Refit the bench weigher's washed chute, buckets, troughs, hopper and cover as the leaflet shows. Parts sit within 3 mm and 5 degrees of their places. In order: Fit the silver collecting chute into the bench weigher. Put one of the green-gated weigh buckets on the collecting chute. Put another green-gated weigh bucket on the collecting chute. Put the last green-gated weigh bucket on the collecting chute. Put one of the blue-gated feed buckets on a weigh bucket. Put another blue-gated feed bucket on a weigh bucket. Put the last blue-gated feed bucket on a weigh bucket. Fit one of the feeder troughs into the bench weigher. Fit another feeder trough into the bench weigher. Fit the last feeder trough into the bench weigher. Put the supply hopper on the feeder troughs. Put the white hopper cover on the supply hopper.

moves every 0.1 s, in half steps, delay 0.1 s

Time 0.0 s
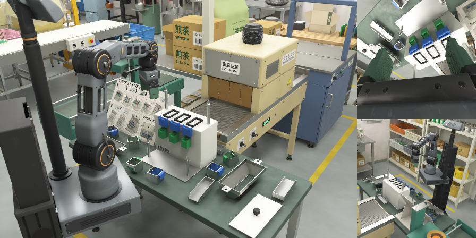C528 R465647586500600500456500590094e429587511

hold
R500504500
R500518500e500518500
R500534500e500536500
R500546500e500544500
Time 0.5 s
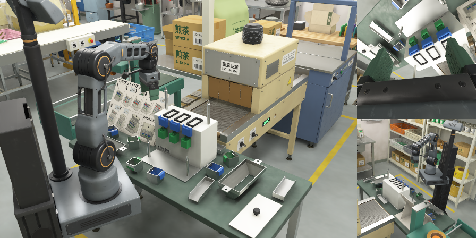C528 R465649586500600500456500590094e429588511

R500550500e501542502
R500546500e501540502
R500540500e500540500
R500540500e500540500
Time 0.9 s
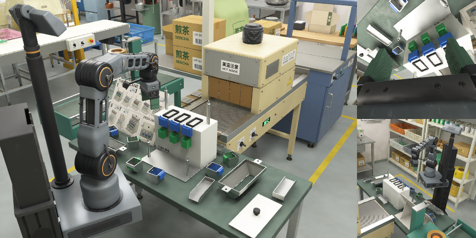C528 R465659587500600500456500590094e429597511

R500536500e500540500
R500524500e499536498
hold
hold
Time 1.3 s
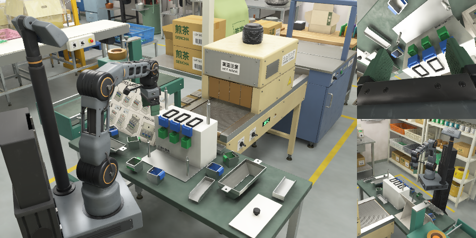C528 R465667587500600500456500590094e429606511

hold
hold
hold
R483514508500504500460
R464528519502510499460
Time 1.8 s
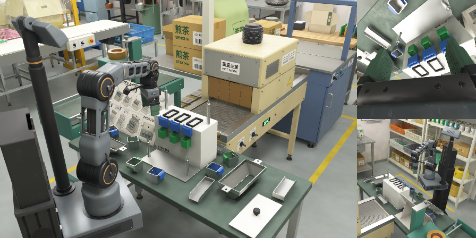C528 R465667587500600500456500590094e429606511

R447540529503516498460
R433550535503520498500
R426554538506526498500
R423554540508530497460
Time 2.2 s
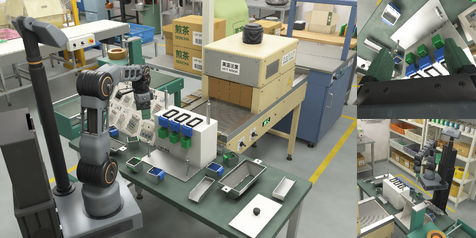C528 R454675592502600501466499594084e427607514

R424552539508532497460
R424552539509534498464
R426550538509536498500
R427548537509534498500
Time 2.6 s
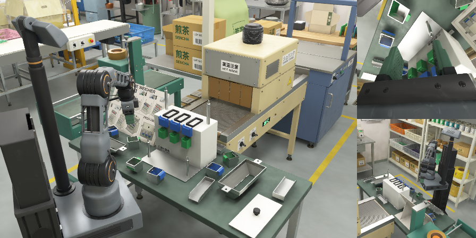C528 R437687601505600506490495599048e425608520

R429548535510534500500
R429550535510536500500
R427550537510536500500
R429550538510534500500
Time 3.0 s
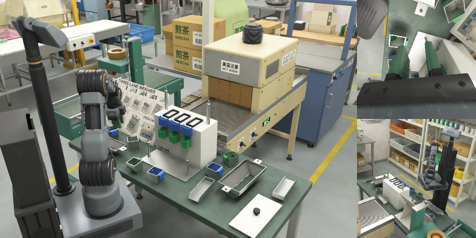C528 R421698609509599511517488598030e421611529

R429554538510532500500
R427558539510532500500
R427562542511532502500
R433564540511530502500
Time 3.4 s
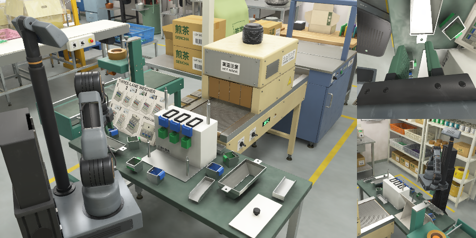C528 R404711618512598515541481589030e413618540

R445564536508524501500
R457562532507518502500
R477552522504512502500
R494540512503506500500
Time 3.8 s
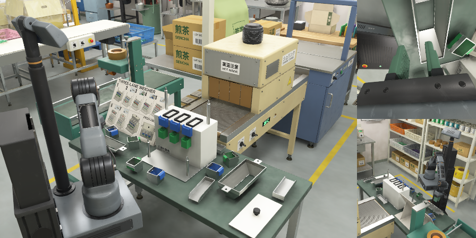C528 R391725626515597518558477578030e406628551

R500522507
hold
hold
hold
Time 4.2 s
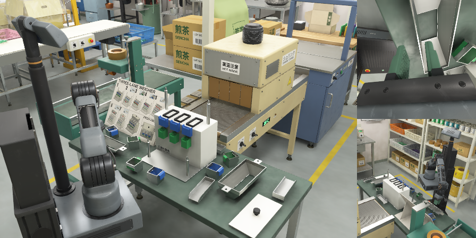C528 R390730627515597519560476576030e404631554

R504516505
R508534511
R510548513
R510550513503500500500
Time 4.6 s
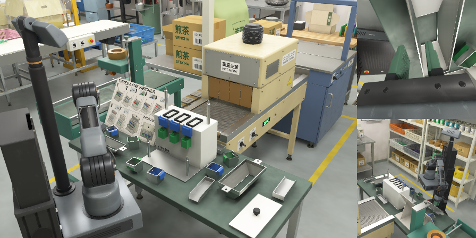C528 R392735629515597519560476576030e404634556

R507544510
R505532506
R504516502
hold
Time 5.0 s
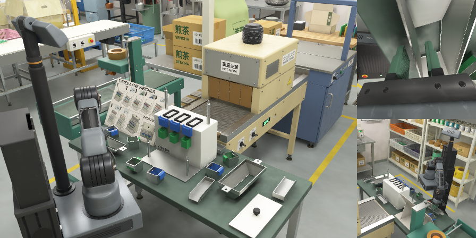C528 R393744631515597520560475576030e404639560

hold
R499500498500500500470
hold
hold
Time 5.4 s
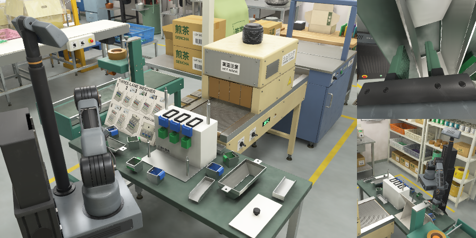C528 R393744631515597520560475576030e404640561

hold
hold
hold
hold
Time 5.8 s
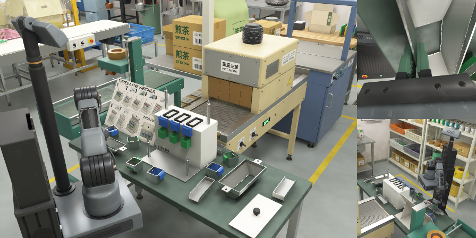C528 R393744631515597520560475576004e404640561

R500500500
hold
hold
R502482499
R506464495
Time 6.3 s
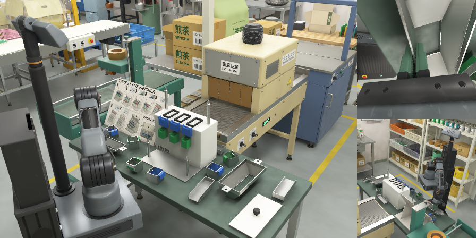C528 R393744631515597520560475576004e404640561

R521454484
R537454473500502500500
R554456455
R566458441
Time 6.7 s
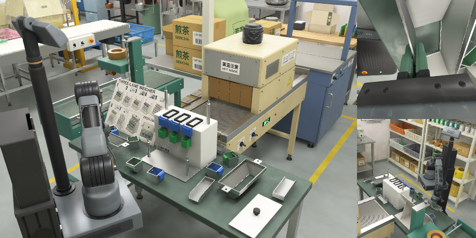C528 R399734626515597520561476576004e407632556

R573460433500502500500
R575466430
R576470428499502498500
R577470430499502498500
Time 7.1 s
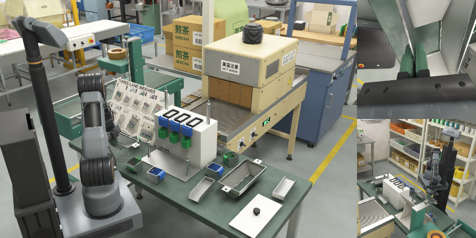C528 R415727611514597520561476575004e415620544

R580472433
R581476435
R583478438499502498500
R589478442
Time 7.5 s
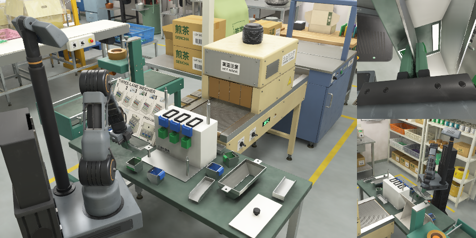C528 R433721597515597519562476575004e423612531

R593482448
R597486456
R599492466
R599498476499500498500
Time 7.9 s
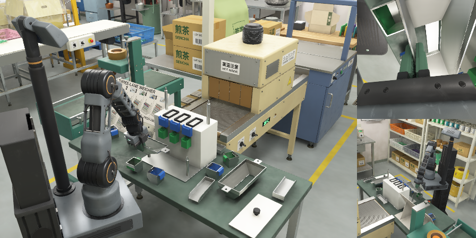C528 R451718587515597519562476575004e429609521

R587508490
R570516503
R550522513
R530522517
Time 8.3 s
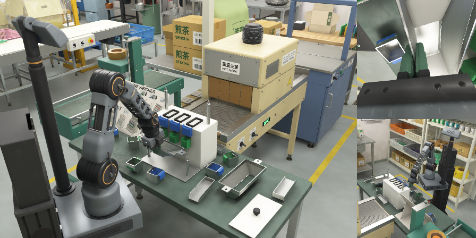C528 R470720584515597518562477575004e436610523

R514512512
hold
R500498500
hold
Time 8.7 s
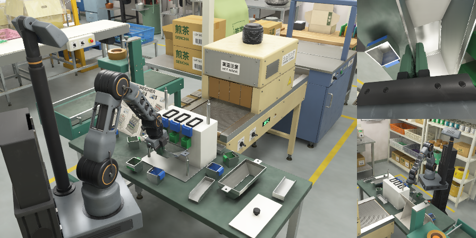C528 R474723586515597518562477575004e439613527

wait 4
R503500500
R505504504502500499500
R505506506
R505506506504498499500
R505506504
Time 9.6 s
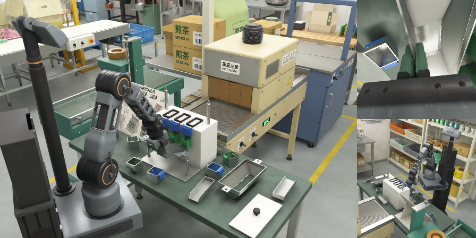C528 R475724587515597518562476575004e440613529

R504508502
R504508505
R504508505502500499500
R504508502
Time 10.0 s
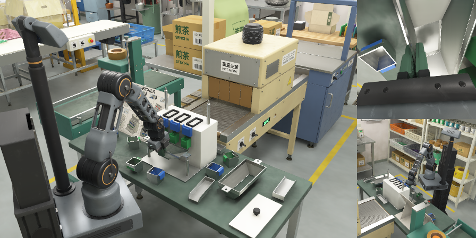C528 R476726588515597520561475575004e441614530

R500508500
R500508500
R500510500
R500510500
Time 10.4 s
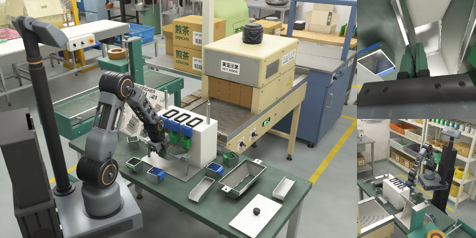C528 R476729589516597520561474575004e442615532

R500508500
R500508500
R500508500
hold
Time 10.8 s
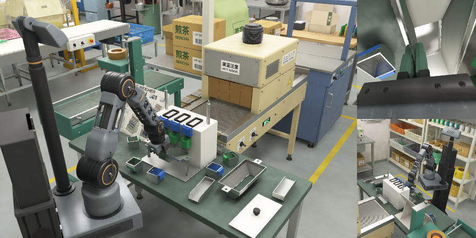C528 R476731589516597520561474575004e443616533

hold
R500500500500500500514
hold
hold
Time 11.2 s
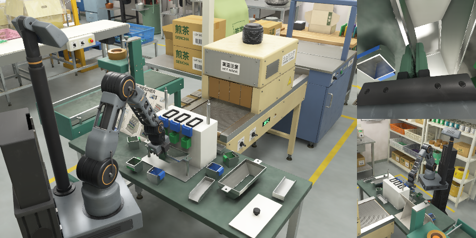C528 R476732589516597520561474575004e443617534

hold
hold
hold
hold
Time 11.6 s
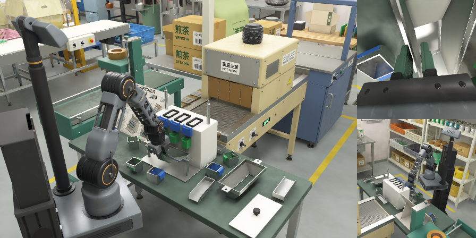C528 R476732589516597520561474575018e443617534

hold
R496478495
R492456489500498500540
R486438485499488498540
R483430488495478496540
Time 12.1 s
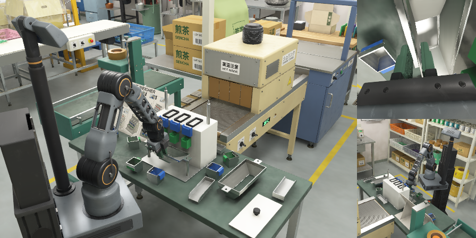C528 R475725587516597521560474576018e441614530

R474438489491464494540
R466454491488450494540
R458472494488446494538
R456486498488446494500
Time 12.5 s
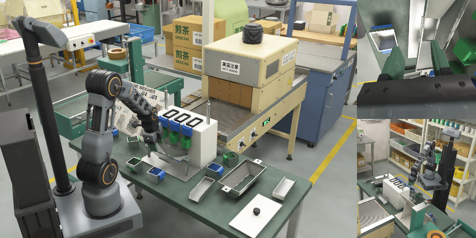C528 R468713585514597519532478592052e434609519

R456498501488444494500
R454506502491444494500
R454510502491446494500
R457514502489444496500
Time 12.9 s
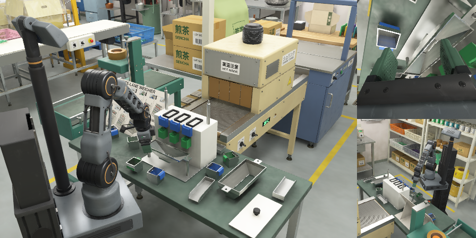C528 R458713585512598516489485598076e430608517

R458520504489444496500
R458522504492446496500
R455526503492446496500
R456532505490444497500
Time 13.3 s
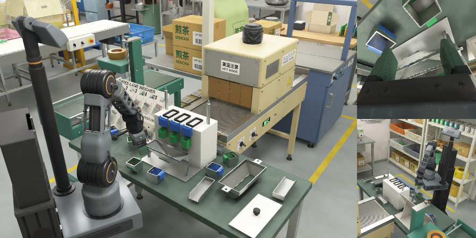C528 R448717585509599513449493586076e429608520

R460538507493450498500
R468542507494458499500
R481540504496470498500
R492536503499482498500
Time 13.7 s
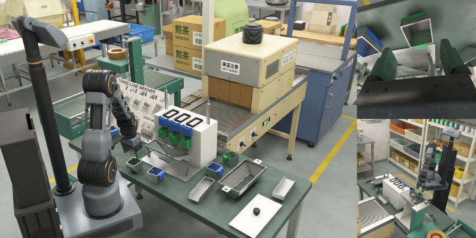C528 R440726587507599510422499562076e428611527

R497520502500492500500
R500506500
hold
hold
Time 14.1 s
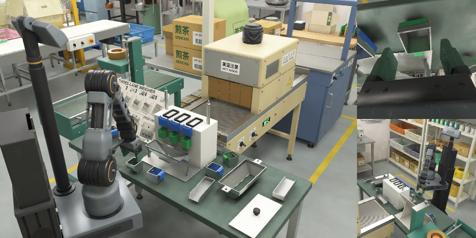C528 R440730587507599511418500557076e428613532

R501512502
R501528504498500501500
R501540504
R502544503
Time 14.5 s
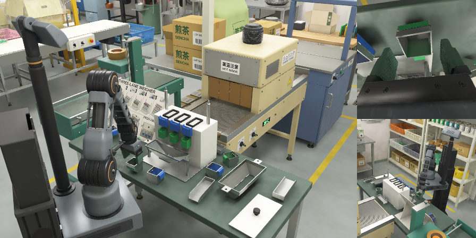C528 R440734588506599510418500557076e429614535

R502536503
R501524502
R500512500
hold
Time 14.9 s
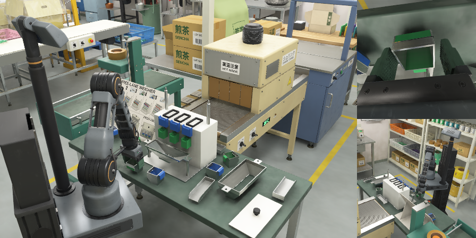C528 R440741588506599510418500557076e430618541

hold
R500500500500502500467
hold
hold
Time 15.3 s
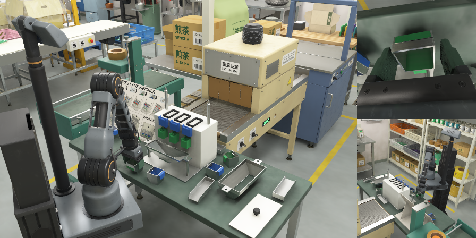C528 R440742588507599510419500558076e430619542

hold
hold
hold
hold
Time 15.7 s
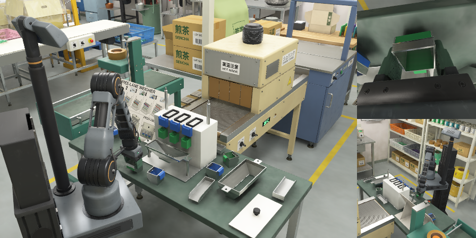C528 R440742588507599510419500558056e430619542

hold
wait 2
R503474500
R506448501
R516426498
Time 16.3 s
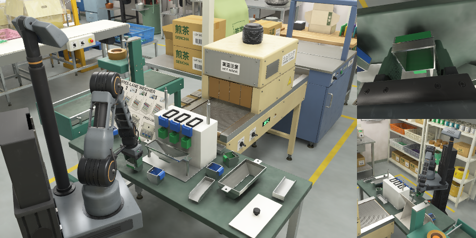C528 R441738588507599510419499558055e430618540

R532412499
R549410499499502498500
R564418499499504498500
R575426504499504498500
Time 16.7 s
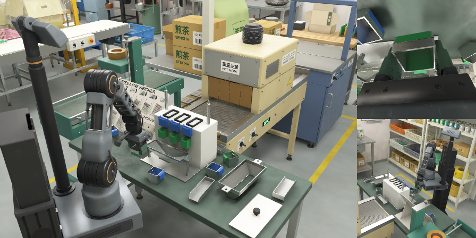C528 R449719588507599510419500559055e430611526

R583432511500504500500
R588442514500506500500
R590454518499506498500
R582474519500504497500
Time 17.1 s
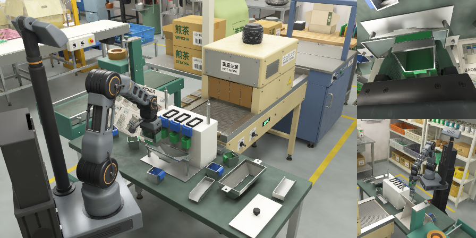C528 R467705590507599509421500562055e433609521

R566492518
R545508517500502500500
R528516517500502500500
R511512512
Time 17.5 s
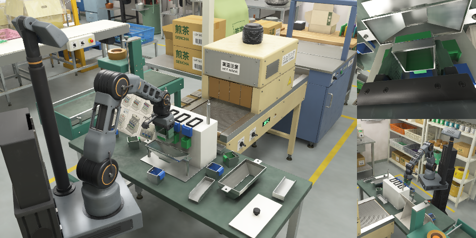C528 R480704594507599509423500563055e439612526

R502504503
hold
hold
hold
R501502502
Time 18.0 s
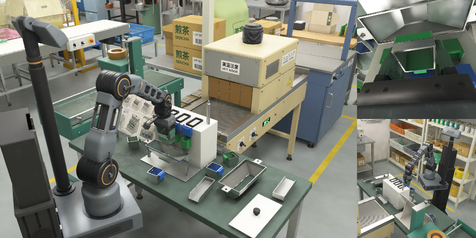C528 R481705595508599509423500563055e440613528

R505506504
R506508505
R505508504
R502510503
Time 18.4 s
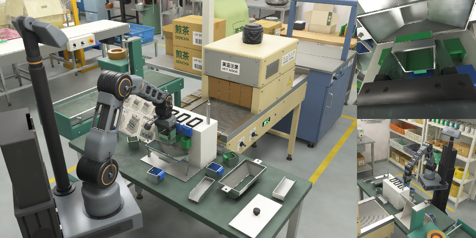C528 R482706596508599509423500563055e441614529

R501510502
R500510500
R502510499
R502510499
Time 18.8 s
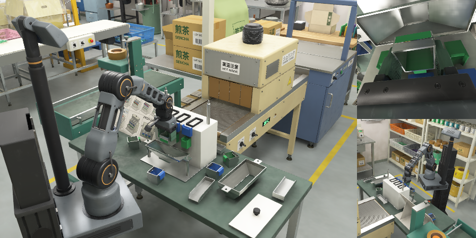C528 R482708596508599509423500563055e442614530

R500510500
R500510500
R500510500
R500510500
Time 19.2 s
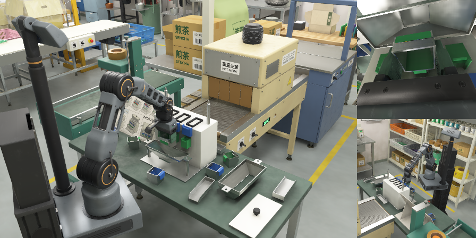C528 R482711596508599509423500563055e442615531

R500510500
R500510500
R500508500
R500504500
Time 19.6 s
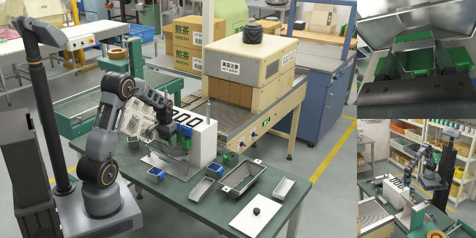C528 R482713596508599509423500563055e443616532

hold
hold
R500502500498500501510
R500502500498500501508
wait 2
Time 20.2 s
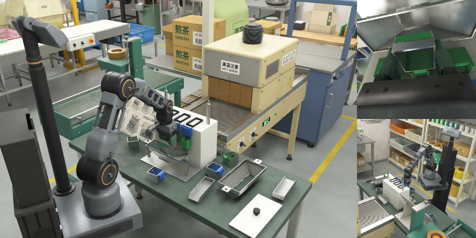C528 R482714597507599509423500563055e443616532

hold
R500500500
hold
hold
R499474498502500499500
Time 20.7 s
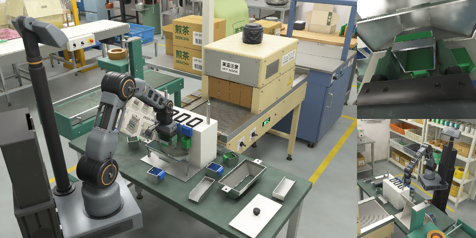C528 R482714596507599509423500563063e443616533

R498452497
R493450498
R486460505500502500513
R472470519500506500500
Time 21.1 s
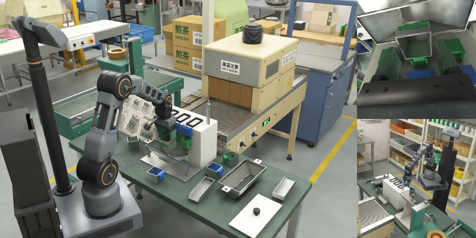C528 R481705596508599510423500563063e441614529

R457478532502510499500
R439490548500516497500
R426500558500522497500
R421512564502528496500
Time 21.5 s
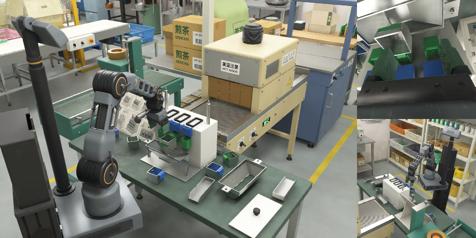C528 R470701604510599509430501571076e437613530

R420518567504530495500
R422526566504532495500
R423530564505534494500
R425536563505532494500
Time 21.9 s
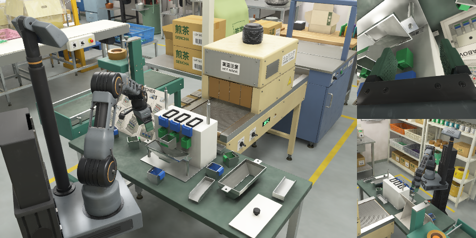C528 R452706619517598508448502586076e431617540

R428544564505530494500
R432550563505528494500
R437556559505524496500
R451560551505518496500
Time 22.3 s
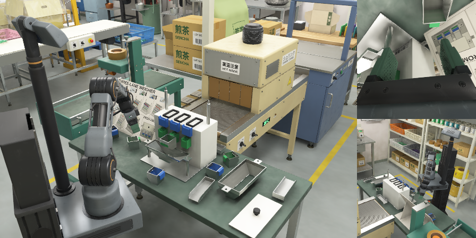C528 R436716633524597506469501595076e424627553

R467560539503510498500
R483552525503504500500
R498540514
R504520505
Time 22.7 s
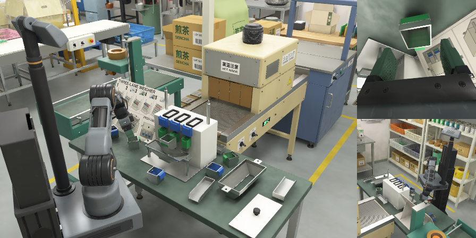C528 R430728641525597506476500597076e420639563

hold
R502500499
hold
R502502499
R504514499
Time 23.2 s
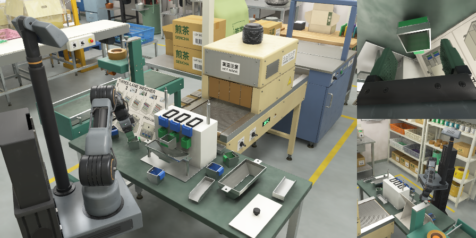C528 R430730641525597507476499597076e420640564

R508528501497502500500
R510538503
R511542502
R510536500
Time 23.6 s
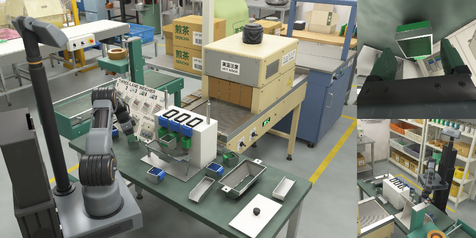C528 R431735641525597505477501597076e421644566

R506526501
R503512500
hold
hold
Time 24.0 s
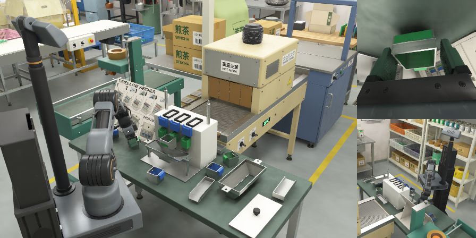C528 R433741642525597505477501597076e422647568

R500500500500500500467
hold
hold
hold
hold
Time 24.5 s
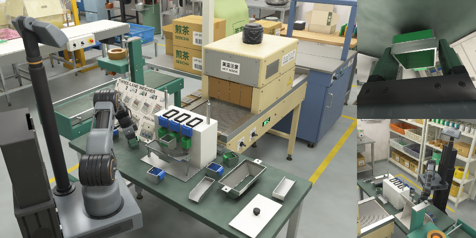C528 R433741642525597505477501597066e422647568

hold
hold
hold
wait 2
R500476497
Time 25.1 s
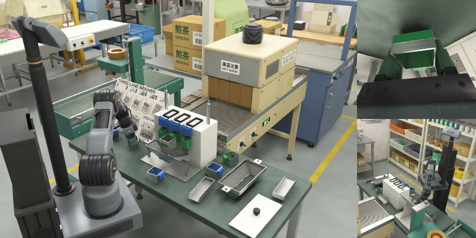C528 R433741642525597505477501597055e422647568

R504452495
R508432484501498502500
R517420472501494502500
R526416461500486500500
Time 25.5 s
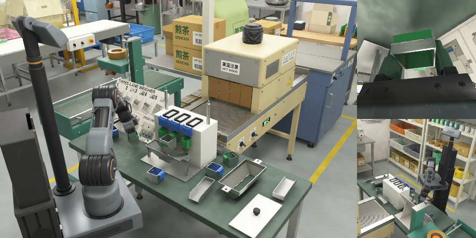C528 R434732640525597506476500597055e422641564

R531418452498478501500
R537426445500472503500
R541434445501468502500
R542446446500466500500
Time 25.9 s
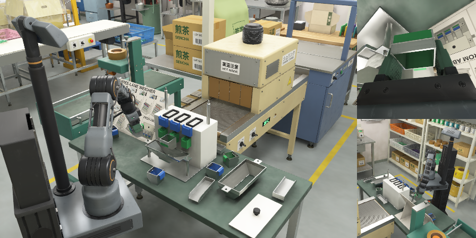C528 R441714630522597511461499592055e426625551

R545456447499466498500
R551468447499468498500
R553476448500468500500
R559486449499468498500
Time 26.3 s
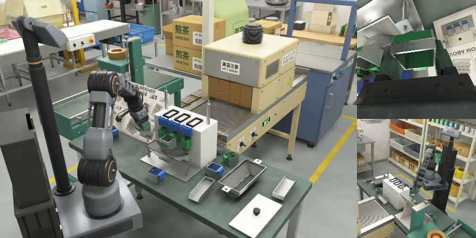C528 R452704616518597517436499577055e429616537

R560494453500472497500
R551502465500482497500
R539504476499490498500
R526508491
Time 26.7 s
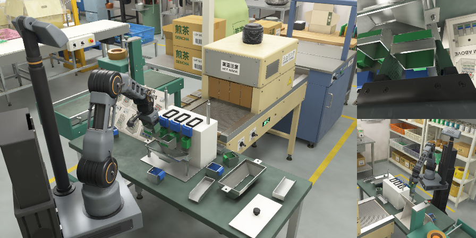C528 R463703608516597520424499565055e432612529

R515510504500498500500
R506508505
R501502502
hold
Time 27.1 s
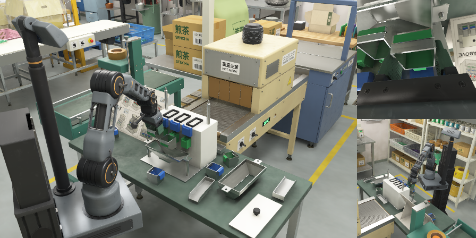C528 R467705607516597520422500563055e434613530

hold
R501500502
R504504505
R505506506
R505506506502502499500
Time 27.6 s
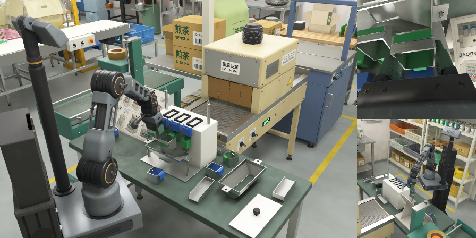C528 R468706608516597520422500563055e435613530

R504506505
R502510503
R501510502
R501510502
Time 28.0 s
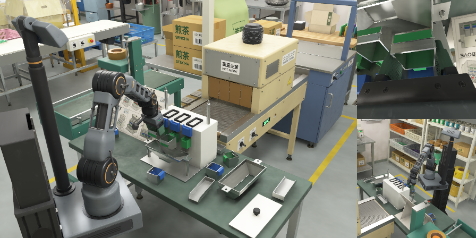C528 R468707609517596521423500564055e435614532

R501510502
R500510500
R500510500
R500510500
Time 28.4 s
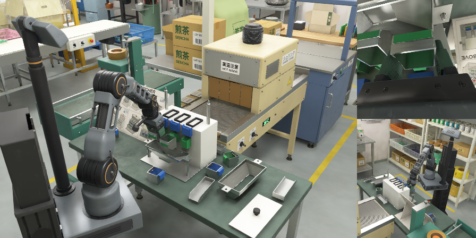C528 R469710609517596521423500564055e436615533

R500510500
R500510500
R500510500
R500510500
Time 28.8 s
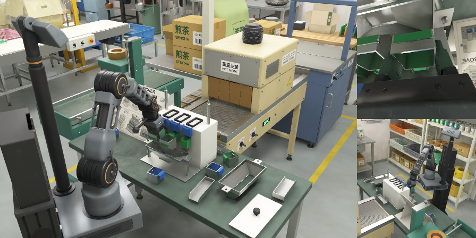C528 R469713609517596521423500564055e436615535

R500506500
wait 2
R500500500500500500510
R500500500500500500508
hold
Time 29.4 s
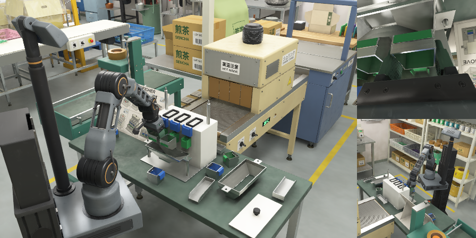C528 R469714610517596521423500564055e436616535

hold
hold
hold
hold
hold
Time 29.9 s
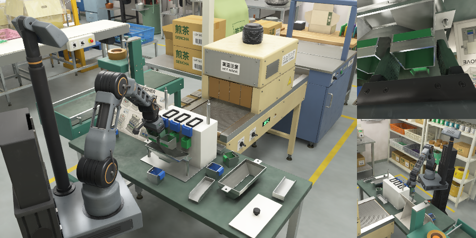C528 R469714610517596521423500564065e436616535

hold
hold
hold
R496478495
R494456489
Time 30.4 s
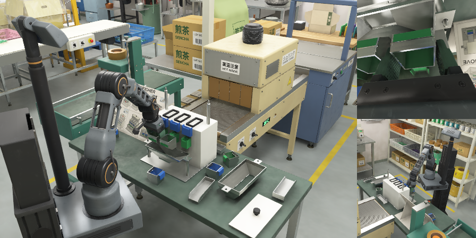C528 R469713609517596521423500564063e436616535

R495452484497496500500
R502460479496490501513
R518462464496480501500
R534466445493472500500
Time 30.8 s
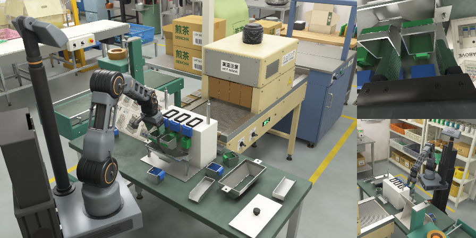C528 R468703605515597520419501559063e434612529

R553476433490462500500
R566488428490452500500
R575500427488446501500
R577508430488444501500
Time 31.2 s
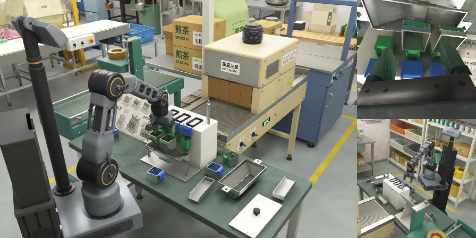C528 R479699592510598518407503535076e436609520

R581516435491442502500
R584520435492440503500
R582524436492440503500
R581526438495440504500
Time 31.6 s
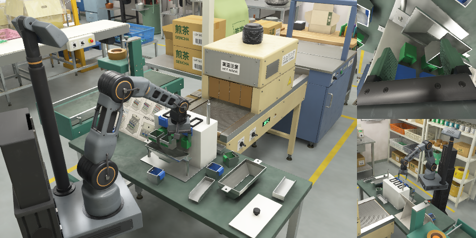C528 R499702576500599513401502485076e444611519

R581526438495440504500
R581524438498440504500
R581524438499440506500
R582524436499442506500
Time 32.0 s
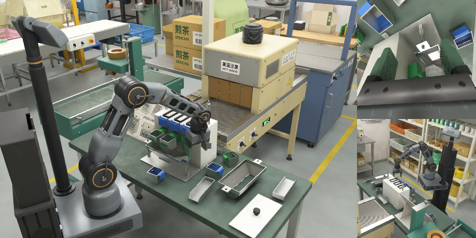C528 R517708562491599510418498443076e457616519

R581526438501446504500
R581524438504448505500
R581522438504450505500
R582522436505452506500
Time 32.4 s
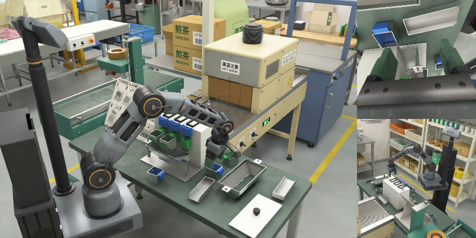C528 R535713548483598506449496414076e471625518

R581520435505456506500
R581518435504460505500
R578516437504466505500
R575516439504472505500
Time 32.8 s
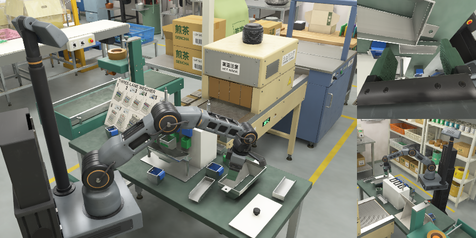C528 R553717533476597503479498402076e486640514

R562512449504480502500
R547508463503488500500
R526504481500494500500
hold
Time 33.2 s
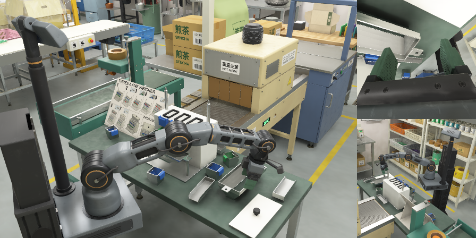C528 R566719523474597502493500400076e496658510

R500500500
hold
B500500499
B500500489
B500500472
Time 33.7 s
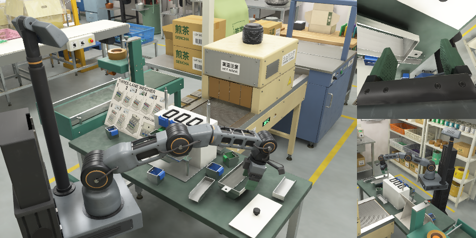C528 R566719523474597501493499400076e496659509

R500500497 B500500455
B500500445
R500500497 B500500444
B500500451
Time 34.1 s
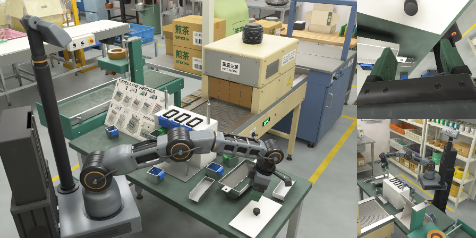C528 R568719507474597504483499401076e498659499

B500500465
B500500483
R500500506 B501500502
B505500518
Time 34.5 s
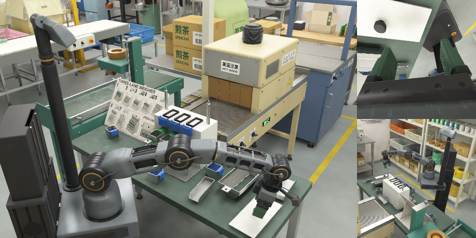C528 R569719485475597507470499405076e498659488

B509500531
R502500501 B512500542
B514501552
R500500503 B517501561
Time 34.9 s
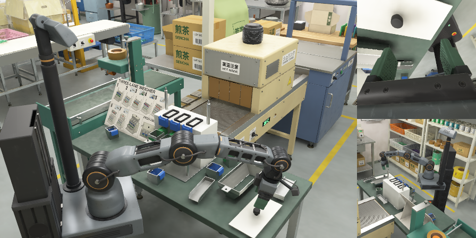C528 R572719497475597506476499403076e501660497

B519501566
B521501571
B522502574
R498500501 B522502574
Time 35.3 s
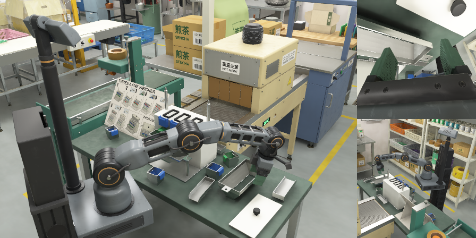C528 R575719535474597500498499400076e506660518

B521502571
B519501566
B517501560
B515501552
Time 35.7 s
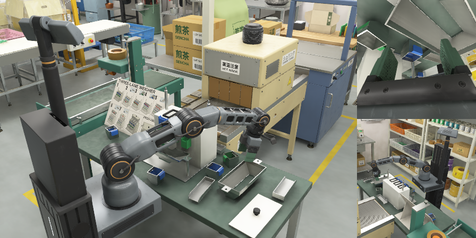C528 R570719574475597494520499402076e507659542

B513501542
R501500498 B509501530
B505500517
R503498495
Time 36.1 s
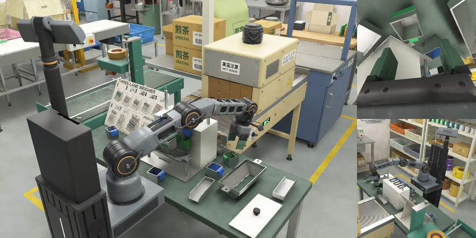C528 R563719597476597491533499406076e504659556

hold
hold
hold
R497518503
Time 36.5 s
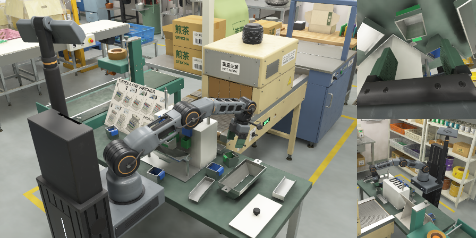C528 R563719598476597491534499406076e504659557

R495538503
R493554504
R491558504
R488558503502498502500
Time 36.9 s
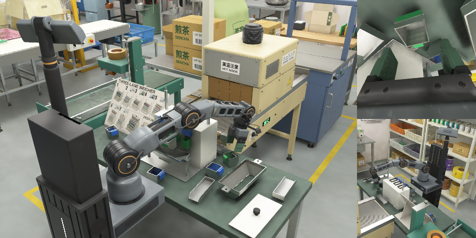C528 R562725598476597490534499406076e505661558

R488556501
R489548498500500500500
R491534498
R496516499
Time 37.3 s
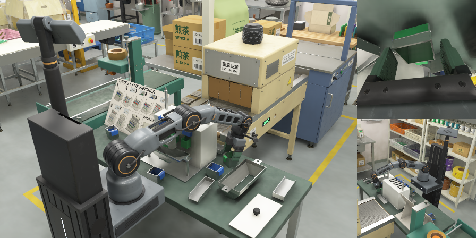C528 R559739599475596491535500406076e505664559

hold
R500500500
R500500500500500500467
hold
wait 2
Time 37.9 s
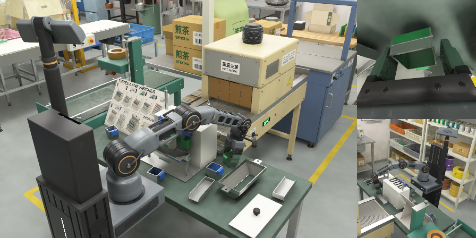C528 R559741599475596491535500406076e505664559

hold
hold
hold
hold
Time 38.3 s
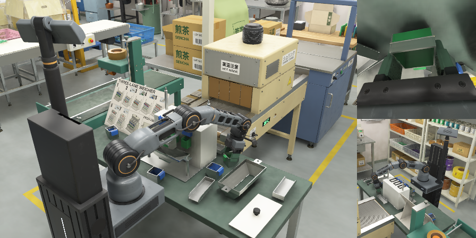C528 R559741599475596491535500406056e505664559

hold
hold
R500476498500506498500
R497452495499512496500
R487434487496526493500
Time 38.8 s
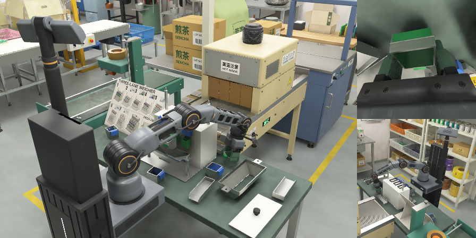C528 R559738598476597492532500405055e505662559

R474428475496542491500
R465430465495552489500
R464438457495556489500
R464450457496556491500
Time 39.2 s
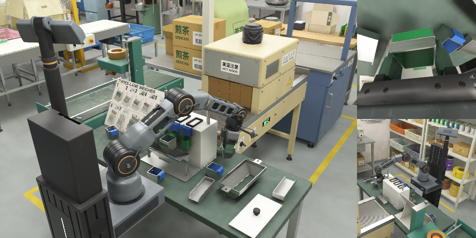C528 R552723592482598496498495400055e498643553

R462456459496558491500
R463458461498558490500
R463462461498558490500
R463466463500558492500
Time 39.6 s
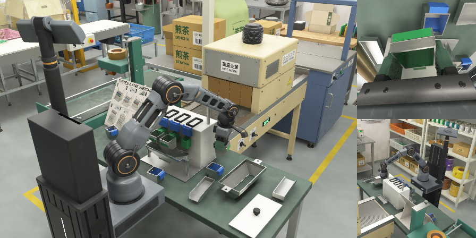C528 R544713583489599501455496411055e487626545

R462468466501558494500
R458470468503558493500
R457472471503558493500
R453474474503558495500
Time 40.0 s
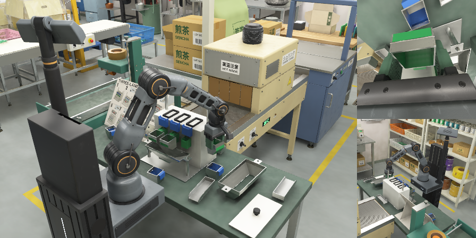C528 R535707575497600506420501440055e475616537

R452476478505560497500
R447478483507560496500
R444480488508558498500
R441482493510558498500
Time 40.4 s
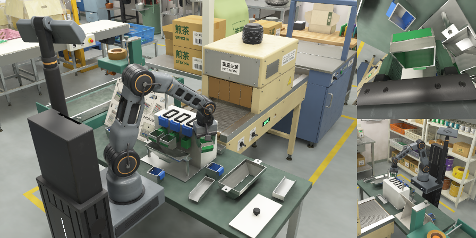C528 R524702571504599511402505483055e462609529

R438486500510558498500
R435492511510558500500
R433496521513558501500
R429502532513556501500
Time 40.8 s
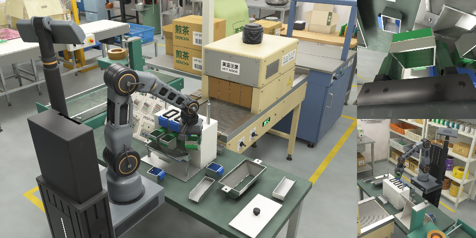C528 R510699572511598515404506528055e448606522

R431508540513552501500
R450514542513540501500
R468516538509528502500
R488518529505516503500
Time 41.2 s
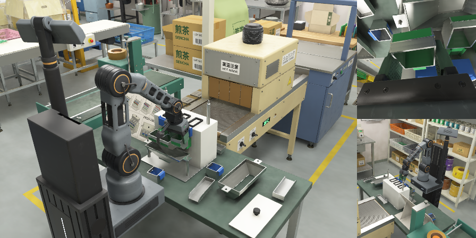C528 R497702580517597519420502560055e442605518

R501518522502508502500
R505510511
R503502503
hold
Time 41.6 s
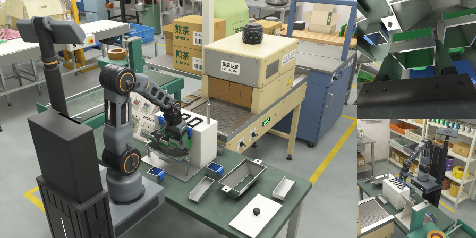C528 R496705584517597520423500564055e445605522

hold
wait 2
R502502502
R505506505502500500500
R506506507
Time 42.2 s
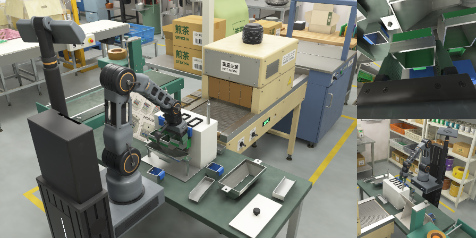C528 R497705584517597520423500564055e446605522

R506506507
R503508505
R503510503
R502510502
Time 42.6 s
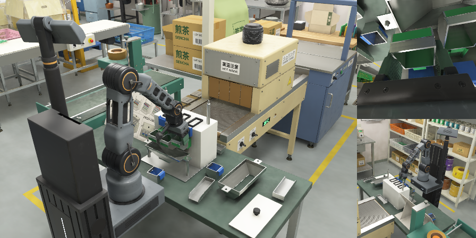C528 R498707585517596520423500564055e447606524

R502510502500498500500
R500510502
R500508502
R500510500
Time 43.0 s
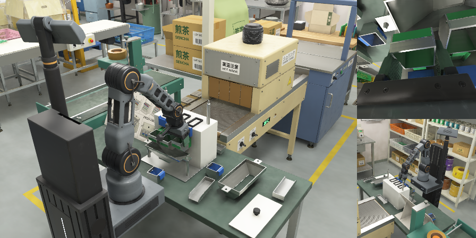C528 R498709586517596521423500563055e449606526

R500510500
R500510500
R500510500
R500510500
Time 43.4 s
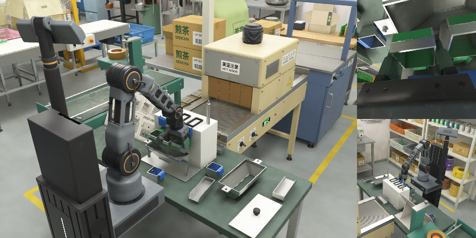C528 R498711586517596521423500563055e450606528

R500510500
R500510500
hold
hold
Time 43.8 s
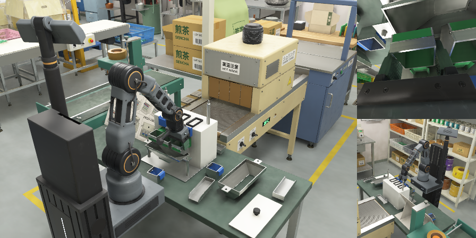C528 R498714586517596521423500563055e451607529

R500500500500500500510
R500500500500500500508
hold
hold
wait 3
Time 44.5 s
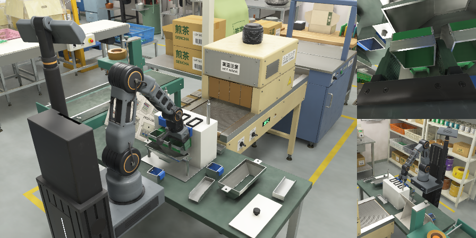C528 R498714586517596521423500563063e451607529

hold
R497478495
R493456489500502502500
R495450485501506504500
R503458479501510506513
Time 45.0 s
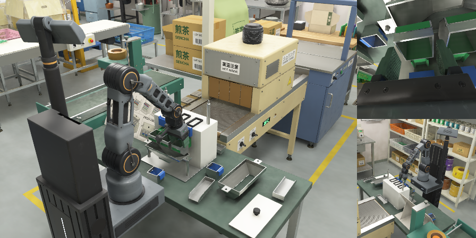C528 R497709585516596521423499564063e448606525

R521468465505520513500
R538474450506532519500
R553486445506544525500
R562500447505550532500
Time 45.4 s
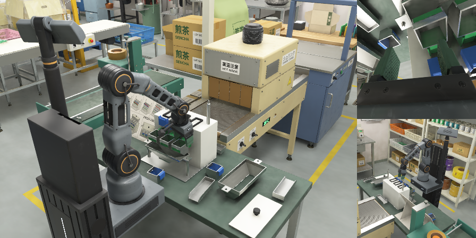C528 R502701577510597522434490575067e444605520

R568514456504554534500
R568522466502556534500
R565528477500556535500
R562534486498556535500
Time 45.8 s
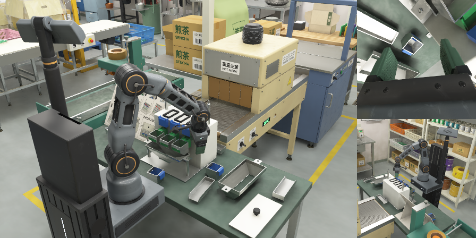C528 R516703567495597524474475593076e456607524

R560542495493554534500
R560546501491554535500
R559552509489554535500
R556558514489552533500
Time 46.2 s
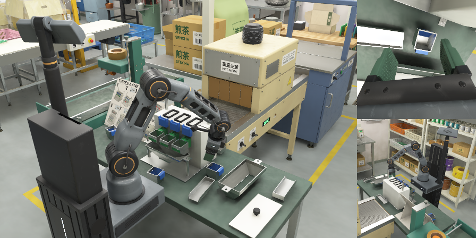C528 R531713566476594526528481594076e477615530

R548564520488544529500
R538564522489536525500
R519554520493526516500
R501540514495514507500
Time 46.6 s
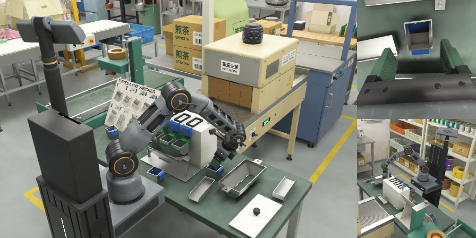C528 R541727570464589527558498581076e495629535

R495520507498504502500
hold
hold
hold
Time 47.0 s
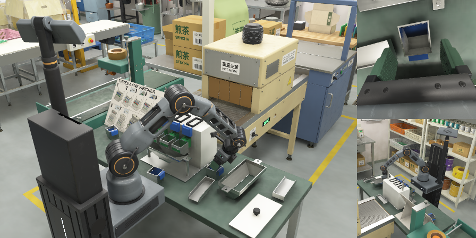C528 R541731572463589528561500579076e498633536

R493512504
R487524507
R484534512500500498500
R484536512
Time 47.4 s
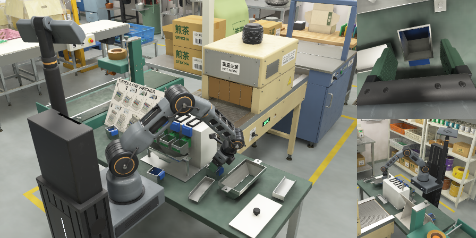C528 R539734573464589528561500579076e498633537

R486530509
R489522507
R495512503
hold
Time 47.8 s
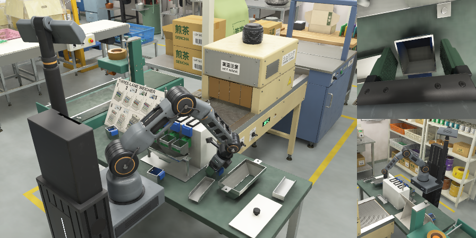C528 R536740575464589528561500579076e499635539

hold
R500500500500500500467
hold
hold
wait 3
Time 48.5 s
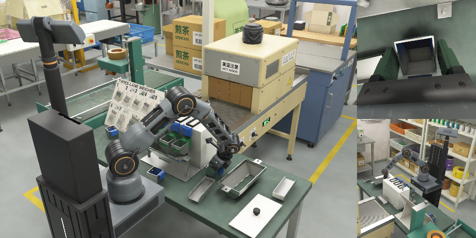C528 R536741575464589528561500579063e499636539

hold
hold
hold
hold
R502474498
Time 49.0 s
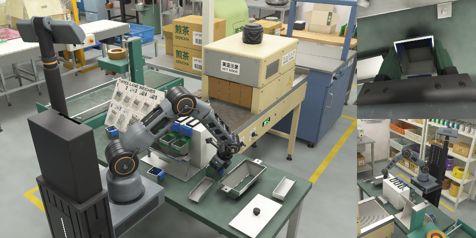C528 R536741575464589528561500579055e499636539

R503448495
R506428480
R509416467500498500500
R503412458500488498500
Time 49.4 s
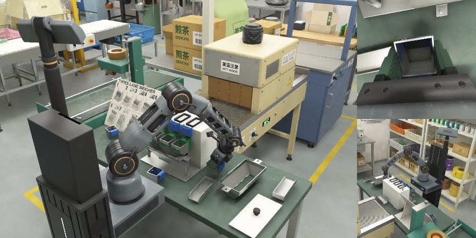C528 R537731573465589528561500579055e495630537

R490416457499478494500
R474424467496472493500
R456432479496466493500
R440436497496456491500
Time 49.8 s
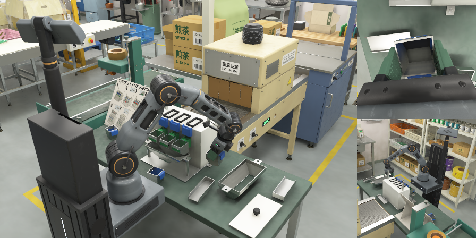C528 R533710564465591520546498589055e485620531

R426438508496448491500
R420448520496446493500
R420454528495444497500
R422460534496442499500
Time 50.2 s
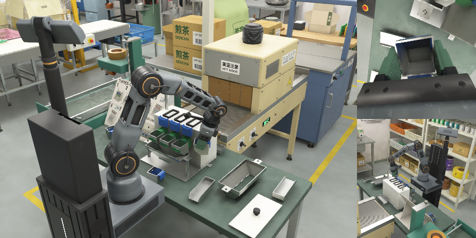C528 R519699565467594507515498599055e469611530

R420464538496442501500
R420466545495442503500
R421470549495442505500
R422472554496442509500
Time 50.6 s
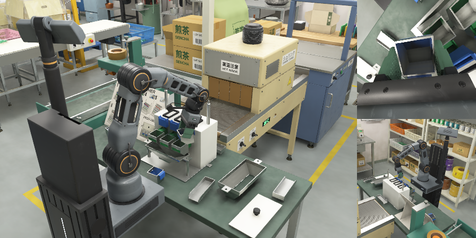C528 R500690575469594486466503594055e458608531

R423474558496446511500
R432480562496452511500
R446488559496462509500
R469500552496472509500
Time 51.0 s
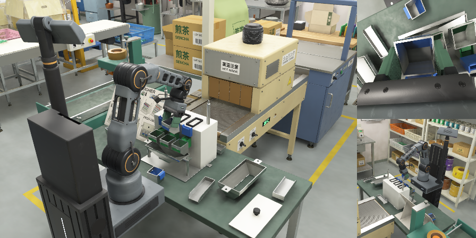C528 R484685587471591471433502574055e455608535

R489508541497480507500
R504518534499488504500
R512522524500494502500
R509516514
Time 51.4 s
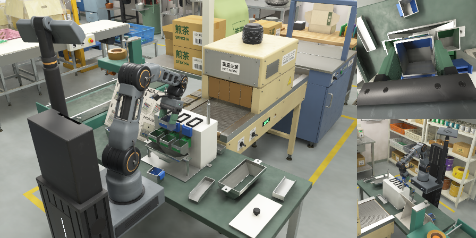C528 R482687595471589465424501565055e457612544

hold
hold
hold
hold
R502502502
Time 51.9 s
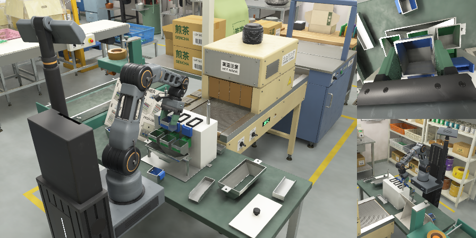C528 R483689597471589465423500564055e458613546

R505506505
R506508507500498500500
R503508505
R503508503
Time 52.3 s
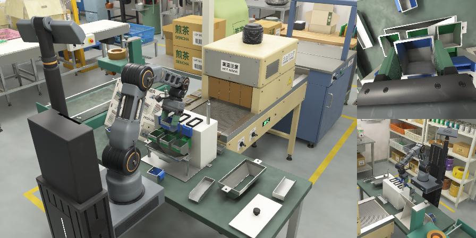C528 R484690598472589465422500563055e459613547

R503510503
R500510502
R500510502
R500510502
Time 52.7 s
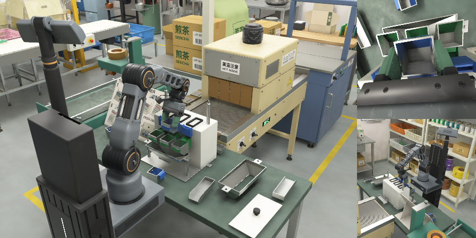C528 R484693598472589465422500563055e460614549

R500510500
R500510500
R500510500
R500512500
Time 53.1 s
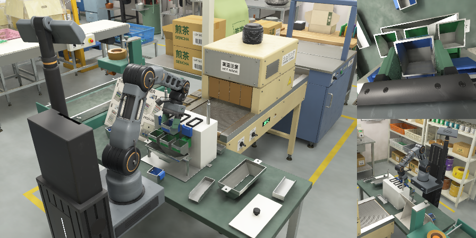C528 R484695599472589465423500563055e460615550

R500512500
R500510500
R500508500
hold
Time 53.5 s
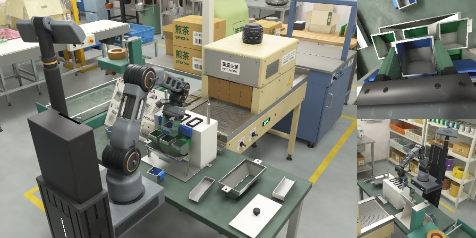C528 R484698599472589465423500563055e461615550

hold
R500502500500500500510
R500502500500500500508
hold
hold
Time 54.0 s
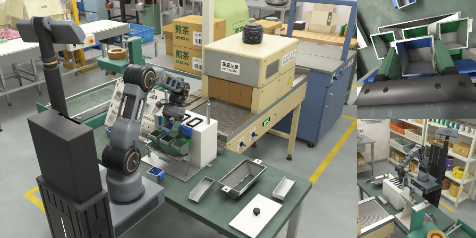C528 R484698599472590466423500563057e461615550

hold
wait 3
R508478506
R514458515
R510458518500502500500
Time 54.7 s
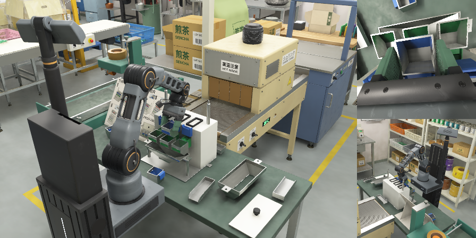C528 R485696599472589465423500563063e461615550

R500464520500506498513
R484468528499512496500
R465472537501516494500
R443478548502524489500
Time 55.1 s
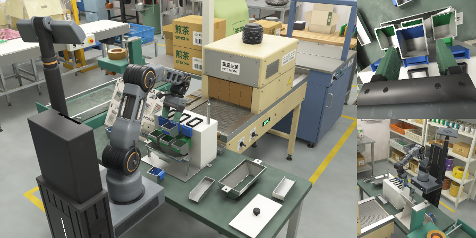C528 R484687604471590467426501567063e460615551

R426486556501532485500
R419498557501538485500
R417512558503544485500
R419522557503548485500
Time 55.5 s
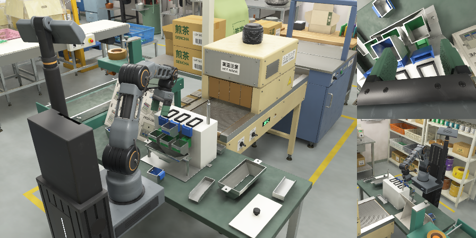C528 R469684616474593473444508582076e455615553

R419530557503552487500
R421536557503554487500
R422540554505554487500
R424544556506554490500
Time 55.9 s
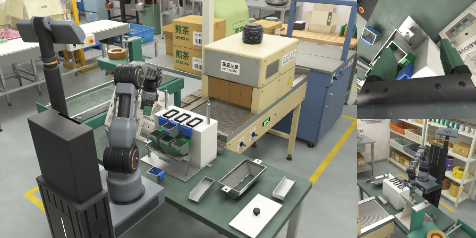C528 R451690628476596485480511597076e449616557

R425544558506556492500
R427544557506556492500
R427544557507554494500
R427544559507552496500
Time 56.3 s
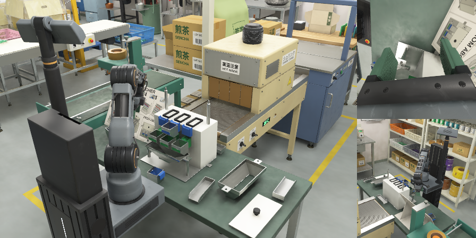C528 R434700641480598498523507597076e443620563

R427544559508550498500
R427544559506546501500
R429546559507544503500
R431550559509540502500
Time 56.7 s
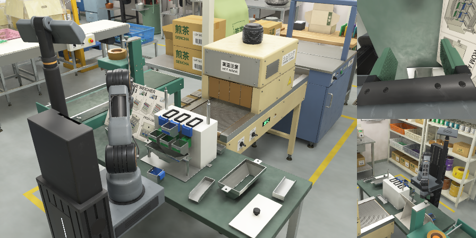C528 R418709654483598509557503582076e435628572

R433552556507536503500
R442556550505530503500
R454558541504524501500
R472550529504514501500
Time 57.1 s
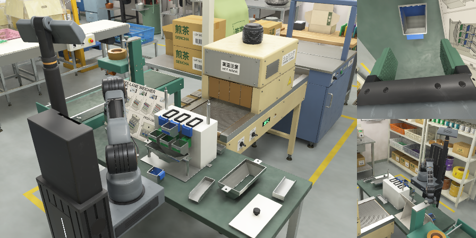C528 R404719665485597516576501565076e427640581

R487542517504508501500
R497524507
hold
R500500500
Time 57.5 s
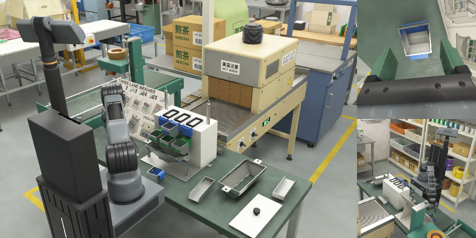C528 R399729670486597520582500557076e425648585

hold
R500502500
R498514500
R497528503
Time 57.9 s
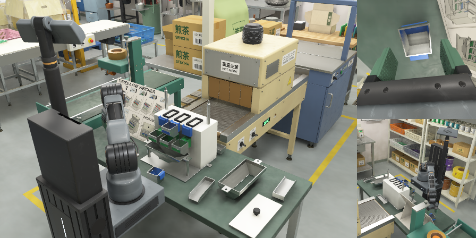C528 R399730670486597520582500557076e425648585

R495540505
R495542507
R495536507
R497526505
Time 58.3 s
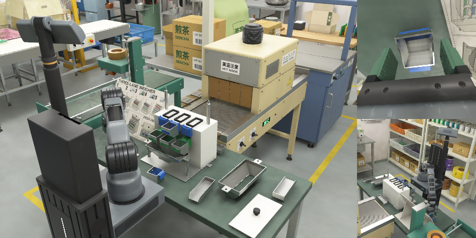C528 R397738672486597520582500557076e424653587

R498514502
hold
hold
R500498500500500500467
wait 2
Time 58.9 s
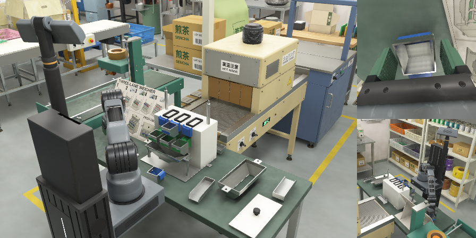C528 R397741672486597520582500557076e423656588

hold
hold
hold
hold
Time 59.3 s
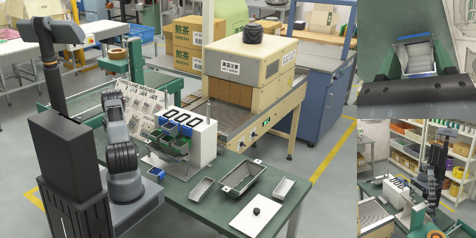C528 R397741672486597520582500557056e423656588

hold
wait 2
R502478498500498500500
R506454492500494498500
R518438480499484496500
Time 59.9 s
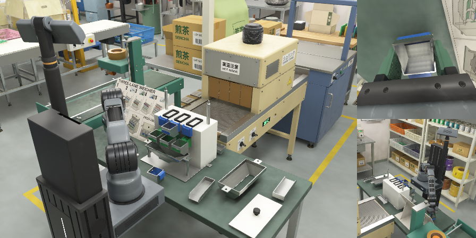C528 R397738672486597520581500558055e423655588

R529432467497474497500
R542430452497464495500
R552432441496458493500
R557436436494452493500
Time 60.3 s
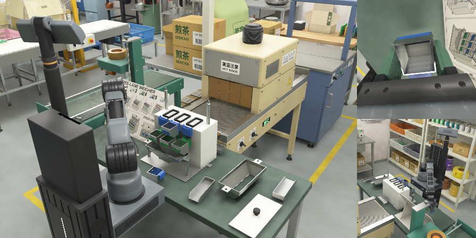C528 R403725665486598517569498572055e427641581

R561440433494448493500
R562442431495444495500
R564444430493442497500
R565448432493440497500
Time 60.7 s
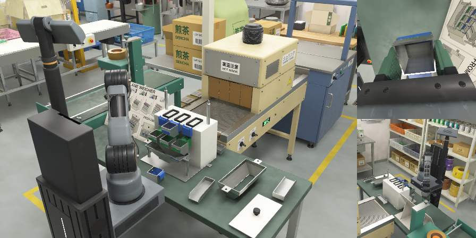C528 R418710648485599507531498595055e434626570

R565452434495440497500
R567454434496440499500
R569456433494440501500
R573456432495440503500
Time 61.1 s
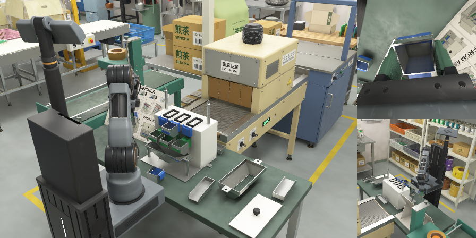C528 R433699633485599497485501599055e441617559

R573458434495442505500
R577460433495444505500
R578464435495448505500
R577470440495454505500
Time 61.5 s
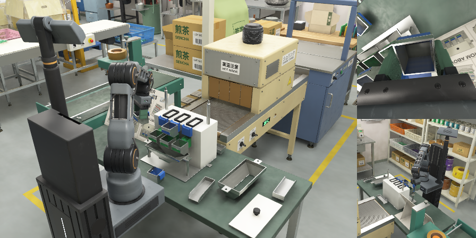C528 R448691620484598489449502586055e445612548

R576478446497462505500
R563488461497472505500
R548498477498482502500
R534510494498488500500
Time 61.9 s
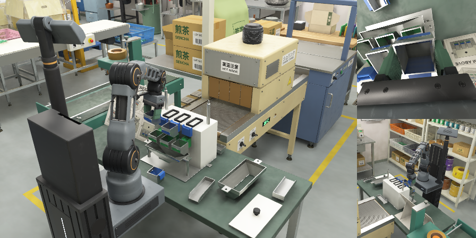C528 R463687609484597483427500568055e449609542

R522514505
R510510508500498500500
hold
hold
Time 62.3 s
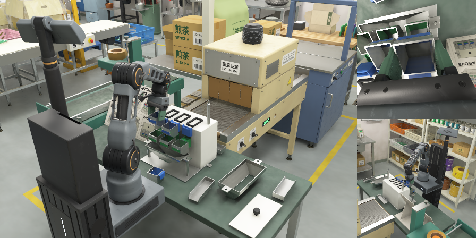C528 R468689609485597481423500564055e451610544

R500500500
R503504503
R505506505
R505506505
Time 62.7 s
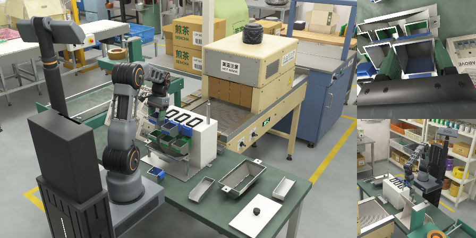C528 R469690610485597481423500564055e451611544

R505508505
R505508503
R503508503
R502510502
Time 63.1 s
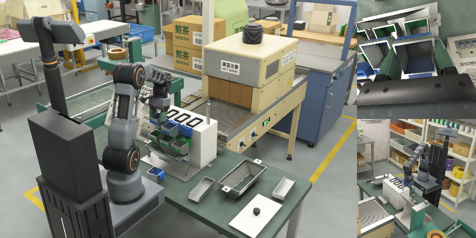C528 R470691610485597481423500564055e451611546

R502510502
R502510502500500502500
R500510500
R500512500
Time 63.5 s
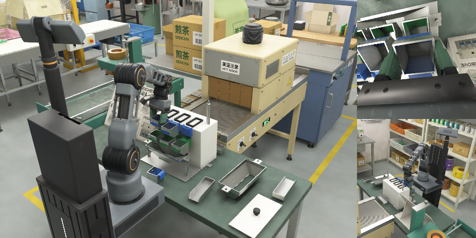C528 R470694611484597481423500564055e452612547

R500510500
R500510500
R500510500
R500510500
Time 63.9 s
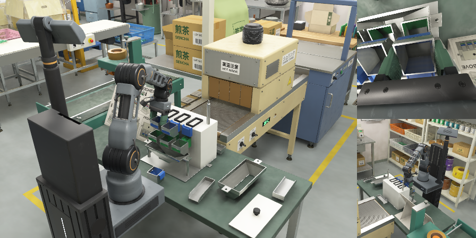C528 R470696611484597481423500564055e452612548

R500510500
R500508500
hold
hold
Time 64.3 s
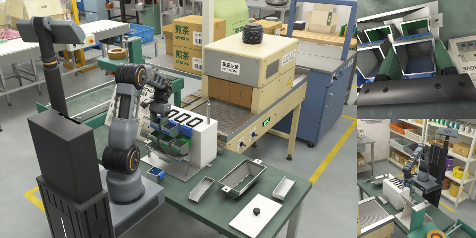C528 R470698611484597482423499564055e453613549

R500502500500500500510
R500502500500500500508
hold
hold
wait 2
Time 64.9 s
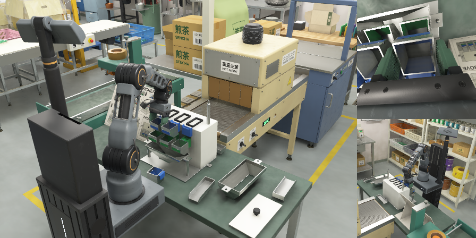C528 R470698611484597482423499564063e453613549

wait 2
R503478503
R508456506
R507456505
R503466497500500500513
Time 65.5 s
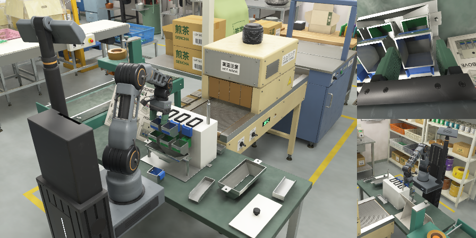C528 R471694612484597482423499564063e453612548

R497472478
R491476459
R481486435
R471496418
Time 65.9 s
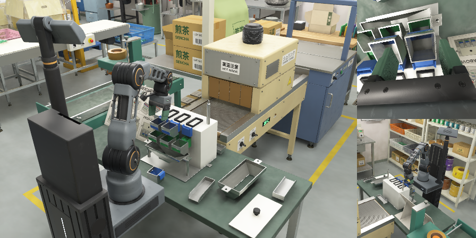C528 R471688608484597482423499564072e451610542

R467510417
R470520423
R478520439
R488514458
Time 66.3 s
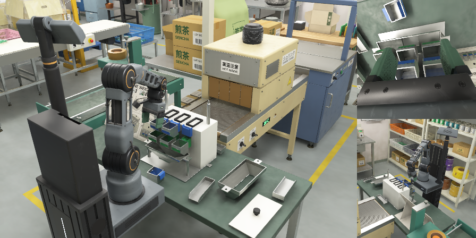C528 R464689589484597482423499564076e445606526

R495506479
hold
hold
hold
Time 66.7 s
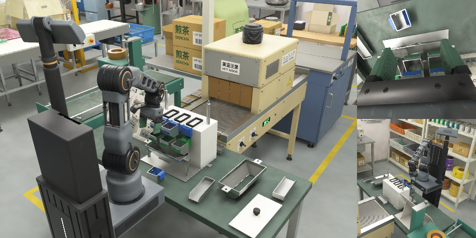C528 R462691584484597482423499564076e443605522

hold
hold
R500492500e500490502
R500476500e500476502
R502460500e500464500
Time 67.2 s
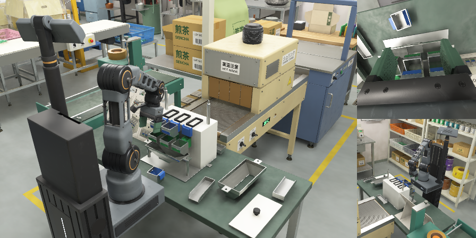C528 R462690584484597482423500564076e443604522

R502450500e500460498
R500450500e500458498
R500456500e500458500
R500460500e500458502
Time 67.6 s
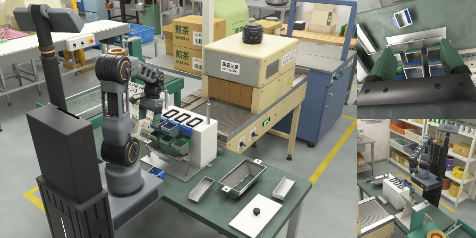C528 R462678584484597482423499564076e443596521

R500462500e500458502
R500468498e501460506
R500484498e501472506
R500496500
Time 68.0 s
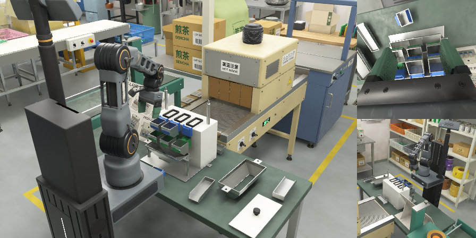C528 R462671584484597482423500564076e443586522

hold
hold
hold
hold
B495500495
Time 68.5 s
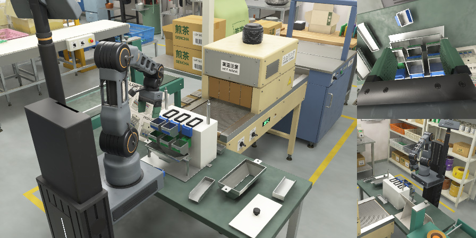C528 R462671584484597482423499564076e443585522

B482500483
B468501468
B456502455
B447503449
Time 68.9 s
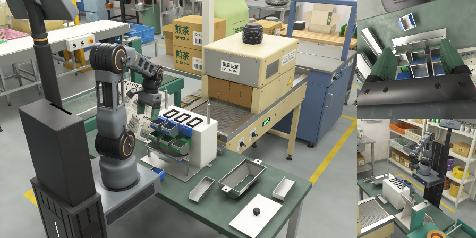C528 R461671576483597482426500567076e439585516

R499500498 B444503447
B446503450
R503500501 B454502457
B464501468
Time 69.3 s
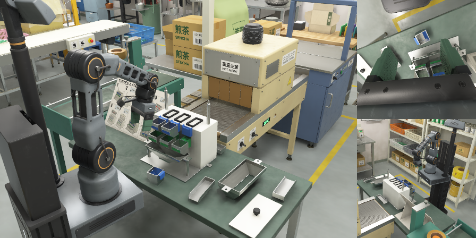C528 R456671556481597485436499577076e424585497

R501500502 B479501481
hold
hold
R501500502
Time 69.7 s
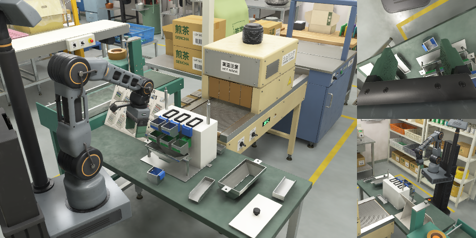C528 R452671544480597487443499582076e417585490

hold
hold
hold
hold
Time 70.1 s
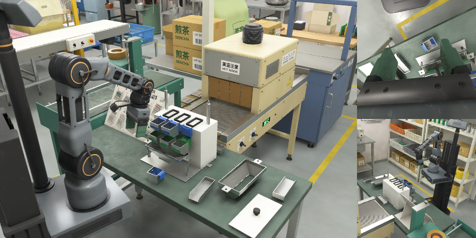C528 R452671545480597487443499582076e417585490

R507520512498508496500
R513544525497518490500
R520566537495532482500
R520580541494544476500
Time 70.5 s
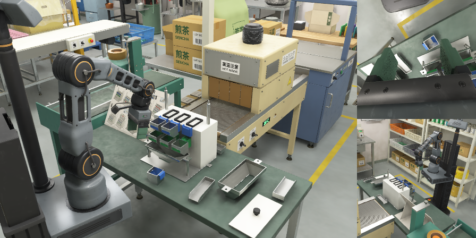C528 R453674547481597487447501585076e419586494

R521588543495552473500
R520588541498554471500
R520586537500556470500
R519584535502558470500
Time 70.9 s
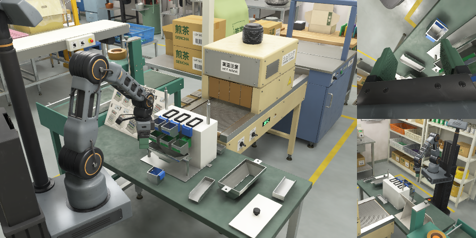C528 R458694557496599486485513598076e427590509

R517586536504556470500
R517588536507554471500
R519588535508550473500
R519586531508542477500
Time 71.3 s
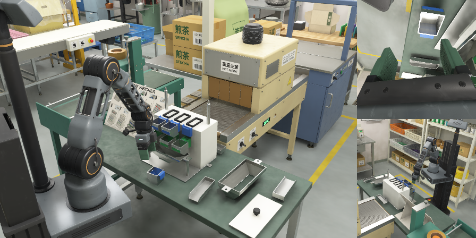C528 R462714565513598486530510595076e433598525

R515568519506528486500
R510546506504514491500
R507522501
R502506499502502499500
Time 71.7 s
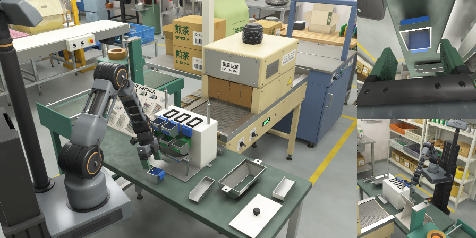C528 R465728569521597486551501586076e437608537

R500500500
hold
R500502500
R504514498
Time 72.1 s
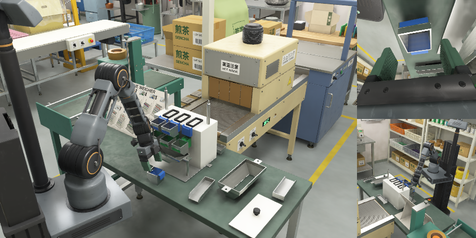C528 R466730569522597487553500585076e437609537

R509528495499500498500
R511538494
R511542494
R509536495
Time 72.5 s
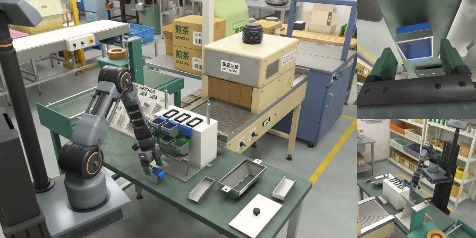C528 R468737568523596486553500585076e440612540

R506526494
R503512496
hold
hold
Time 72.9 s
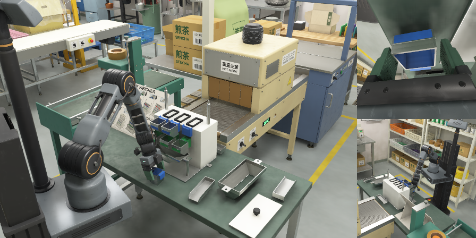C528 R469741567523596486553500585076e442617542

R500500500500500500467
hold
hold
hold
hold
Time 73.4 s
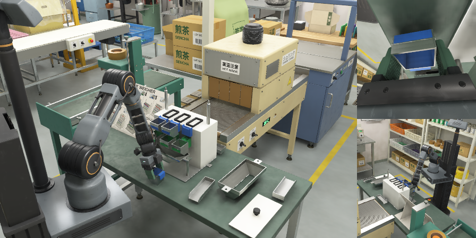C528 R469741567523596486553500585057e442617543

hold
hold
hold
R501476502500496500500
R501450502501490502500
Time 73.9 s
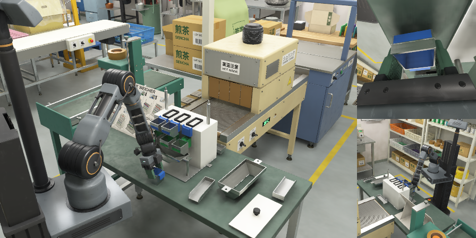C528 R469741567523596486553500585055e442617543

R504426503500478504500
R508410507500466504500
R513406507501454506500
R517408507501446506500
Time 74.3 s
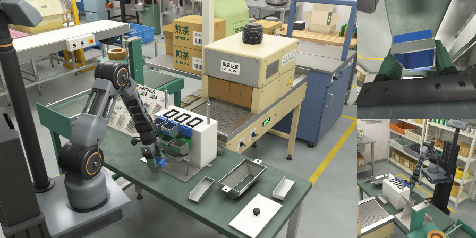C528 R470723569522597492533500594055e438606533

R523416506500442504500
R527422508499442503500
R533430507501442502500
R539434509503442501500
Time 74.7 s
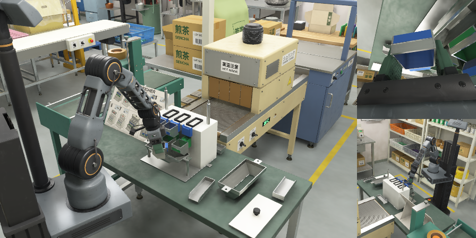C528 R474707570520598500496501600055e435596521

R545440512502440499500
R550444521503440496500
R556452536503444496500
R561460546503446494500
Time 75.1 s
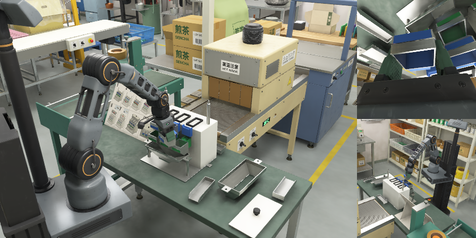C528 R485692574518598512447499585055e435593514

R555476552503454494500
R544490549502468495500
R533504539501482497500
R520514525501490497500
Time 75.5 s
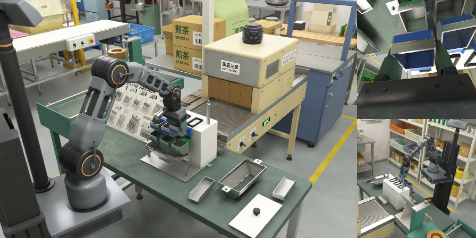C528 R497687585516597519424500565055e441597518

R510510510
hold
hold
hold
R500500500
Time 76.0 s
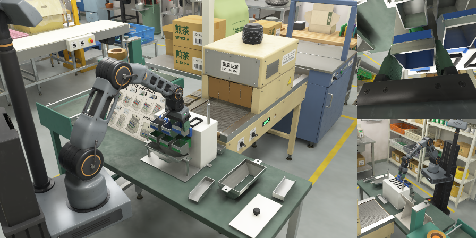C528 R499689587516597520423500563055e443599521

R501504502
R505506504
R506508506
R505508504503502501500
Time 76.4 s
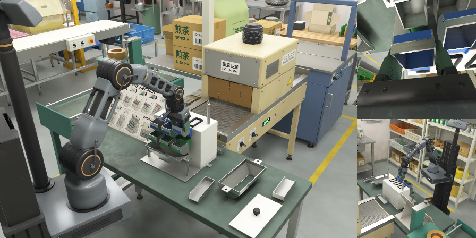C528 R499690588516597520423500563055e444600522

R502508504
R501510502
R501510502
R503510501
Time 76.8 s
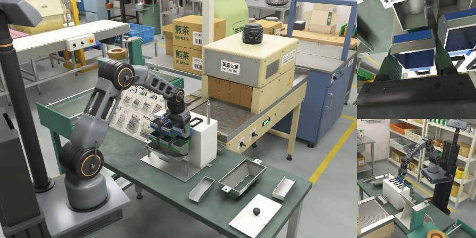C528 R500693589516596521423499564055e445601523

R502510499
R500510500
R500510500
R500510500
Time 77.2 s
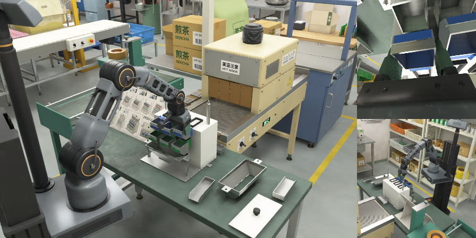C528 R500695589516596521423499564055e445602523

R500510500
R500510500
R499510498
R499510498
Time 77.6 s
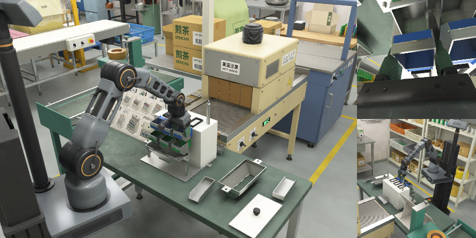C528 R500697589516596521423499564055e446603524

hold
hold
R500502500498500501510
R500502500498500501508
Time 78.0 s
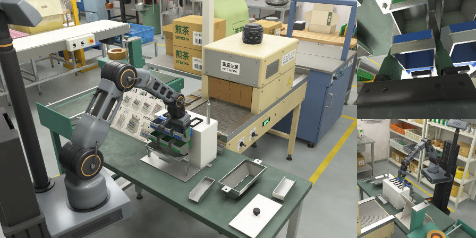C528 R500698589517596521423499564055e446603524

R500502500500500500500
hold
hold
hold
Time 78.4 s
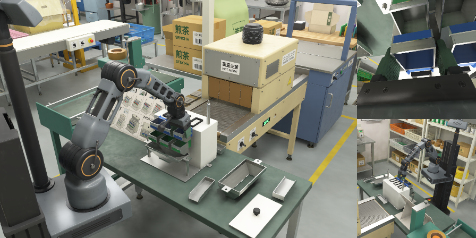C528 R500699589517596521423500564063e446603525

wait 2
R495478496
R493458492
R493456488
R495468482501500502509
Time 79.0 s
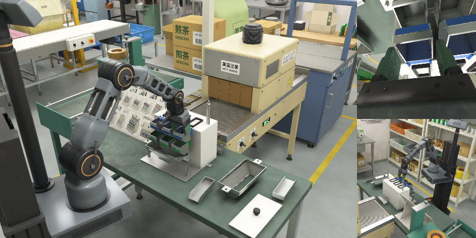C528 R499693587517596521423500564063e445601523

R501476468499498503500
R506482447496496502500
R512494425495496503500
R519506413495494503500
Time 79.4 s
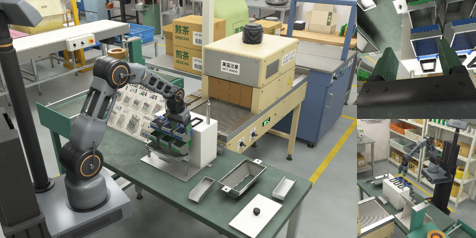C528 R499688580515597520422499563072e442597517

R527522411493494504500
R531540415491494505500
R534558425491494505500
R535568434493494504500
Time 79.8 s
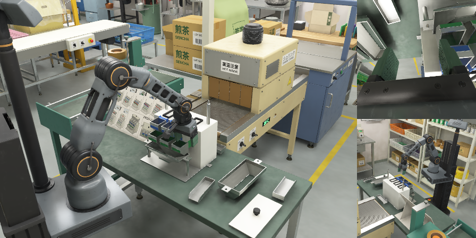C528 R506695559511598515419500559072e445595510

R534576445493494504500
R533582452494494506500
R531586461495496503500
R528590467
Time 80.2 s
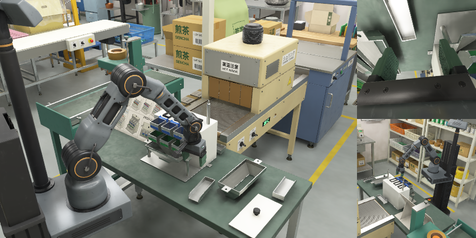C528 R514712547506599511416499555072e456602511

R525584475
R520576482500500500500
R513558491
R507540496
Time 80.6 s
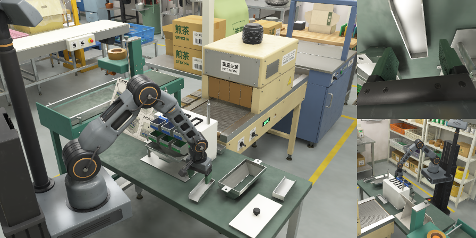C528 R519730542506599511416499554072e468613513

R504518498
R502506499
R500500500
hold
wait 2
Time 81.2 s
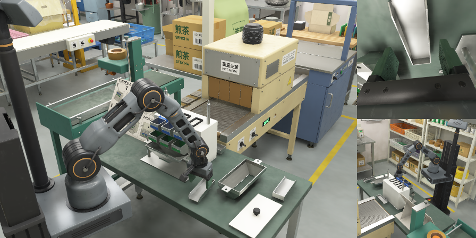C528 R519734542507599511416500554072e471617514

R502514504
R505532504
R505544504
R505546504
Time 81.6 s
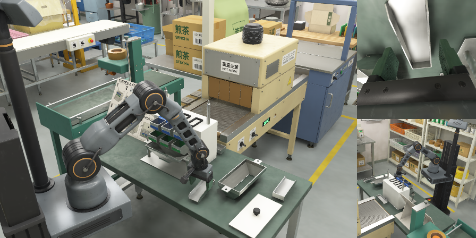C528 R520739542507599510416500554072e472620515

R503540505
R502528504
R501514502
R500504500
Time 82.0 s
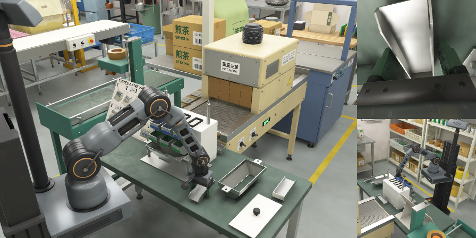C528 R521747543506599510416500555072e476626517

hold
R500500500498500501467
R500500500
hold
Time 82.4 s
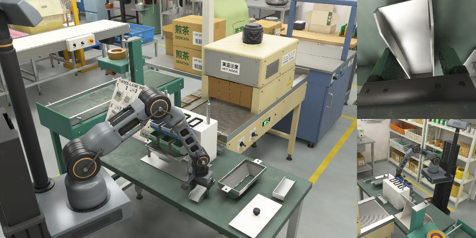C528 R521747543506599510416500554072e476627517

hold
hold
hold
hold
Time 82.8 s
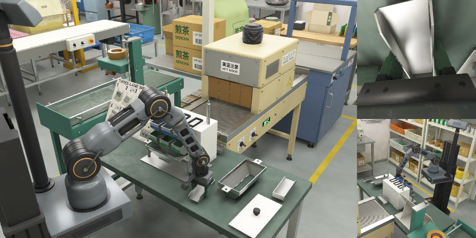C528 R521747543506599510416500554052e476627517

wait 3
R500474500
R499444503
R498420505
R494406510500502500500
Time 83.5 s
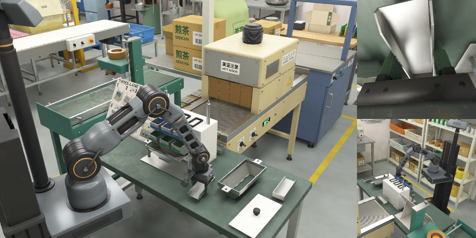C528 R521741544506599510416500555051e474623516

R492398518
R488396525500502500500
R485398531500502500500
R480402538500504500500
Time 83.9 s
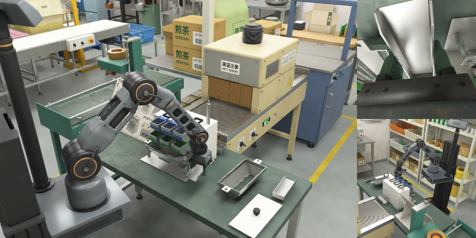C528 R519719547507599510417500556051e463609513

R476406547500504500500
R473412555
R471420564500502500500
R468430572500504500500
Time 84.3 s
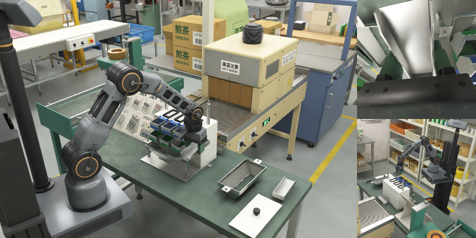C528 R514700556507599509418500558051e452600513

R464442581503504501500
R462454589503504501500
R459468593500504500500
R459480597
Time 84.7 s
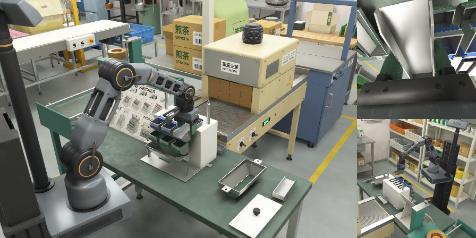C528 R505684575507599510420500560051e446599517

R460490599502502499500
R460498599
R460502599503502501500
R463506600502504499500
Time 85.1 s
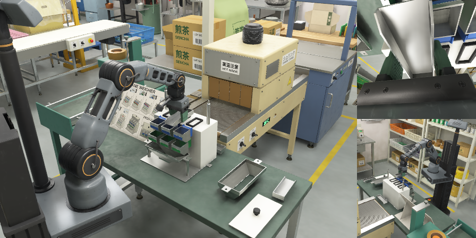C528 R495682597508599509421501562051e444604528

R465506599
R464504594
R470502580
R479502562501502502500
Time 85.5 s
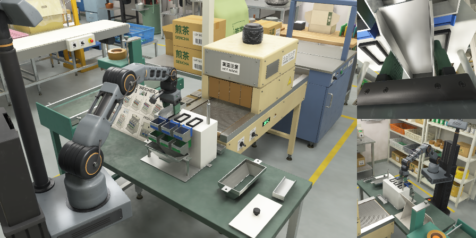C528 R487683618508599509423501563051e443616541

R489504535
R495508516502500499500
R498506505
hold
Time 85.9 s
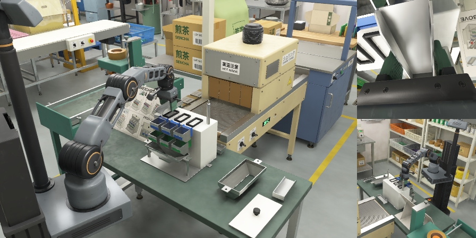C528 R484684627508599509423500564051e443623547

hold
hold
hold
R502504499
R502508499498500501500
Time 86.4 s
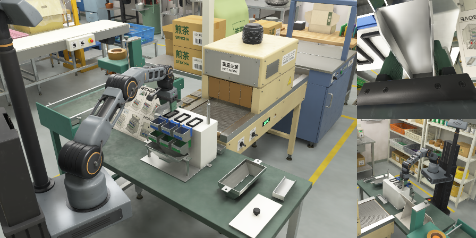C528 R483685628508599510423500564051e443624547

R502510499
R500510500499500503500
R499510498
R502510499
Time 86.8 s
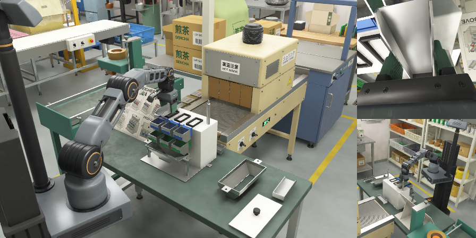C528 R484687627507599509423500564051e444625548

R502508499
R500508500
R500510500
R500510500
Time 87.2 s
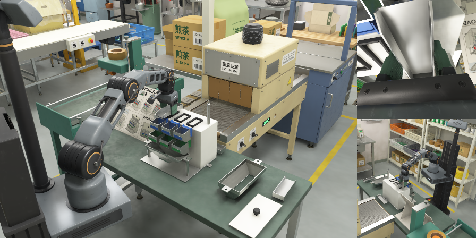C528 R484689627507599509423500564051e444626548

R499508498
R499504498
hold
hold
R500500500498500501510
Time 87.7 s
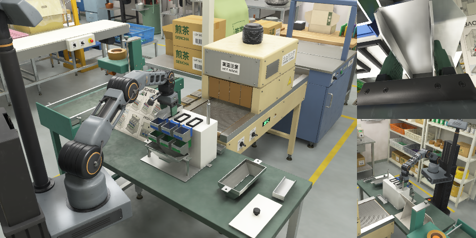C528 R484691627507599509423500564051e444626548

hold
hold
hold
hold
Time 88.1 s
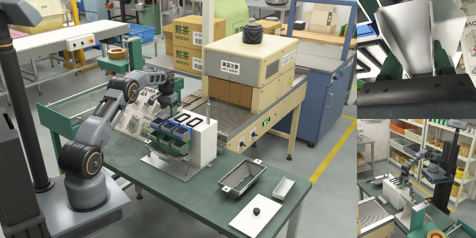C528 R484691627507599508423500564054e444626548

hold
hold
hold
R498476496502500499500
R497452495
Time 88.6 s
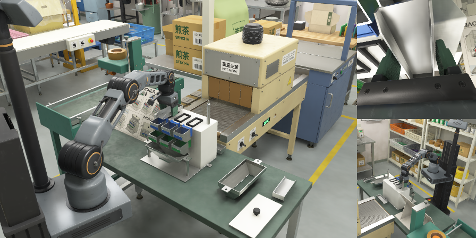C528 R484691627507599508423500564061e444627548

R500446491502504499500
R504454486503510501510
R515460474504522503500
R529466457504534503500
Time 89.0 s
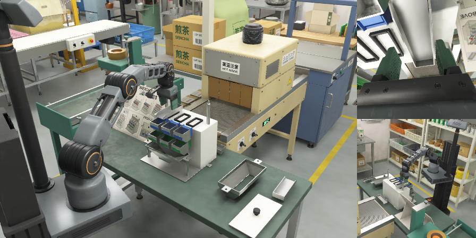C528 R484679625507599510427498568061e443621545

R541476441505546504500
R549486430506556506500
R549498430507560508500
R548508438508560507500
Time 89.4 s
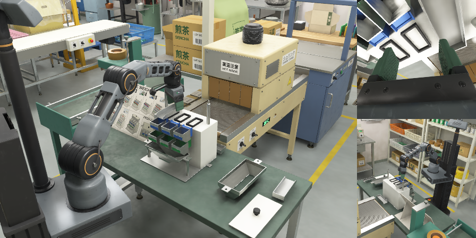C528 R494675611508599511458493590071e445612537

R545512444507558505500
R543514445507560508500
R541518446507560508500
R542522448508560507500
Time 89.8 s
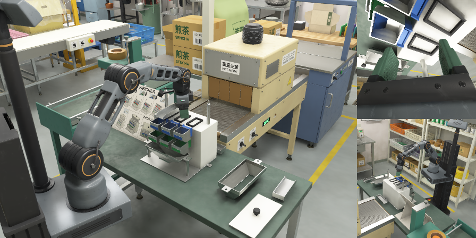C528 R504678599508599514503486599071e448608529

R541522450508560507500
R542524452507560510500
R542526455507558510500
R540528456507558510500
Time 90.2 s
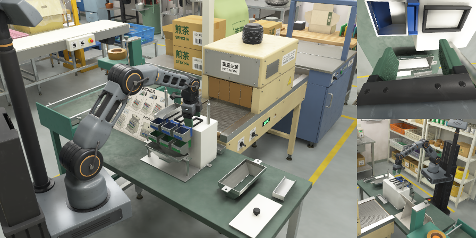C528 R512682589508598516543482588071e452606524

R540528456507560510500
R543530457507560510500
R543532458507558510500
R545534457507558510500
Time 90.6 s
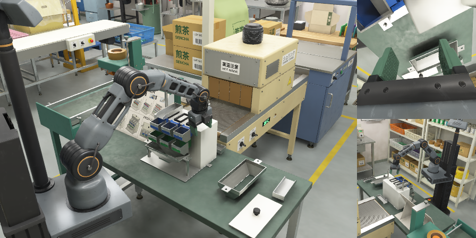C528 R523690578508598518583483553071e457608521

R546536459507560510500
R549540460507560510500
R552544458508558511500
R556546461508558511500
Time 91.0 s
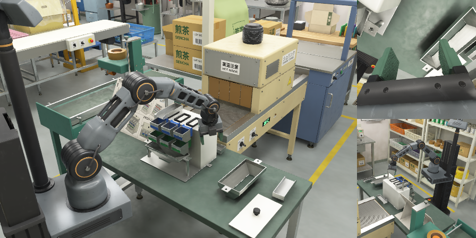C528 R533699569509598520599489510071e464612519

R561548465507556510500
R561550469507550510500
R551540477507538508500
R539526484505526504500
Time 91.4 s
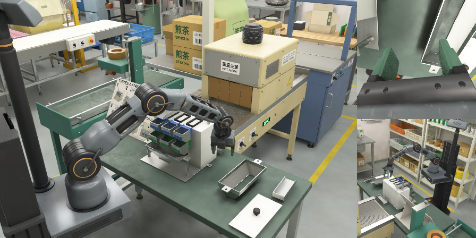C528 R545708563509597522596497473071e473622517

R519512492
R505504497500502500500
hold
hold
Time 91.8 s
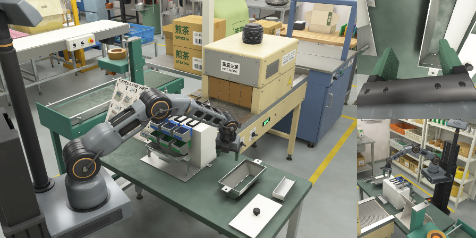C528 R550712560509597523592500462071e477627516

hold
hold
R498498501
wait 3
B503500498
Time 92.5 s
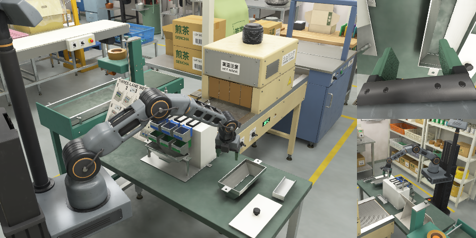C528 R550711560509597523592500462071e477627516

B512500492
B526500481
B539499467
B548497457
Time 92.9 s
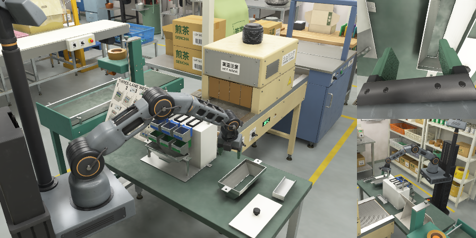C528 R553711563510597523593500462071e482627519

R503500498500502500500 B555496453
B559496454
R502502499 B559496456
B557496458
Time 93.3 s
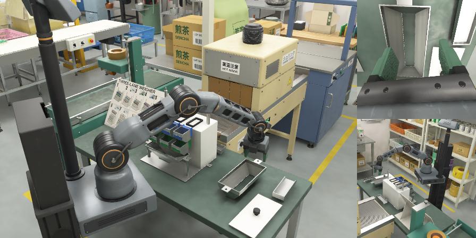C528 R585711557512597521587500450071e506627522

B551496464
B541497472
R497498503 B529497482
B516498492
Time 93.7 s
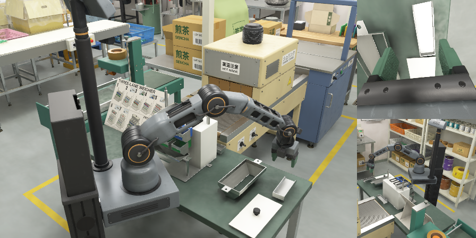C528 R611712547514597520580500441071e529627522

R499498501
hold
hold
hold
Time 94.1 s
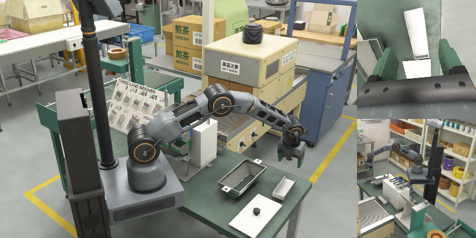C528 R615711547515597519580500439071e533627522

hold
hold
R500518500 B500500500
R499536501
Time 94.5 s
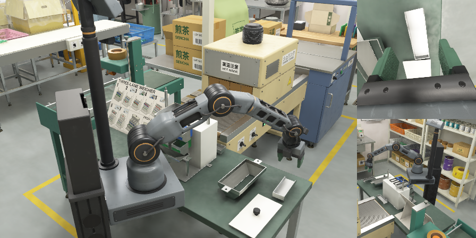C528 R615712547515597519580500440071e533627522

R499554501
R496564501500498500500
R496566498
R497560497
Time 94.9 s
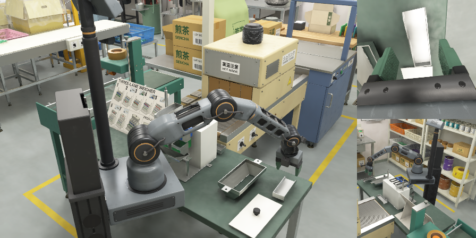C528 R615723547515597519580500440071e535633523

R499548499
R501532501
R500516503
hold
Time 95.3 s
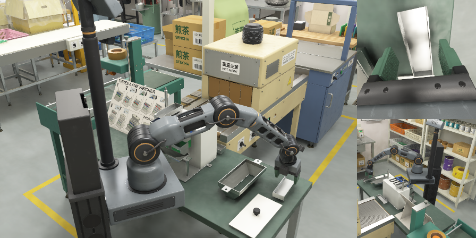C528 R615734547515597519580500440071e538639523

R500500500
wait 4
R501500499
hold
hold
hold
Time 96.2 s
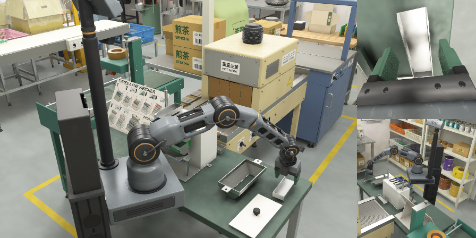C528 R615734547515597520580500440071e538640523

R503516503
R504532507
R505544509
R505546509
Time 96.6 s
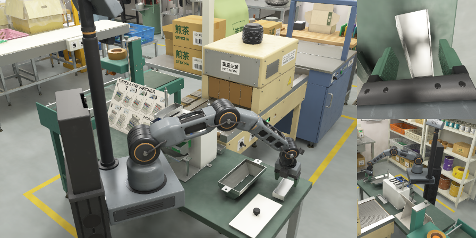C528 R616739548515597519580500440071e539643524

R505538506
R504528504
R503514503
R501504501
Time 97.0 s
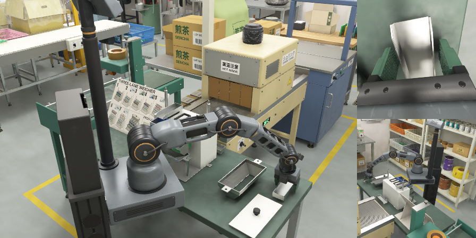C528 R617746549515597519580500440071e540651525

hold
R500500500499500501468
hold
R500500500500500500500
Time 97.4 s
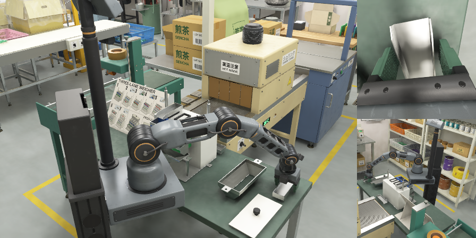C528 R617747550514597519580500440071e540652525

hold
hold
hold
hold
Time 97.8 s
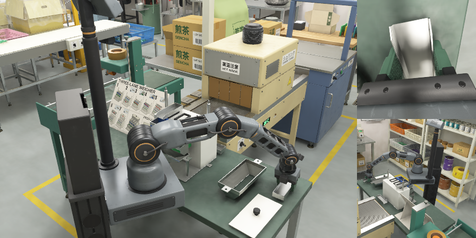C528 R617747550514597519580500440052e540652525

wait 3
R500472500500496500500
R499444501499492499500
R496420501496486498500
R490408504493478498500
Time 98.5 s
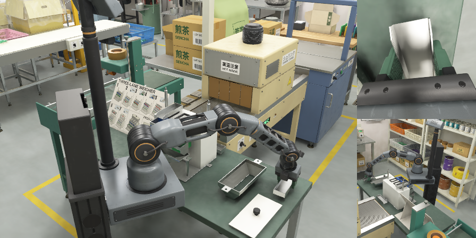C528 R617741550515597519582499443051e540647525

R484398506492470500500
R477396510492464500500
R470398514490460498500
R464402517489458500500
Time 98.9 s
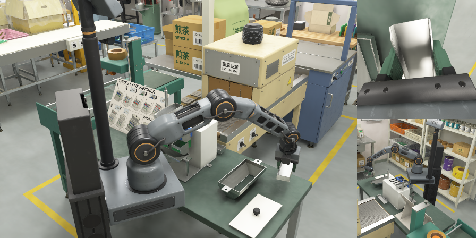C528 R613719551512598517592495462051e534631525

R458404522489452500500
R452410528489448500500
R445414532489446500500
R440418536487444501500
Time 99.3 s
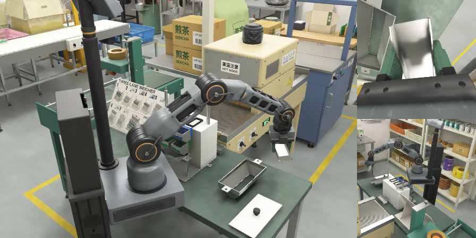C528 R605701555509599513599492492051e525617527

R438424538489442502500
R433428540489440502500
R432434541490440504500
R432440544490440504500
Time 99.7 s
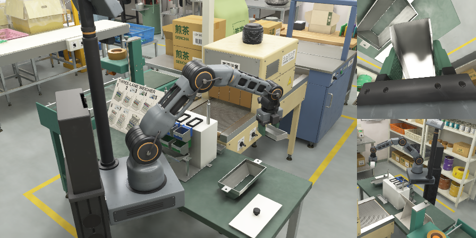C528 R590681564505600507591493541051e514606529

R430446545491440505500
R429450547493440507500
R427454548493440507500
R426456549493438507500
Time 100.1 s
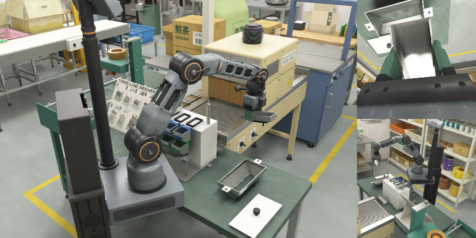C528 R574669573500600501564499577051e504599531

R424460551494438508500
R423462549495440510500
R420466552495440510500
R417468552495440510500
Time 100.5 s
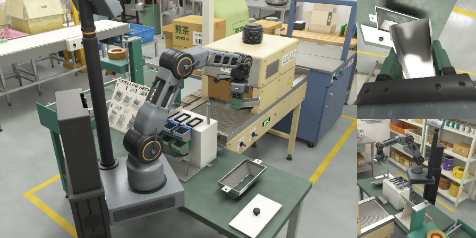C528 R558660584495600495522506597051e496596534

R414472552497440511500
R412476552498440513500
R409480549498442513500
R406488546498446513500
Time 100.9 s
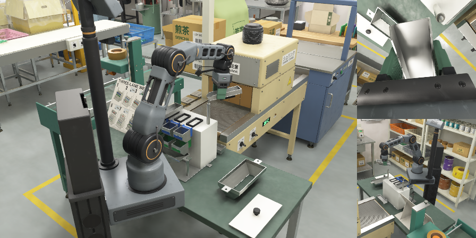C528 R541655594491599490481508598051e489594537

R412500535501452513500
R421512524501458513500
R435528509501466510500
R449542498501470507500
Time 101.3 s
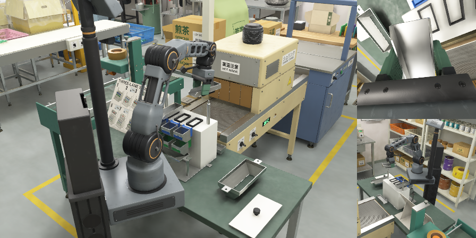C528 R519654602487598484441505580051e483593539

R462560489501472507500
R471578483501476507500
R482586484500486506500
R491586487500494503500
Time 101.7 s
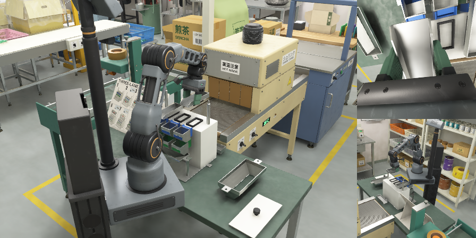C528 R510668601485597482425501566051e480593539

R497570494
R500548497
R500524500
R500506500
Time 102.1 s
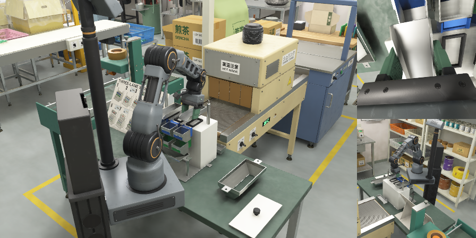C528 R509683599484597481423500564051e482595543

hold
hold
R500500500
R500504500
R500508500
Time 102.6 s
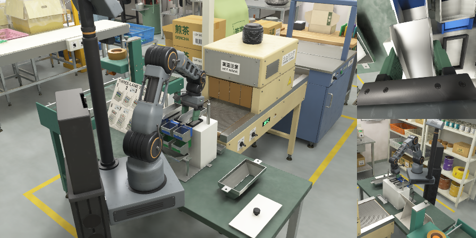C528 R509685599484597481423500564051e483595543

R500510500
R500510500501500499500
R500510500
R501508499
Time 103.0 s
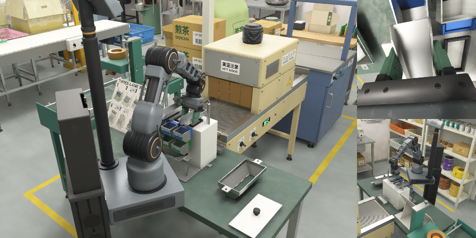C528 R509687599484597482423500564051e483596544

R501510499
R500510500
R500510500
R500510500
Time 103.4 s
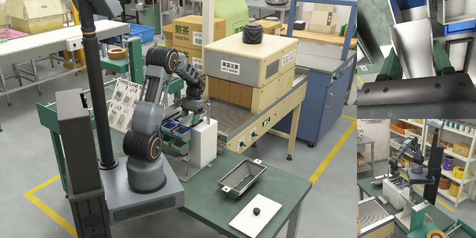C528 R509689599485597482423500564051e483596545

R500508500
hold
hold
R500500500500500500510
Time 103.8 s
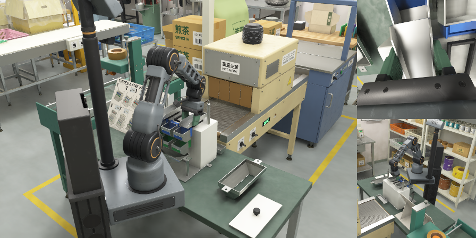C528 R509691599485597482423500564051e484597545

hold
hold
hold
hold
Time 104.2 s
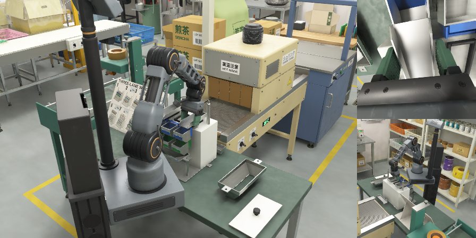C528 R509691599485597482423500564061e484597545

hold
R504476504
R510452507
R511438506500500500503
R515436502
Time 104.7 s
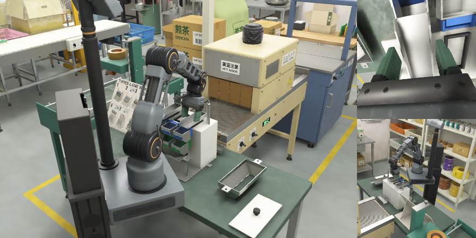C528 R510686600485597482423500564061e483596544

R523440490
R532450473
R547462457500498500500
R559474446
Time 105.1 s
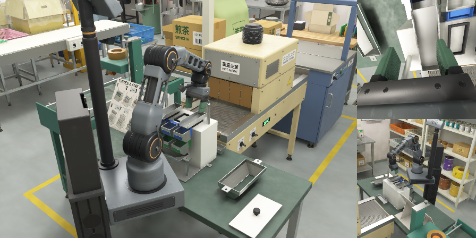C528 R515673597485597482423500564064e483593539

R570490441501508501500
R579506441503518500500
R584522447503528500500
R585534460504536502500
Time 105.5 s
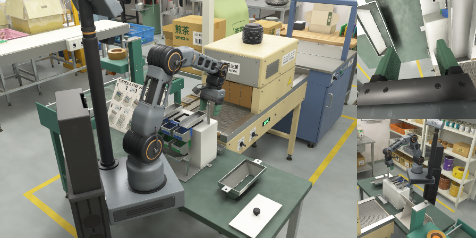C528 R530670585483597484427498568064e486592533

R584548477504544502500
R581560493504548504500
R572570513503552506500
R562576529501556507500
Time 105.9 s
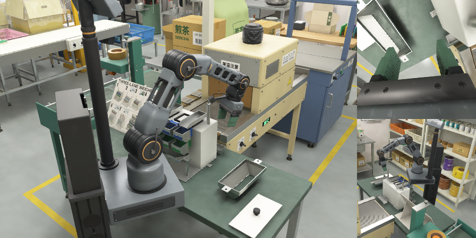C528 R551682580476597495457494590064e499598535

R548578546502556509500
R536578557502558511500
R524578565501558513500
R514578571499556514500
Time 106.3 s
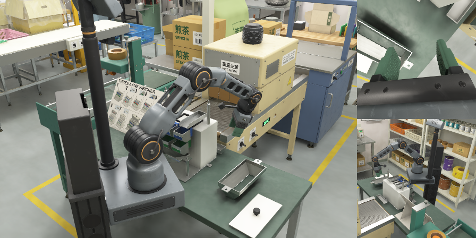C528 R561699590468595508500491600064e513612542

R504578578498552515500
R495576580496550517500
R487574580496548517500
R483572579495542515500
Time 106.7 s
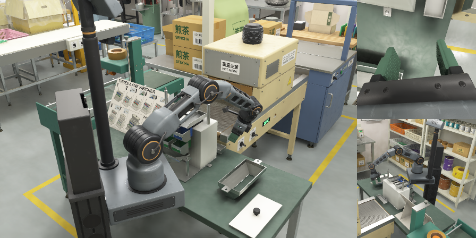C528 R562716607462590519539497592064e521629551

R477568573497534514500
R472566564498528513500
R474552546498518507500
R479540527500510503500
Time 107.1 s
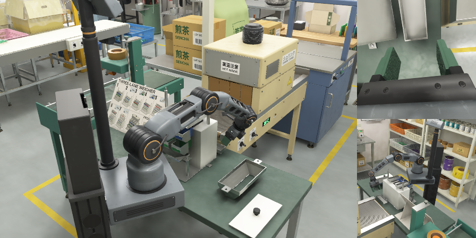C528 R557730621458587526559505580064e522644558

R487520515
hold
R499500501
hold
R499502499
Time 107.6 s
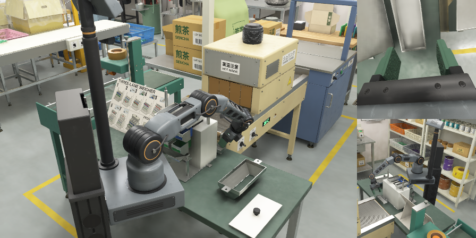C528 R555734623458587527562505579064e522648560

R489512500
R479526501500502503500
R472540504
R473546509
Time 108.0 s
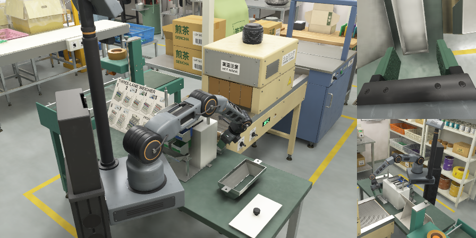C528 R552737623458586527562506578064e521648561

R477540510
R484528509
R493514504
hold
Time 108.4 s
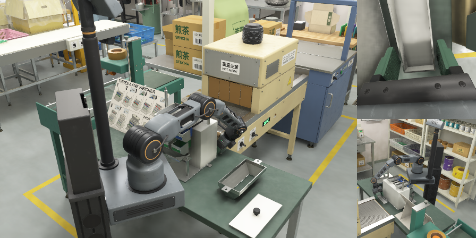C528 R547745625457586527562506578064e520653563

hold
R500500500500500500475
hold
hold
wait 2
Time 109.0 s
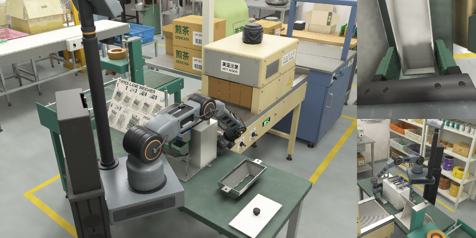C528 R547746626457586528562506578057e520653563

hold
hold
hold
R503474500
R508446503
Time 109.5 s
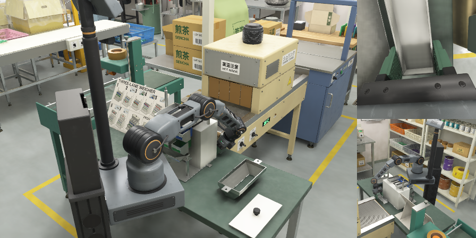C528 R547746626457586528562506578052e520653563

R520422506499502501500
R531408507497506503500
R537400507497508503500
R536396510496510504500
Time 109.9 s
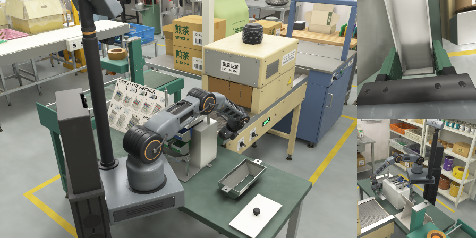C528 R551730627458586527564507577052e520645562

R532398508496510504500
R529396505496512504500
R523394501496512504500
R517392498496512504500
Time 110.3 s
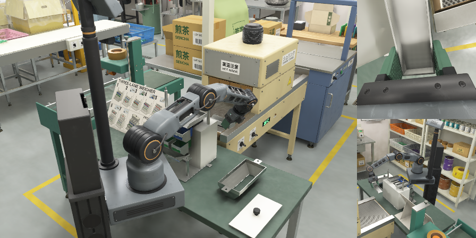C528 R557710628458586527569511572052e520640559

R509392495494510505500
R498392491496510504500
R484394488496510504500
R472398482497508503500
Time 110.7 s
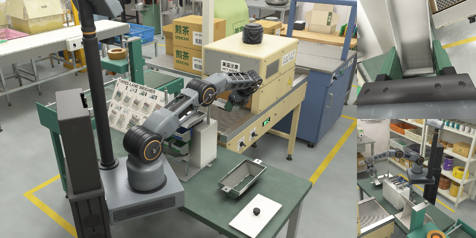C528 R560683627458586528575516564052e518633557

R461402479497504503500
R449408477
R437416476499492499500
R429424473499478493500
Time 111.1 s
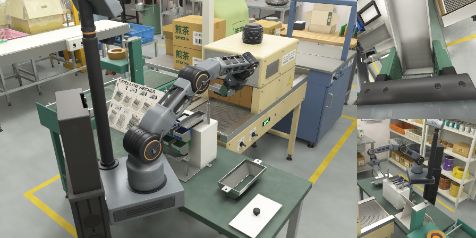C528 R552661622458586527577519560052e511616551

R419436471500464489500
R413446471502452487500
R412460475502446490500
R414472481502442490500
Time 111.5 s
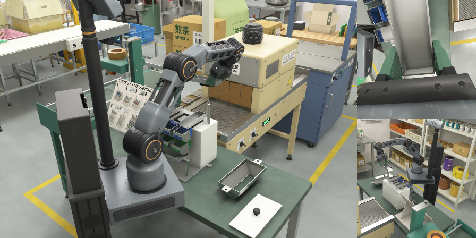C528 R537648617459589519565514575052e498602545

R419484485502442493500
R423494490502442496500
R429510497502440496500
R436522504501440499500
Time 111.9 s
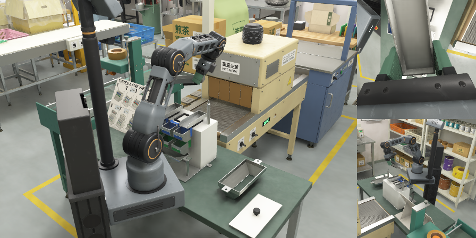C528 R516643612461592501523509597052e488596542

R448534515500442503500
R462546521501442504500
R476556527501442507500
R487566531501442510500
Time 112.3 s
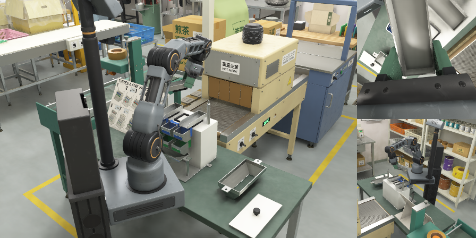C528 R504650615464592485478508597052e484598547

R500576533501444513500
R507584531499446514500
R512588525498452513500
R512586519500462511500
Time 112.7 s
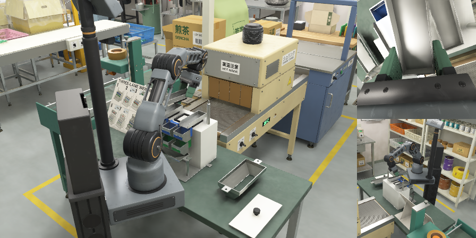C528 R504667622466589469438504578052e487609561

R508572509501476507500
R503552503500488503500
R500524500
hold
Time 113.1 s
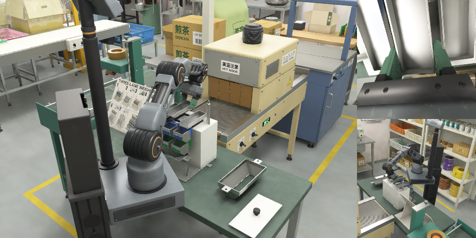C528 R505683625468587462423500564052e490619568

R501498499
hold
R500500500499500501500
R501504499
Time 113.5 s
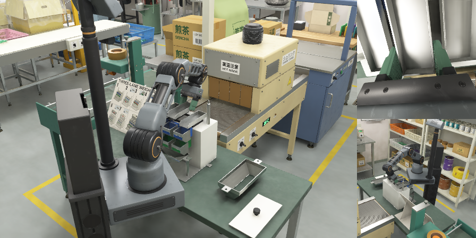C528 R505684625469587462423500564052e490619568

R501508499499498499500
R500510497
R500510497499500499500
R501510499499500499500
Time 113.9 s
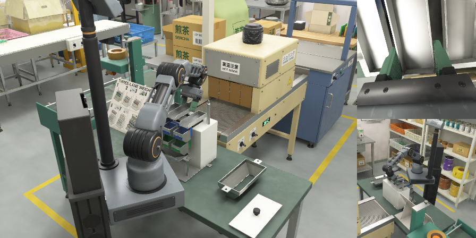C528 R506685625469587461422501563052e490620569

R500510500499500499500
R499510499
R500510497
R501510499
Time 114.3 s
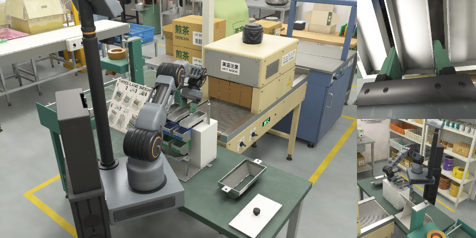C528 R506688624470587460423503563052e490620569

R500510500
R500508500
R500504500
hold
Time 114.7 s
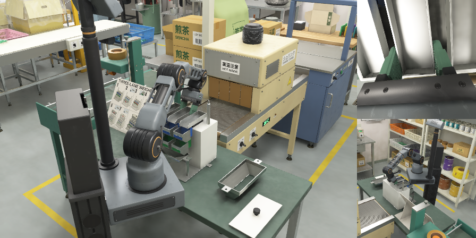C528 R506690624470587460423502563052e490621570

hold
R500502500500500500510
R500502500500500500509
hold
hold
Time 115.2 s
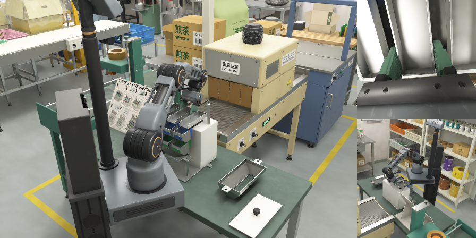C528 R506691624470587460423503563054e490622570

hold
hold
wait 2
R508476509
R515454519
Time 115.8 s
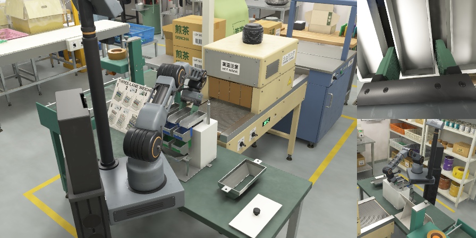C528 R506690624470587460423503563061e490622570

R518448519500500497500
R514452512502500496473
R507458493502498496500
R500466473503498494500
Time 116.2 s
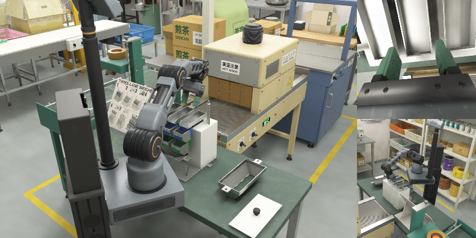C528 R509680628472587461423503563061e491623571

R494472446505498490500
R492476423506498486500
R494482405506498480500
R500490397508498479500
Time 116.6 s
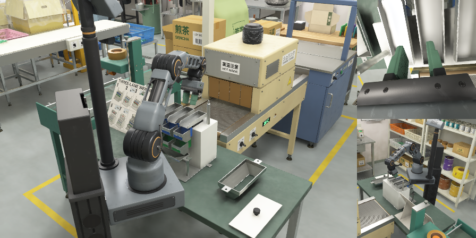C528 R508674614480591464422508562034e487608560

R514498394509498478500
R531504395508498476500
R548514404510496475500
R561526416510496475500
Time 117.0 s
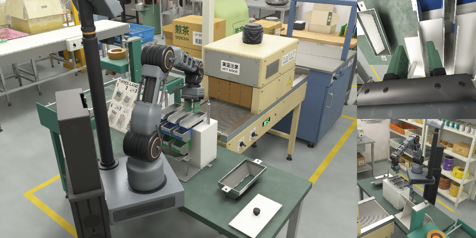C528 R513674591497596471423517562034e480593539

R572538428508498476500
R579548441507498478500
R580560454506498480500
R579568462506498483500
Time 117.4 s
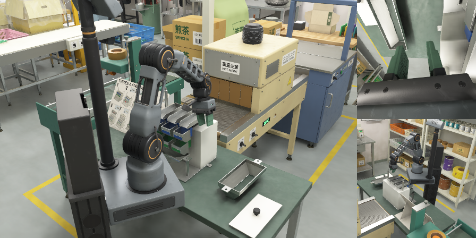C528 R529684576515596477426526562034e479589530

R575578469505498487500
R568582473505498490500
R561588474
R553592475500500497500
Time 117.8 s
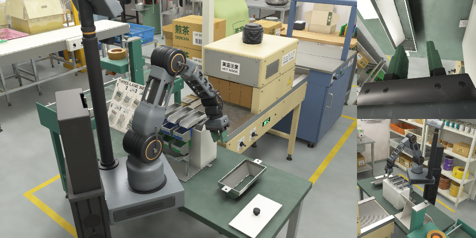C528 R543699570522596481427530562034e489594535

R546594479
R536588483
R525572485
R517552489
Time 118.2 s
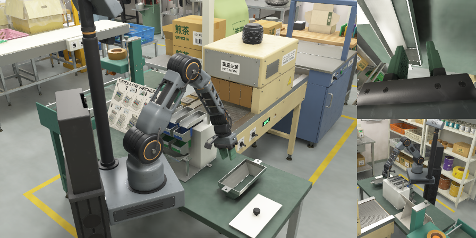C528 R553720565523595480428530562034e503603542

R509530495
hold
hold
hold
R504518496501502501500
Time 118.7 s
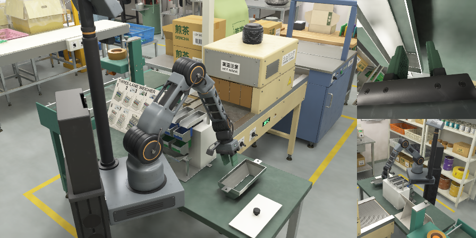C528 R555726564524595480428531562034e507608544

R507538490
R512552486499502501500
R513554488
R510546491
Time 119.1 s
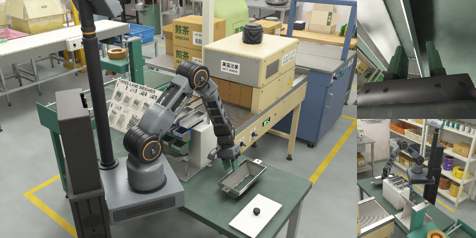C528 R557733562523595480428530563034e512613545

R507534493
R503518494
hold
hold
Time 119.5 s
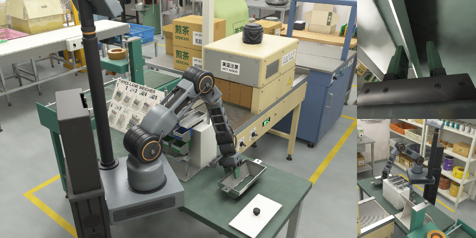C528 R559741560523595480428530563034e516618547

R500498500500500500466
hold
hold
hold
hold
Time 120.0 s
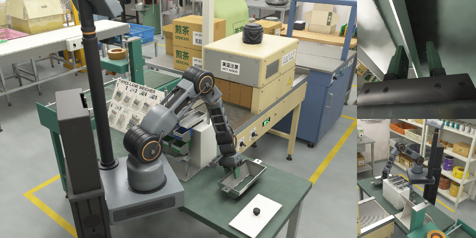C528 R559741560523595480428530563033e516618547

hold
hold
hold
hold
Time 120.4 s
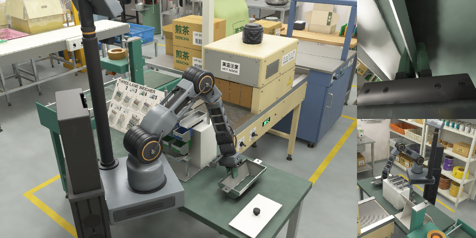C528 R559740560523595480429531563007e516618547

hold
R500472503
R500442503
R501416504500498500500
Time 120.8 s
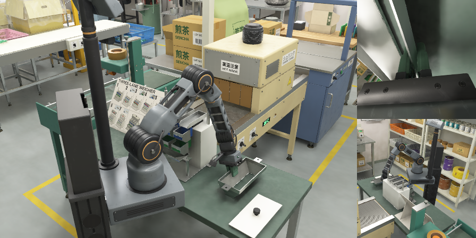C528 R559739561522595480428530563007e515617546

R501402507
R501392516499496499500
R501392521497494500500
R499394528499488501500
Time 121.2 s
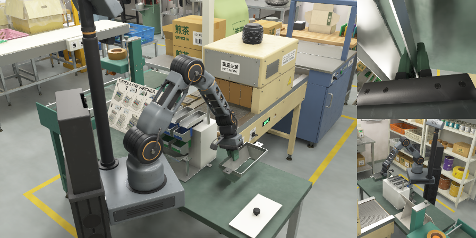C528 R558718562522596481427529562007e506604540

R497396535499480501500
R494396544498472504500
R492400551500466506500
R489404556500460506500
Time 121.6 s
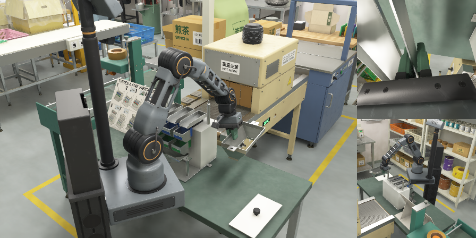C528 R557693571521596484416527547007e495596535

R483408562500456506500
R480412567501452504500
R476418571503450503500
R470422574501448501500
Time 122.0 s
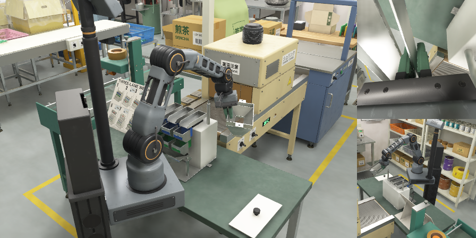C528 R552673585521598492404522515007e489593533

R463428575503446500500
R454434577506446500500
R447438576504448499500
R440444574504448496500
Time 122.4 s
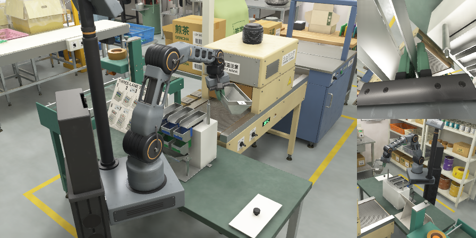C528 R543658602520598503405520475007e484592534

R431452569506450495500
R418458559506452495500
R409464549506456495500
R404474531506462495500
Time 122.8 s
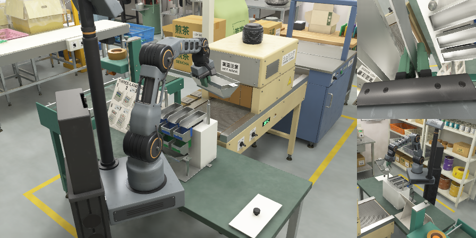C528 R526649616520597514423524441007e479591535

R403484516506468495500
R414494501507476496500
R428508490506482497500
R448526482
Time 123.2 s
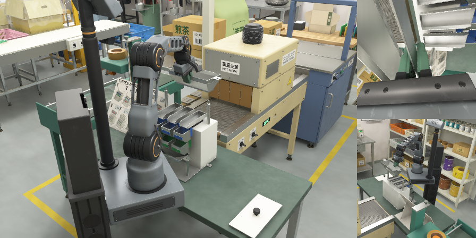C528 R506646619519596523439529426007e472588529

R464542482
R478560485503502500500
R488572490503504500500
R495564494
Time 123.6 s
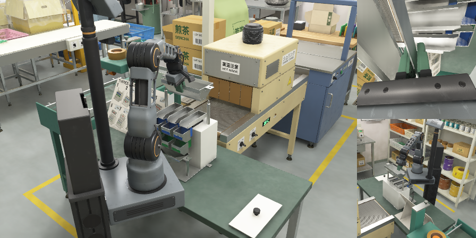C528 R499658616518595524440530426007e469587525

R497548497
R500522497
hold
R500496500
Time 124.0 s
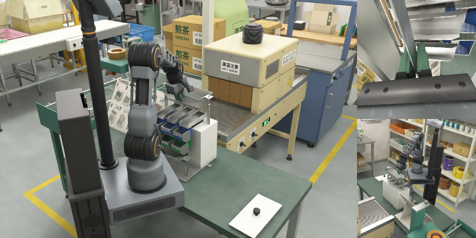C528 R499667615518595524439530427007e470587528

hold
hold
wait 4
R501500499503500497500
R501504499
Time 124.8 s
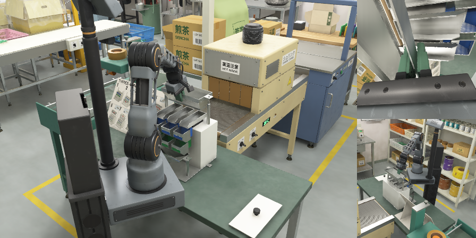C528 R498667615518595524439530427007e470587528

R499508499
R499508499500500497500
R500508500
R500508500
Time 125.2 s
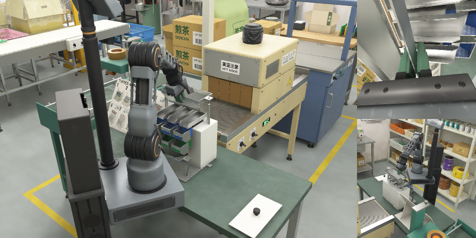C528 R499669615520595524440531427007e470588528

R500508497501500499500
R500508497
R500508500
R500508500
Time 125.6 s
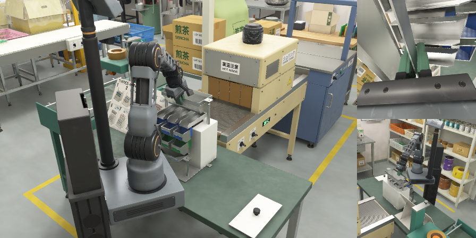C528 R499672615520595524440531427007e470588529

R501508499501500499500
R501508499
R499508499
R500508500
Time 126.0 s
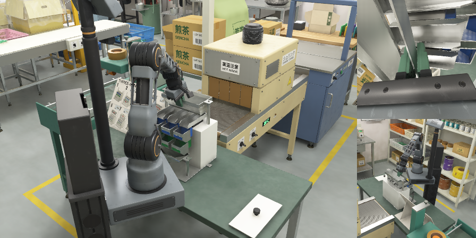C528 R499674615521595524440532427007e470588530

hold
hold
R500502497500500500517
hold
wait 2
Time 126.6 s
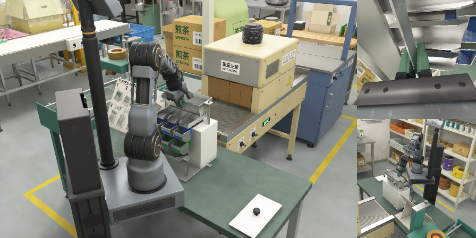C528 R499675615521595525440532427007e470588530

hold
R500500500
hold
hold
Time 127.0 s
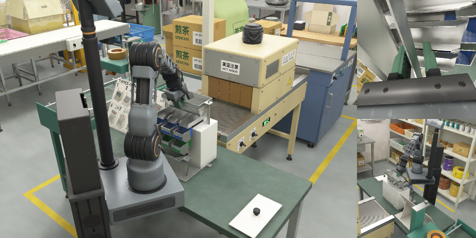C528 R499675615521595525440532427024e470588530

hold
hold
R496476496
R491452490
R489444485
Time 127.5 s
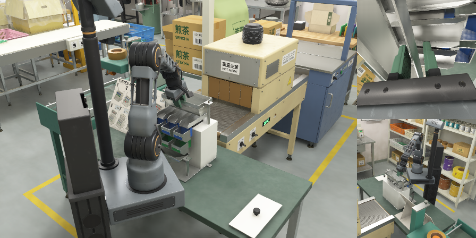C528 R498672614521595525440532427024e470588529

R494452484500500500526
R501464475
R512476459
R525490439499502501500
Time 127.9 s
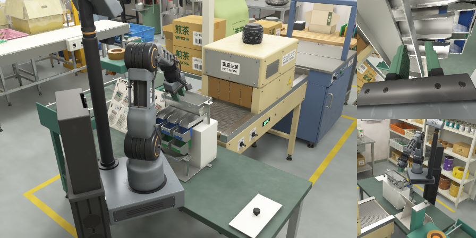C528 R497662609521595525440532427034e468586521

R536502424497502503500
R545512415498500504500
R552520412497500506500
R556528413497502506500
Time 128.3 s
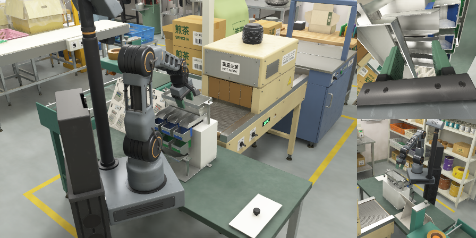C528 R506663592518595524439530427050e465585510

R554534417497502506500
R556538419498500507500
R559540419497500508500
R560544420495502507500
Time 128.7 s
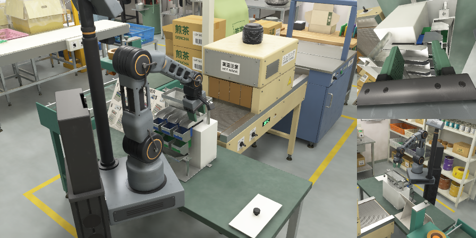C528 R518671574513597523437526427050e462585505

R558546425495502507500
R557548426497500508500
R560548426497500508500
R561550427495500510500
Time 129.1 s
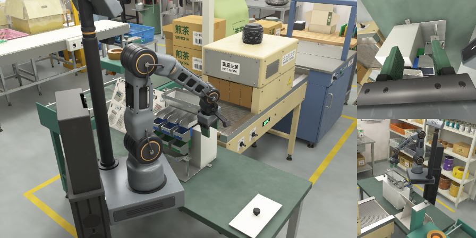C528 R531681557506598521435520427050e467585510

R560554429495500510500
R558556430494500508500
R558554430495500507500
R559556432497500508500
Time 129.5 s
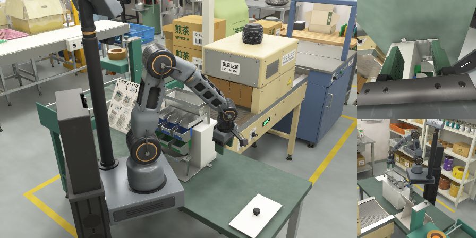C528 R544693541499598518434513426050e482587514

R559558432497500508500
R558560433495498507500
R558560433495498507500
R556562434497500508500
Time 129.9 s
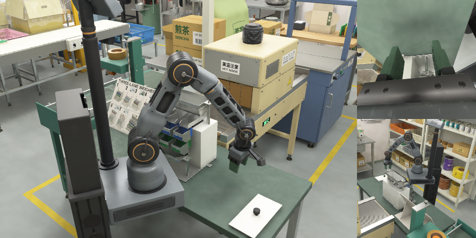C528 R557705526493598516434507425050e501594513

R556564434497500508500
R555566436497498506500
R551568440497498506500
R540564449
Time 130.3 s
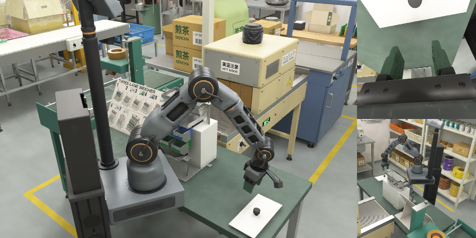C528 R569719512486598515434502425050e518606507

R531558460497500503500
R518548478
R506538492
R501520499
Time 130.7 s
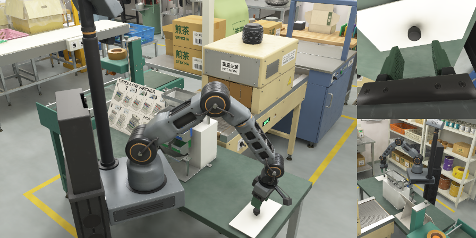C528 R575731505484598514434500425050e528617503

R500506500
hold
hold
R501514504
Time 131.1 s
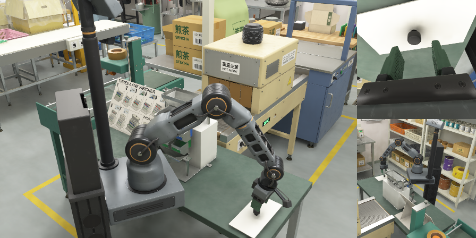C528 R575733505485598513434500425050e529619503

R500532508
R497544508
R495546507
R495538507
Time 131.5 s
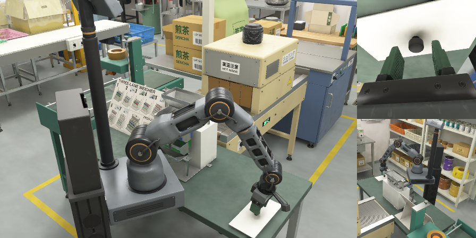C528 R575740506484598513434500424050e531623503

R497528506
R497514503
hold
hold
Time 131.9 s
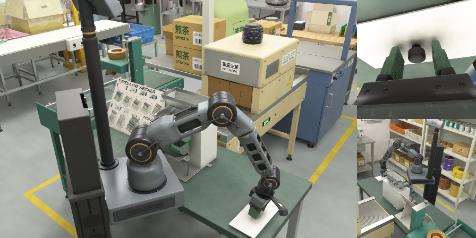C528 R574745507484598513434500425050e534627504

R500500500501498501464
hold
R501500499500500500500
hold
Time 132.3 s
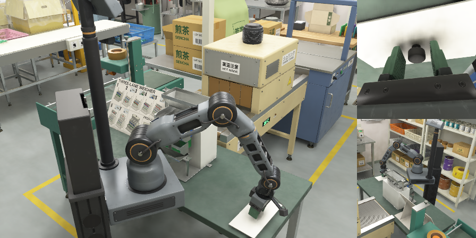C528 R574745507484598514435500424045e534627504

hold
hold
hold
hold
R497476503
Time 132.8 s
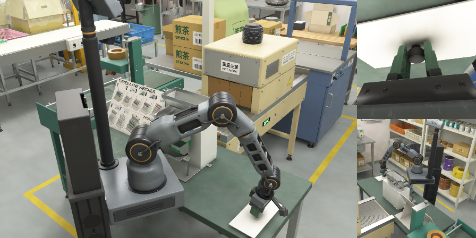C528 R574745507484598514435500424026e534627504

R494448505
R484426515
R473414527
R466410540500502500500
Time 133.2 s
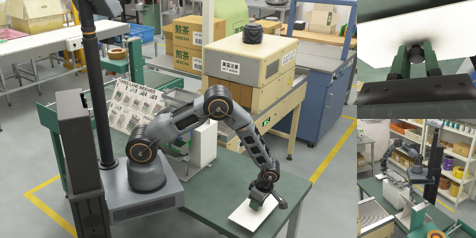C528 R573738508484598514435500424026e529619505

R461410547500506500500
R460412551500512500500
R458414552499518501500
R459416556497522500500
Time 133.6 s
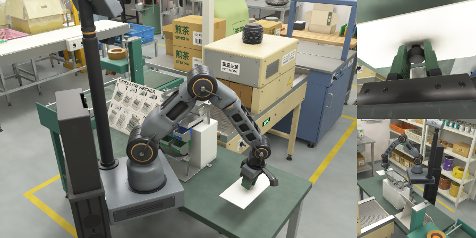C528 R564716518486598514431500428026e515603510

R459420559497522500500
R456420562497526500500
R456422562499528499500
R459424565499530499500
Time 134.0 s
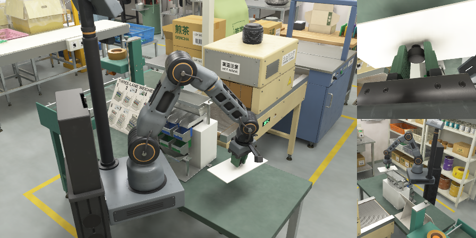C528 R554697531489598514419499441026e497592514

R459424568500532500500
R459428568500534500500
R459430570499536499500
R459432573499536499500
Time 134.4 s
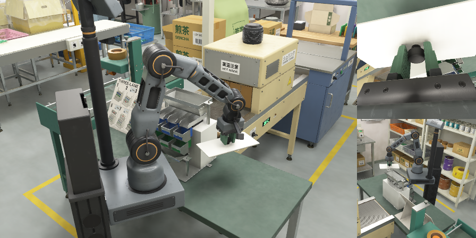C528 R545681546494599515407500463026e480587514

R460434575500536500500
R460438575503538500500
R460442578503538500500
R458444582501536499500
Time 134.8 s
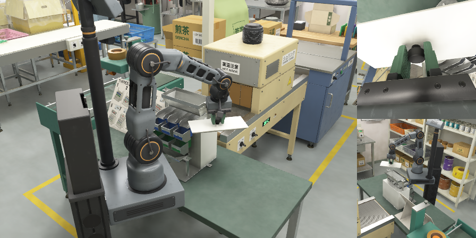C528 R536667562499599515401501490026e470585512

R458448582501536499500
R458454585503536500500
R458458590504536499500
R456464594504536499500
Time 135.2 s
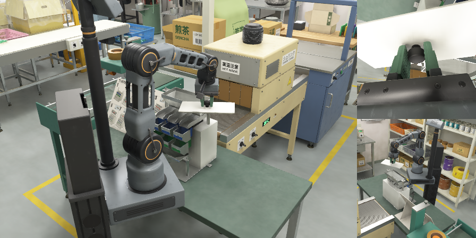C528 R526655579505599515402502518026e468585512

R455470596504536502500
R455482599504534502500
R456492600506530500500
R458504599506528500500
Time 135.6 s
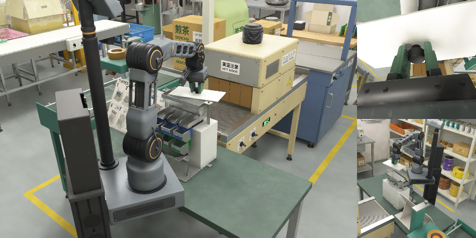C528 R516649600509598515410502544026e471586520

R461516593504526499500
R467528579504520499500
R476532557504514499500
R486528532503508500500
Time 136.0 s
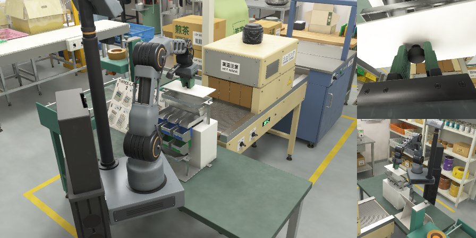C528 R507652620513598516420501560026e473589533

R495524515501504501500
R498514504
hold
hold
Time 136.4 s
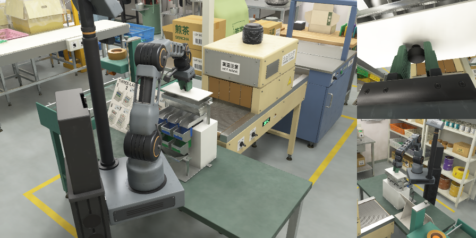C528 R506657624513598516423500564026e474591537

hold
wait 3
R501502501501500499500
R504506502502500496500
R506508500503500494500
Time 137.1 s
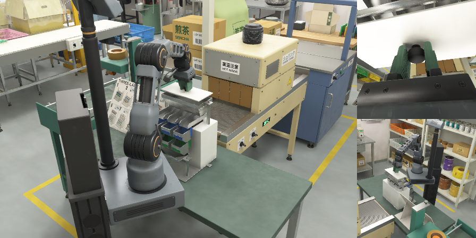C528 R506658624514598517423500564026e474591537

R506508500503500494500
R504508499503500494500
R503510500
R501510501
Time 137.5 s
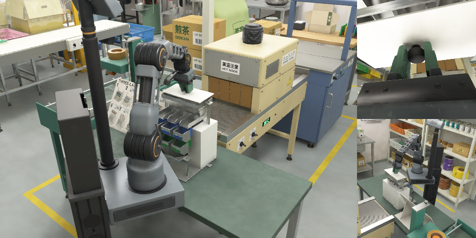C528 R507660625518597519423502564026e473591537

R499510499
R496504498
R493502498
R490502498
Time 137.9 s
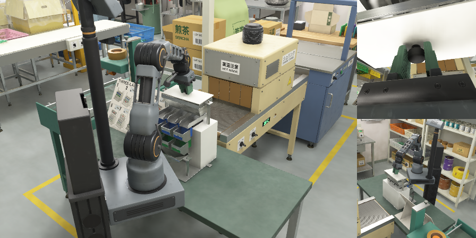C528 R506662624518597519423502564026e473591537

R492502497
R496504498497500503500
R499506501497500506500
R501506501495500507500
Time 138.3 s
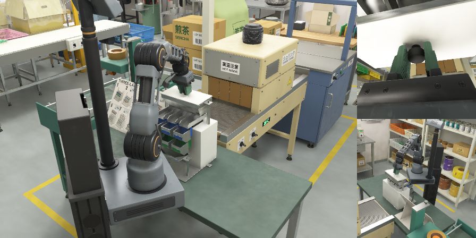C528 R505662624517597518423501564026e473591537

R503506500497500506500
R506504500
R506504500
hold
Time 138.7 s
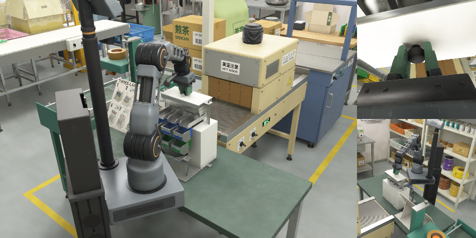C528 R506663624513598517423500563026e474592539

hold
R500500500
hold
hold
hold
R500500500500500500515
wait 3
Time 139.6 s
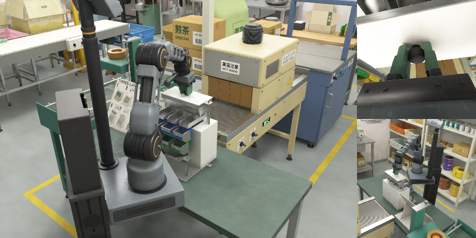C528 R506663624513598517423500563026e474592539

hold
hold
hold
R500488497
R497470494500500500540
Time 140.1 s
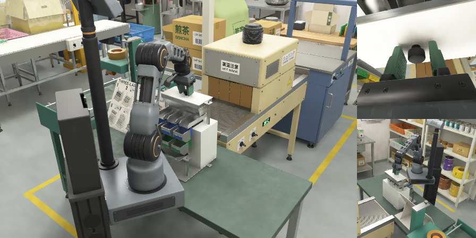C528 R506663624513598516423500563041e474592539

R495458488500500500540
R491454481500500500540
R486454467500500500540
R479454448500500500538
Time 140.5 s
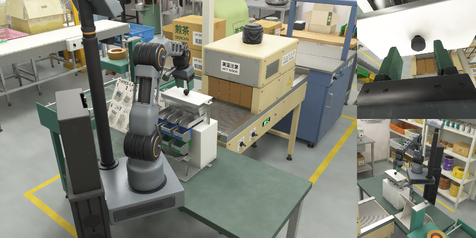C528 R504654621513598517423500563060e473590535

R475460431
R469470419
R471482421
R475492425
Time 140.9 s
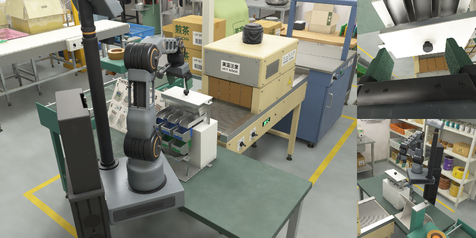C528 R499646607513598517423499563092e468586519

R480498440
R488498457
R494500476
hold
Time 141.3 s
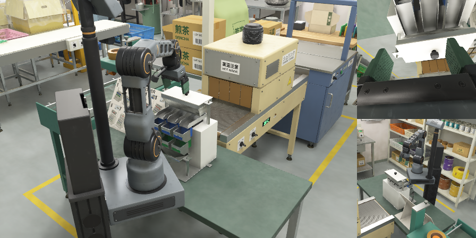C528 R494645594513598517423499563094e464585506

hold
hold
hold
hold
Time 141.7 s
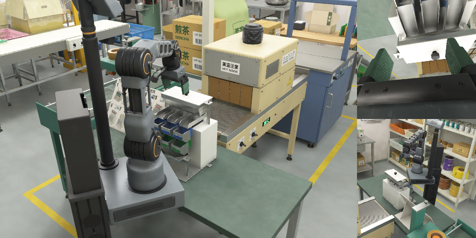C528 R494645593513598517423500563094e463585505

hold
hold
hold
hold
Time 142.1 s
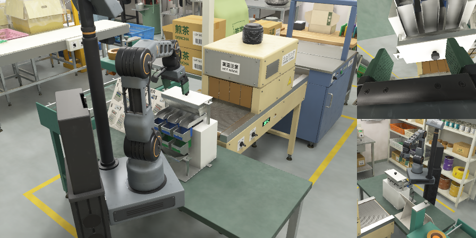C528 R494645593513598517423500563094e463585505

hold
hold
hold
hold
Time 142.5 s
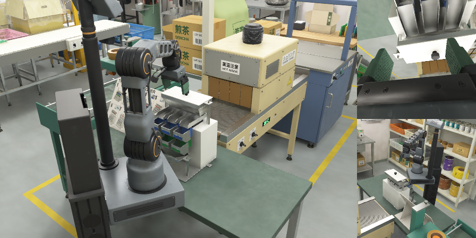C528 R494645593513598517423500563094e463585505

done
